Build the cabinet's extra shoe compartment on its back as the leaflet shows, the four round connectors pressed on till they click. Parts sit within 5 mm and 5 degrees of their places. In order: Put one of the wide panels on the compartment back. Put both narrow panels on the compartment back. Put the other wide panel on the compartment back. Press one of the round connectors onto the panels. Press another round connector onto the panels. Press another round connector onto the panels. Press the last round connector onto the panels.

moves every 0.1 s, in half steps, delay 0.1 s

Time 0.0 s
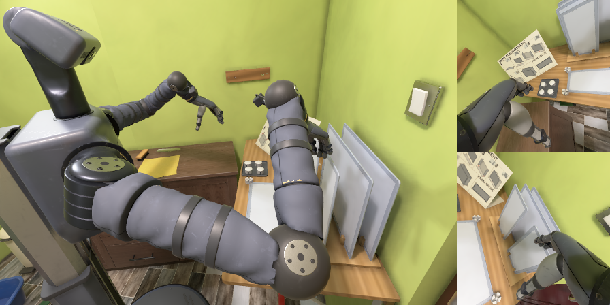C528 R549581381500600500586500552096t515488623i521606624m504606625r487607622l472604602e519572298 L475581468500600500414500448096t515512623i521394624m504394625r487393622l472396602e396567501

hold
R500496500 L500496500
R500488500e500488500 L500488500e500488500
R500476500e500476500 L500476500e500476500
R500464500e500466500 L500466500e500466500
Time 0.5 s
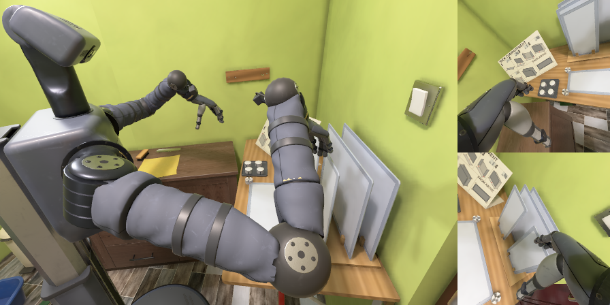C528 R549579381500600500586500552096t515488623i521606624m504606625r487607622l472604602e519571298 L475580468500600500414500448096t515512623i521394624m504394625r487393622l472396602e396566501

R499456498e501460502 L499456498e502460499
R498448501e501452502 L499446498e504454500
R498450501e501452502 L500450500e502452499
R500452500e500454500 L500454500e500454500
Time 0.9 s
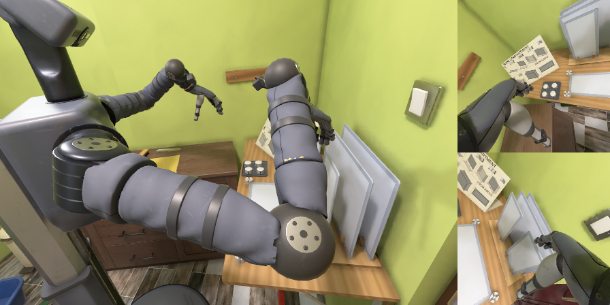C528 R549569381500600500586500552096t515488623i521606624m504606625r487607622l472604602e520563299 L475569468500600500414500448096t515512623i521394624m504394625r487393622l472396602e397557501

R500454500e500454500 L498454501e500454500
R500454500e500454500 L498454501e500454500
R500456500e500456500 L500456500e500456500
R499456498e500458500 L500458500e500456500
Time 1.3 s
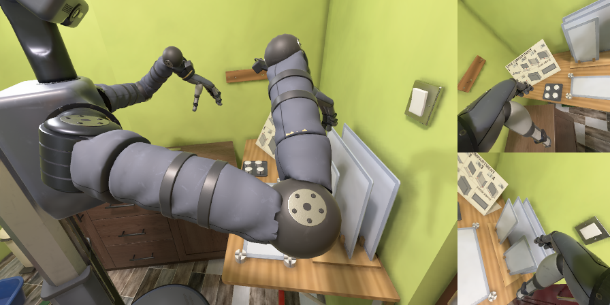C528 R549558381500600500586500552096t515488623i521606624m504606625r487607622l472604602e520552299 L475559468500600500414500448096t515512623i521394624m504394625r487393622l472396602e397547501

R500460500e500460500 L500460500e500460500
R500460500e500460500 L500460500e500460500
R500460500e500460500 L499460498e500460500
R500460500e500460500 L499460498e500460500
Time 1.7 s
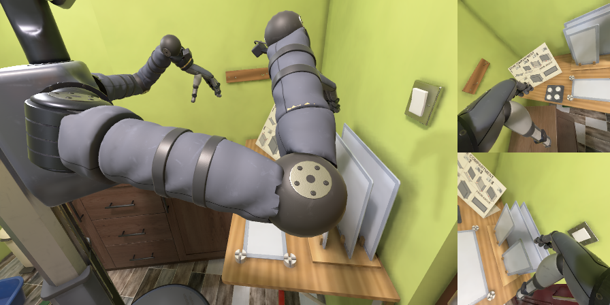C528 R549549381500600500586500552096t515488623i521606624m504606625r487607622l472604602e520543299 L475550468500600500414500448096t515512623i521394624m504394625r487393622l472396602e397538501

R500462500e499460498 L500460500e500460500
R500458500e500458500 L500458500e500458500
R499458498e500458500 L500458500e500458500
R500462500e499460498 L500462500e498460501
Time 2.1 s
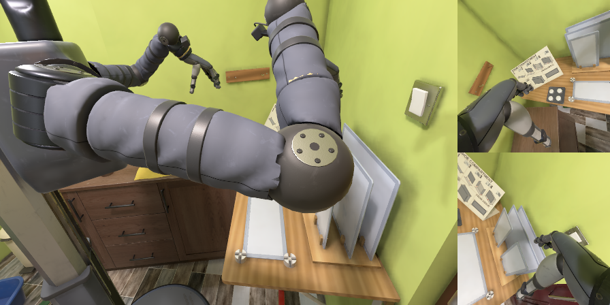C528 R549541381500600500586500552096t515488623i521606624m504606625r487607622l472604602e520535299 L475541468500600500414500448096t515512623i521394624m504394625r487393622l472396602e397529501

R500466500e499462498 L500466500e497462499
R498470501e498464496 L498472501e496464500
R498480501e498476496 L498480501e496476500
R500492500
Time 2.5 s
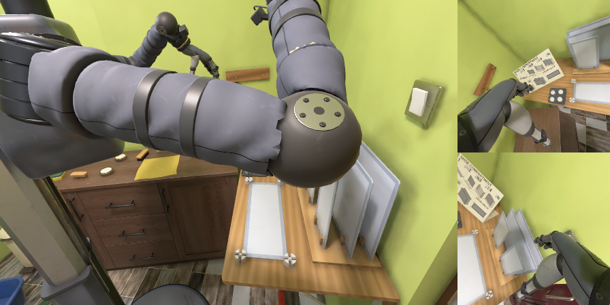C528 R548534381500600500586500552096t515488623i521606624m504606625r487607622l472604602e519526299 L475535468500600500414500448096t515512623i521394624m504394625r487393622l472396602e396521501

hold
hold
L502498499
hold
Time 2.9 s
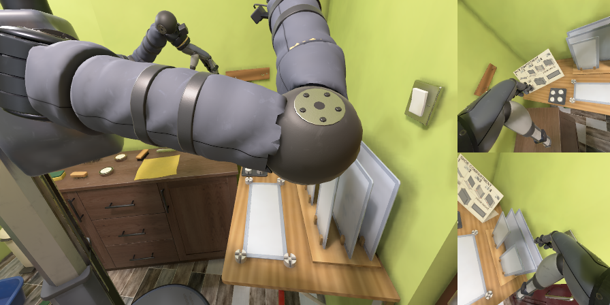C528 R549533381500600500586500552096t515488623i521606624m504606625r487607622l472604602e519525298 L475534468500600500414500448096t515512623i521394624m504394625r487393622l472396602e396520501

B500500501
B500500506
B500500517
B500500529
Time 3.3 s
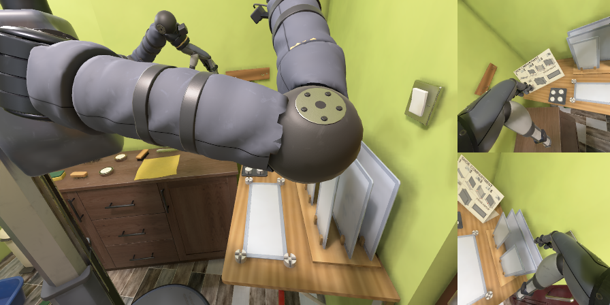C528 R548533382500600500585500553096t515488623i521606624m504606625r487607622l472604602e520525299 L474534468500600500415500447096t515512623i521394624m504394625r487393622l472396602e396520501

R497498504 L497500504 B500500540
L496500505 B500500549
R496498505 B500500558
L496500502 B500500565
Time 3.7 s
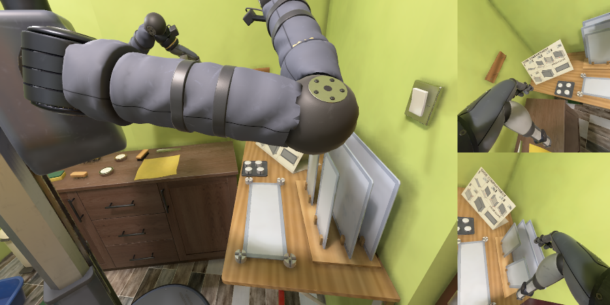C528 R545533402500600500578500563096t515488623i521606624m504606625r487607622l472604602e526525313 L460534478500600500422500437096t515512623i521394624m504394625r487393622l472396602e380520500

B500500570
B500500575
R498500501 L497498499 B500500578
B500500579
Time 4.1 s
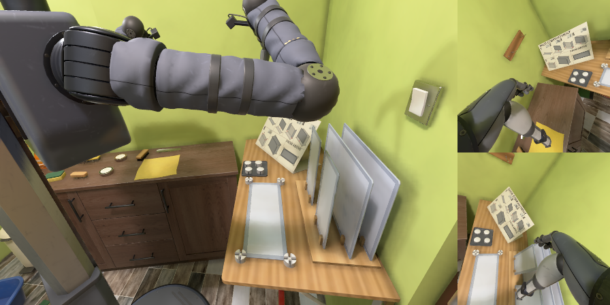C528 R533533432500600500562500578096t515488623i521606624m504606625r487607622l472604602e534525341 L434534488500600500438500422096t515512623i521394624m504394625r487393622l472396602e352520493

R498498501 B500500578
B500500576
B500500572
B500500567
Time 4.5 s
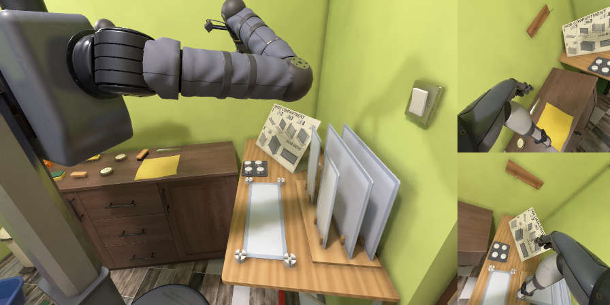C528 R513533462500600500542500591096t515488623i521606624m504606625r487607622l472604602e535525373 L403534493500600500458500409096t515512623i521394624m504394625r487393622l472396602e322520479

B500500560
L502500499 B500500552
B500500542
R504500498 B500500531
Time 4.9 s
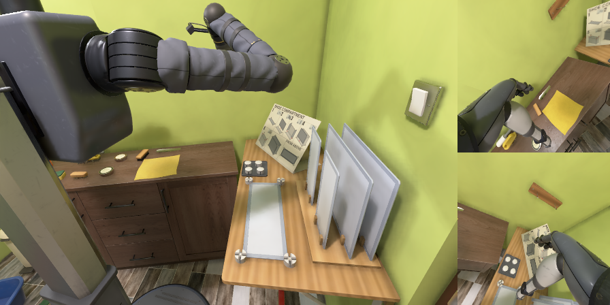C528 R494533480500600500526500597096t515488623i521606624m504606625r487607622l472604602e531525398 L381534492500600500474500404096t515512623i521394624m504394625r487393622l472396602e302520463

L504498500 B500500520
R505500497 B500500510
R505500497 B505500500
L504500498 B516500491
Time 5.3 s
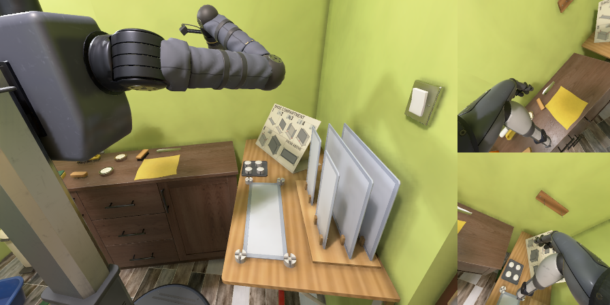C528 R488533485500600500521500598096t515488623i521606624m504606625r487607622l472604602e528525407 L374534491500600500479500402096t515512623i521394624m504394625r487393622l472396602e296520456

B530500484
R504506512 B541499479
R506508515 B550499474
L507504512 B556499472
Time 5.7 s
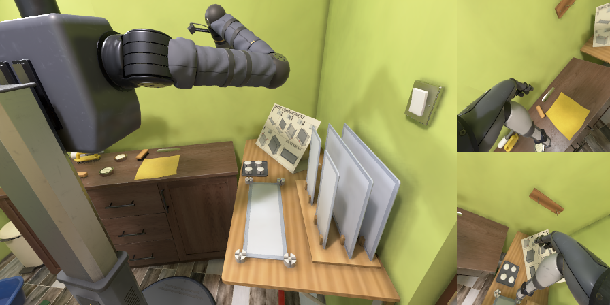C528 R497533493500600500526500597096t515488623i521606624m504606625r487607622l472604602e533525413 L384534505500600501474501403096t515512623i521394624m504394625r487393622l472396602e303520471

B559498471
B558498470
B554499474
B547499479
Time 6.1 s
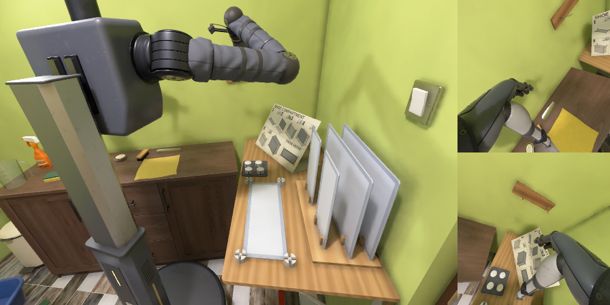C528 R515533509500600500534500594096t515488623i521606624m504606625r487607622l472604602e543525424 L404534531500600500466500406096t515512623i521394624m504394625r487393622l472396602e319520504

B536499482
L495498496 B524500488
R495496491 B511500496
B502500495
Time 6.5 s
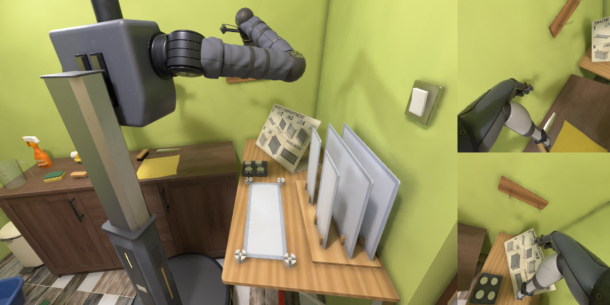C528 R526534518500600499538501592096t515488623i521606624m504606625r487607622l472604602e550525432 L415535545500600500461500408096t515512623i521394624m504394625r487393622l472396602e331520523

B499500490
B499500481
B499500473
R507504505 B500500465
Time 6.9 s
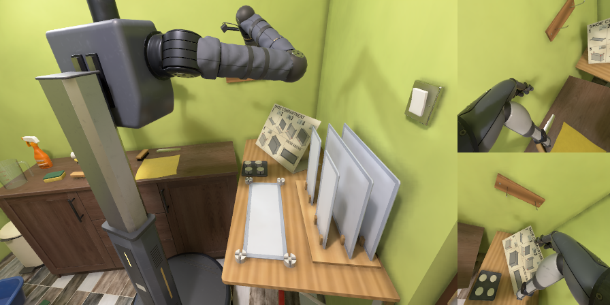C528 R528533511500600500542500591096t515488623i521606624m504606625r487607622l472604602e550525429 L418534543500600500458501409096t515512623i521394624m504394625r487393622l472396602e334520526

B500500458
R503500496 L504500498 B500500452
B499500446
B499500440
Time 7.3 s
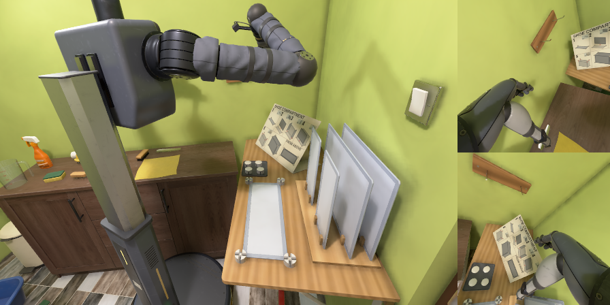C528 R541534496500600500553500584096t515488623i521606624m504606625r487607622l472604602e551525412 L437534542500600500446500416096t515512623i521394624m504394625r487393622l472396602e348520535

B499500434
R502500499 B499500429
L503500501 B499500425
B500500422
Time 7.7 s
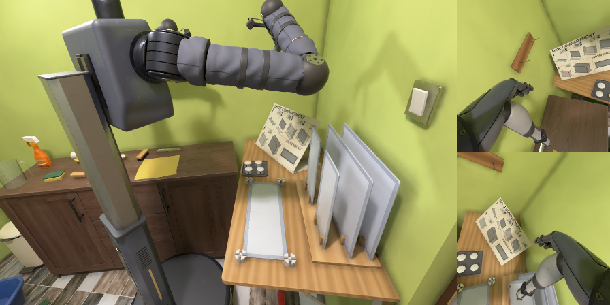C528 R555533468500600500569500572096t515488623i521606624m504606625r487607622l472604602e548525385 L462534534500600500430500428096t515512623i521394624m504394625r487393622l472396602e373520545

B500500419
B499500417
B499500416
B499500416
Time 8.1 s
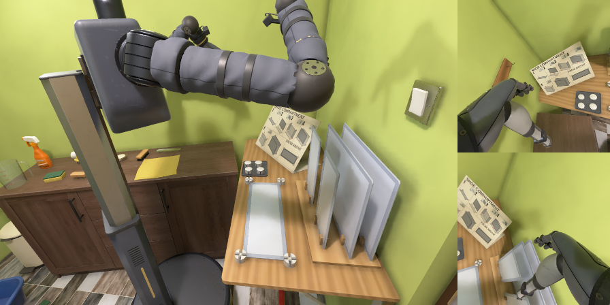C528 R564533432500600500585500553096t515488623i521606624m504606625r487607622l472604602e537525353 L490534518500600500415500447096t515512623i521394624m504394625r487393622l472396602e406520551

B499500417
B499500418
B499500420
B499500422
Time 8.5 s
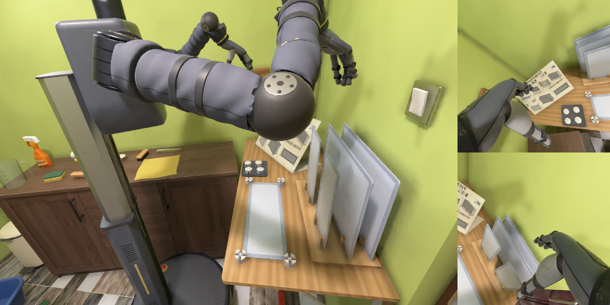C528 R563533394500600500595500530096t515488623i521606624m504606625r487607622l472604602e518525324 L513534496500600500405500470096t515512623i521394624m504394625r487393622l472396602e440520548

B499500426
B499500431
B500500436
B500500441
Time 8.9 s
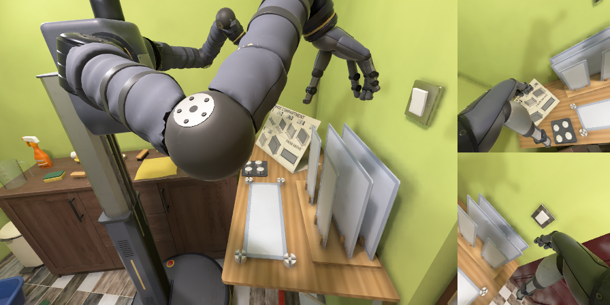C528 R555533362500600500600500509096t515488623i521606624m504606625r487607622l472604602e495525303 L528534472500600500400500491096t515512623i521394624m504394625r487393622l472396602e469520539

B499500447
B499500454
B500500461
R499498503 B500500468
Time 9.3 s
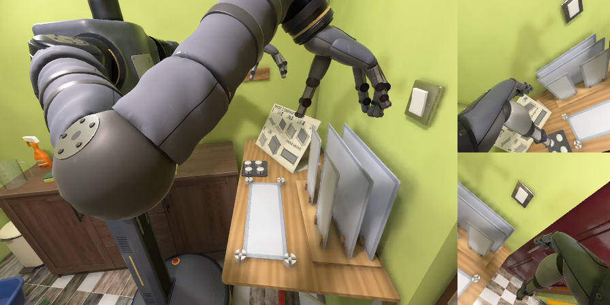C528 R546533340500600500600500494096t515488623i521606624m504606625r487607622l472604602e476525291 L536534454500600500400500507096t515512623i521394624m504394625r487393622l472396602e489520528

L499500503 B500500476
R502500504 L500500504 B500500484
R502500504 B500500492
hold
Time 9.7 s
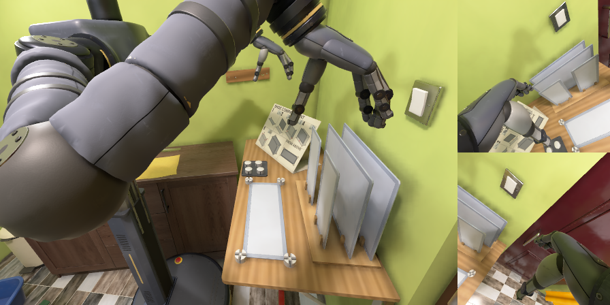C528 R541533332500600500599500487096t515488623i521606624m504606625r487607622l472604602e467525286 L538534446500600500401500513096t515512623i521394624m504394625r487393622l472396602e497520522

L499500503
hold
hold
R500500500
hold
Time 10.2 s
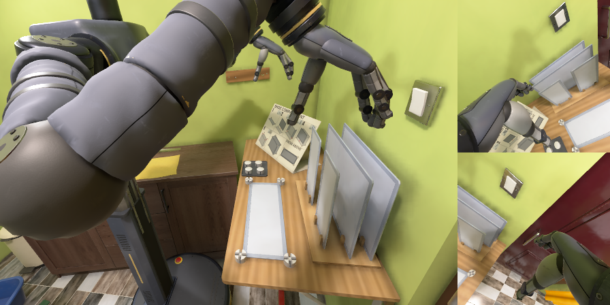C528 R541533332500600500599500487096t515488623i521606624m504606625r487607622l472604602e466525286 L538534446500600500401500513096t515512623i521394624m504394625r487393622l472396602e498520521

hold
R516514517t500505501i500496501m500495500r500495500l500497502 L519514497500502500500t500495501i500504501m500505500r500505500l500503502
R534532534499498498500t500512501i500488501m500488500r500488500l500491505 L540532495499504498500t500489501i500512501m500512500r500512500l500509505
R555552552500494496500t500512501i500486501m500488500r500488500 L565550490498506496500t500488501i500514501m500512500r500512500
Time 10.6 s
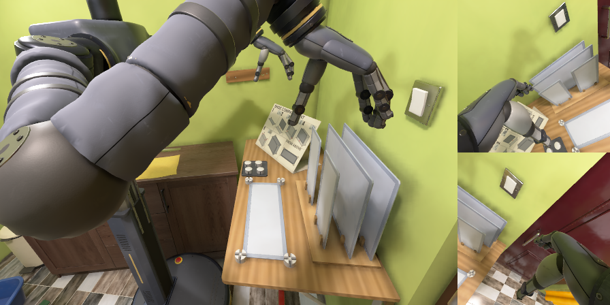C528 R542534333500600500599500487096t515489623i521604625m504605625r487605622l472604603e468525287 L540535446500600500401500514096t515511623i521396625m504395625r487395622l472396603e498520521

R569566567500494496500t500512500i500489500m500488500r500488500l501491504 L587564488500506496500t500487500i500511500m500512500r500512500l501509504
R576574575500494496500t500512500i500489500m500488500r500488500l501490503 L596572485500508496500t500488500i500511500m500512500r500512500l501510503
R579574576500494496500t500512500i500489500m500488500r500488500l500490502 L598574484497508495500t500488500i500511500m500512500r500512500l500510502
R579574576499494494500t500512500i500489500m500488500r500488500l500488501 L596574485499508494500t500487500i500511500m500512500r500512500l500512501
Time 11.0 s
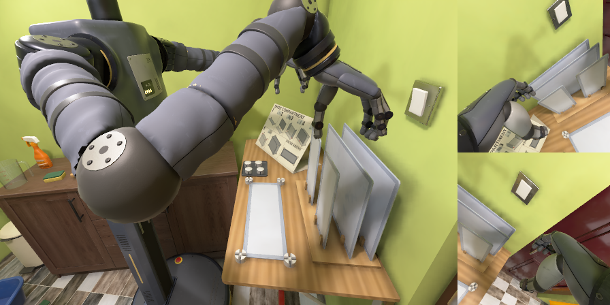C528 R556547347503600500600497491068t515506624i521588626m504588625r488588622l473591609e477531297 L557548443502600500402502519067t515494624i521412626m504412625r488411622l473409609e499527518

R577574577501494493500t500511500i500488500m500488500r500488500l500488500 L595574484499508494500t500489500i500512500m500512500r500512500l500512500e516526467
R576576580501494493500t500510500i500493500m500489500r500490500l500489500e540536576 L595574484498508492500t500491500i500507500m500511500r500510500l500511500
R577576577499494494500t500503500i500494500m500495500r500495500l500496500e539532583 L598574484498508492500t500498500i500506500m500505500r500505500l500504500
R575572573499494494500t500503500m500497500r500497500l500497500 L595572486499508494500t500498500m500503500r500503500l500503500
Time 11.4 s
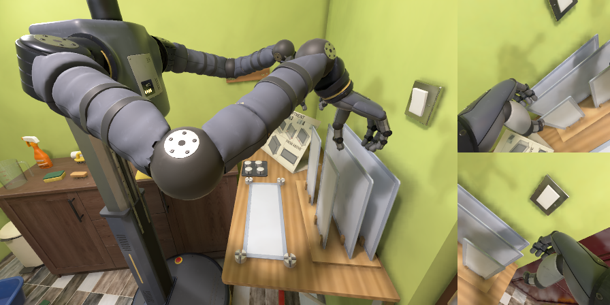C528 R573563363506600500600494496039t515520624i521573626m504573625r488573622l472575609e487538312 L578564440506600499403506525038t515480624i521427626m504427625r488427622l472425609e503533510

R569566567501496493500t500502499i500497499 L584564487497506495500t500501500m500501500
R552550552502496495500t501515497i500491498m500495499 L562548490497506495500t501490498i500506499m500504499
R532534535500496496500t500504499i500497499m500499499 L541530492t500497500i500501500m500501500
R516514517t501511498i500494499m500497499e509494518 L518512495t500492499i500504499m500502500
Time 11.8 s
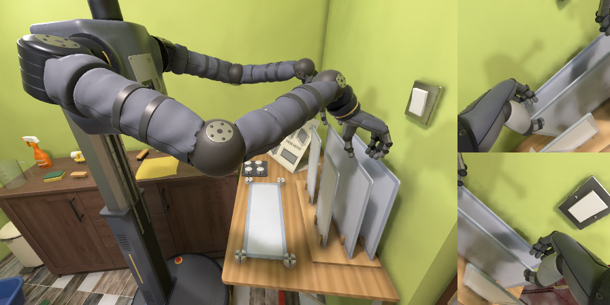C528 R587577378509600500600491500028t515526623i521568625m504569625r488570622l472572609e494541329 L596578437508600497405509530031t515477624i521431625m504431625r488429622l472428609e508537499

Rt499494502i500505501m500502501 L503502496501500497500t499502501i500498500m500499500
Rm500502501 Li500498500m500499500
hold
R500504500t500503500i500497500m500496500r500495500l500496500 L501504502t500496500i500504500m500504500r500504500l500504500
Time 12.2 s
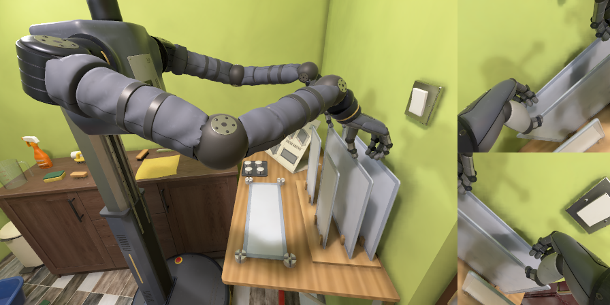C528 R589579380510599500599490500027t515527624i521568625m504569625r488570622l472572609e496540331 L598579437509600497405510531028t515475624i521431625m504431625r488429622l472428609e508538497

R501520502t500506500i500496500m500495500l500495500e500500500 L501520502t500494500r500505500l500505500
R501538502t500506500i500496500m500495500r500495500l500495500e499498498 L499536503i500505500m500505500r500505500l500505500
R500546500t500505500i500496500m500495500r500495500l500494500 L498546501t500495500i500504500m500505500r500505500l500506500
R499546498t500505500i500496500m500495500r500495500l500494500 L498546501t500496500i500504500m500505500r500505500l500506500
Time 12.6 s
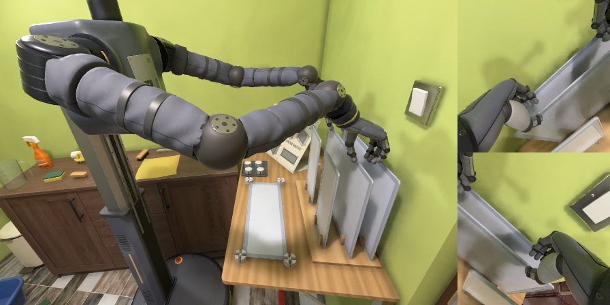C528 R589583380510599500599490500020t515530625i521566625m504565625r488565622l472568609e495540331 L598583437509600497405510531020t515470625i521435625m504435625r488434622l472432609e508539497

R500536500t500505500i500496500m500495500r500494500l500494500 L497536499t500495500i500505500m500505500r500505500l500506500
R500522500t500505500i500496500m500495500r500494500l500494500e501500502 L499522498t500495500i500505500m500505500r500505500l500506500
R498512501t500505500i500496500m500495500r500494500l500494500e503492496 L500512500t500495500i500505500m500505500r500505500l500506500
R499506498t500505500i500495500m500494500r500494500l500494500e503490496 L500506500t500495500i500505500m500505500r500505500l501506500
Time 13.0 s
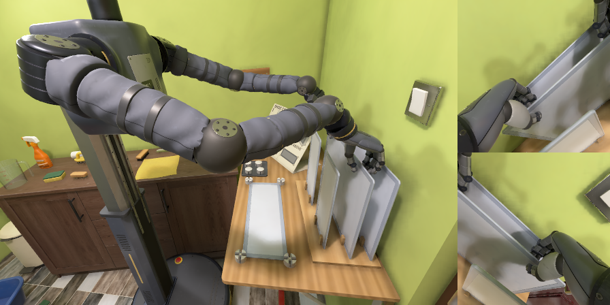C528 R590591380510599500599490501009t515536625i521561625m504559626r488558622l472560610e495542332 L598591437509600497405510531008t515465625i521441625m504441625r488440622l472440610e507543496

R500502500t500505500i500495500m500494500r500495500l501495500 Lt500495500i500505500m500505500r500505500l501505500
Rt500500499i500495500 Lt500500499i500500499m500505500r500505500
R500502500t501511496i500496498m500498498r500497500l500498500 Lt502483493i499509496m500503498r500505500l500502500
Rt503528488i499489495m500494496 L500502500t504467483i499517492m500506495
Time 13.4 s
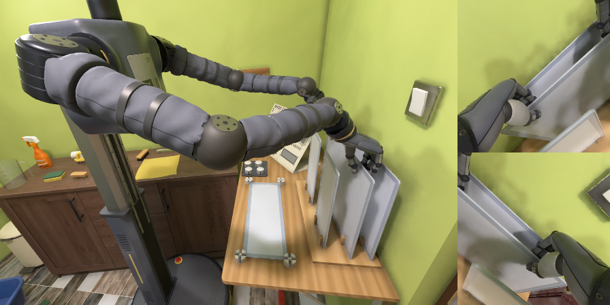C528 R589592380510599500599490500002t515538625i521556626m504553626r487552622l473553610e495541331 L598592437510599497405510531002t515462625i521444626m504447626r488447622l473447610e507543495

Rt505542477i499482491m501490494 Lt506458474i499523489m501510493
Rt506543474i499479489m501488493r501494497 Lt506461476r501508496
R498496501i496478489r501492496 L499496498t505462477i498524488
R499474503t504541475 L499474498
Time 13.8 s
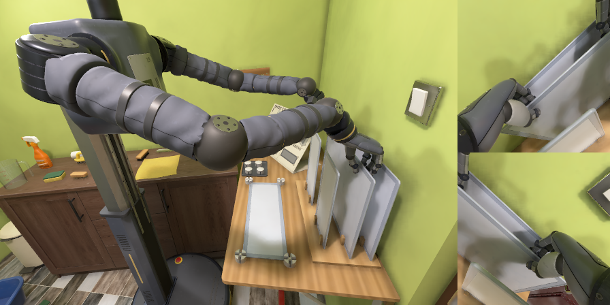C528 R590592380510599500599490500000t517541624i525556625m504554625r487552623l472552610e495541331 L598592437510600497405510531000t516458623i520444625m505446625r487448623l472448610e507543495

R501444502 L500444500r502507497
R500408500m502487493r502493497 L500408500
R498384501 L497386499e517450511
R498370501 L497370499e517442511
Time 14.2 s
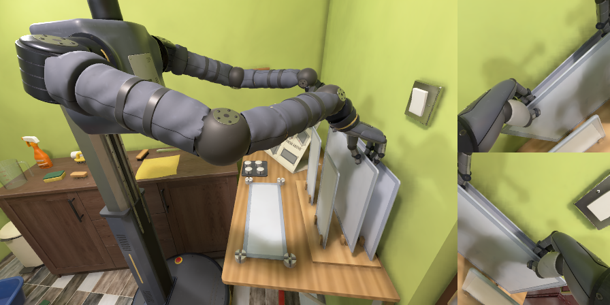C528 R590582380510599500599490501000t516542624i521556625m504554625r486552623l472552610e496536329 L598581437510599497405510531000t516459623i521444625m505446625r487449622l472448610e508539497

R498366501 L497368499e516442505
R501364502 L499366498e518440495
R501364502t504540475r502492496 L501366497r501508496e519438488
R500366500 L499368498e516436487
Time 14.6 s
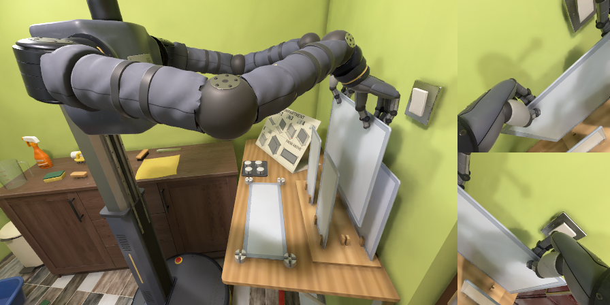C528 R589554380510599500599490501000t516542624i521556625m506554625r487552623l472552610e500523328 L598553437510599497405510531000t516459623i521444625m505446625r487449622l472448610e511526498

R498366501 L499368498e514432484
R495364503r502491495 L495366498
R484370504 L484372499
R447398507 L446400504
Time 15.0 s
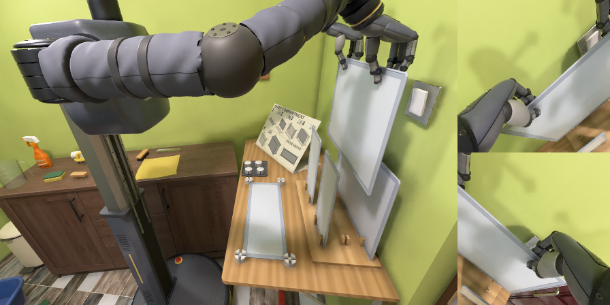C528 R589525380510599500599490501000t516542624i521556625m506554625r488552622l472552610e502507331 L598525437510599497405510531000t516459623i521444625m505446625r487449622l472448610e515512495

R406430511e485482463 L407432508
R379464514 L381464511
R368490515 L369490513e467508570
R370514515 L369516513
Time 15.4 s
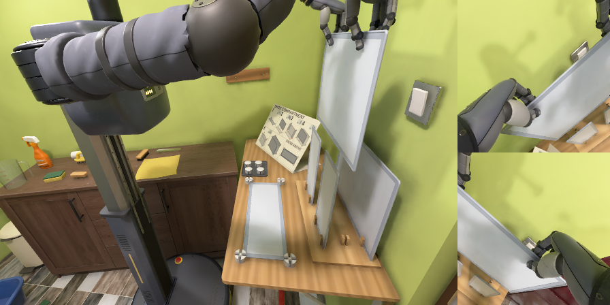C528 R572509382511599500599489501000t516542624i521556625m506554625r488552622l472552610e499501324 L581509439510599497405511531000t516459623i521444625m505446625r487449622l472448610e512507502

R379538514 L379538512
R406574511 L407574508
R438606508 L437606504
R471624504e486578482 L469628501t504463478
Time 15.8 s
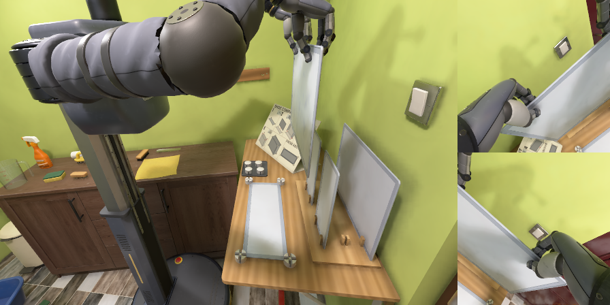C528 R547517384512599500599488501000t516542624i521556625m506554625r488552622l472552610e495507314 L556516441511599497405511531000t516459623i521444625m505446625r487449622l472448610e503513515

R490632503e484584486 L490634498
R498636501 L497636499
R498636501 L497634499
R498634501 L497634499e471548513
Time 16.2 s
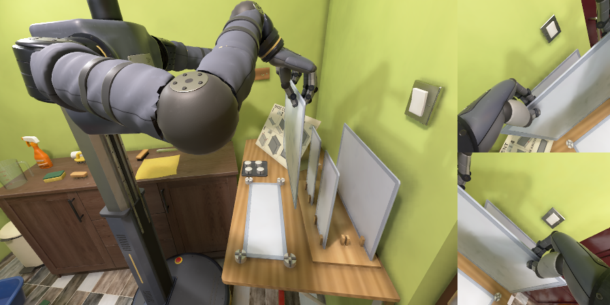C528 R543544385510599500599490501000t516542624i521556625m506554625r488552622l472552610e491523310 L552544442510599497405510531000t515459623i521444625m505446625r487449622l472448610e496525522

R498632501 L497632499e472546510
R498626501 L497628499e475546504
R498616501t503539476 L499618498e479544500
R500588500 L499592498
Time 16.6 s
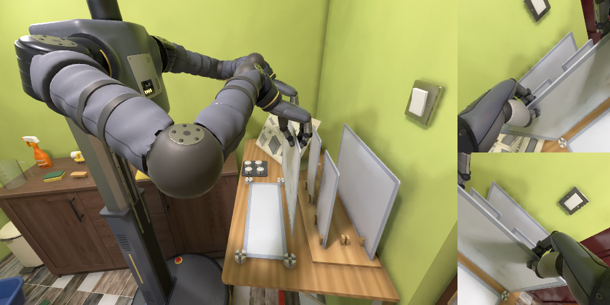C528 R543572385510599500599490501000t516542624i521556625m506554625r488552622l472552610e485537308 L552572442509600497405510531000t515459623i521444625m505446625r487449622l472448610e490535524

R500558500 L497562499r502509495
R498528501 L497532499
hold
R498500501
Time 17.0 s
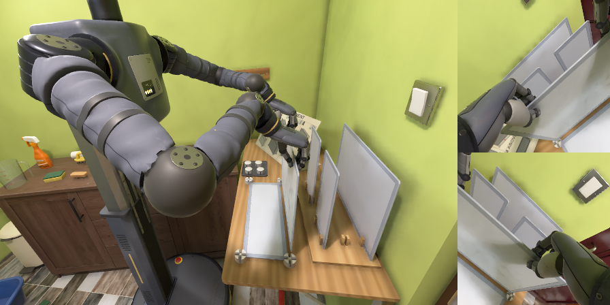C528 R543586385510599500599490501000t516542624i521556625m506554625r488552622l472552610e482543309 L552586442509600497405510531000t515459623i521444625m505446625r486450622l472448610e487541524

L499500498
hold
R498502501 L499504498
R496506500 L496508497
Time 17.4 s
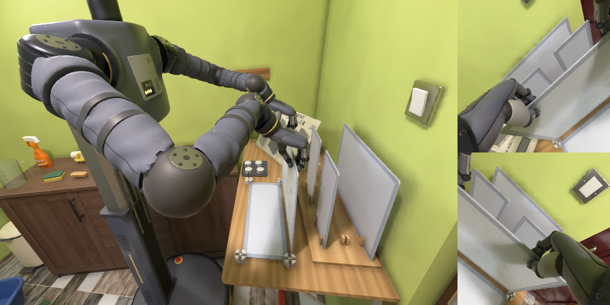C528 R543587385510599500599490501000t516542624i521556625m506554625r488552622l472552610e482543309 L552586442510599497405510531000t515459623i521445625m505446625r486450622l472448610e487541524

R494508501 L495510498
R495510503 L496510500
R496510502 L497512499
R498510501 L499512498
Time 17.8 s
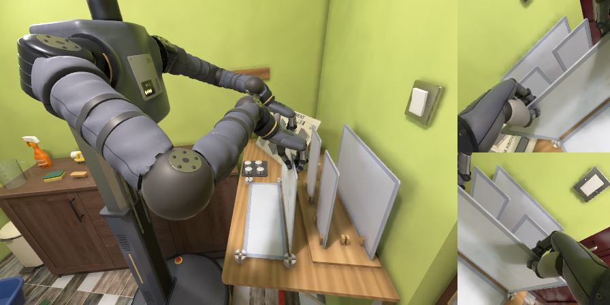C528 R542588384510599500599490501000t516542624i521556625m506554625r488552622l472552610e482544309 L551588442510599497405510531000t515459623i521445625m505446625r486450622l472448610e487542524

R500510500 L499512498
R501510502 L499512498m500510495r503510495
R499510503500502500500 L499512498
R499510503i499479490m498486493r501490495 L499510498
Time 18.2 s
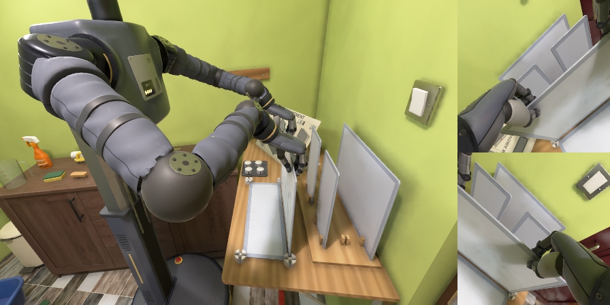C528 R542591384510599500599490501000t516542624i521556625m506554625r488552622l472552610e481545309 L551591442509600497405510531000t515459623i521445625m505446625r487449622l472448610e486543523

R499510503 L499510498t503463479r502511494
R498510501t504539477m501488494r501490494 L499512498
R499510498m504491496 L498510501
L498506501
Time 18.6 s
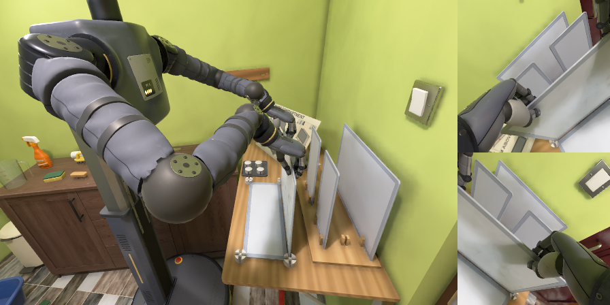C528 R542594385510599500599490501000t515542624i520556625m501554625r488552622l472552610e481546309 L551593442509600497405510531000t515459624i521445625m505447625r487449622l472448610e486544523

Rt504539477i500478489m501488494
hold
hold
R506502499t502529486i500484493m501492496r501493497 L506502499t502473487i499517493m500507497r502508496
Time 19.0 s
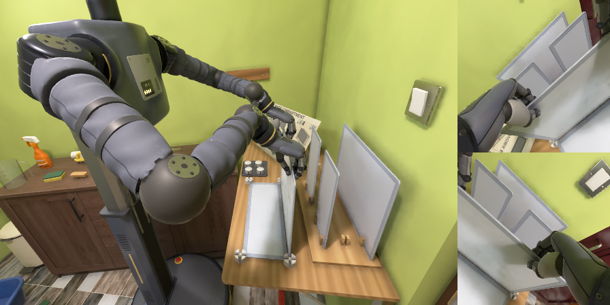C528 R542594385510599500599490501000t515542624i520556625m503554626r488552622l472552610e481546309 L551593442510599497406510531000t515459624i521445625m505447625r487450622l472448610e486544523

R511500499t500509497i500495498m501498499r500498499 L511500499t500492497i500505498m500502499r501502499
R512500498t500499500i500501500m500501500r500501500l500501500 L512500498t500501500i500499500m500499500r500499500l500499500
R512500498t500498500i500502500m500502500r500502500l500503500 L511500499t500502500i500498500m500498500r500498500l500497500
R508500498t500497500i500503500m500503500r500503500l500504500 L506500499t500503500i500497500m500497500r500497500l500496500
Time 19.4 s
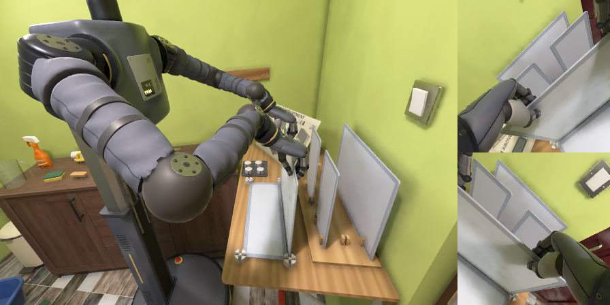C528 R543593385510599500599490500001t515540625i520557625m503555626r487553622l472553610e481546310 L552593441509600497405510531001t515461624i521444625m504446625r487449622l472448610e487544522

R504496498t500496499i500504500m500505500r500505500l500506500 L504496500t500504500i500496500m500495500r500495500l500494500
R502480499t500486499i500513500m500512500r501511500l500512500 L503478501t500513500i500487500m500487500r500486499l501485500
R504458498t500486500i501512501m501512500r501509499l500515500 L503458501t500512500i500489500m500488500r501488499l500488500
R509432500i501506500r500510500 L508434498t500509500i500493500r501490500l501492500
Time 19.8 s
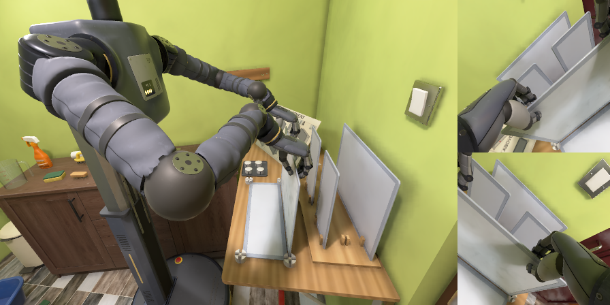C528 R545592384510599500599490500014t515534624i520564625m503562626r487559622l472560610e482545310 L554592441509600497405510531014t515467624i521437625m504439625r487441622l473439610e488544522

R521420500r500507500l501506499e520468503 L520422496r500494500l500495499e523466497
R555444501 L554444492e534474480
R589478498r500502500l500501500 L587478488r500498500e541490462
R601500499 L597500487
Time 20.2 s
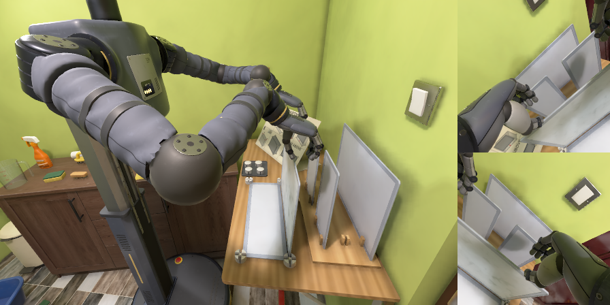C528 R550578384510599500599490500032t515523624i520570625m504570626r488569622l473572609e486539311 L559578441510599497405510531030t515476624i521430625m504431625r487430621l473429609e492538520

R593508501t500501500 L589508489
R568506500 L566506492
R540502499 L540502495
R516500501 L517500498
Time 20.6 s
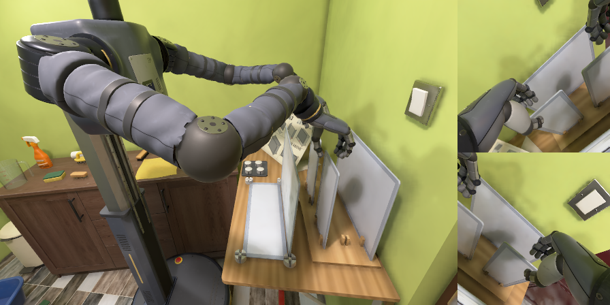C528 R570579384509600500600491500031t515524624i520570625m504570626r488570622l472572609e492536319 L578579438509600497405509531030t515476624i521430625m504431625r488430621l473428609e500538511

R503500501
hold
hold
hold
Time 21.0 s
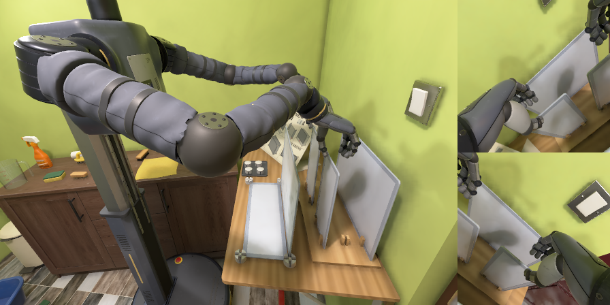C528 R572579384510599500599490500031t515524624i520570625m504570626r488570622l472572609e493536320 L580579438509600497405510531030t515476624i521430625m504431625r488430621l473428609e501538509

hold
R500518500500498500500t500505500i501496500m500494499r500495500l500495500 L500518500t500496500i500505500m500504500r500505500l500505500
R500538500 L498538501
R500550500i500496500m500494500r500495500l500495500 L498550501t500496500i500505500m500504500r500505500l500505500
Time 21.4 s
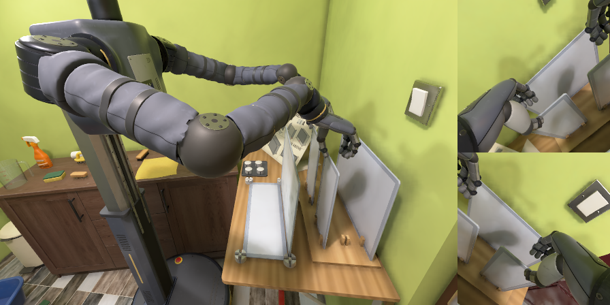C528 R572580384510599500599490500029t515525624i521569625m504569626r488569622l472571609e492537320 L580580438510599497405510531029t515475624i521431625m504431625r488431621l473429609e501539509

R500550500t500504500i500496500m500495500r500495500l500494500 L500550500t500497500i500505500m500504500r500505500l500504500
R500538500t500504500i500496500m500495500r500495500l500494500 L502538499t500497500i500505500m500504500r500505500l500504500
R500522500t500504500i500496500m500495500r500495500l500494500 L500522500t500497500i500505500m500504500r500505500l500504500
R500510500t500504500i500496500m500495500r500495500l501494500 L500510500t499497500i500505500m500504500r500505500l500504500
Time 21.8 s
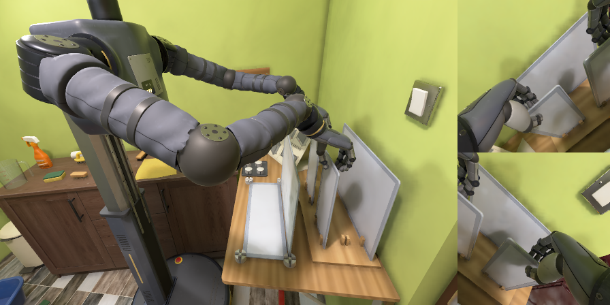C528 R572590384510600500600490501016t515531624i521563625m504561625r488562622l472563609e491541321 L580590438509600497405510531018t516470624i521438626m504437625r488438621l473436609e500543508

R497508499t500504500i500496500m500495500r500495500l501494500 L497506499t499497500i500506500m500504500r500505500l500504500
Rt500504500i500495500m500495500r500495500l500494500 Lt500496500i500506500m500504500r500505500l500504500
R500500500t500504500i500495500m500495500r500495500l500495500 L500502500t500496500i500506499m500504500r500505500l500504500
Rt500504500i500495500m500496500r500495500 Lt500496500i500505499m500505500r500505500l500504500
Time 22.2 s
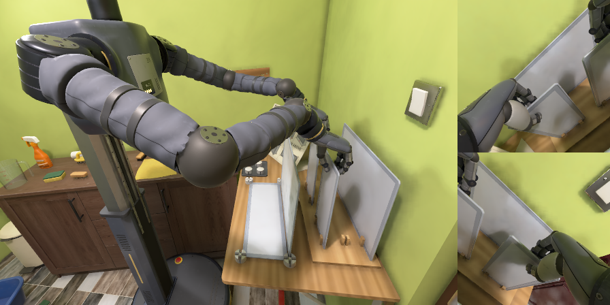C528 R572592384510599500599490501006t515536624i521558625m504555625r488556622l472556610e491542321 L580592438510600497405510531008t515467624i521445626m504442625r488444622l472441609e499544508

Rt499500500i500495500m500499500 Lt500501500i500501500m500505500l500504500
Rt501508497i499496498m500497498r500496500l500497500 Lm500505500l500504500
Rt503525489i499488494m500493496 Lt501484494i499509496m500502498r500503500l500505500
R500498500t505539479i498482490m501489494 L500496500t504468486i498517492m500505496
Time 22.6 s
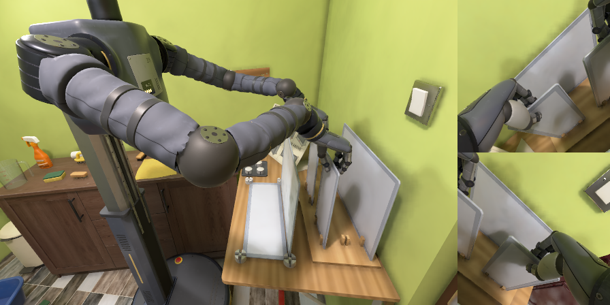C528 R572592384510599500599490501002t515536625i521554626m504552626r488550622l472552610e491541321 L580592438510600497405510531004t515466624i521447626m504448625r488449622l472446609e499544508

R500478500t506541476i498478489m501488494r501493496 L500476500t506458477i498523488m500508494
R499454498500502500500m501488493r501492496 L499452503500502500500t505462478i499524487r501506497e506474511
R494436485500512500500e503480489 L500436513499512498500t504463479i499526486m501510494r502508496e503462523
R490436469500524500500 L502436529500526500500t502465480i498527486l500501500
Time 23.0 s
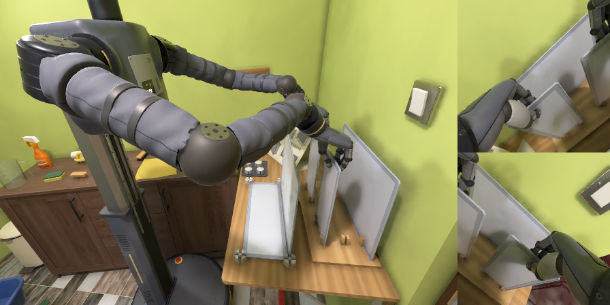C528 R572587384510600500600490500000t516539624i523554625m503551625r487549622l472550610e492539321 L580587438509600497406510531000t518460623i520446626m503448624r487450622l472450609e500542509

R485458451500542500500 L503460548501542502500t501465480m502510495r501506497
R482484437500556500500t504539477i497477488m502489494r501496498 L504486563499556503500
R481500429500560500500e497496490 L508500571498560501500t498465479i497529484m501508496r500502499
R482504428498560501500e502476487 L510500570497560499500
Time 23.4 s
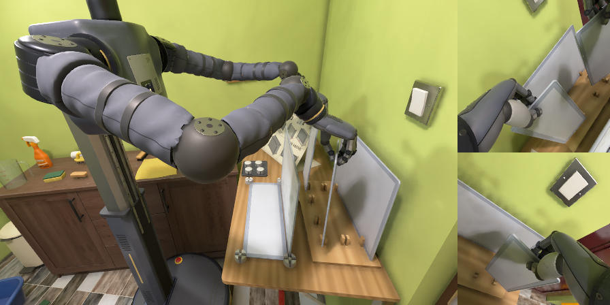C528 R569578374510599498595490472000t517540624i522555625m502550624r487547621l472550610e491537318 L580579447507600495419509557000t520459623i522445626m504450623r488454620l472451609e498534517

R481502426498562501500e510456488 L509500568500562500500
R480502424498562501500e511450490 L506500567500564500500
R479502423501562502500e511446492 L505500565499564498500t497466480
R477502426501564502500e508450494 L500502564499564498500
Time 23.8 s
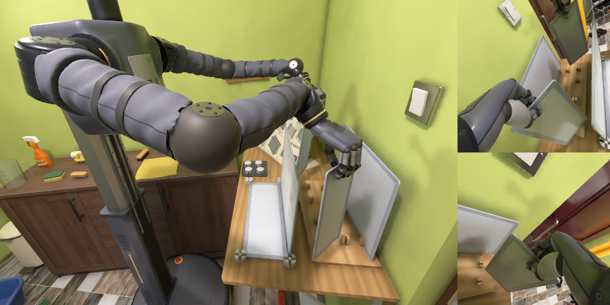C528 R565579358508599493574489433000t516540624i522555625m502550624r487547621l472550610e492530315 L582579462504600492452509587000t520459623i521445626m504450623r488454620l472451609e498533517

R464502444498564501500e511456503 L478504552500564500500
R445504468498562501500t503539477i498476487e510462506 L453504539500564500500t496466480
R422508494498560501500e513464511 L421510526500562500500
R403510517501558502500e512470514 L397512514501556502500
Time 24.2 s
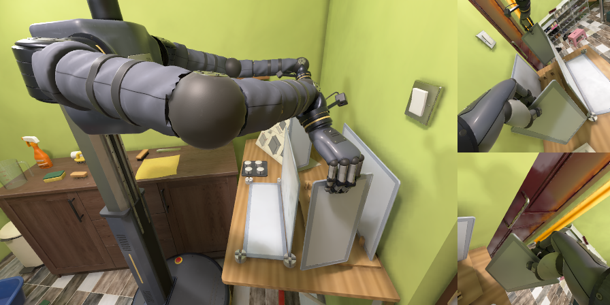C528 R557580346504599491535490407000t516540624i521555625m502550624r487547621l472550610e494520314 L578580473501599489497511599000t520459623i521445626m504450623r488454620l472451609e503532511

R392514535501544502500e510470515 L382516504503540501500t495466480i497530484
R390518545499526503500e512462519 L379518494503524501500
R396520548499514503500t502538477m503489494r501498499e516456526 L382520490501512502500
R406520545 L393520486501506502500t494466480r501503499
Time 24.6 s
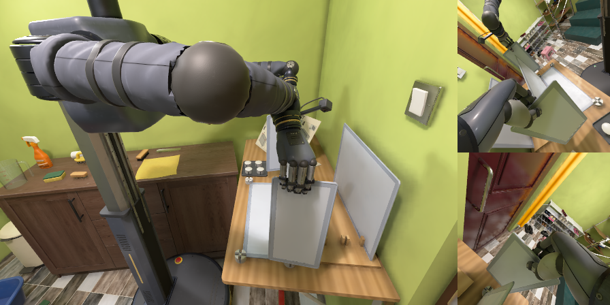C528 R536583352502599490504490401000t516540623i520555625m502550624r487547621l472550610e496513317 L555583475498600490527510596000t519459623i521445626m504450623r488454621l472451609e491533523

R428514536501504502500 L419514488
R450512524r501496498 L443510490499502503500
R477508512e515446533 L469506494e486498512
R493504504 L491502496500500500500t493466480i497530483m501508496e494502506
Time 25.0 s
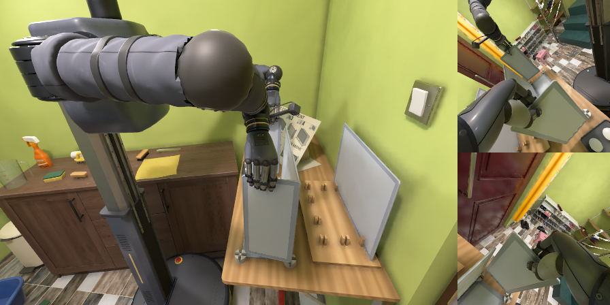C528 R520586360501599490500490401000t516540623i520555625m502550624r488547621l472550610e498512320 L536586472497600491530510595000t519459623i522445626m504449624r488453621l472451609e479533533

L500500500500500500500
hold
R500500500501500502500 Lt492466480
R499502503500496500500t501538478m503488494r501497499e503494510 L500500496497504499500
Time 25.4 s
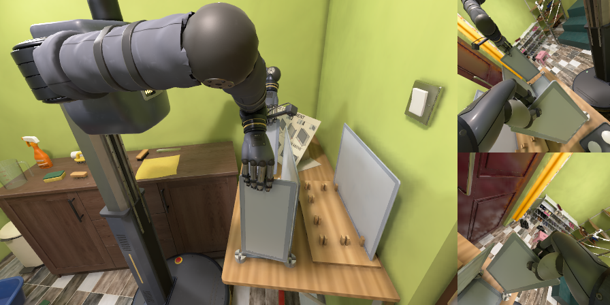C528 R519586360501599490500490401000t516540623i520555625m502550624r488547621l472550610e499505324 L535586472497599490531510595000t519459623i521445626m504449624r488453621l472451609e479533534

R497504508499490498500e505486513 L503504492496508500500
R497506511499486498500m501489494e506480520 L504504491494512501500
R497506515501482497500i499476487m497492495r500497498e505484518 L504504491493514499500
R498506513501484497500e503492510 L504506491495512498500
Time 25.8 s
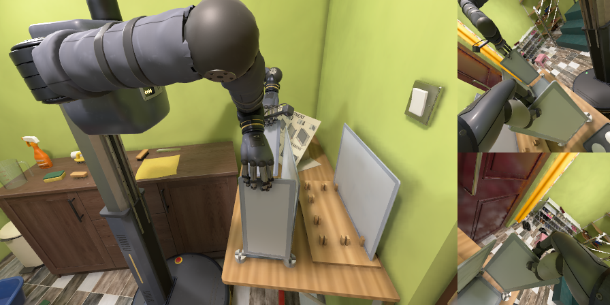C528 R519587362502599490507490401000t516540624i520555625m507551625r488547621l472550610e500502326 L536587471496599488536513593000t518460623i521446626m504449624r488453621l472451609e480534532

R497504508501488497500m500489494 L503502492496510500500
L502500495
hold
R498500501
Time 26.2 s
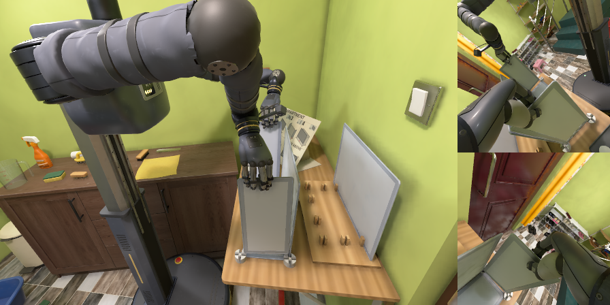C528 R518588363504599490515490402000t516540624i521555625m507552625r487548621l472550610e500501328 L536587469495599484542516589000t518460623i521446626m504449624r488453621l472451609e483536530

hold
hold
hold
R499500498498504501500 Li497531482m501508496r501504498
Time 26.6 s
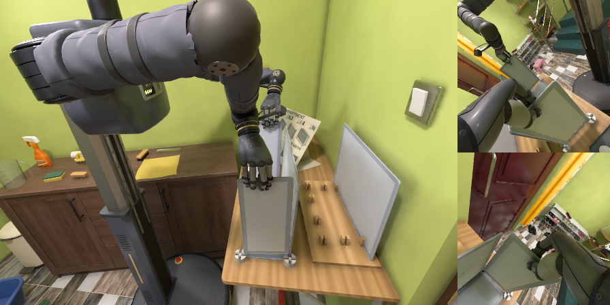C528 R518588364504599490515490402000t516540624i521555625m507552625r487548621l472550610e500501328 L537587469495599484542516589000t518460623i521446626m504449624r488453621l472451609e483536530

R499500498497510504500
R499502498497512504500 L500502500502500499500
R499506498 L500506500i497530483m500507497
R500510500 L498510501
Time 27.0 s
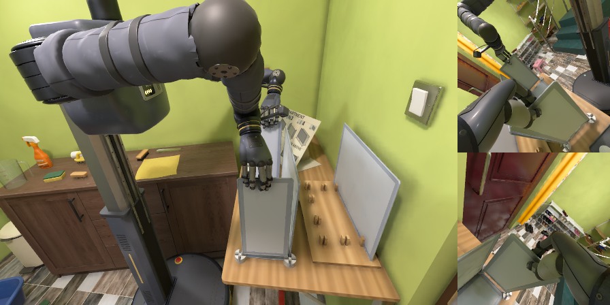C528 R518588363502599489510489401000t516540624i521555625m507552625r487548621l472550610e501502329 L537588469495599485542516589000t518460623i521446626m505449624r488453621l472451609e483536530

R500510500 L497510499
R499510498t501538478r502495498 L497514499500500500500
R499512498 L498518501
R501498502 L501500502500500500500
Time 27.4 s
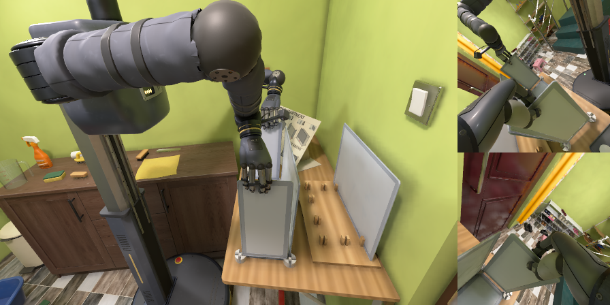C528 R518591363502599489509489401000t516540624i521555625m507552625r487548621l472550610e501504329 L537589469496599485542515589000t518460623i521446626m505449625r488453621l472451609e483536529

L499500503
hold
hold
R499500498
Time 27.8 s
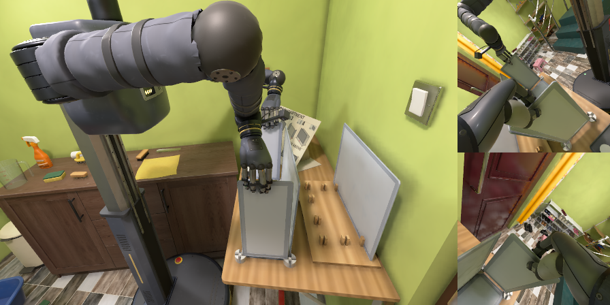C528 R518590363502599489509489401000t516540624i521555625m507552625r488548622l472550610e501504329 L537588469496599485542516589000t518460623i521446626m505448625r488452622l472451609e483536530

L497502499
hold
L498494501
L498486501
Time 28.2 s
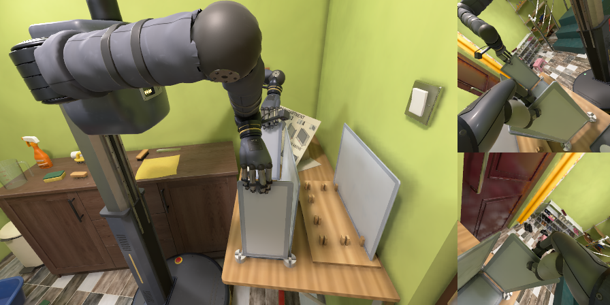C528 R518591363502599489509489401000t516540624i521555625m507552625r488548622l472550610e501504329 L537588469496599485542515589000t518460623i521446626m505448625r488452622l472451609e482536530

Rt501537478m498488493r501494497 L498484501
hold
hold
hold
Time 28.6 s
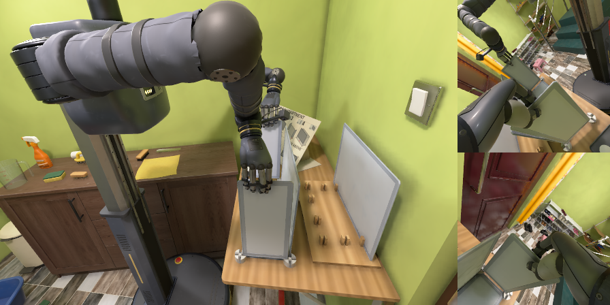C528 R518591363502599489509489401000t516540624i521555625m507552625r487547622l472550610e501504329 L536586469496599485542515589000t518460623i521446626m505448625r488452622l472451609e482536530

hold
L501504502498496501500
R501500497 L501506502498492501500
R501502497 L499508503
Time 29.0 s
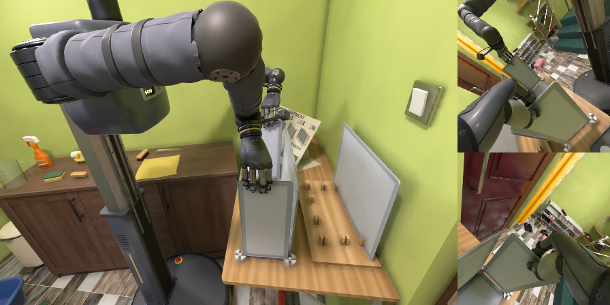C528 R518591363502599489509489401000t516540624i521555625m507552625r487547622l472550610e501504329 L537587469496599484540516590000t518460623i521446626m505448625r488452622l472451609e482536530

R499504498 L498510501500498500500
R500506500 L499512498
R500508500 L499512498
R500508500 L500512500
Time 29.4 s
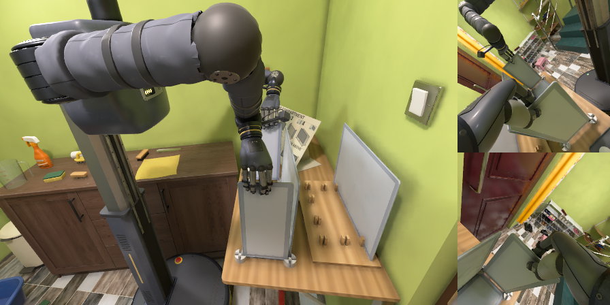C528 R518591363502599489509489401000t516540624i521555625m507552625r487547622l472550610e501504329 L537589469496599484538516591000t518460623i521446626m505448625r488452622l472451609e481536531

R500506500 L500512500
R500506500 L500510500
R498506501 L500510500
R500506500 L499512498
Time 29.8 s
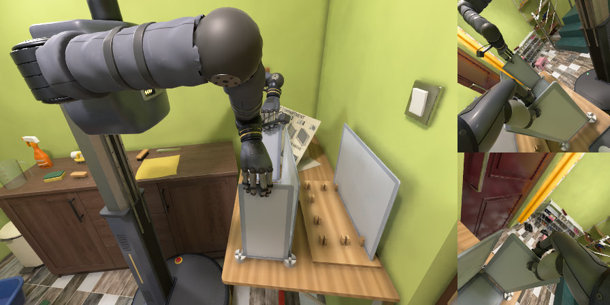C528 R518593363502599489509489401000t516540624i521555625m507552625r487547622l472550610e501505330 L537591469496599484539516591000t518460623i521446626m505448625r488452622l472451609e481537530

R500506500 L499510498
hold
Rt501537479m498487493
hold
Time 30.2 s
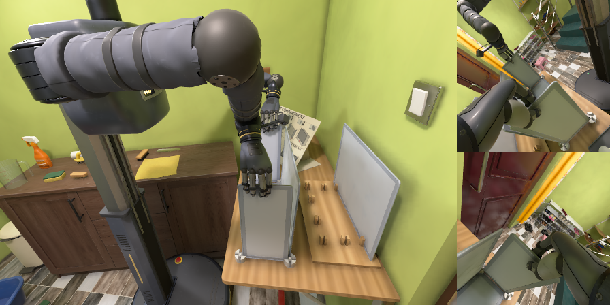C528 R518594363502599489509488401000t516540624i521555625m507552625r487547622l472550610e501506330 L536592469497599484539516591000t518460623i521446626m505448625r488452622l472451609e481538530

hold
R500504496t500526488i499484492m500492496r501496498 L501506506t497478490i498521491m500505498r500504498
R500502491t500506498i500496499m500498499r500499500 L503504510t498494498i500505498m500501499r500501500
R499502489t500499500i500501500m501501500r500501500l500501500 L501504511t500501500i500499500m500499500r500499500l500499500
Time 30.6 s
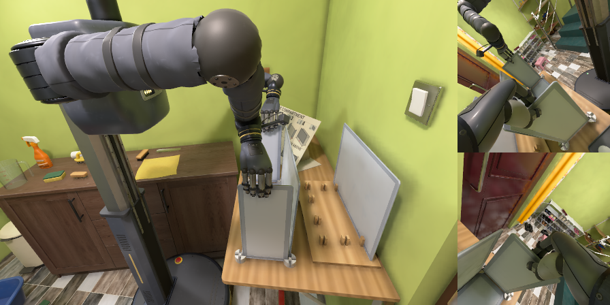C528 R518594363502599489509488401000t516539624i521555625m505551625r487548622l472550610e501506330 L537592470497599484539516591000t518460623i522446626m505448625r488452622l472451609e481538530

R499502489t500498500i500502500m501502500r500503500l500503500 L501504511t499502500i499498500m500497500r501497500l500497500
Rt500497500i500503500m501504500r500504500l500504500 Lt499503500i499497500m500496500r500496500l500496500
R500498496t500496500i500505500m501507500r500507500l500507500 L500498504t499505500i500494499m500494500r500493500l500493500
R498480496t500487500i500514500m500514500r500516500l499518500 L500476504t498514501i500485499m500486501r500485500l500481500
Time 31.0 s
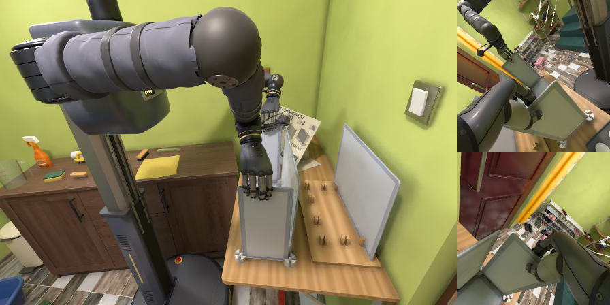C528 R518594361502599489509489401006t516536624i521558625m506555625r487551622l472554609e501505328 L537593471496599484539516591005t518463623i521442626m505445625r488449622l472447609e481538530

R499458498i500511500m499513500r501513500l500517500 L503450501500498500500t498512500i500488499m499487500
R504434500500498500500t499492500r501509500 L512424496497490499500t498508500m499491500r500491500l500489500
R514422501499492498500m499504500r500507500l501505499 L527414488496480497500i500499500r499493500l501495500e503468510
R547440507495478496500 L552444475494462497500
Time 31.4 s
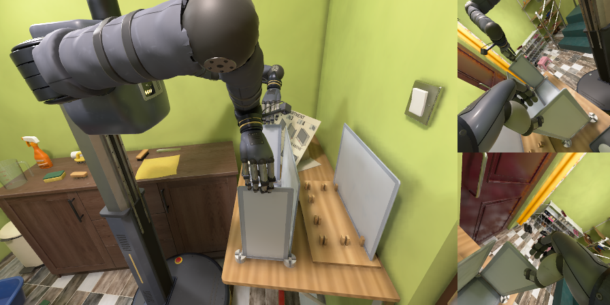C528 R519583361502599489511489401030t515524624i521570625m505569625r488566622l472571609e500500326 L539580471498598482534517592030t516476624i521430625m504431625r488434622l472430609e481535532

R583470515492462493500l500501500 L575484463489446497500
R602492521489454492500 L587506459486438496500
R607502523488452490500 L591510459487436493500
R605506524489450488500e508518516 L588510456487436493500
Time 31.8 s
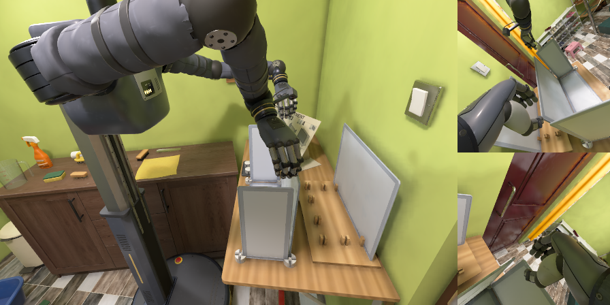C528 R537577364511598485537482409032t515524624i521570625m504570625r488570622l472573609e500493330 L555576463508597477496524597031t515476624i521430625m504430625r487430622l473428609e482534531

R604506522489450488500e506546494 L584508453487436493500t500500501
R602506518489452488500e503556485 L583508452490436494500
R601508517491452487500e504534498 L584508453490436494500
R594508516492456489500e503516505 L577508457489442492500
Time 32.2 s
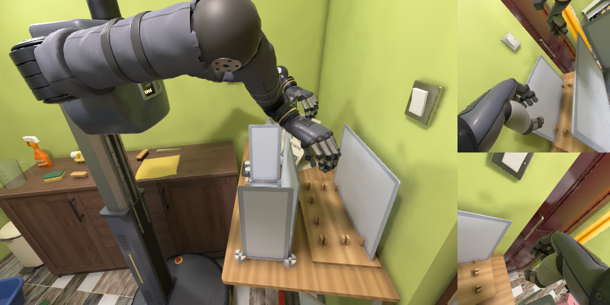C528 R557578368523596482561472426032t515524624i521570625m504570625r488570622l472573609e501501331 L572578455521595476459531586031t515477625i521430625m504430625r487430622l473428609e486537527

R584506517491460491500 L569506464489448492500
R577504518491462491500 L565506465492452493500
R576504516493462490500 L564504462492452493500
R578506515493462490500 L565506461492452493500
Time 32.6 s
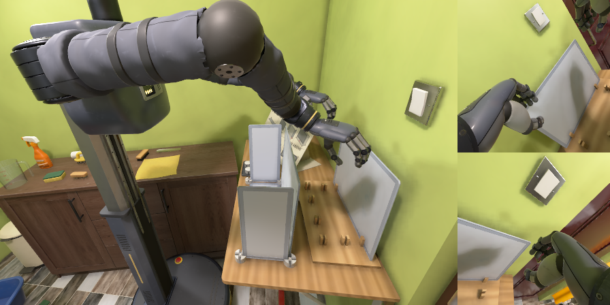C528 R578579373535592485580462453032t515524624i521570625m504570625r488570622l472573609e502503333 L590579446535592481428539558031t515476625i521430625m504430625r487430622l473428609e492539520

R581506512493462490500 L570506461492448493500
R582506513494462492500e502534504 L574508461491446496500
R567506512494468494500 L561508466493454495500
R547506507496478493500 L542508476495466496500
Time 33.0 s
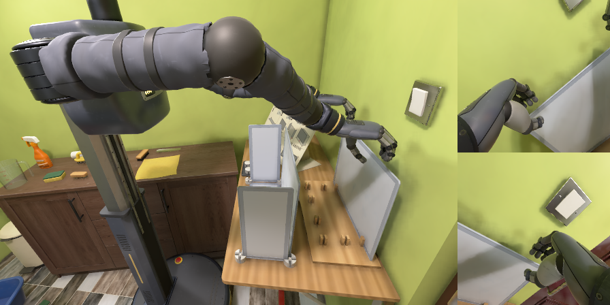C528 R596579376543590490587456479032t515524624i521570625m504570625r488570622l472573609e503507335 L605579438543589488414545525031t515476625i521430625m504430625r487430622l473428609e499552502

R523502506497486495500 L521504489498480496500
L505500497
R499498503 L498500501
hold
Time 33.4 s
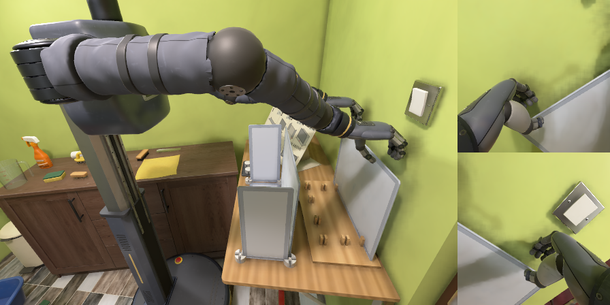C528 R600580377546588492587453487032t515524624i521570625m504570625r488570622l472573609e503510337 L610580436546588493413547514031t515476625i521430625m504430625r487430622l473428609e501556491

hold
hold
L501500497
R500500500 L501500497
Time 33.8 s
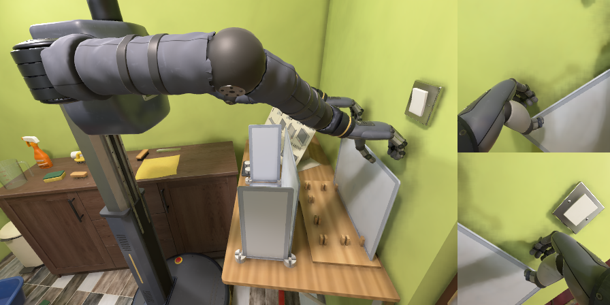C528 R601580377546588492587453487032t515524624i521570625m504570625r488570622l472573609e503511337 L610580436546588493413547514031t515476625i521430625m504430625r487430622l473428609e501556491

R500500500
L500500500
hold
hold
R506520499t500505500i500495500m500495500r500495500l500495500 L504518500t500494500i500505500m500505500r500505500l500505500
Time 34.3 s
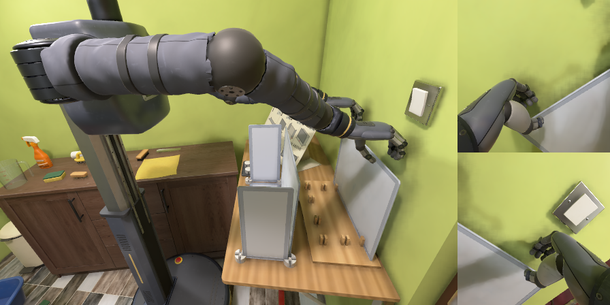C528 R601580377546588492587453487032t515524624i521570625m504570625r488570622l472573609e503511337 L610580436546588493413547514031t515476625i521430625m504430625r487430622l473428609e501556490

R512538501 L510538502
R509550500i500495500m500495500r500494500l500495500 L507550501t499494500i500505500m500505500r500505500l500505500
R503548501t500503500i500495500m499495500r500494500l500495500 L504548500t499495500i500505500m500505500r500505500l500505500
R500536500t500503500i500495500m499495500r500494500l500495500 L500536500t500495500i500505500m500505500r500505500l500505500
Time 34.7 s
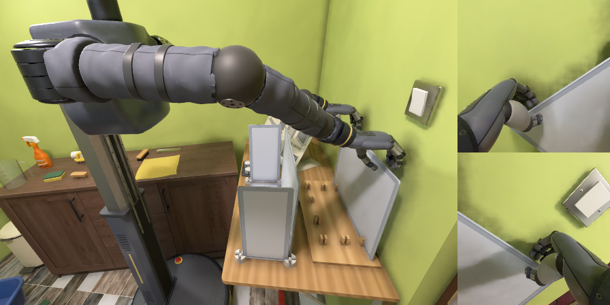C528 R602588377546588492587453487021t515528624i521564626m504565625r488564622l472567609e504516339 L611588436546588493413547514019t515470625i521436626m504436625r487436622l473433609e501557488

R498522501t500503500i500494500m500495500r500494500l500494500 L497520499t500495500i500506500m500505500r500505500l500505500
R497512499t500504500i500494500m500495500r500494500l500494500 L498510501t500494500i500506500m500505500r500506500l500505500
R498508501t500504500i500494500m500495500r500494500l500494500 L498508501t500494500i500506500m500505500r500506500l500505500
Rt500504500i500494500m500495500r500494500l501499500 Lt500500499i500506500m500505500r500506500l501500500
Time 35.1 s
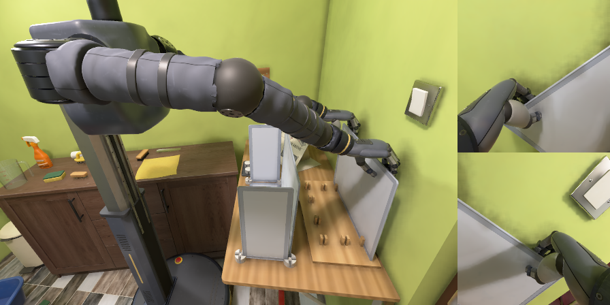C528 R602593377546588492587453487010t515532624i521557626m504558626r487556622l472561610e503521341 L611592436546588493413547514007t515465625i521443626m504442625r487443622l472439609e500559486

Rt500504500i500494500m500494500 Li500506500m500505500r500505500l500499500
Rt500501500i500498499m500499500r500498499l501498499 Lt500497499i500502499m500503500r500501499l500501500
Rt502517494i499489495m500497498r500497499 Lt502478493i499510495m500502498r501503499
Rt504533485i498479490m501494496r501495498 Lt505462484i498520491m500506496r501504498l500502499
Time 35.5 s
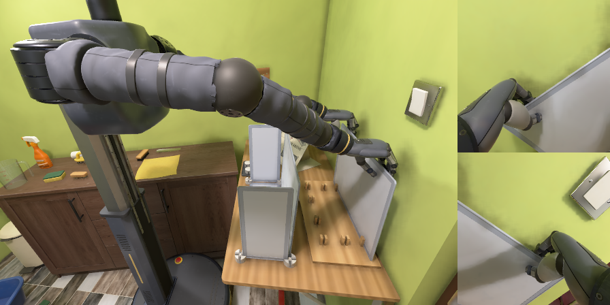C528 R602592377546588493587453487008t515532625i521556627m504553625r487552622l473559609e503521341 L611592436546588493413547514007t514468625i521444627m504448625r487447621l472439609e500559486

Rt507543476i498475486m501490494r501494497l500498500 Lt507452473i498525486m500509494r501505498l501503499
R502498499501500502500t506541477i498481490r502492496 L504502503501500502500t507455474i500520489r501507497
R501484497501496511500i498480490m500490495l501497499 L506488503501504511500l500502500
R499464498502492521500t506539478l501496499e500464478 L504466503505508522500t507457475r501508496
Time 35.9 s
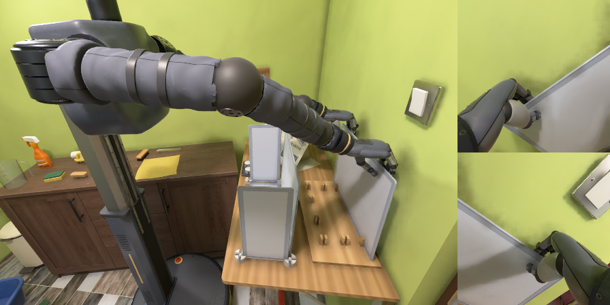C528 R602593377543590493589456487000t515537623i521551625m504552624r488553622l473558609e503521341 L611593436544590493411544515000t514463624i520448625m503448624r488447622l473441609e500559486

R487434498503486535500m501490495e497450461 L488432504508514532500t507458476i499520490m502510494
R469410501504484541500e491444448 L470406507510516540500
R453388505505484536500e487438446 L454388506508516537500t506459476r501506497l500502500e522452511
R445380507503488528500i498479489r500496498e484428452 L444378509506512528500e519432531
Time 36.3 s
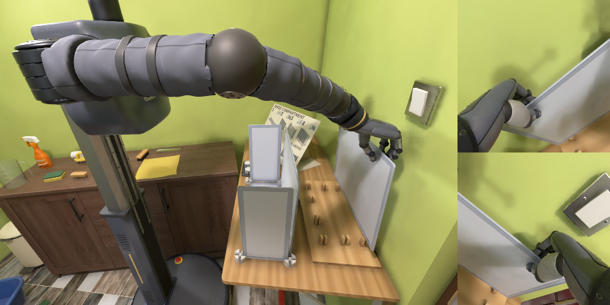C528 R597578378520598498598480496000t516537623i521551625m503550624r489549620l474555608e503511334 L607578437520598495406520526000t516462624i521448625m505448623r488449620l472443609e507546490

R444376509501494515500 L444378509504506516500e513428543
R447374512499498507500 L449374511t504459476i498521489r500503499l500502500e510440536
R451376510 L451376510e505454527
R453374509 L452372507e507448521
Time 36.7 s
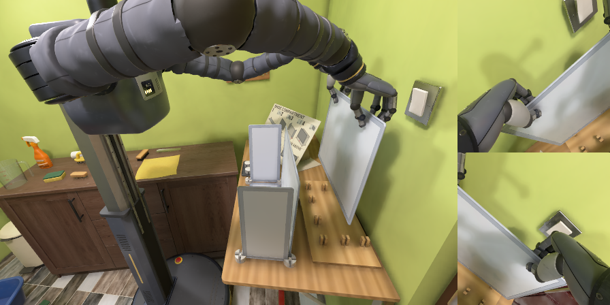C528 R586552379511599500599489500000t516537623i521551625m503550623r488548620l474555608e498495325 L595553439510599497405511530000t516462624i521447625m505448623r488450620l472445609e510534497

R451374506t504539478r500498499l499500500 L451374506501502502500
R451376506 L449374507r501504498l500501500
R452382507 L452378507
R456390507 L456390507
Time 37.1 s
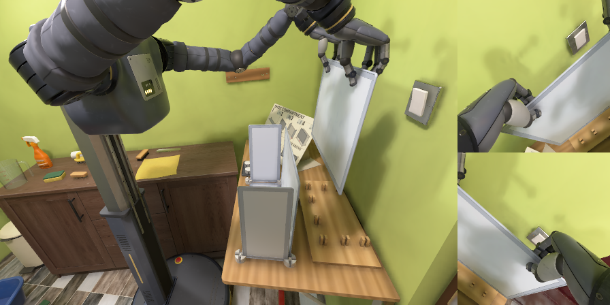C528 R576526381511599500599489500000t516537623i521551625m503550623r488548620l473555608e492481321 L585526440510599497405511530000t516461624i521447625m505448623r488450620l472446609e511524501

R467416506 L467416506
R480446504 L480444504t503459476i498522489m500509496l500501500
R492474502 L491472500
hold
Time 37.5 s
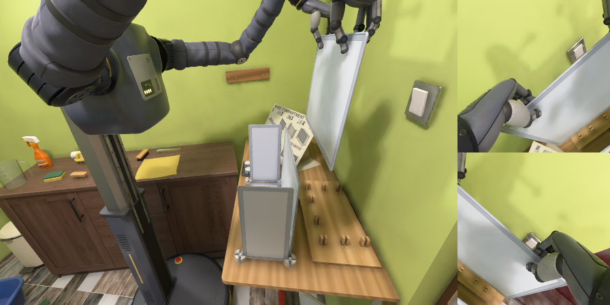C528 R569510382511599500599489500000t516537623i521552625m503550623r488548620l473555608e488472320 L578510441510599497405510530000t516461624i521447625m504449624r488450620l473447609e512515500

R502500499 L502500499
Lm501509495l500501500
Rt503538478i498478488r501498500
hold
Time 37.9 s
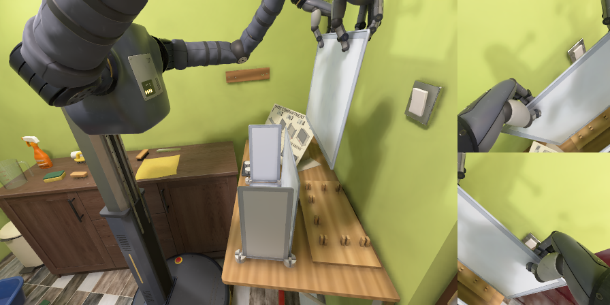C528 R569510382510599500599490500000t516537623i521551625m503550623r488549620l473555608e488472320 L579510441510599497405510531000t516461624i520447625m504449624r488450620l473448609e512514500

R496498500 L496498502
R496498502 L496498502
R498498501 Lt503460476l500501500
hold
hold
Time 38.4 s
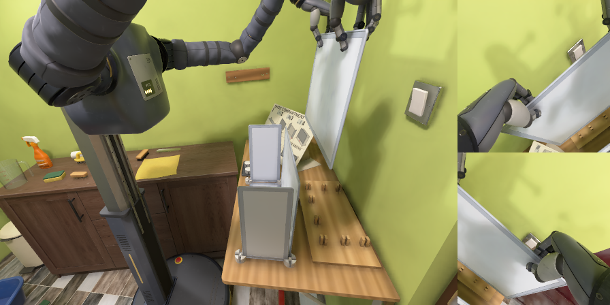C528 R569510382510599500599490500000t516537623i521551625m503550623r488549621l473555608e488471320 L578510441510599497405510531000t516461624i520447625m504449624r488450620l473449609e512514500

B497500500
B485500500
B469500500
Lt502460476l500501500 B456500500
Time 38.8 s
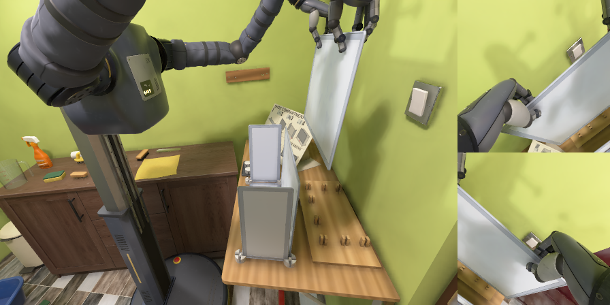C528 R567511382509600500600491500000t516537623i521551625m503550623r488549621l473555608e485471320 L576511441509600497405509531000t516461624i520447625m504449624r488450620l473449609e510514501

Rt502538478r500497499 B451500499
B453500499
B463500500
B478500500
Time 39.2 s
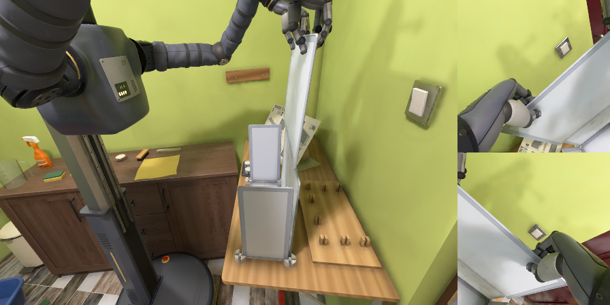C528 R543509385511599500599489500000t516537623i520552625m503550623r488548621l473555608e465471322 L553509444510599497405510531000t516461624i520447625m504449624r488450620l473450609e490514504

hold
hold
hold
hold
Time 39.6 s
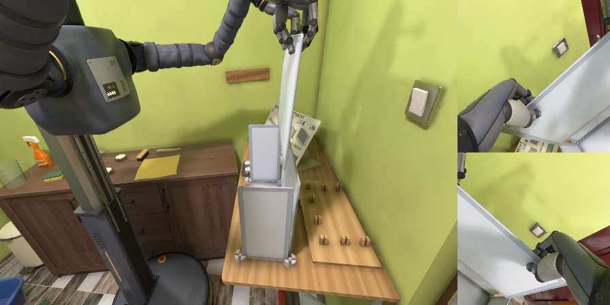C528 R543510385510600500600490500000t516537623i520551625m503550623r488548621l473555608e460471323 L552511444509600497405510531000t516461624i520447625m504449624r488450620l473450609e485514504

hold
Lt501460477
L469488505
hold
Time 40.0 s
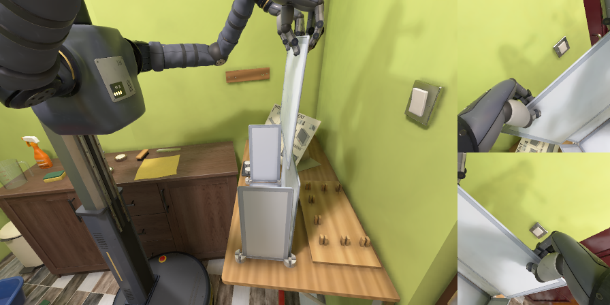C528 R542510385510599500599490500000t516537623i520552625m503550623r488548621l473555608e459471322 L551510444510599497405510531000t516461624i520447625m504449624r488450620l473450609e485514505

hold
hold
R497510499500500500500 L497512499500500500500
R451502506 L451502506
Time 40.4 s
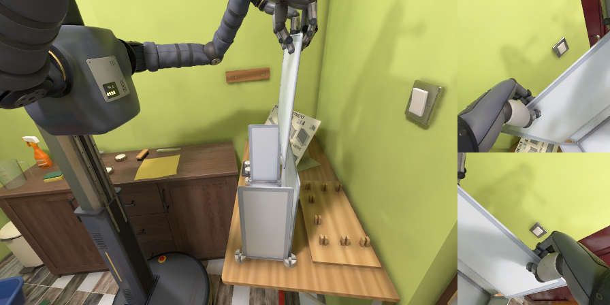C528 R541510386510599500599490500000t516537623i520551625m503550623r488548621l473555608e460471323 L550510445510599497405510531000t516461624i520447625m504449624r488450620l473450609e485514504

R398490513500500496500 L398492513500500496500
R364488517499500494500t501538478 L364488517499500494500
R354492518499500494500 L356492519499500494500e462502561
R366500516499500494500 L367500518499500494500e457486564
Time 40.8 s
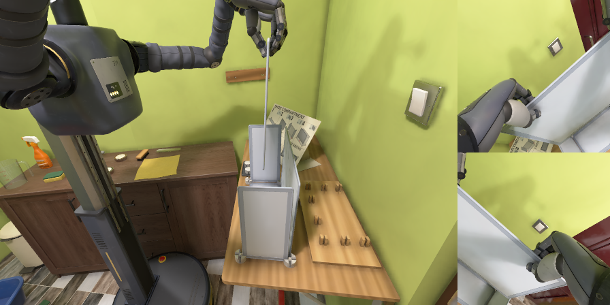C528 R521509388514599500599486500000t515537623i520552625m503550623r488548621l473555608e454468316 L530510447514599496406514531000t515461624i520447625m504449624r488450620l473450609e481517512

R386522515498500496500 L384520516500500496500e450482567
R405546512497500499500 L403544513e445488567
R443580508 L443580508501500502500
R479612502e530532502 L479612502
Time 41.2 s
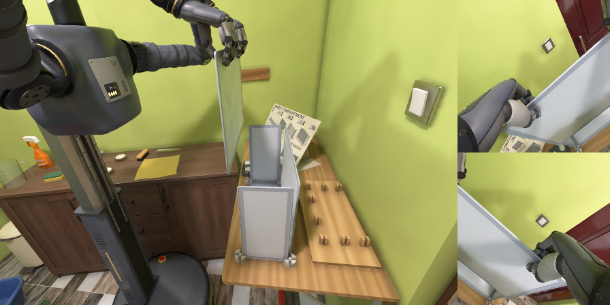C528 R497515391518598499598482500000t515537623i520552625m503550623r488548621l473555608e447464312 L506516450518598496406518530000t515461624i520447625m504449624r488450620l473450609e470515527

R499628498e542548507 L498628501
R505630497e547558511 L506630499500500500500e452560525
R508632498e549566512 L509632500
R508632498500500500500e549574515 L507632501
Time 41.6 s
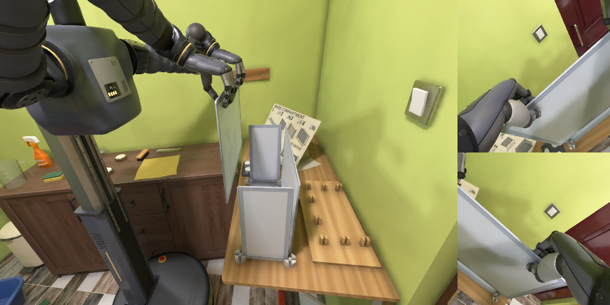C528 R496542391517598498598483500000t515537623i520552625m503550623r488548621l473555608e455473314 L506543450517598496406518530000t515461624i520447625m504449624r488450620l473450609e460526534

R505632497e545580517 L504630500t500460477m501508496r500503499
R504630498 L504628500
R508624498 L509624500
R513612495 L512614498
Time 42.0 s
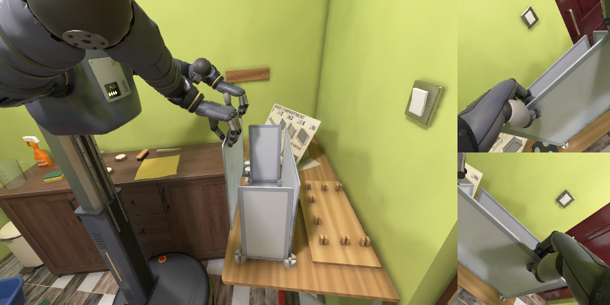C528 R498570391517598499598483500000t515537623i520552625m503550623r488548621l473555608e465490318 L507570450517598496406517531000t515461624i520447625m505448624r487450621l473450609e451536536

R513588495 L512588498
R510560497 L511560499
R505530497 L507530501
hold
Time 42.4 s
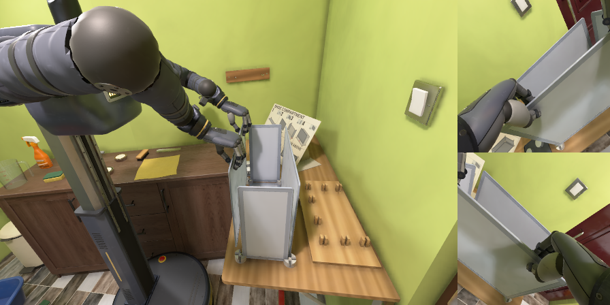C528 R500587390517598499598483500000t515537623i520552625m503550623r488548621l473555608e469504320 L509587449517598496406517531000t515461624i520447625m505448624r487450621l473450609e448543535

L498500501
R499500498
hold
R505504497 L504502500
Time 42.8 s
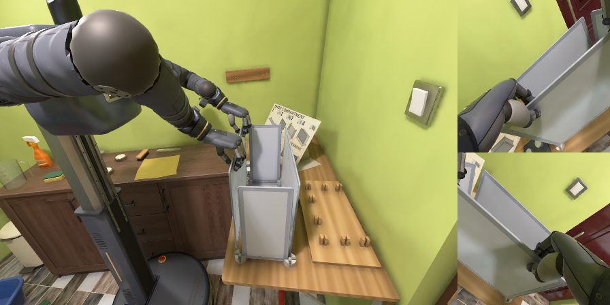C528 R500587390518598499598482500000t515537623i520552625m503550623r488548621l473555608e469504320 L509587449517598496406518530000t515461624i520447625m505448624r487450621l473450609e448544535

R510506497500498500500 L509504500
R509506495 L508506498
R509506495t500538478 L508506498
R509506495 L508506498
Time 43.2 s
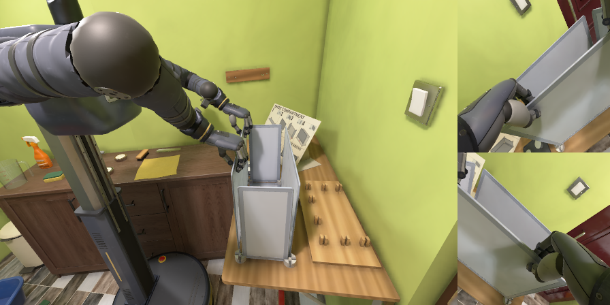C528 R502588390518598499598482501000t515537623i520552625m503550623r488548621l473555608e469505320 L511588449517598496406518530000t515461624i520447625m505448624r487450621l473450609e448544534

R510506497 L509504500503498501500t499461478r501504498l501501499
R507506496501500502500 L504506500
R504510498 L503510501500500500500
R499510498500500500500 L501512502
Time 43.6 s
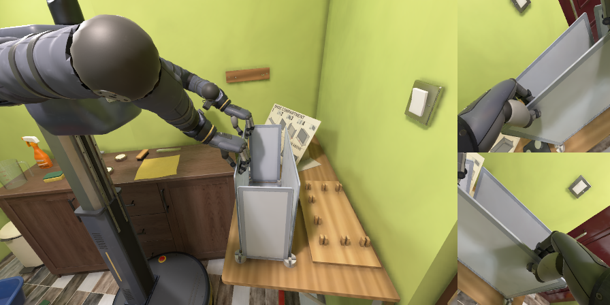C528 R503590390517599499599483501000t515537623i520552625m503550623r488548621l473555608e468506320 L512590449517599497406517530000t515462624i520447625m505448624r488450620l473450608e449546533

R497510499 L501510502
R499510498 L499510503
R502512499 L501512502
R501512497 L501512502
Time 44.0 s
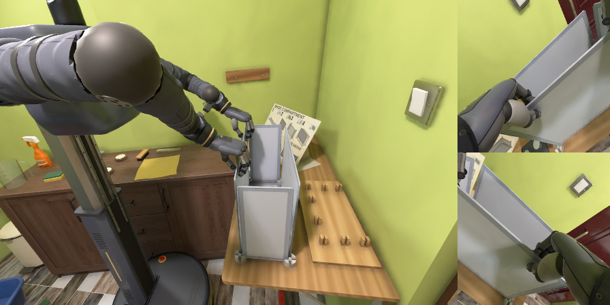C528 R503592390517599499599483501000t515537623i520552625m503550623r488548621l473555608e469507320 L512592449517599496406517530000t515462624i520447625m505448624r488450620l473450608e448546533

R501512497 L500510500
R499512498 L500510500
R499510498 L500510500
hold
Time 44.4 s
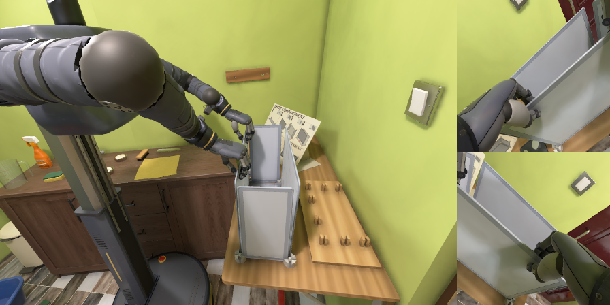C528 R503594390517599499599483501000t515537623i520552625m503550623r488548621l473555608e469509320 L512594449517599496406517530000t515462624i520447625m505449624r488450620l473450608e448547532

hold
hold
R497502499t500535482i499480490 L499504503t501465482i499519490m500507496l499500500
R493498499t499517494i500491496m501496498r500499499 L495500503t498483493i500509496m500503498r500501499l499500500
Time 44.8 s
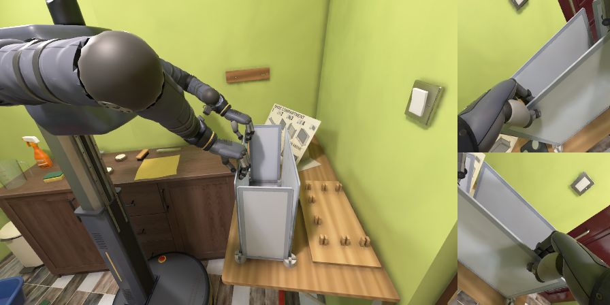C528 R503594390518598499598482501000t515537623i520552625m503550623r488548621l473555608e469509320 L512594449517598496406517530000t515462624i520447625m506449624r488450620l473450608e448547532

R493498499t500499500i500501500m500501500r500501500 L492500502t499500500i500499500m500499500r500499500l500499500
R493498499t500499500i500502500m500502500r500502500l500502500 L492500502t499501500i500498500m500498500r500498500l501498500
R494498501t499498499i499503500m500503500r500503500l500504500 L494500501t499502500i499497500m500497500r500497500l500497500
R496496500t499497499i500503500m499504500r500504500l500505500 L496496502t499503499i500497500m500496500r500496500l500496500
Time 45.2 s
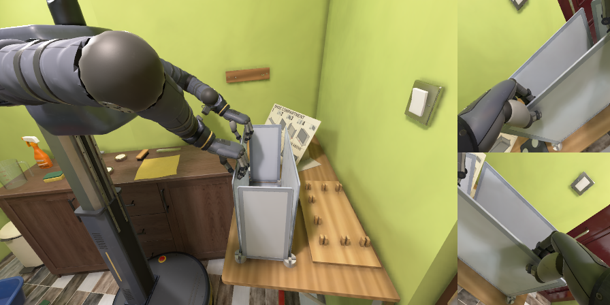C528 R502594390517599499599483501004t516535624i521554625m503552624r488550621l473556608e469509320 L510594449517599496406517530003t516464625i521445625m506447624r488449620l473449608e447547533

R496474502t499491500i500511500m499511501r500510500l500508500 L498474501t500509500i500490500m500490501r500491500l499486501
R497446499t500484501i500518500m500515501r500521501l500513501 L499446503500502500500t500516500i500483500m499484501r500480501l499479501e510472511
R494418480500498500500t500479501i500523500m501523501r500523501l499521501e478434471 L504422520500508500500t500521500i500477500m499480501r500476501l499477501e504444525
R487408459500496500500t500483500i500519500m501518501r500523500l499518501e459424447 L512416544501518502500t500518500i500481500m499480501r500482501l500482500
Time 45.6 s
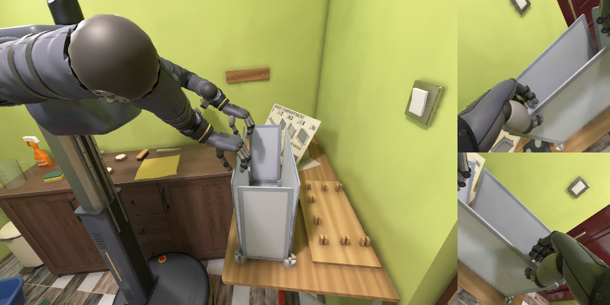C528 R501586389517599499599483501030t515522624i520569625m502565625r487566622l473568609e468505319 L510587450517599496407517531029t515476625i521431625m505433625r488433621l472431610e448544534

R481430426501494497500m501515500r500513500l501511500e431442412 L522444572503534505500r500487500l501489500
R476460399501490497500r500507500l501506500e404466390 L534480595503546505500m499493500l501494500
R478478394501490497500l500504499e393482396 L539496599502546504500l500496500
R481484404501492497500 L538496593501540502500
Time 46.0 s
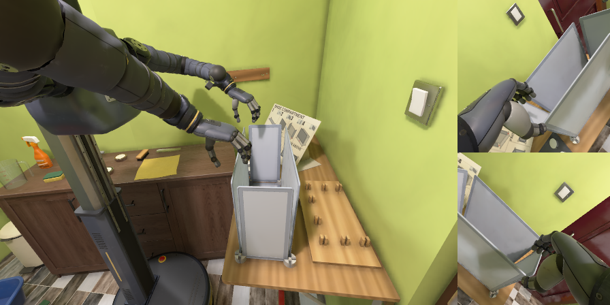C528 R497573372519598501598481507060t514509624i520583625m504584625r487584622l473585610e454493302 L516577467512599495418513555059t515491625i521416625m504416625r488416621l472415610e441526544

R483486412500492500500 L537500587502536504500r500499500
R484486414500492500500l500501500 L535502588502536504500
R482484410499492498500e361536433 L533500589502540504500
R479484405501492497500e346562444 L535498592502542504500
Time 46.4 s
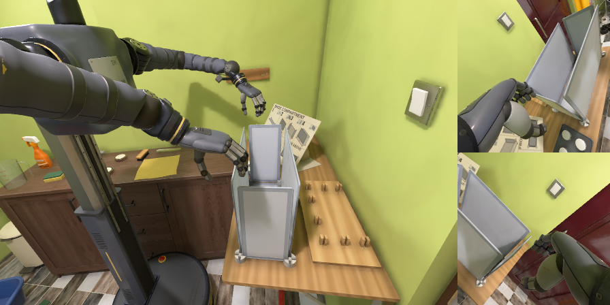C528 R494570353520598502597480513061t514509624i520584625m504584625r487584622l472587609e429493284 L523577486508599493435510576060t515491625i521416625m504416625r488415621l472413610e437520547

R477482397501492497500e335574458 L539498595502546504500
R479480396501490497500e350568482 L539498595504546503500
R485486415499492498500 L531500576504538503500
R491490444499494498500 L521502552502524504500
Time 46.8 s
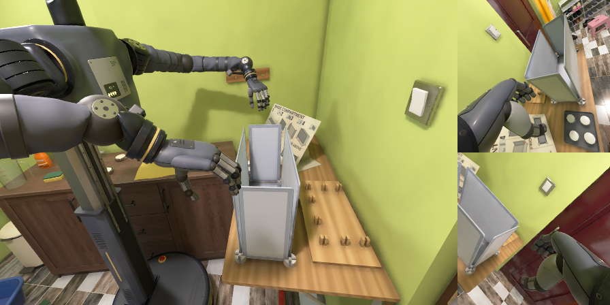C528 R489566331522597505596477518061t514509624i520584625m504584625r487584622l473587609e396507275 L531576506504600493463508592060t515491625i521416625m504416625r488415621l472413610e444525543

R495496473 L510504527501512502500
hold
L498500501
R500500500
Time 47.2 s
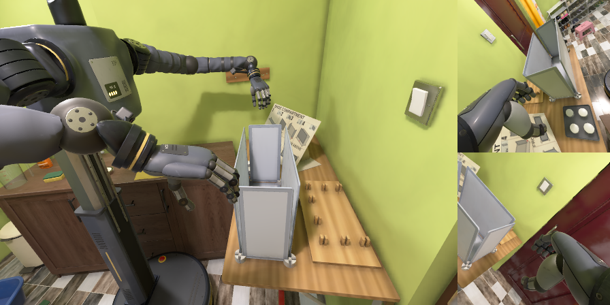C528 R488565326522597505595477520061t514509624i520584625m504584625r487584622l473587609e387511276 L533577511502600493470508595060t515491625i521416625m504416625r488415621l472413610e450526540

hold
Lt500503500i501496501m500498500r500502500
R500500500 Lt500509501i502490501m501492501r500517495l502509500
Lt500516500i502483500m502485501r501535479l505534492
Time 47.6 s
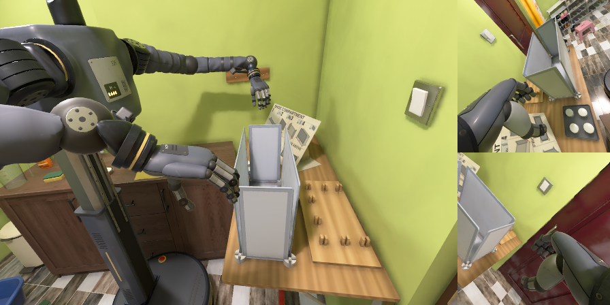C528 R488565326522597505595477520061t514509624i520584625m504584625r487584622l473587609e387511276 L533577511502600493470507595064t515493625i521413626m504414625r488417621l472414610e450526540

Lt500517498i502484498m502482500r502539456l507546470
Lt500512498m501487499r502524454l504532456
Li501497499m501493499r501508470l502511462
Ll500501483
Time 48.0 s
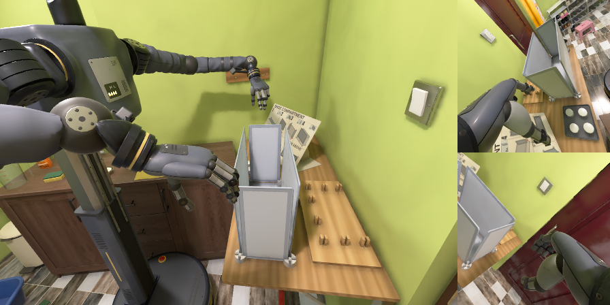C528 R488565326522597505595477520061t514509624i520584625m504584625r487584622l473587609e387511276 L532577511502600493470507595096t515511623i523398625m506395626r490460573l479462572e450526540

Lr500500497l501500496
R500502500 L500502500r500500498l500500498
R500510500e500510500 L500510500e502510499
R500526500e500526500 L500526500l500500498e502526499
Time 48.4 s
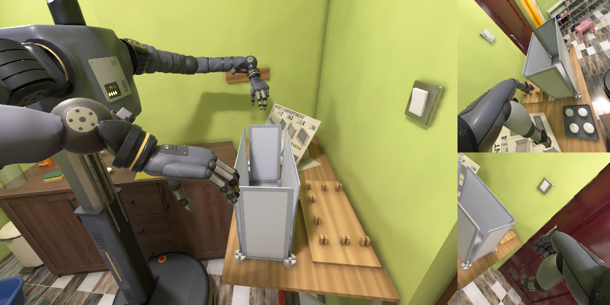C528 R488565326522597505595477520061t514509624i520584625m504584625r487584622l473587609e387511276 L533577511502600493470507595096t515513623i524395625m507394625r490460566l479461562e450526540

R500540500e500538500 L500540500l500500498e500540500
R500550500e502542499 L500550500e500546500
R500552500e502542499 L500552500e502546499
R500544500e500542500 L500544500e502542499
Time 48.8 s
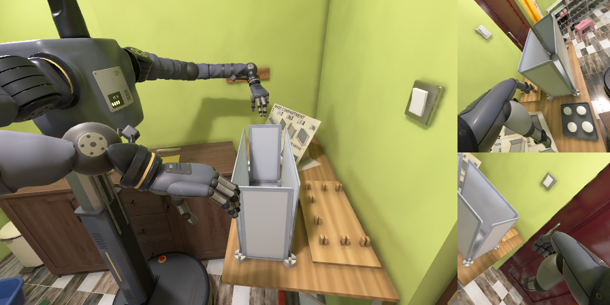C528 R488575326522597504595477520061t514509624i520584625m504584625r487584622l473587609e387518276 L532587511502600493470507595096t515513623i524395625m507394625r490460566l478461560e450534540

R500538500e500542500 L500538500e500540500
R500540500e500542500 L500540500e500540500
R500542500e500542500 L500540500e500542500
R500530500e496542500 L500532500e500538500
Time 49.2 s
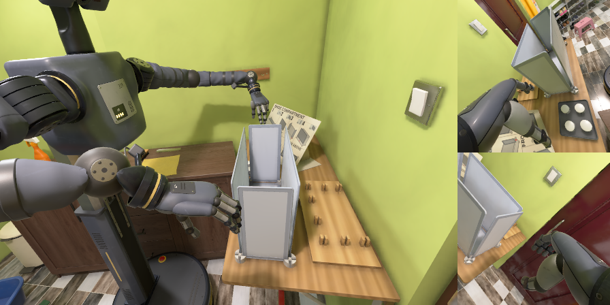C528 R488584326522597505595477520061t514509624i520584625m504584625r487584622l473587609e388527276 L533596511502600493470507595096t515513623i524395625m507394625r490460566l478461560e450543540

R500514500e496530500 Le498524501
hold
hold
hold
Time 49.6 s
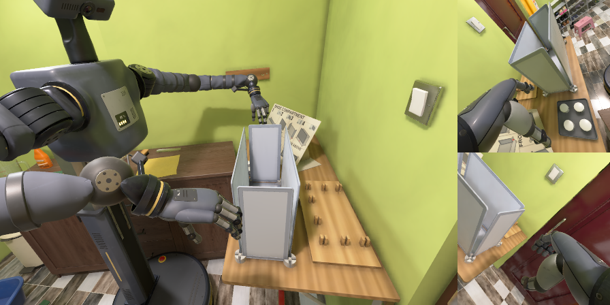C528 R488587326522597505595477520061t514509624i520584625m504584625r487584622l473587609e387534276 L533598511502600493470507595096t515513623i524395625m507394625r490460566l478461560e450549540

hold
L500514500t500497501i500503501m500503500
L500528500t500489502i500511501m500511500
L500540500t500488501i500512500m500512500
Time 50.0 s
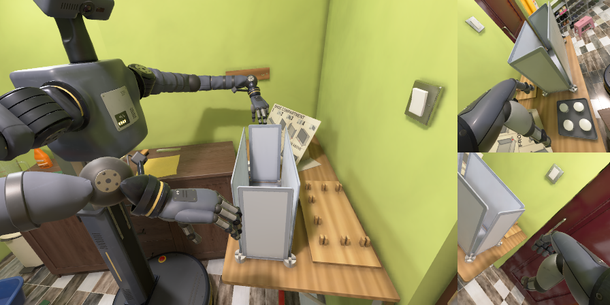C528 R488587326522597505595477520061t514509624i520584625m504584625r487584622l473587609e387533276 L533600511502600493470507595096t515511623i524397625m506396625r490460566l478461560e450549540

L500550500t500488500i500510499m500512500
L500562500t500490499i500510499m500512500
L500570500t500489500i500506500m500512500
L500576500i500506500m500505500
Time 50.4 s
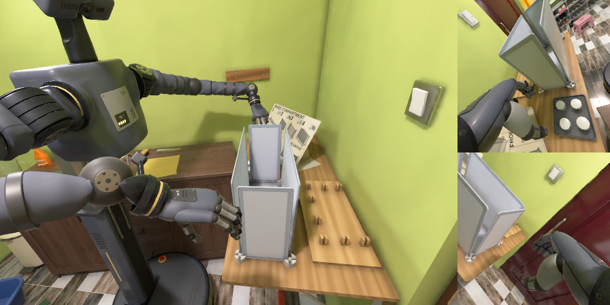C528 R488587326522597505595477520061t514509624i520584625m504584625r487584622l473587609e387533276 L533612511502600493470507595067t515495624i524413625m506413625r490460566l478461560e450553538

L499578498t500498500i500502500
L500578500t500489499i500507500m500504499r500499499l501499499
L500576500t500499500i500502500m500502500r500500501l501500500
L500574500t500488499i500507500m500507499r500500499l501500499e516528475
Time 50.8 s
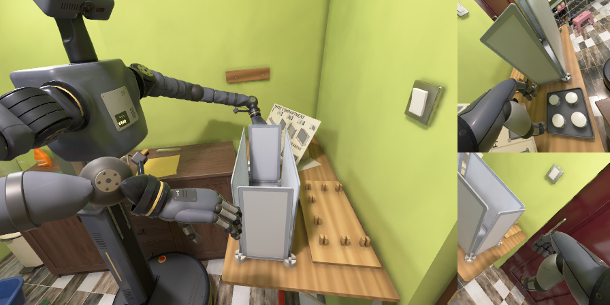C528 R488587326522597505595477520061t514509624i520584625m504584625r487584622l473587609e387533276 L533629511502600493470508595051t515485624i524419625m506418625r490460565l479461559e453560534

L500568500t500504500i500499500m500499500r500500501l500500501
L500558500
L499548498m500497501
L500534500
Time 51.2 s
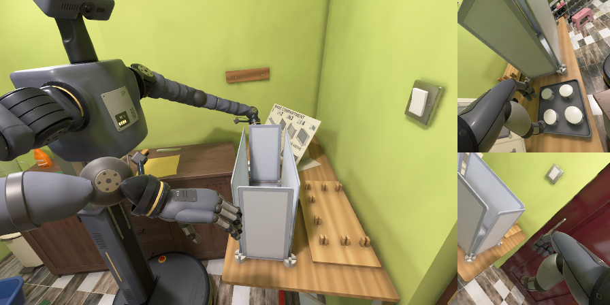C528 R488587326522597505595477520061t514509624i520584625m504584625r487584622l473587609e387534276 L533643511502600493470508595053t515487624i524419625m506418625r490460566l479461560e456567528

L500524500
L500512500
hold
hold
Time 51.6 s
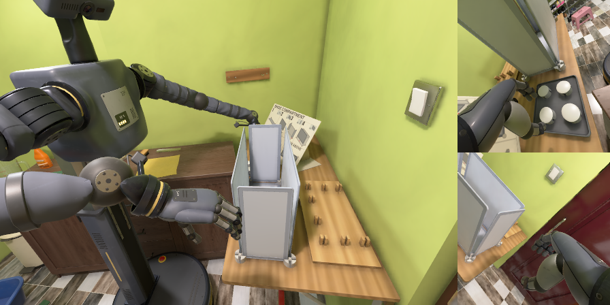C528 R488587326522597505595477520061t514509624i520584625m504584625r487584622l473587609e387534276 L533647511502600493470507595055t515488624i524419625m506418625r490460566l478461560e458569525

L500518500t500494500i500504500m500504500
L501538502i500505500m500505500
L500550500i500505500m500505500
L502550499t500496500i500505500m500505500
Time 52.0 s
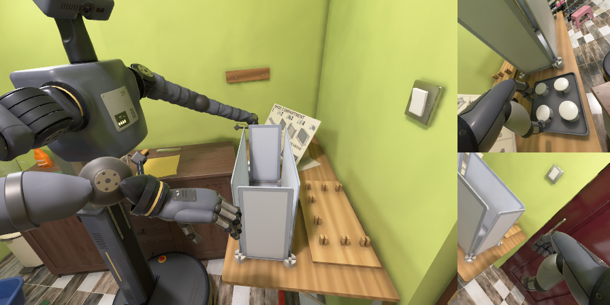C528 R488587326522597504595477520061t514509624i520584625m504584625r487584622l473587609e387534276 L533653511502600493470508595046t515483624i524423625m506422625r490460566l478461560e460571522

L500538500i500504500m500505500
L500520500t500497500i500504500m500505500
L500508500t500497500i500504500m500505500
Lt500497500i500504500m500505500
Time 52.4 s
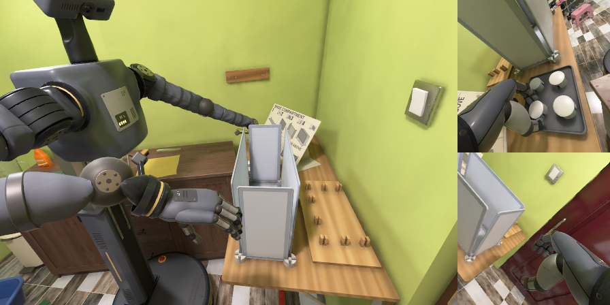C528 R488587326522597505595477520061t514509624i520584625m504584625r487584622l473587609e387534276 L533660511502600493470508595037t515480624i524428625m506428625r490460566l478461560e466575513

Lt500501500i500504500m500506500
Lt500493499i500502500m500504499l500500499
Lt502475494i499510498m499510496r500500497l500500497
Lt504459485i498517495m499517492l501500497
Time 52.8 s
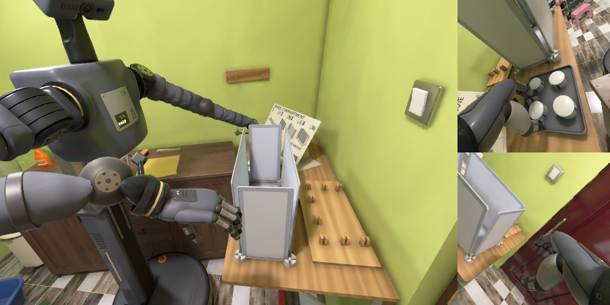C528 R488587326522597505595477520061t514509624i520584625m504584625r487584622l473587609e387534276 L533660511502600493470507595033t515480624i524431625m506432626r490460566l478461560e466575512

Lt504457482i497520493m499520490r500500497
Lt504457481i497523492m500522490r500500497l501499497
L500486500
L501462502r500500497l500500498
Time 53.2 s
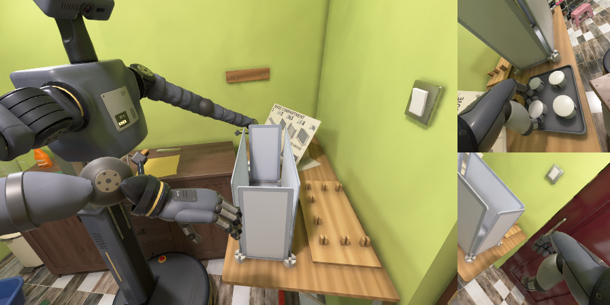C528 R488587326522597505595477520061t514509624i520584625m504584625r487584622l473587609e387534276 L533659511502600493470507595030t515477624i524431625m507432625r490460562l479460556e466575512

L499430503r500499497l500500498
L498400501e453450582
L498382501500498500500r500499497l500499498e459438576
L497374499e465436562
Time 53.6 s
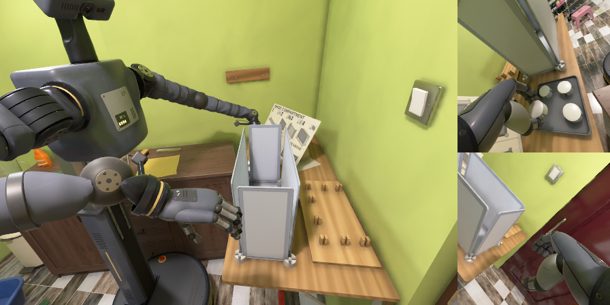C528 R488587326522597505595477520061t514509624i520584625m504584625r487584622l473587609e387534276 L533643512502600494470507595030t515477624i525431625m508432625r490459559l478460553e457569526

L499370498498498501500e471440547
L501370497498496501500t506457481r500499499l500499499e477442537
L500372500
L498372501498498501500
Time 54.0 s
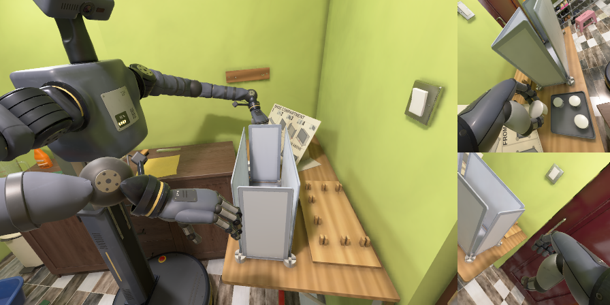C528 R488587326522597505595477520061t514509624i520584625m504584625r487584622l473587609e387534276 L533615511502600494468507594030t515477624i525431625m508432625r490458557l478459552e451555538

L500370500498498501500r500499499l500500499
L501370497500496500500
L510380481500490500500
L524396456500482500500
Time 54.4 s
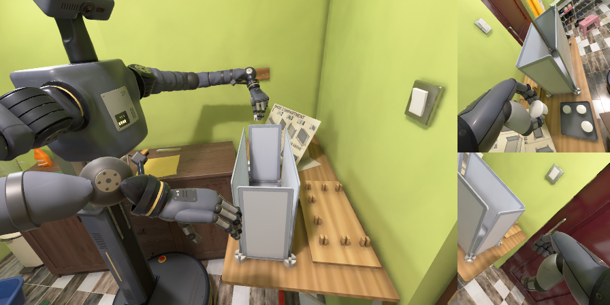C528 R488587326522597504595477520061t514509624i520584625m504584625r487584622l473587609e387533276 L533587511503600494465507593030t516477624i525431625m508432625r490457556l478458551e448546541

L540426427500474500500e531484486
L555464403500466500500
L561490389498462501500
L564500385498460501500
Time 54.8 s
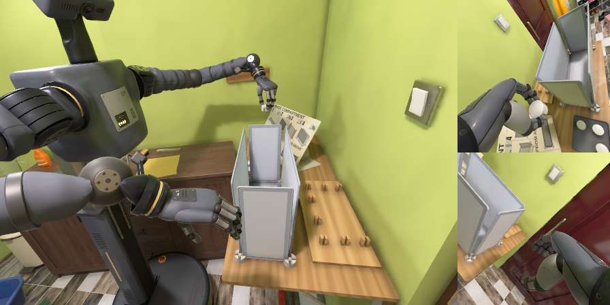C528 R488587326522597504595477520061t514509624i520584625m504584625r487584622l473587609e387534276 L542574494504600495446507584030t516477624i525431625m508432625r490457556l478458551e454543539

L562506390500462500500
L557514398501464497500
L542524421501472497500
L522536457499484498500
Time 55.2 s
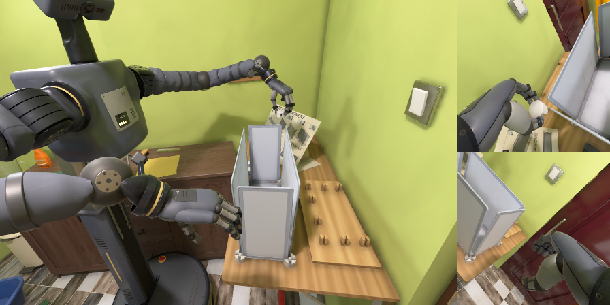C528 R488587326522597504595477520061t514509624i520584625m504584625r487584622l473587609e387534276 L555575471505600496425507566030t516477624i525431625m508432625r490457556l478458551e467545529

L509534486
L500520500
hold
hold
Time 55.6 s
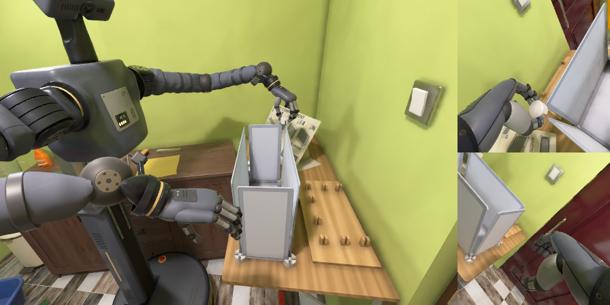C528 R488587326522597504595477520061t514509624i520584625m504584625r487584622l473587609e387534276 L557581468506600495423507563030t516477624i525431625m508432625r490457556l478458551e469548525

hold
hold
hold
L501502502t507457481
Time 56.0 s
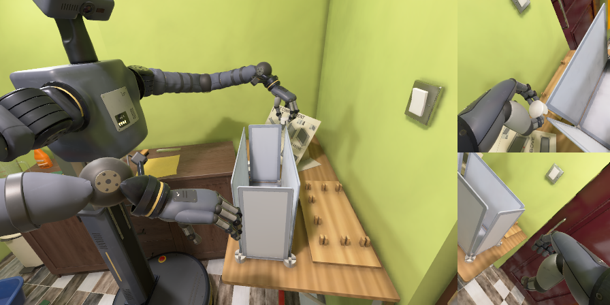C528 R488587326522597505595477520061t514509624i520584625m504584625r487584622l473587609e387534276 L557580468506600495423507563030t516477624i525431625m508432625r490457556l478458551e469548525

hold
hold
hold
L500500500
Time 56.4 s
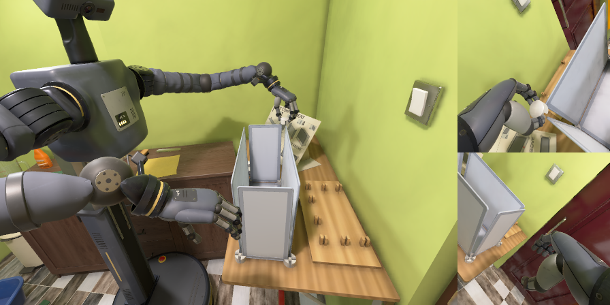C528 R488587326522597505595477520061t514509624i520584625m504584625r487584622l473587609e387534276 L557581468506600495423507563030t518477624i525431625m508432625r490457556l478458551e469548525

L502504504
L502508504498500501500
L501510502
L501510502t503457481
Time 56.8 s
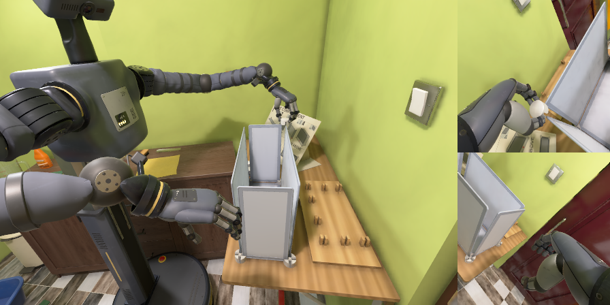C528 R488587326522597505595477520061t514509624i520584625m504584625r487584622l473587609e387534276 L557582468505600495423508563030t518477624i525431625m508432625r490457556l478458551e469548525

L500512500e501494502
L500514500e501494502
Le500502500
L501514502
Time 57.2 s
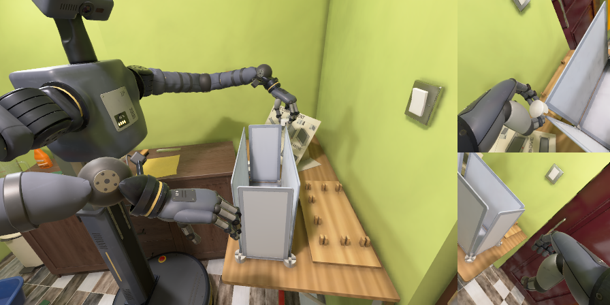C528 R488587326522597505595477520061t514509624i520584625m504584625r487584622l473587609e387534276 L557583468506600495423508563030t518477624i525431625m508432625r490457556l478458551e469547526

L501514502501500502500
hold
L501502502500500500500
Lt502457481m498521491
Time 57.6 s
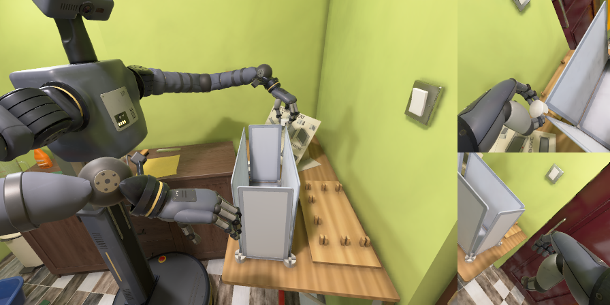C528 R488587326522597505595477520061t514509624i520584625m504584625r487584622l473587609e387534276 L558583468505600495423508563030t518477624i525431625m508432625r490457556l478458551e469548525

hold
hold
hold
hold
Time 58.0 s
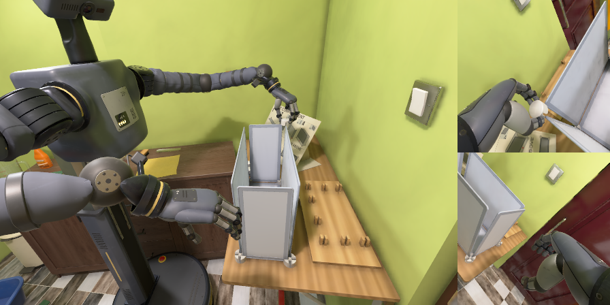C528 R488587326522597505595477520061t514509624i520584625m504584625r487584622l473587609e387534276 L558582468506600494423508563030t517477624i525431625m507432625r490457556l478458551e469548525

L498494501501500502500
L498486501
L500486500
hold
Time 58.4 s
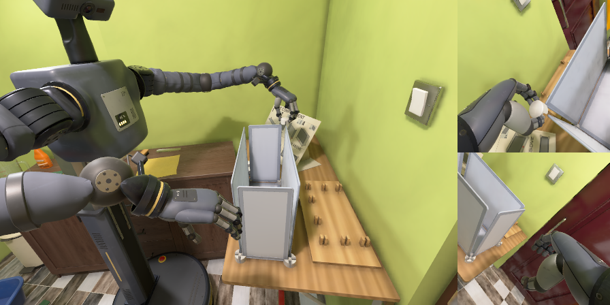C528 R488587326522597505595477520061t514509624i520584625m504584625r487584622l473587609e387534276 L557581468505600495423507563030t517477624i525431625m507432625r490457556l478458551e469547525

L500498500
hold
hold
hold
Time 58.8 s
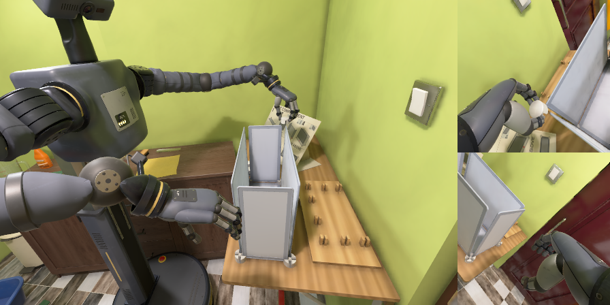C528 R488587326522597505595477520061t514509624i520584625m504584625r487584622l473587609e387534276 L558580468505600495423507563030t517477624i525431625m507432625r490457556l478458551e469547525

hold
L499500498
L497502495499500498500
L497506490
L498508492
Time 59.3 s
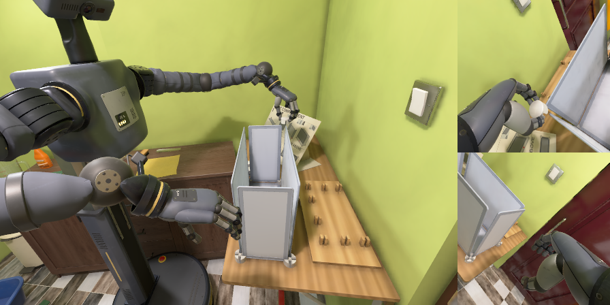C528 R488587326522597505595477520061t514509624i520584625m504584625r487584622l473587609e387534276 L557581468505600495423508563030t517477624i525431625m507432625r490457556l478458551e469547525

L499508494499500498500
L499510498
L498510501
L501512502
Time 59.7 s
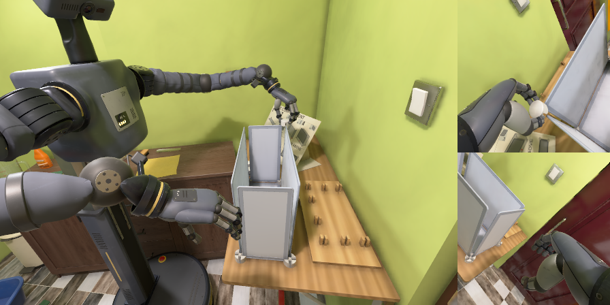C528 R488587326522597505595477520061t514509624i520584625m504584625r487584622l473587609e387534276 L557583466506600494423509563030t517477624i525431625m507432625r490457556l478458551e469548525

hold
L500504500
hold
hold
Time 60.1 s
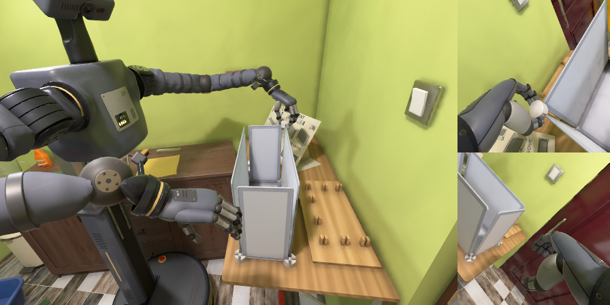C528 R488587326522597505595477520061t514509624i520584625m504584625r487584622l473587609e387534276 L557584467506600494423509563030t517477624i525431625m507432625r490457556l478458551e469549525

L496500500
L491502500
L489506501
L490508503
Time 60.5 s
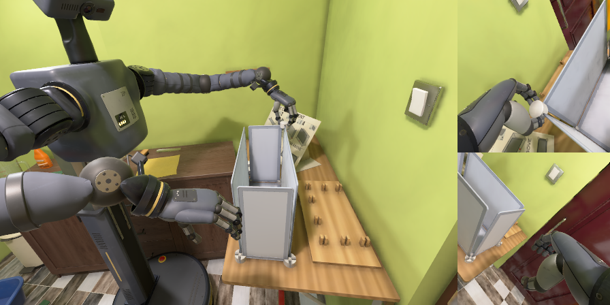C528 R488587326522597505595477520061t514509624i520584625m504584625r487584622l473587609e387534276 L556585467506600494423509563030t517477624i525431625m507432625r490457556l478458551e468549526

L494512501
L498518501
L500522500
L500528500
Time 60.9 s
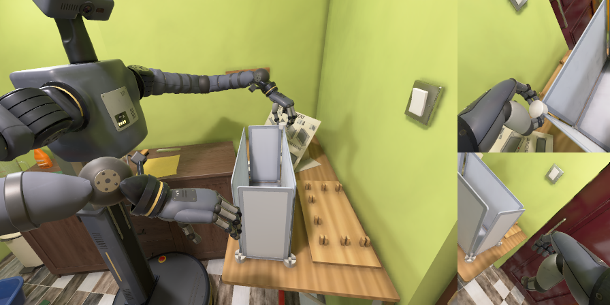C528 R488587326522597505595477520061t514509624i520584625m504584625r487584622l473587609e387534276 L555586467507600494423510563030t516477624i525431625m507432625r490457556l478458551e467549527

hold
L501526502502500504500
hold
hold
L501516502t502477493i498511497m499512496
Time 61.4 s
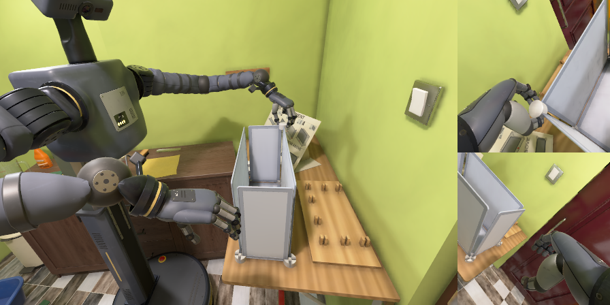C528 R488587326522597505595477520061t514509624i520584625m504584625r487584622l473587609e387534276 L555587467507600494422510562030t516476624i525431625m507432625r490457556l478458551e467550527

L501508502t501500500i500501500m500501500
L501502502t500502500i500499500m500499500
L500498500t500502500i500498500m500498500
L500496500t500502500i500497500m500497500
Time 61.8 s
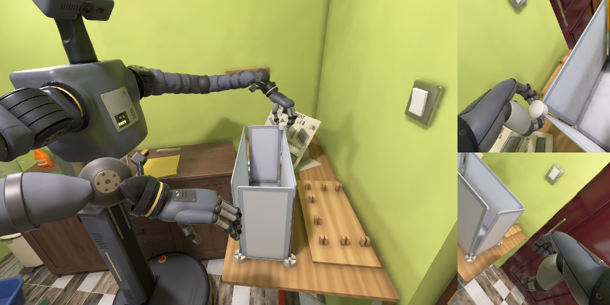C528 R488587326522597505595477520061t514509624i520584625m504584625r487584622l473587609e387534276 L555586467506600494423508563034t516479624i525430625m507430626r490457556l478458551e467550527

L500492500t499507500i499492500m500493500r500501502l500501501
L500474500t499511500i499488500m500488500r500503503l501502505
L496454505t499508500i499493500m500491500r500502506l501501504
L480442526500502500500t500503500r500501504l501502504
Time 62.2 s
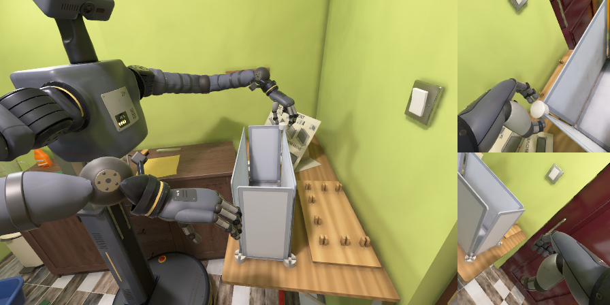C528 R488587326522597505595477520061t514509624i520584625m504584625r487584622l473587609e387534276 L555584467506600494422508563049t515486624i524421626m507422626r490459558l478460552e467549527

L460444553500506500500m499499500l501501504
L442464578502508499500t500499500r500500502l500501504
L431490593501510502500r500500502e424474563
L429520596501510502500r500500502
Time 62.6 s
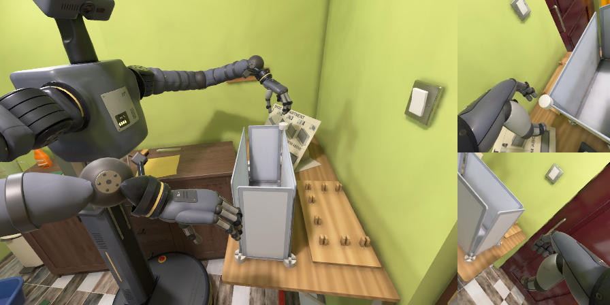C528 R488587326522597505595477520061t514509624i520584625m504584625r487584622l473587609e387534276 L548573477507600495425508565056t515489624i524418626m506418626r490460562l479461558e460544534

L435542586501508502500r500500502
L455576556501506502500r500500502
L476606528
L492622506
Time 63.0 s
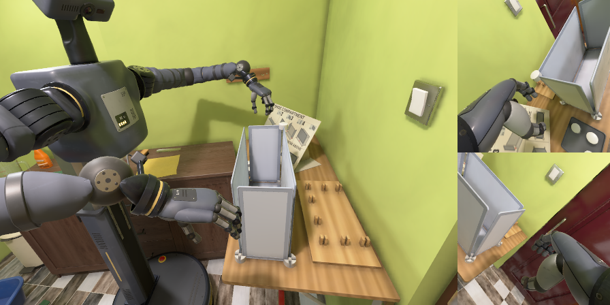C528 R488587326522597505595477521061t514509624i520584625m504584625r487584622l473587609e387534276 L534582494506600495429507570055t515488624i524418626m506418626r490460565l478461559e443541545

L499624498
L500624496r500500501
L498624496
L497624495
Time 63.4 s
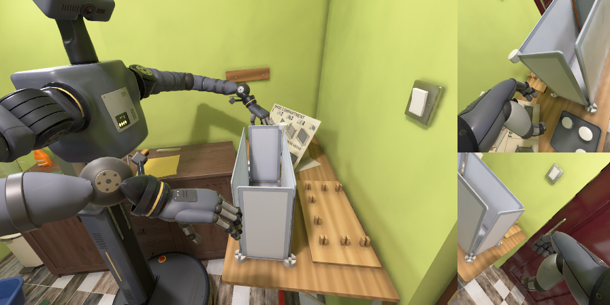C528 R488587326522597505595477520061t514509624i520584625m504584625r487584622l473587609e387534276 L533609495505600495429507570055t515488624i524418626m506418626r490460566l478461559e443548544

L500622496e519544476
L500614496e517548473
L500602496e515552472
L498580496e510544477
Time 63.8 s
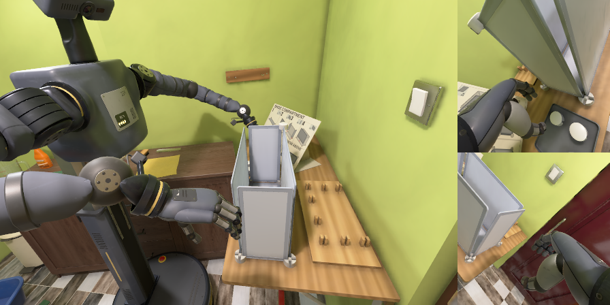C528 R488587326522597505595477520061t514509624i520584625m504584625r487584622l473587609e387534276 L533635494505600495429507570055t515488624i524418626m506418626r490460566l478461559e447558539

L499552498
L500524500
L498508501
L500500500
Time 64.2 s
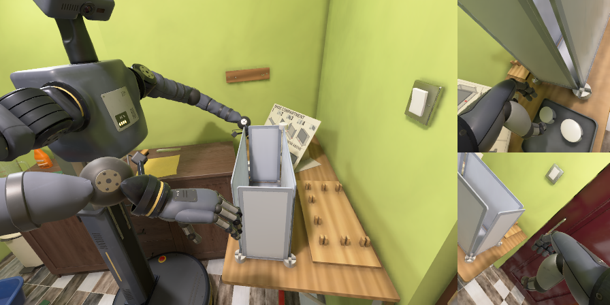C528 R488587326522597505595477520061t514509624i520584625m504584625r487584622l473587609e387534276 L533648493505600495429507570055t515488624i524418626m506418626r490460566l478461559e448565535

hold
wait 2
L500498500
hold
hold
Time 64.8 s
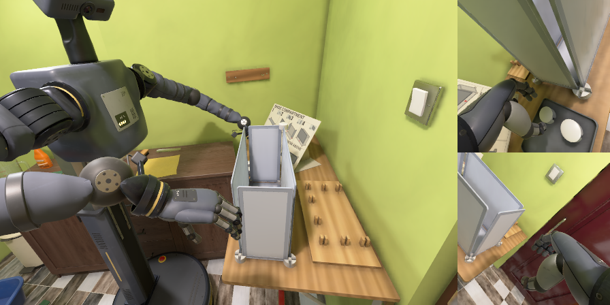C528 R488587326522597505595477520061t514509624i520584625m504584625r487584622l473587609e387534276 L533648493505600495429507570055t515488624i524418626m506418626r490460566l478461559e448565535

hold
L500518500t500495500i500505500m500506500
L500538500
L500550500t500495500i500505500m500506500
L500550500t500496500i500505500m500506500
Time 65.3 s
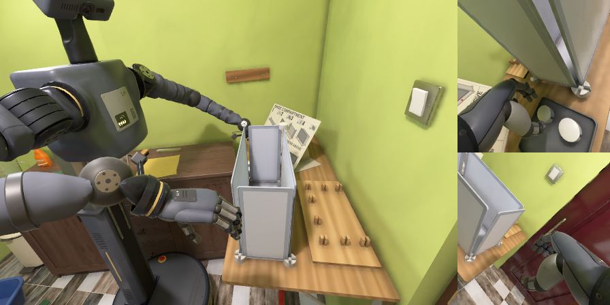C528 R488587326522597505595477520061t514509624i520584625m504584625r487584622l473587609e387534276 L533651493505600495429507570048t515485624i524422626m506422626r490460566l478461559e448567533

L500538500t500496500i500506500m500506500
L498522501t500496500i500506500m500506500
L498508501t500496500i500506500m500506500
Lt500496500i500506500m500506500
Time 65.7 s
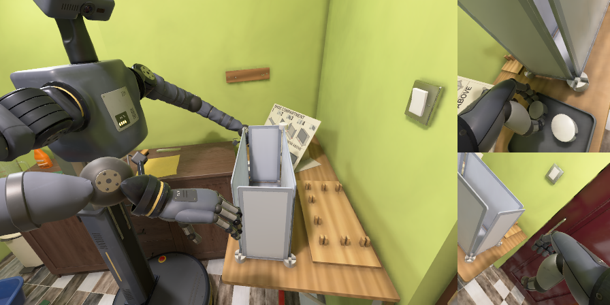C528 R488587326522597505595477520061t514509624i520584625m504584625r487584622l473587609e387534276 L533660493505600495429507570036t515480624i524429626m506429626r490460566l478461559e449573529

Lt500492499i499504499m500504498r500500499
L500502500t502474493i498511497m500511495r500500497l501499498
Lt504459484i497518493m499518491
Lt505457482i497521493m499520491r500500497l501499497
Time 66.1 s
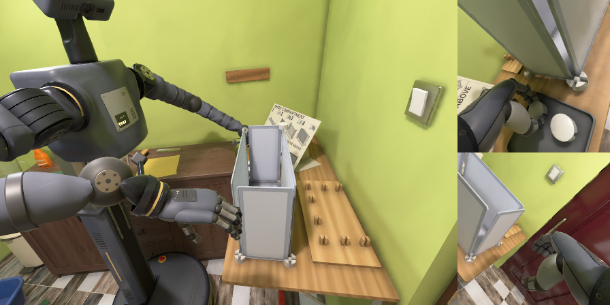C528 R488587326522597505595477520061t514509624i520584625m504584625r487584622l473587609e387534276 L533660493505600495429507570031t515478624i524432625m506432625r490460564l479461558e449573529

L500496500t505457481i497523492m499522490r500500497
L500472500l500500498
L500444500t504458482r500500497l500500498
L501412502l500500498e493440538
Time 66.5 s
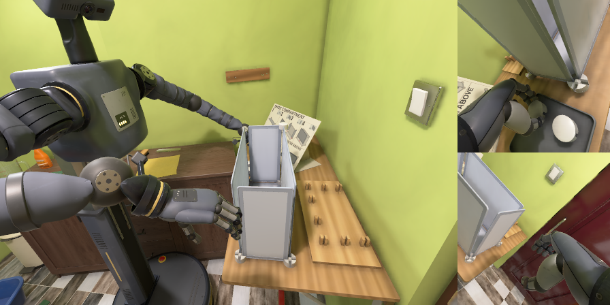C528 R488587326522597505595477520061t514509624i520584625m504584625r487584622l473587609e387534276 L533656493505600495429507570030t517477624i523431625m503433625r491460561l479460555e449572530

L499388503r500500497l500499498e495428541
L500372504
L500370504t502458482m502521491r499499498l500499498
L502368504
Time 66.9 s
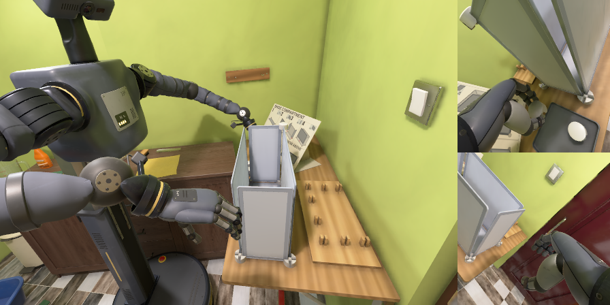C528 R488587326522597505595477520061t514509624i520584625m504584625r487584622l473587609e387534276 L533632494506600496429507570030t516477624i523431625m503433625r491460558l479459553e447558539

L500368504
L500368504t502458481r500499499l500499499
L500370504
L502370504
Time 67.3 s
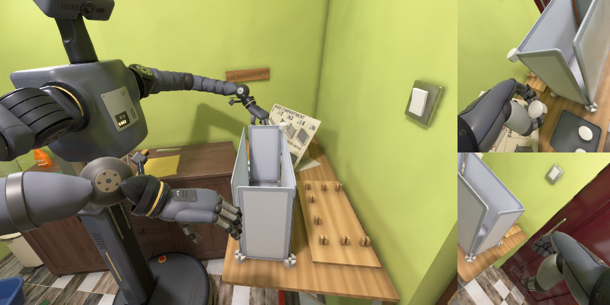C528 R488587326522597505595477520061t514509624i520584625m504584625r487584622l473587609e387534276 L533603495506600496429507570030t515477624i523432625m506432625r490459557l478458551e442546544

L502372495r500498499
L502388461e521480493
L503414424e539488484
L504452392e557508470
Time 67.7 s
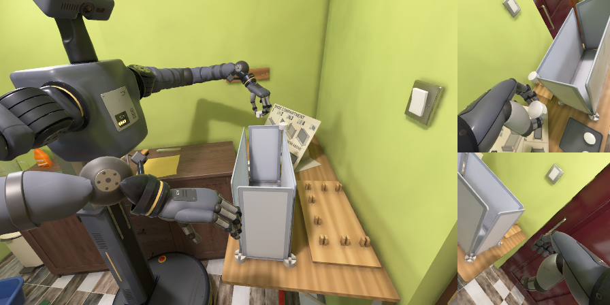C528 R488587326522597504595477520061t514509624i520584625m504584625r487584622l473587609e387534276 L533578490506600495429507570030t514477624i523432625m506432625r490457556l478458551e443541545

L506482375e564518462
L505498368e567518456
L503500369e571518447
L503500369t505458482e572516439
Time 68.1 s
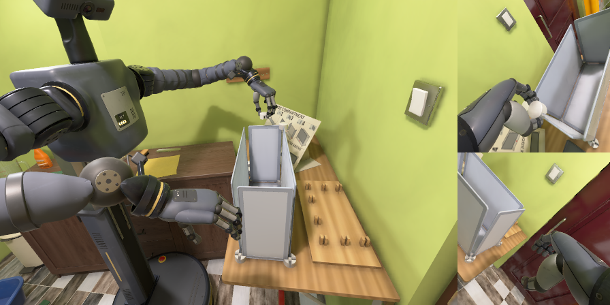C528 R488587326522597504595477520061t514509624i520584625m504584625r487584622l473587609e387534276 L534573463505600496429507570030t514477624i523432625m506432626r490457556l478458551e456543537

L502500368
L502502368
L503502369
L503500369
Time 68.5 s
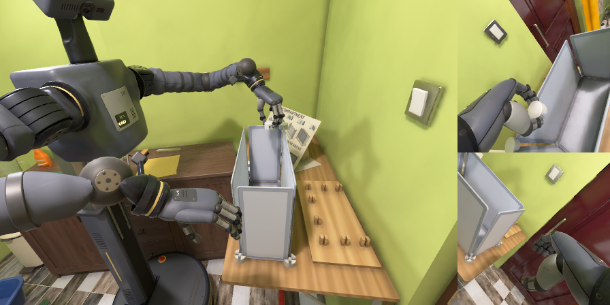C528 R488587326522597504595477520061t514509624i520584625m504584625r487584622l473587609e387534276 L535574434505600495429507570030t514477624i523432625m506432626r490457556l478458551e472546522

L503500369
L503500369t506457482e551496396
L502500370e543492393
L502500370499502498500e535490391
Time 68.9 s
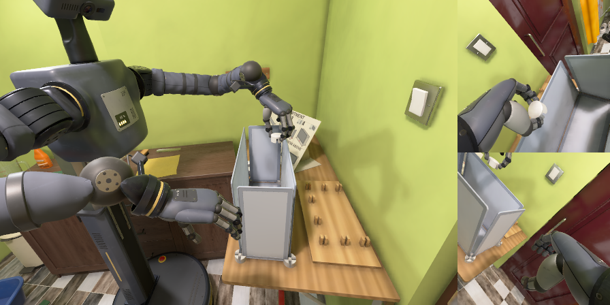C528 R488587326522597504595477520061t514509624i520584625m504584625r487584622l473587609e387534276 L536574406505600496429507570030t514477624i523432625m506432626r490457556l478458551e485547500

L503502369
L503500369
L502502370
L503504376
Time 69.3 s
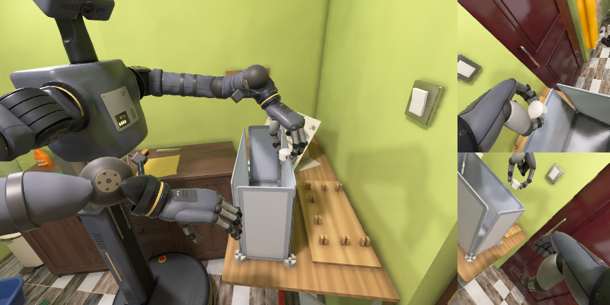C528 R488587326522597504595477520061t514509624i520584625m504584625r487584622l473587609e387534276 L537574378505600496429507571030t515477624i523432625m506432626r490457556l478458551e492545475

L504512392
L502528431
L503538471
L503528496
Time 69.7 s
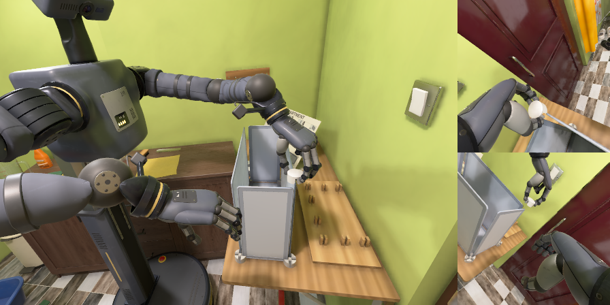C528 R488587326522597505595477520061t514509624i520584625m504584625r487584622l473587609e387534276 L537578358505600496430506571030t515477624i523432625m506432626r490457556l478458551e490544453

hold
hold
hold
hold
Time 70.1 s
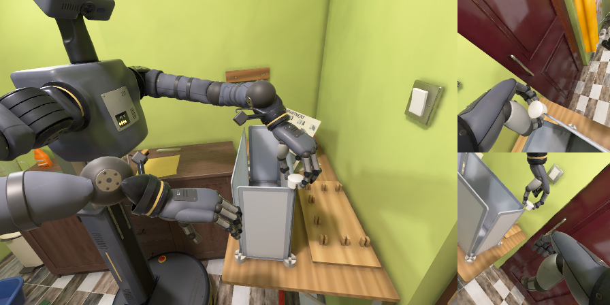C528 R488587326522597504595477520061t514509624i520584625m504584625r487584622l473587609e387534276 L538581358505600495429507571030t515477624i523432625m506432626r490457556l478458551e490546452

hold
L504502503501500502500e502490499
L505506502502500504500e501486497
L505508502e502490495
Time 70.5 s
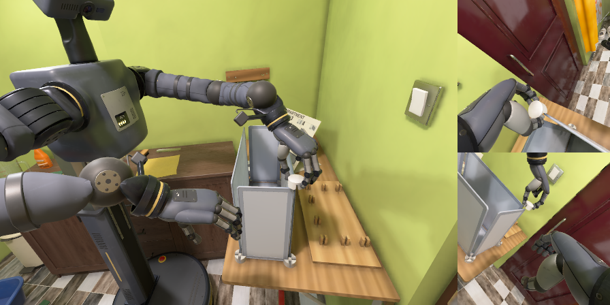C528 R488587326522597505595477520061t514509624i520584625m504584625r487584622l473587609e387534276 L538581358505600496429506571030t515477624i523432625m506432626r490457556l478458551e490546452

L502510499501500502500e501494497
L500512500
L500512500
L501510502
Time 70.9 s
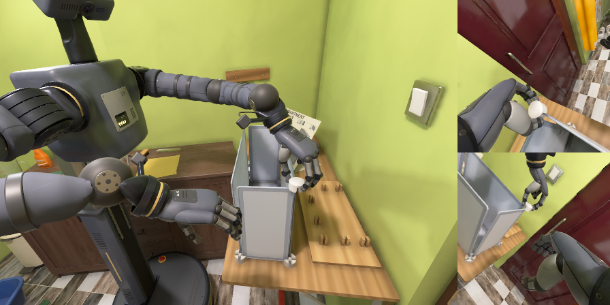C528 R488587326522597505595477520061t514509624i520584625m504584625r487584622l473587609e387534276 L538583358503600496429505571030t515477624i523432625m506432626r490457556l478458551e490544451

L499508503
hold
L500500500
hold
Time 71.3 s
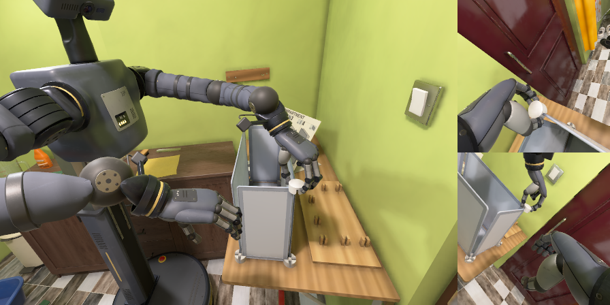C528 R488587326522597505595477520061t514509624i520584625m504584625r487584622l473587609e387534276 L539585358503600496429505571030t515477624i523432625m506432626r490457556l478458551e490545452

hold
L499500503
L501502506
L501506511e504494512
L502506512e504496512
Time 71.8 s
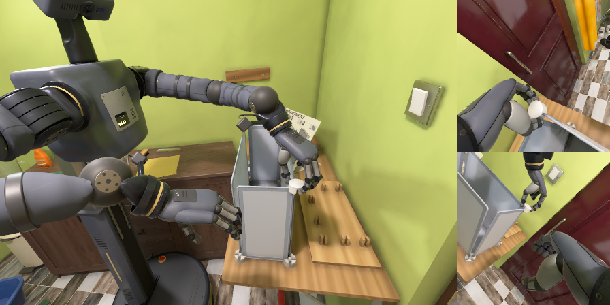C528 R488587326522597505595477520061t514509624i520584625m504584625r487584622l473587609e387534276 L539585358503600496429505571030t515477624i523432625m506432626r490457556l478458551e490545452

L502510508
L499516503
L500520500
L500526500
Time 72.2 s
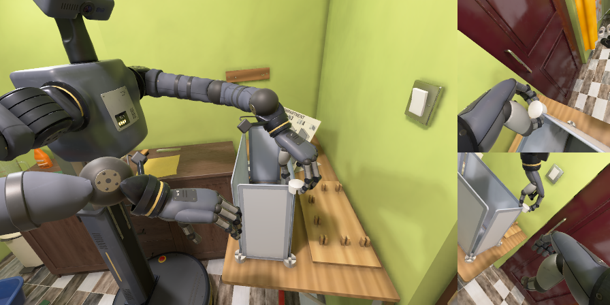C528 R488587326522597504595477520061t514509624i520584625m504584625r487584622l473587609e387533276 L539586360504600496429506571030t515477624i523432625m506432625r490457556l478458551e490545454

L500528500
hold
hold
L500518500t503471490i498515495m500515494
L501510502t501493499i500504499m500504499
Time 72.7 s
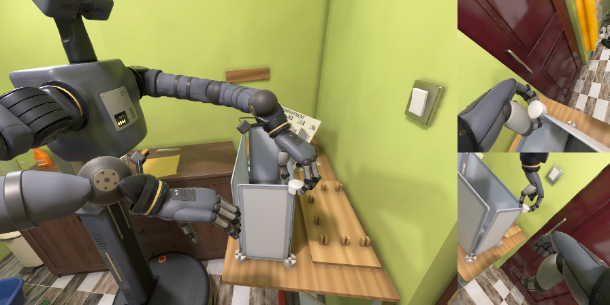C528 R488587326522597504595477520061t514509624i520584625m504584625r487584622l473587609e387533276 L539587360504600495429506571030t515477624i523432625m506432625r490457556l478458551e490546454

L500504500t500501500i500499500m500499500
L500498500t500502500i500498500m500498500
L500496500t500503500i499497500m500497500
L500492500t500505500i499495500m500495500r500501501l500500501
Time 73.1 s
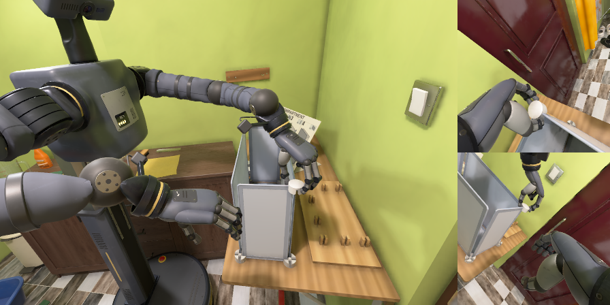C528 R488587326522597505595477520061t514509624i520584625m504584625r487584622l473587609e387534276 L539587360503600496429505571034t515479624i524430625m506431626r490457556l478458551e490546454

L500470500t500511500i500488500m500488500r500502504l501502503
L499450507t500508500i500491500m500490500l501503504
L493442538t500504500r500501506l500501503
L489448574500504500500i500499500l500501502
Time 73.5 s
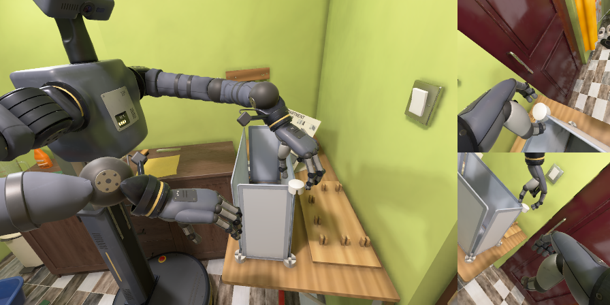C528 R488587326522597505595477520061t514509624i520584625m504584625r487584622l473587609e387534276 L539581360503600496429505571054t515489624i523419625m506419626r490459559l479460554e491543454

L485468605500506500500t500499500r500500504l500500502e510492608
L482488625500506500500e500504624
L481498632500506500500r500500502l500500502e489508633
L481502630499508503500
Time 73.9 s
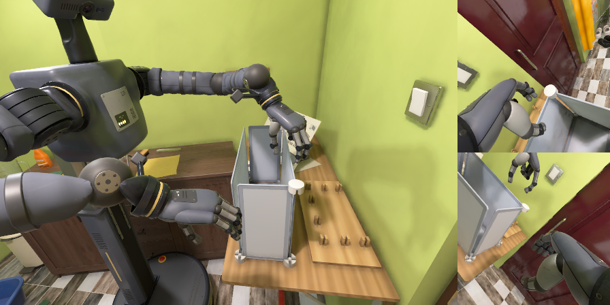C528 R488587326522597505595477520061t514509624i520584625m504584625r487584622l473587609e387534276 L536573380504600496432506573055t515489624i523418625m506418626r490459564l478460556e492542475

L480502628501508502500r500501501l500500502
L480500628501508502500r500501501
L481500630501508502500l501500501
L481502630501508502500l501500501
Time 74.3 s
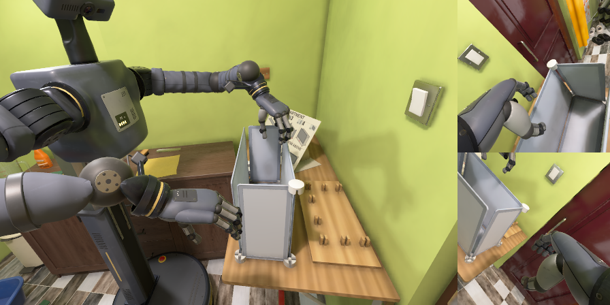C528 R488587326522597505595477520061t514509624i520584625m504584625r487584622l473587609e387534276 L532573408504600495436506576055t515488624i523418625m506418626r490460566l478461559e485544502

L481502630500508500500e432490606
L481500630500508500500e425488598
L481500630501506502500e419492590
L480502628499506503500e419490577
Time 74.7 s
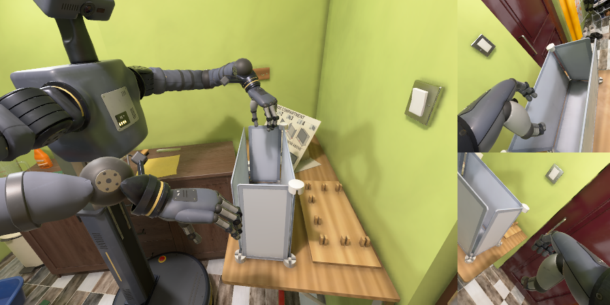C528 R488587326522597505595477520061t514509624i520584625m504584625r487584622l473587609e387534276 L527573436505600495440507580055t515488624i523418625m506418626r490460566l479461559e471543525

L481500627498508501500e415486570
L481500627500508500500e416478560
L482502629501506502500
L481500627500506500500
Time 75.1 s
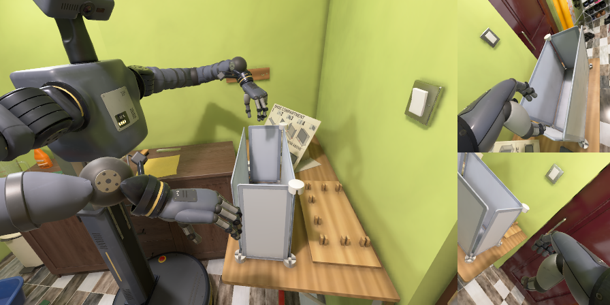C528 R488587326522597505595477520061t514509624i520584625m504584625r487584622l473587609e387534276 L523573463504600494444507583055t515488624i523418625m506418626r490460566l479461559e452540540

L480508626500508500500
L481524619500508500500
L486562589
L493600556501504502500
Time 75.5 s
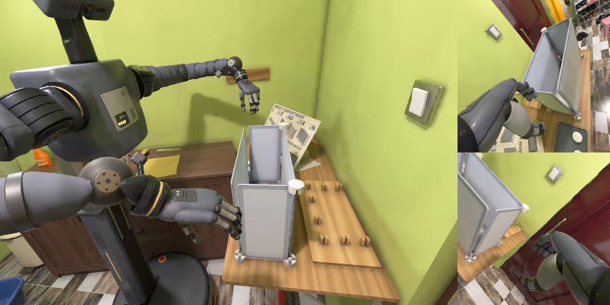C528 R488587326522597505595477520061t514509624i520584625m504584625r487584622l473587609e387534276 L519576490504600494449508585055t515488624i523418625m506418626r490460566l479461559e435535548

L497620524
L499626503
L499630494
L499628494
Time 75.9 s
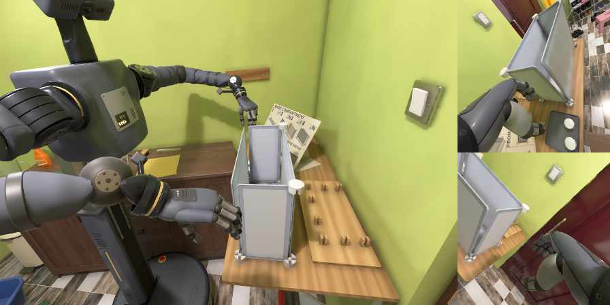C528 R488587326522597505595477520061t514509624i520584625m504584625r487584622l473587609e387534276 L517600497503600494450507586055t515488624i523418625m506418626r490460566l479461559e434538549

L498628496
L500626496e526546482
L499622494e527548479
L500610496e524550476
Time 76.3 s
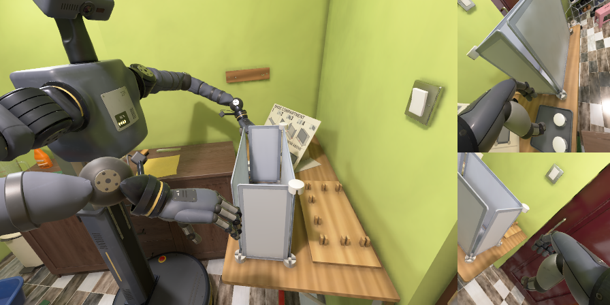C528 R488587326522597505595477520061t514509624i520584625m504584625r487584622l473587609e387534276 L517628496503600494450507586055t515488624i523418625m506418626r490460566l479461559e439548545

L498584496
L499556498
L499528498
hold
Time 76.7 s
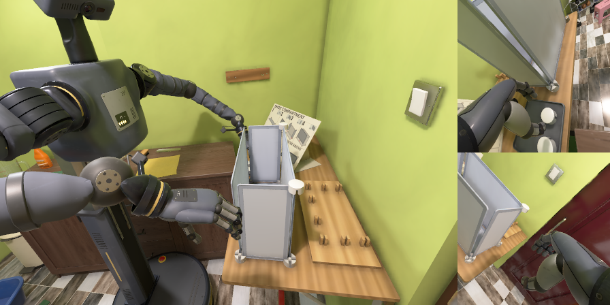C528 R488587326522597505595477520061t514509624i520584625m504584625r487584622l473587609e387533276 L517646496503600494450507586055t515488624i523418625m506418626r490460566l479461559e443557541

hold
hold
L501518502t500495500i500504500m500505500
L499536503500498500500i500505500
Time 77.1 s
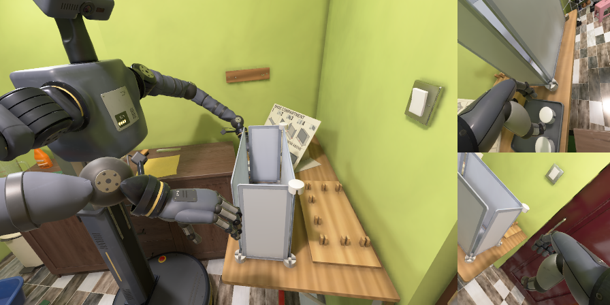C528 R488587326522597505595477520061t514509624i520584625m504584625r487584622l473587609e387533276 L517648496503600494450507586055t515488624i523418625m506418626r490460566l479461559e444558540

L498548501t500495500i500505500m500505500
L500550500t500496500i500505500m500506500
L499538498t500496500i500505500m500506500
L500522500t500496500i500505500m500506500
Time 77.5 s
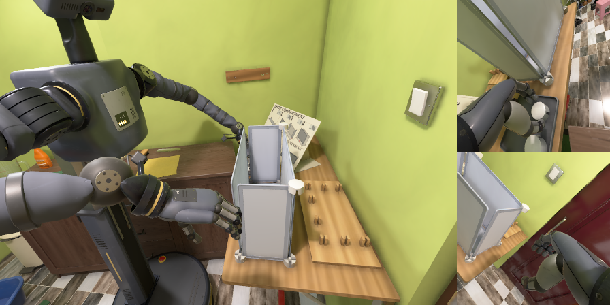C528 R488587326522597505595477520061t514509624i520584625m504584625r487584622l473587609e387533276 L517658496503600494449507586041t515482624i523425625m506426626r490460566l479461559e445564537

Lt500496500i500505500m500506500
L500502500t500496500i500505500m500506500
Lt500501500i500503500m501501499
Lt501484497i499507498m500507497r500499499l500500499
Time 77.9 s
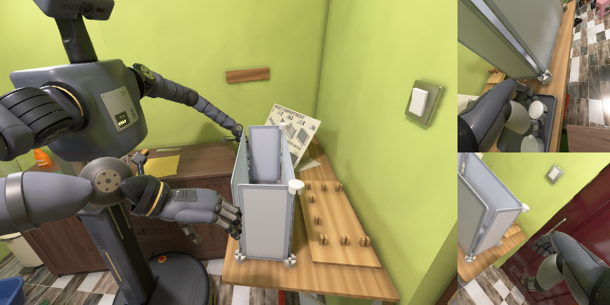C528 R488587326522597505595477520061t514509624i520584625m504584625r487584622l473587609e387533276 L517660496503600494449507586034t515480625i524430626m506431626r490460566l479461559e445566536

Lt503467489i498514495m500515493r500500497l500500497
Lt505455481i498520493m499521491
L500496500t505458482i498521493r500500497l501500497
L500474500t505458482i497522493m499522491r500500497
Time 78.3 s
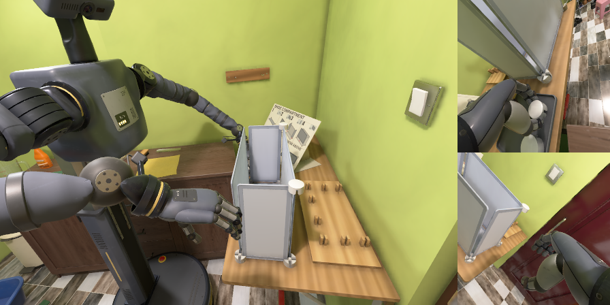C528 R488587326522597505595477520061t514509624i520584625m504584625r487584622l473587609e387534276 L517660496503600494449507586030t515477624i524431625m506432625r490460563l479461557e445566536

L500446500r500500497l501499498
L501414502i497523492r500500497l500500498e492438531
L499390503
L499376503m499522490r500499497l500500498
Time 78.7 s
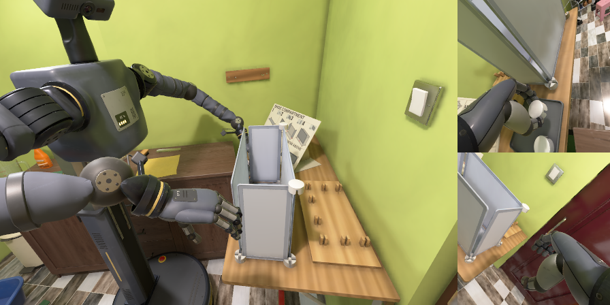C528 R488587326522597505595477520061t514509624i520584625m504584625r487584622l473587609e387534276 L517646496504600494449507586030t515477624i524431625m506432625r491460560l479460554e444559540

L499372503
L500370504
L500372504r499499499l500499499
L500372504
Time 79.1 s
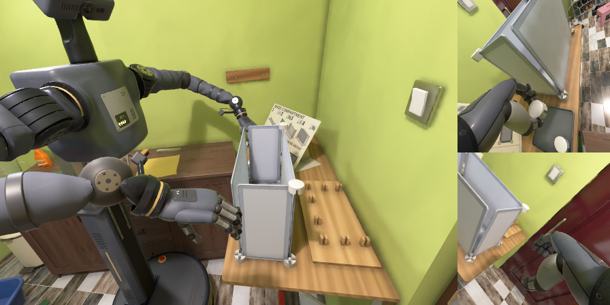C528 R488587326522597505595477520061t514509624i520584625m504584625r487584622l473587609e387534276 L517618497504600494449507586030t515477624i524431625m506432625r491459557l479460552e438544546

L502372504
L502372504r500499499l500499499
L501374497
L496386471
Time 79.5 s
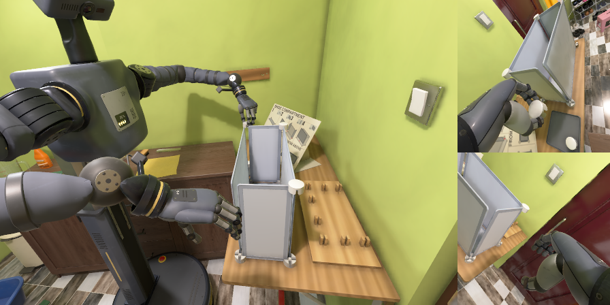C528 R488587326522597505595477520061t514509624i520584625m504584625r487584622l473587609e387534276 L517590498504600494449507586030t515477624i524431625m506432625r490458556l478458551e433536549

L489406436
L484444402
L483478382e543508487
L480496373
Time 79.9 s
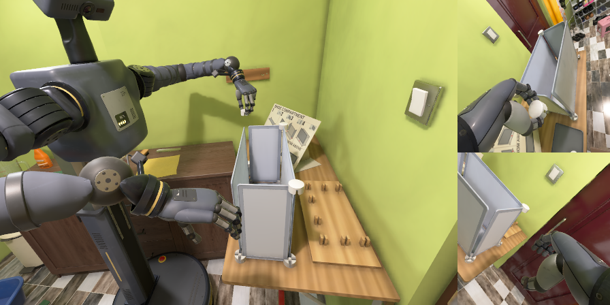C528 R488587326522597504595477520061t514509624i520584625m504584625r487584622l473587609e387534276 L515574482504600494449507586030t515477624i524431625m506432625r490458556l478458551e435535548

L480500373
L478502373
L478500373
L478500373
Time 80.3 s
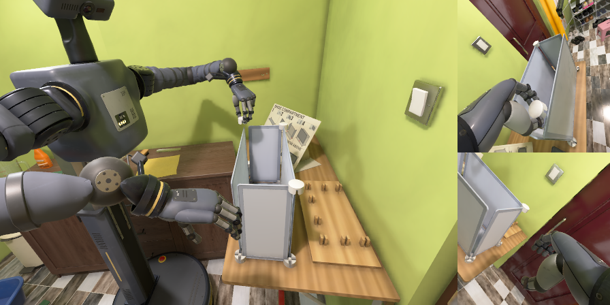C528 R488587326522597504595477520061t514509624i520584625m504584625r487584622l473587609e387534276 L511574454503600494449507586030t515477624i524431625m506432625r490458556l478458551e449539542

L479500371e584516437
L479500371
L478500373
L478502373
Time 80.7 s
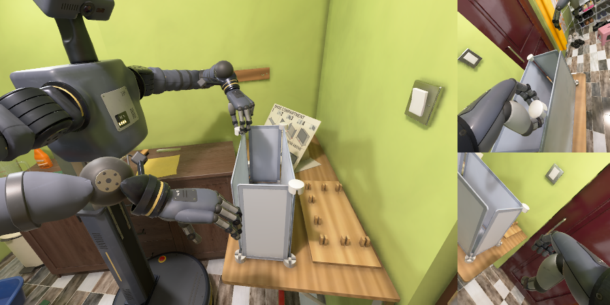C528 R488587326522597504595477520061t514509624i520584625m504584625r487584622l473587609e387534276 L506574426503600494450507586030t515477624i524431625m506432625r490458556l478458551e468543528

L479502375
L478500373
L478500373499502498500
L478500373e544496377
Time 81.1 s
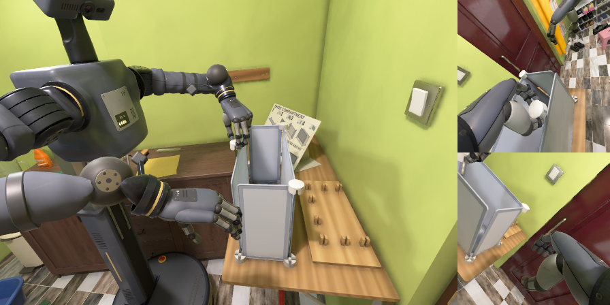C528 R488587326522597504595477520061t514509624i520584625m504584625r487584622l473587609e387534276 L502574399503600494450507586030t515477624i524431625m506432625r490458556l478458551e484546505

L479500375e533492378
L480504381e521498381
L482514397e509504398
L489528436
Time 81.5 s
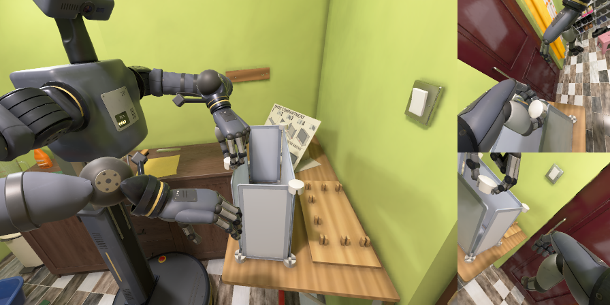C528 R488587326522597504595477520061t514509624i520584625m504584625r487584622l473587609e387534276 L498575372503600494450507587030t515477624i524431625m506432625r490458556l478458551e491546478

L496536475
L501526497
hold
hold
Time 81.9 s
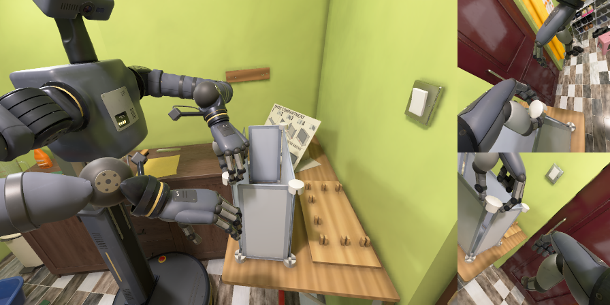C528 R488587326522597505595477520061t514509624i520584625m504584625r487584622l473587609e387534276 L497581366504600494450507586030t515477624i524431625m506432625r490458556l478458551e491549470

L500500500
hold
L502504499502498499500
L505508502504498498500
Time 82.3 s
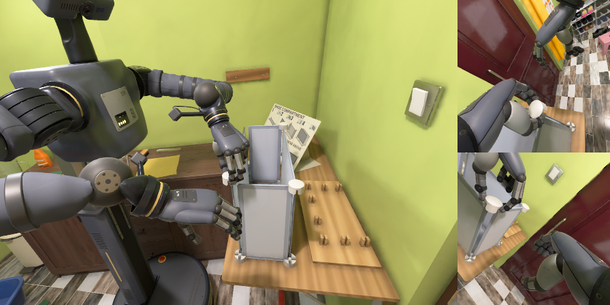C528 R488587326522597505595477520061t514509624i520584625m504584625r487584622l473587609e387534276 L497581366504600494450507586030t515477624i524431625m506432625r490458556l478458551e491549470

L504510503504498498500
L500510500
L497512499
L500512500
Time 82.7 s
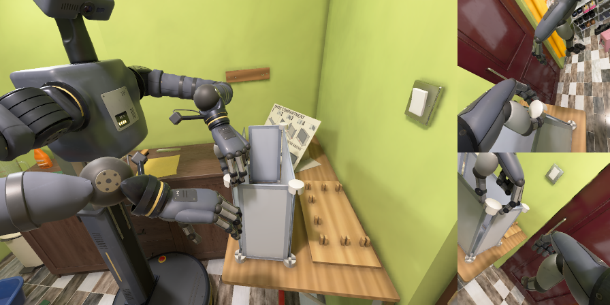C528 R488587326522597505595477520061t514509624i520584625m504584625r487584622l473587609e387534276 L497583366505600496449506586030t515477624i524431625m506432625r490458556l478458551e491549469

L501510502
hold
L498502501
hold
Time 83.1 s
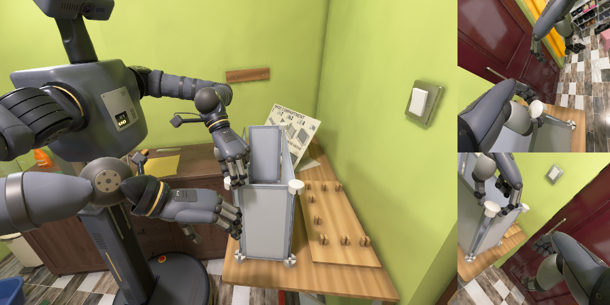C528 R488587326522597505595477520061t514509624i520584625m504584625r487584622l473587609e387534276 L497585366505600496449506586030t515477624i524431625m506432625r490458556l478458551e491550469

Li496523492m500521491r500499500
L502500499
L506502499
L509504500
L509504500
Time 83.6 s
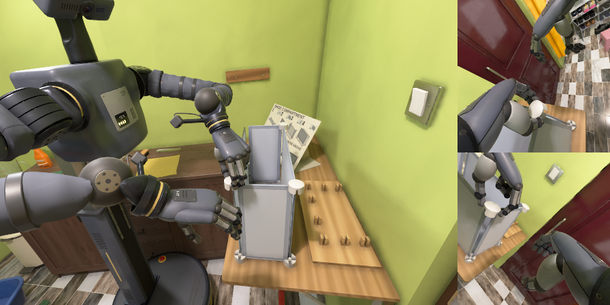C528 R488587326522597505595477520061t514509624i520584625m504584625r487584622l473587609e387534276 L498585366505600496449506586030t516477624i523431625m507432625r490457556l478458551e491551469

L509508500
L504514500
L502518499
L500524500
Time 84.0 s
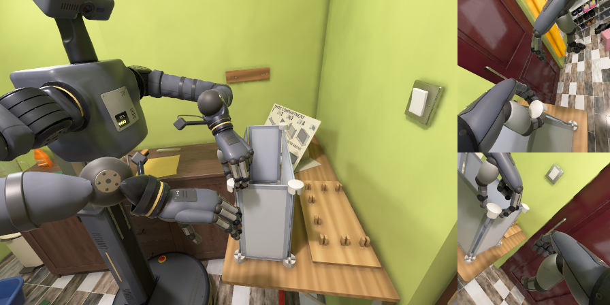C528 R488587326522597505595477520061t514509624i520584625m504584625r487584622l473587609e387534276 L499586366505600496449506586030t516477624i523431625m507432625r490457556l478458551e490551469

L500528500
L503528501
hold
hold
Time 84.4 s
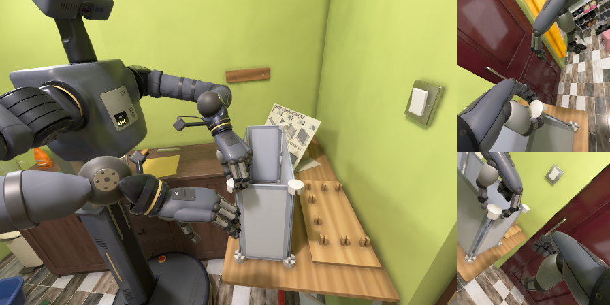C528 R488587326522597504595477520061t514509624i520584625m504584625r487584622l473587609e387533276 L499587366506600495449507586030t516477624i523431625m507432625r490457556l478458551e490552469

L503518501t502471491i499515496m499515495
L503510501t500493499i500504499m500504499
L502504499t500501500i500499500m500499500
L500500500t500502500i499497500m500498500
L501498502t500502500i499496500m500496500
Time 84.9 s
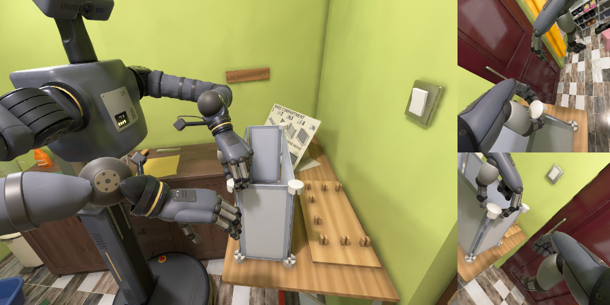C528 R488587326522597505595477520061t514509624i520584625m504584625r487584622l473587609e387534276 L499587366505600496449506586033t516479624i524430625m507432625r490457556l478458551e490552469

L501492502t500504500i500495500m500495500r500500501l500500501
L500470500t499511500i500489500m500488500r500501502l500502504
L499448507t499508500i501492500m500490500r500502506l500501503
L503442539t500504500r500501504l501502505e507464535
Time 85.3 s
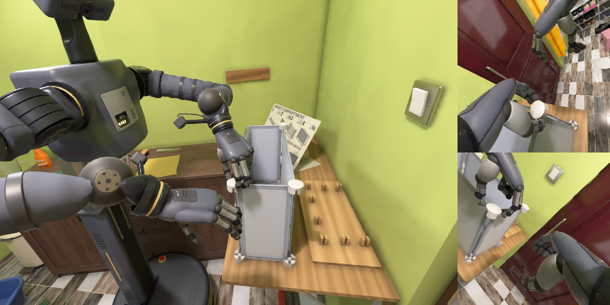C528 R488587326522597505595477520061t514509624i520584625m504584625r487584622l473587609e387534276 L500584366505600496449506586046t515485624i523423625m507424625r490458557l478459552e491550469

L510448579l500500503e503470573
L516468611500498500500t500499500r500500502l500500503e493484606
L516488629l500500502
L517500636499498503500r500500502
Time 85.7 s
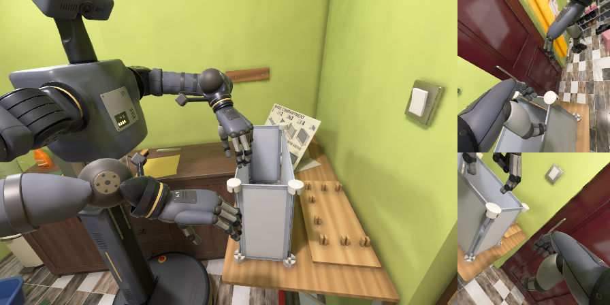C528 R488587326522597505595477520061t514509624i520584625m504584625r487584622l473587609e387534276 L501574380505600496449507586055t515489624i524418625m507418625r490459562l478460557e491545483

L516502634r500500502
L517502631r500500502l501500501
L517500631501498502500
L515500632r500501501e423482611
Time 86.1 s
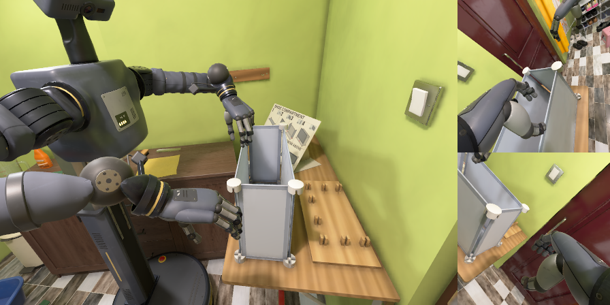C528 R488587326522597505595477520061t514509624i520584625m504584625r487584622l473587609e387534276 L505574409505600495448507585055t515488624i524418625m507418625r490459564l478460559e481546510

L515500632r500501501l500501501
L515500632500498500500
L517500631
L517500631
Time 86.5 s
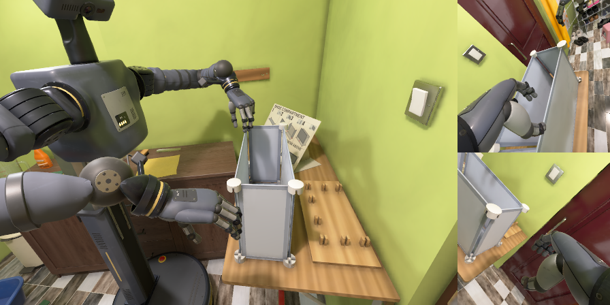C528 R488587326522597505595477520061t514509624i520584625m504584625r487584622l473587609e387534276 L508573438505600495446507584055t515488624i524418625m507418625r490460566l479461560e462542533

L517500631501498502500
L517500631
L517500631500498500500
L518500633
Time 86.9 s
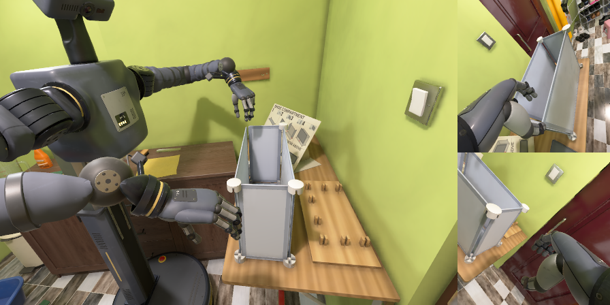C528 R488587326522597505595477520061t514509624i520584625m504584625r487584622l473587609e387534276 L512573467504600495445507583055t515488624i524418625m507418625r490460566l479461560e442538546

L518502633500498500500
L517504631
L516516625
L514552603
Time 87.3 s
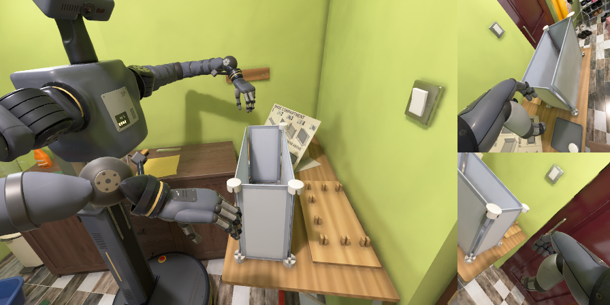C528 R488587326522597505595477520061t514509624i520584625m504584625r487584622l473587609e387534276 L515574495505600494444508583055t515488624i524418625m507418625r490460566l479461560e429533550

L510590574501498502500
L505616540
L502628512
L500632500
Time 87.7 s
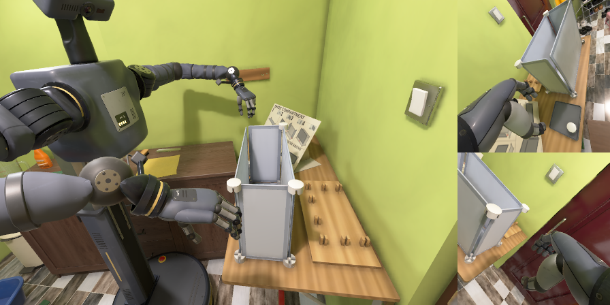C528 R488587326522597505595477520061t514509624i520584625m504584625r487584622l473587609e387534276 L517591512504600494443507582055t515488624i524418625m507418625r490460566l479461560e428533550

L499632498e529530491
L500634500e534536487
L502630499
L499628498
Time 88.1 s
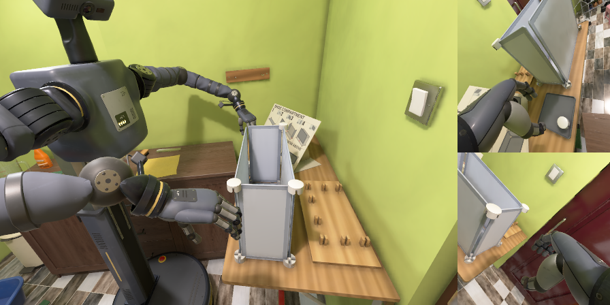C528 R488587326522597505595477520061t514509624i520584625m504584625r487584622l473587609e387534276 L518619512504600494443507582055t515488624i524418625m507418625r490460566l479461560e434540548

L500616500
L498588501
L500558500
L499528498
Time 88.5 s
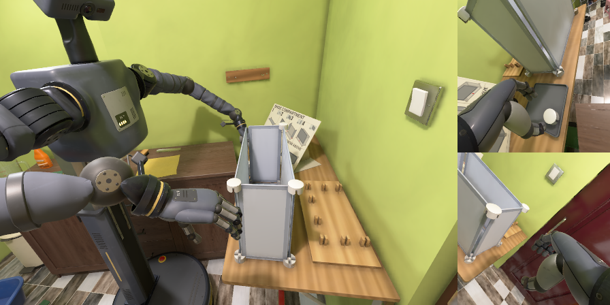C528 R488587326522597505595477520061t514509624i520584625m504584625r487584622l473587609e387534276 L518644512504600494443507582055t515488624i524418625m507418625r490460566l479461560e441553543

L499508498
hold
hold
L500518500t500495500i500505500m500505500
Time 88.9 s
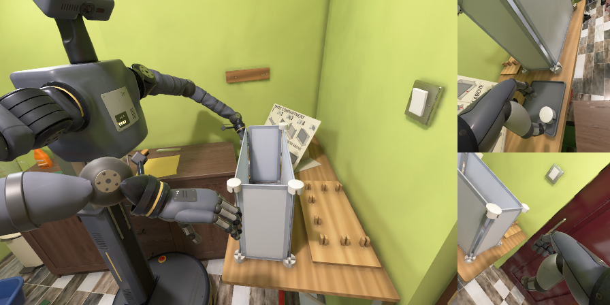C528 R488587326522597505595477520061t514509624i520584625m504584625r487584622l473587609e387534276 L517648512504600494443507582055t515488624i524418625m507418625r490460566l479461560e441555542

L498536501
L497548499t500495500i500505500m500505500
L498550501t500496500i500505500m500505500
L500538500t500496500i500505500m500505500
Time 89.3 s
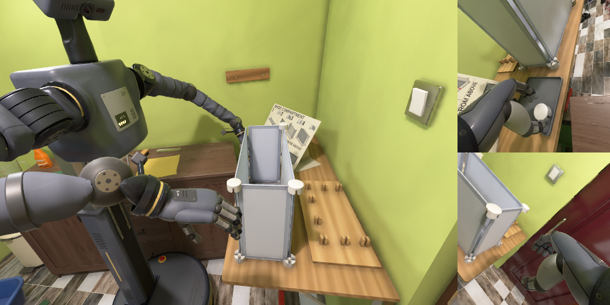C528 R488587326522597505595477520061t514509624i520584625m504584625r487584622l473587609e387534276 L517656512504600494443507582044t515483624i524424625m507423625r490460566l479461560e443559540

L500522500t500496500i500505500m500505500
Lt500496500i500505500m500505500
L500502500500498500500t500496500i500505500m500505500
Lt500501500i500499500m500505500
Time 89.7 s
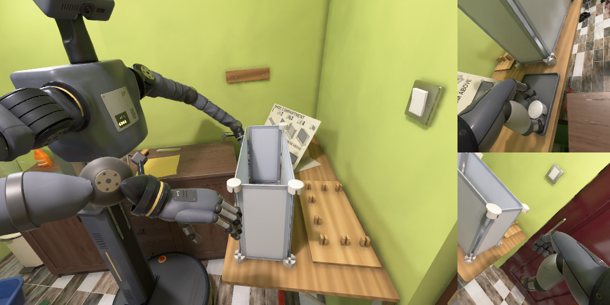C528 R488587326522597505595477520061t514509624i520584625m504584625r487584622l473587609e387534276 L517660512504600494443507582035t515480625i524430625m507429625r490460566l479461560e444564538

Lt501484496i499507498m499507497r500500499l500499499
Lt503467489i498515495m499513494r500500497l501500497
Lt505456481i497521493m499519491l501500497
L500496500t504458482r500500497l501500497
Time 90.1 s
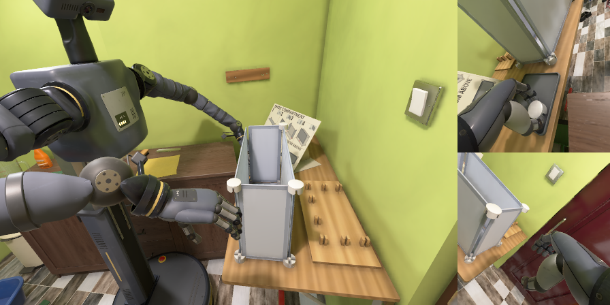C528 R488587326522597505595477520061t514509624i520584625m504584625r487584622l473587609e387534276 L517660512504600494443507582031t516477624i524431625m506431625r490460564l479461558e444564538

L500474500t504458482i497522493m499521491r500500497l501500497
L500446500r500500497
L500414500r500500497l500500498
L500390500500496500500
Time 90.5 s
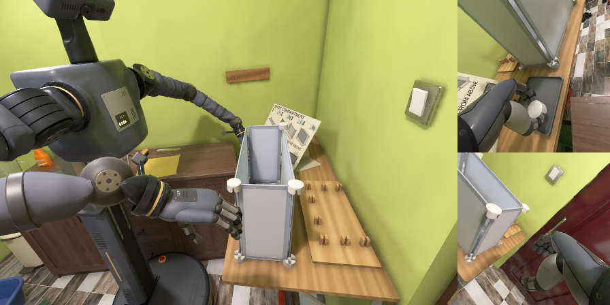C528 R488587326522597505595477520061t514509624i520584625m504584625r487584622l473587609e387534276 L517652512504600494443507582030t516476624i523431625m504432625r491460560l480461555e442560540

L498378501500494500500r499499497l500499498
L497374499500492500500
L499372498498490501500
L500372500498490501500t503458482r500499499l500499499
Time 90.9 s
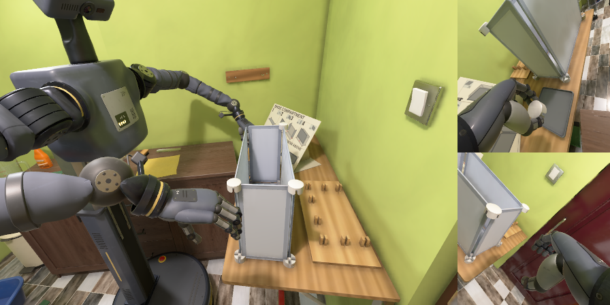C528 R488587326522597505595477520061t514509624i520584625m504584625r487584622l473587609e387534276 L517625512505600495439507579030t516476624i523431625m504432625r490459557l479460552e435544547

L500372500498492501500
L500374500500492500500
L500374500500490500500r500499499l500499499
L500374496498488501500
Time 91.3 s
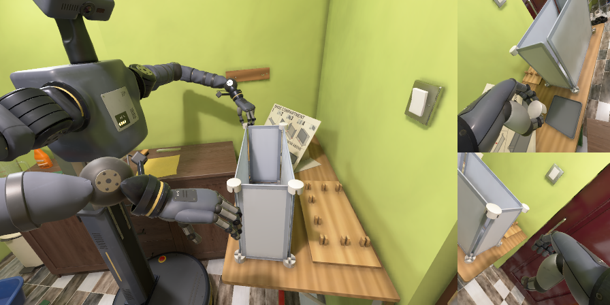C528 R488587326522597505595477520061t514509624i520584625m504584625r487584622l473587609e387534276 L517598513505600495433507574030t515477624i523431625m504432625r490459557l478459552e427533551

L500384482498474501500
L498402470501458502500
L496442459501446502500
L496478450498442501500
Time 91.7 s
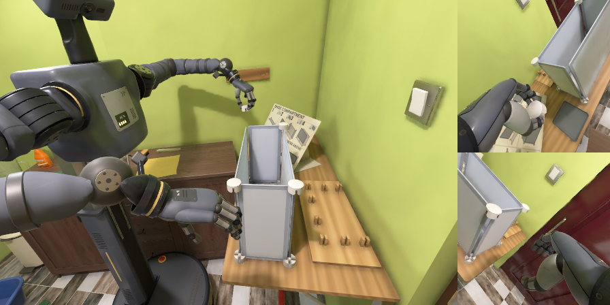C528 R488587326522597504595477520061t514509624i520584625m504584625r487584622l473587609e387534276 L517575508506600497418507556030t515477624i523431625m504432625r490458556l478458551e421528551

L496498446498438501500t502458482r499499500
L499500446500436500500
L501500445500436500500
L500500444499434498500e578542481
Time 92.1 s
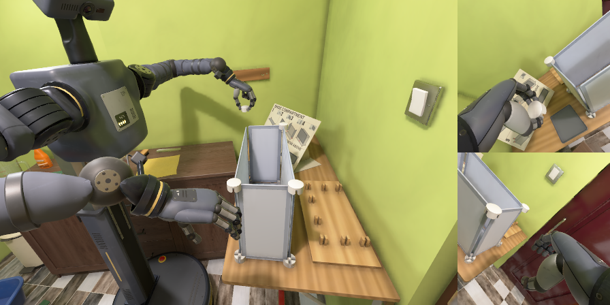C528 R488587326522597504595477520061t514509624i520584625m504584625r487584622l473587609e387534276 L516574497506600500401506514030t513477624i523431625m504431625r489457556l478458551e424530551

L499502442499432498500e595544470
L499500442500432500500e613546454
L499502442501434502500
L499502442501434502500
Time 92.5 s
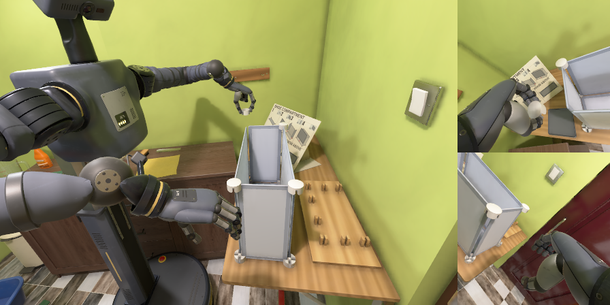C528 R488587326522597504595477520061t514509624i520584625m504584625r487584622l473587609e387534276 L516574485507600502407507465030t513477624i523432625m504431625r489457556l478458551e443539545

L498506449501440502500e603524425
L497510456501452502500e578476443
L496510463501460502500e563430453
L498520479503470501500e543434466
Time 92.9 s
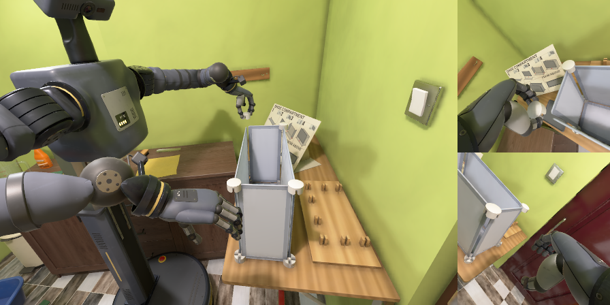C528 R488587326522597504595477520061t514509624i520584625m504584625r487584622l473587609e387534276 L515575474506600504428507431030t513477624i523432625m504431625r489457556l478458551e465542531

L499532489501484502500e521468480
L498530496499494503500e506492494
L498516501e503498496
hold
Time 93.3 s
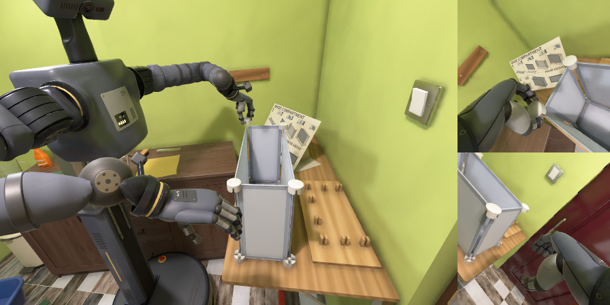C528 R488587326522597505595477520061t514509624i520584625m504584625r487584622l473587609e387533276 L515581472505600505436507424030t513477624i523432625m504431625r489457556l478458551e470534526

hold
hold
hold
L503502501
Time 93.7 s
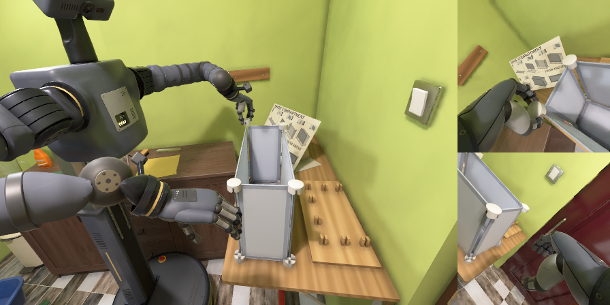C528 R488587326522597505595477520061t514509624i520584625m504584625r487584622l473587609e387534276 L515581472504600505436507424030t513477624i523432625m504431625r489457556l478458551e471533526

L503506501497502499500
L503508501e497492504
L502510499t506458482i498522492m501521491e499490503
L500510500499500498500e497496504
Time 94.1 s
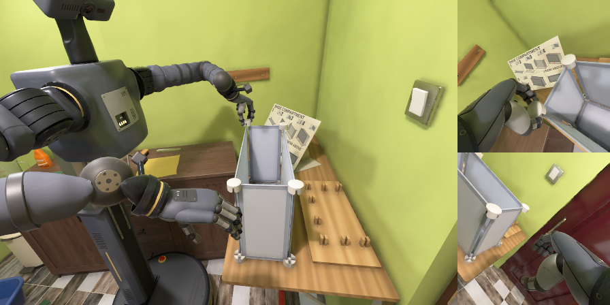C528 R488587326522597505595477520061t514509624i520584625m504584625r487584622l473587609e387534276 L516582472505600504435506424030t513477624i523432625m504431625r489457556l478458551e470533526

L500512500e500498500
L500512500
L500508500
hold
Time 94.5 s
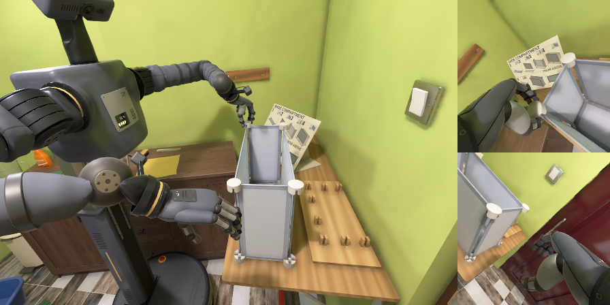C528 R488587326522597505595477520061t514509624i520584625m504584625r487584622l473587609e387534276 L516584472506600504435506424030t513477624i524432625m506431625r489457556l478458551e470532527

hold
hold
hold
L500502500
L500504500
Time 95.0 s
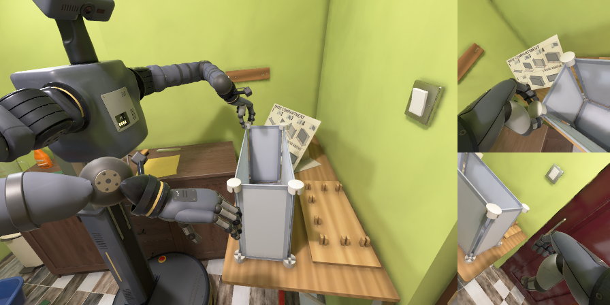C528 R488587326522597505595477520061t514509624i520584625m504584625r487584622l473587609e387534276 L516585472506600504435506424030t513477624i524432625m506431625r489457556l478458551e470533527

L500506500
L500506500
L500512500
L500518500
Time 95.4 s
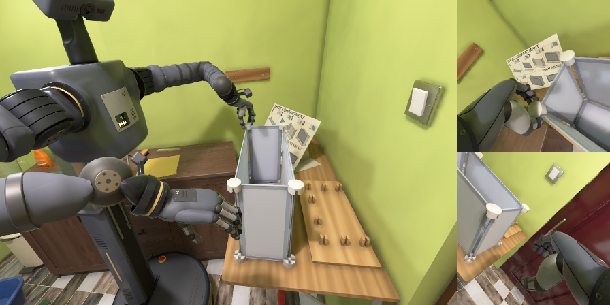C528 R488587326522597505595477520061t514509624i520584625m504584625r487584622l473587609e387534276 L516586472506600504435506424030t513477624i524432625m506431625r489457556l478458551e470533527

L500520500
L500526500
L502526499
hold
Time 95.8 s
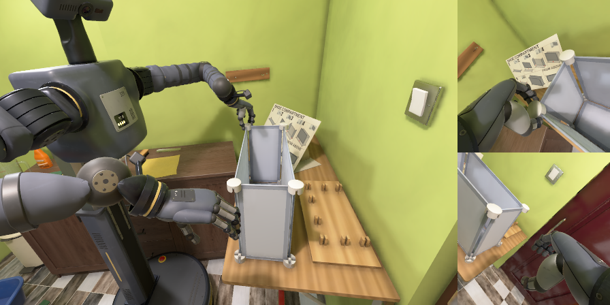C528 R487587326523597505595477520061t514509624i520584625m504584625r487584622l473587609e387534276 L516587472507600504435507424030t513476624i524432625m506431624r489457556l478458551e470534526

hold
L500516500t503477494i499511498m500511497
L500508500t501500500i500500501m500501500
L502502499t500502500i500499500m500499500
L502498499t500503500i499498500m500498500
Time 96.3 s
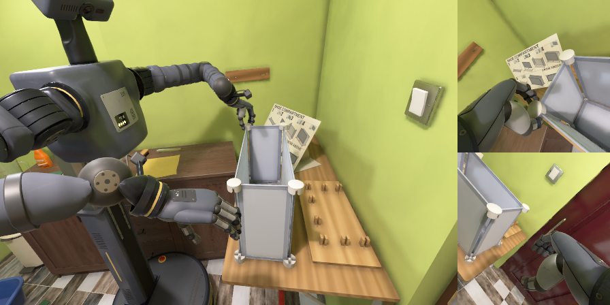C528 R488587326522597505595477520061t514509624i520584625m504584625r487584622l473587609e387534276 L516587472506600504435507424033t513478624i524430626m506430625r489457556l478458551e470534526

L500496500t500503500i500497499m500497500
L500492500t501508500i500492500m500492500r500501502l500501501
L500474500t501514500i500484500m500485500r501503503l500500503
L499454503500502500500t501514500i500484500m500485500r500502506l500501504e496462502
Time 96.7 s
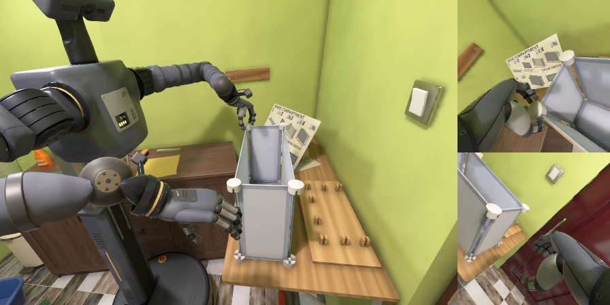C528 R488587326522597505595477520061t514509624i520584625m504584625r487584622l473587609e387534276 L516586472505600504435506424046t514485624i524424625m506423625r490458557l478459552e470534526

L500432513504510498500t501509500i500490500r500501504l501503504e483446518
L502416529506518494500r500500503l501502505e468454528
L502420546511530490500r500500502e444474548
L503434557513538486500m501500500r500500502e425484560
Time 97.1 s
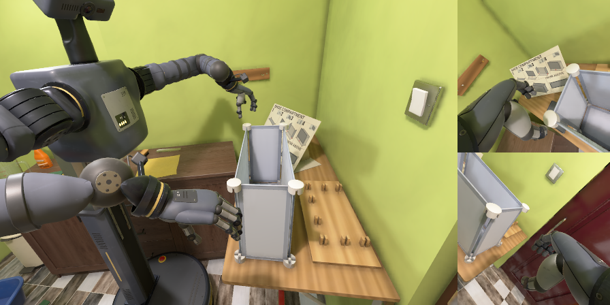C528 R488587326522597505595477520061t514509624i520584625m504584625r487584622l473587609e387534276 L516570476509599506428511431070t515496624i524411625m506411625r490460562l478461557e467525530

L502454551512532489500r500500502l500500502e432498552
L503470535508522494500r500500502
L503486514503512496500r500500502
L503494501
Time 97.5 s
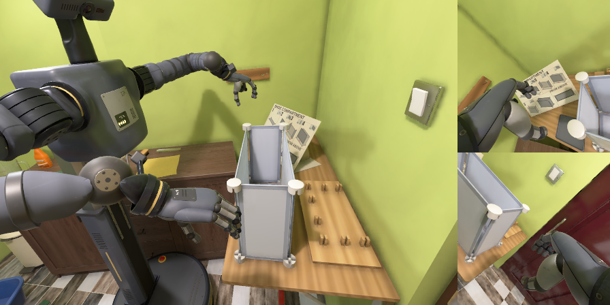C528 R488587326522597504595477520061t514509624i520584625m504584625r487584622l473587609e387534276 L517561486518598511416521449070t515496624i524411625m507411625r490460565l478461560e453524540

hold
L500500500
hold
hold
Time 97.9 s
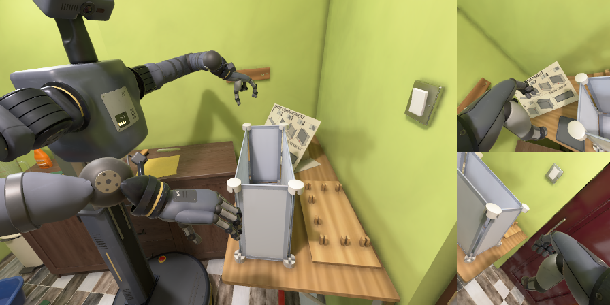C528 R488587326522597505595477520061t514509624i520584625m504584625r487584622l473587609e387534276 L517561485518598510416521450070t515496624i524411625m507411625r490460566l478461560e452524541

hold
L500502500
hold
hold
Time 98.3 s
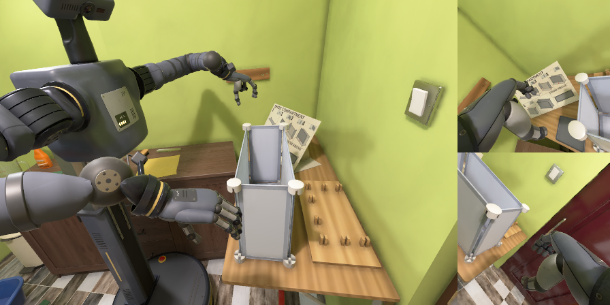C528 R488587326522597505595477520061t514509624i520584625m504584625r487584622l473587609e387534276 L517561485518598510416521449070t515496624i524411625m507411625r490460566l478461560e452524541

L499500503
hold
L500500500
hold
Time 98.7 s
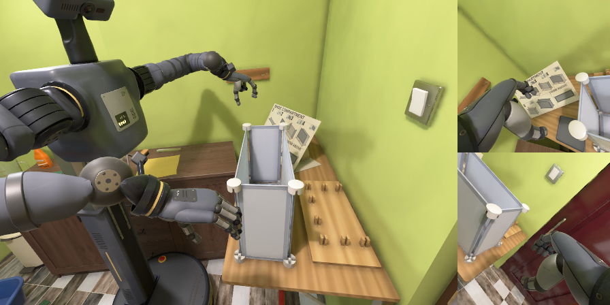C528 R488587326522597505595477520061t514509624i520584625m504584625r487584622l473587609e387534276 L517561486518598510416521449070t515496624i524411625m507411625r490460566l478461560e452524541

hold
hold
hold
hold
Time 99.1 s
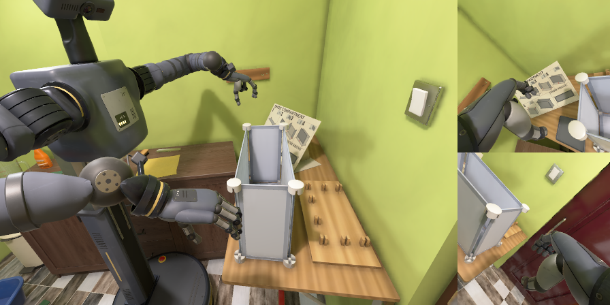C528 R488587326522597505595477520061t514509624i520584625m504584625r487584622l473587609e387534276 L517561486518598510416521449070t515496624i524411625m507411625r490460566l478461560e452524541

hold
hold
hold
hold
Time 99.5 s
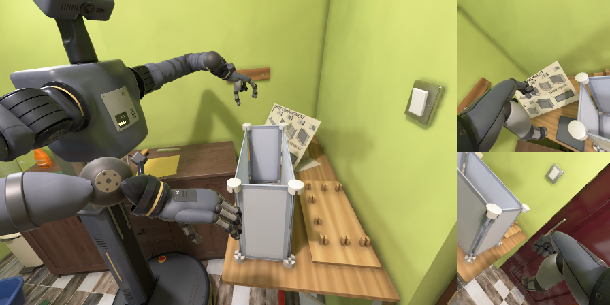C528 R488587326522597505595477520061t514509624i520584625m504584625r487584622l473587609e387534276 L517561486518598510416521449070t515496624i524411625m507411625r490460566l478461560e452524541

done
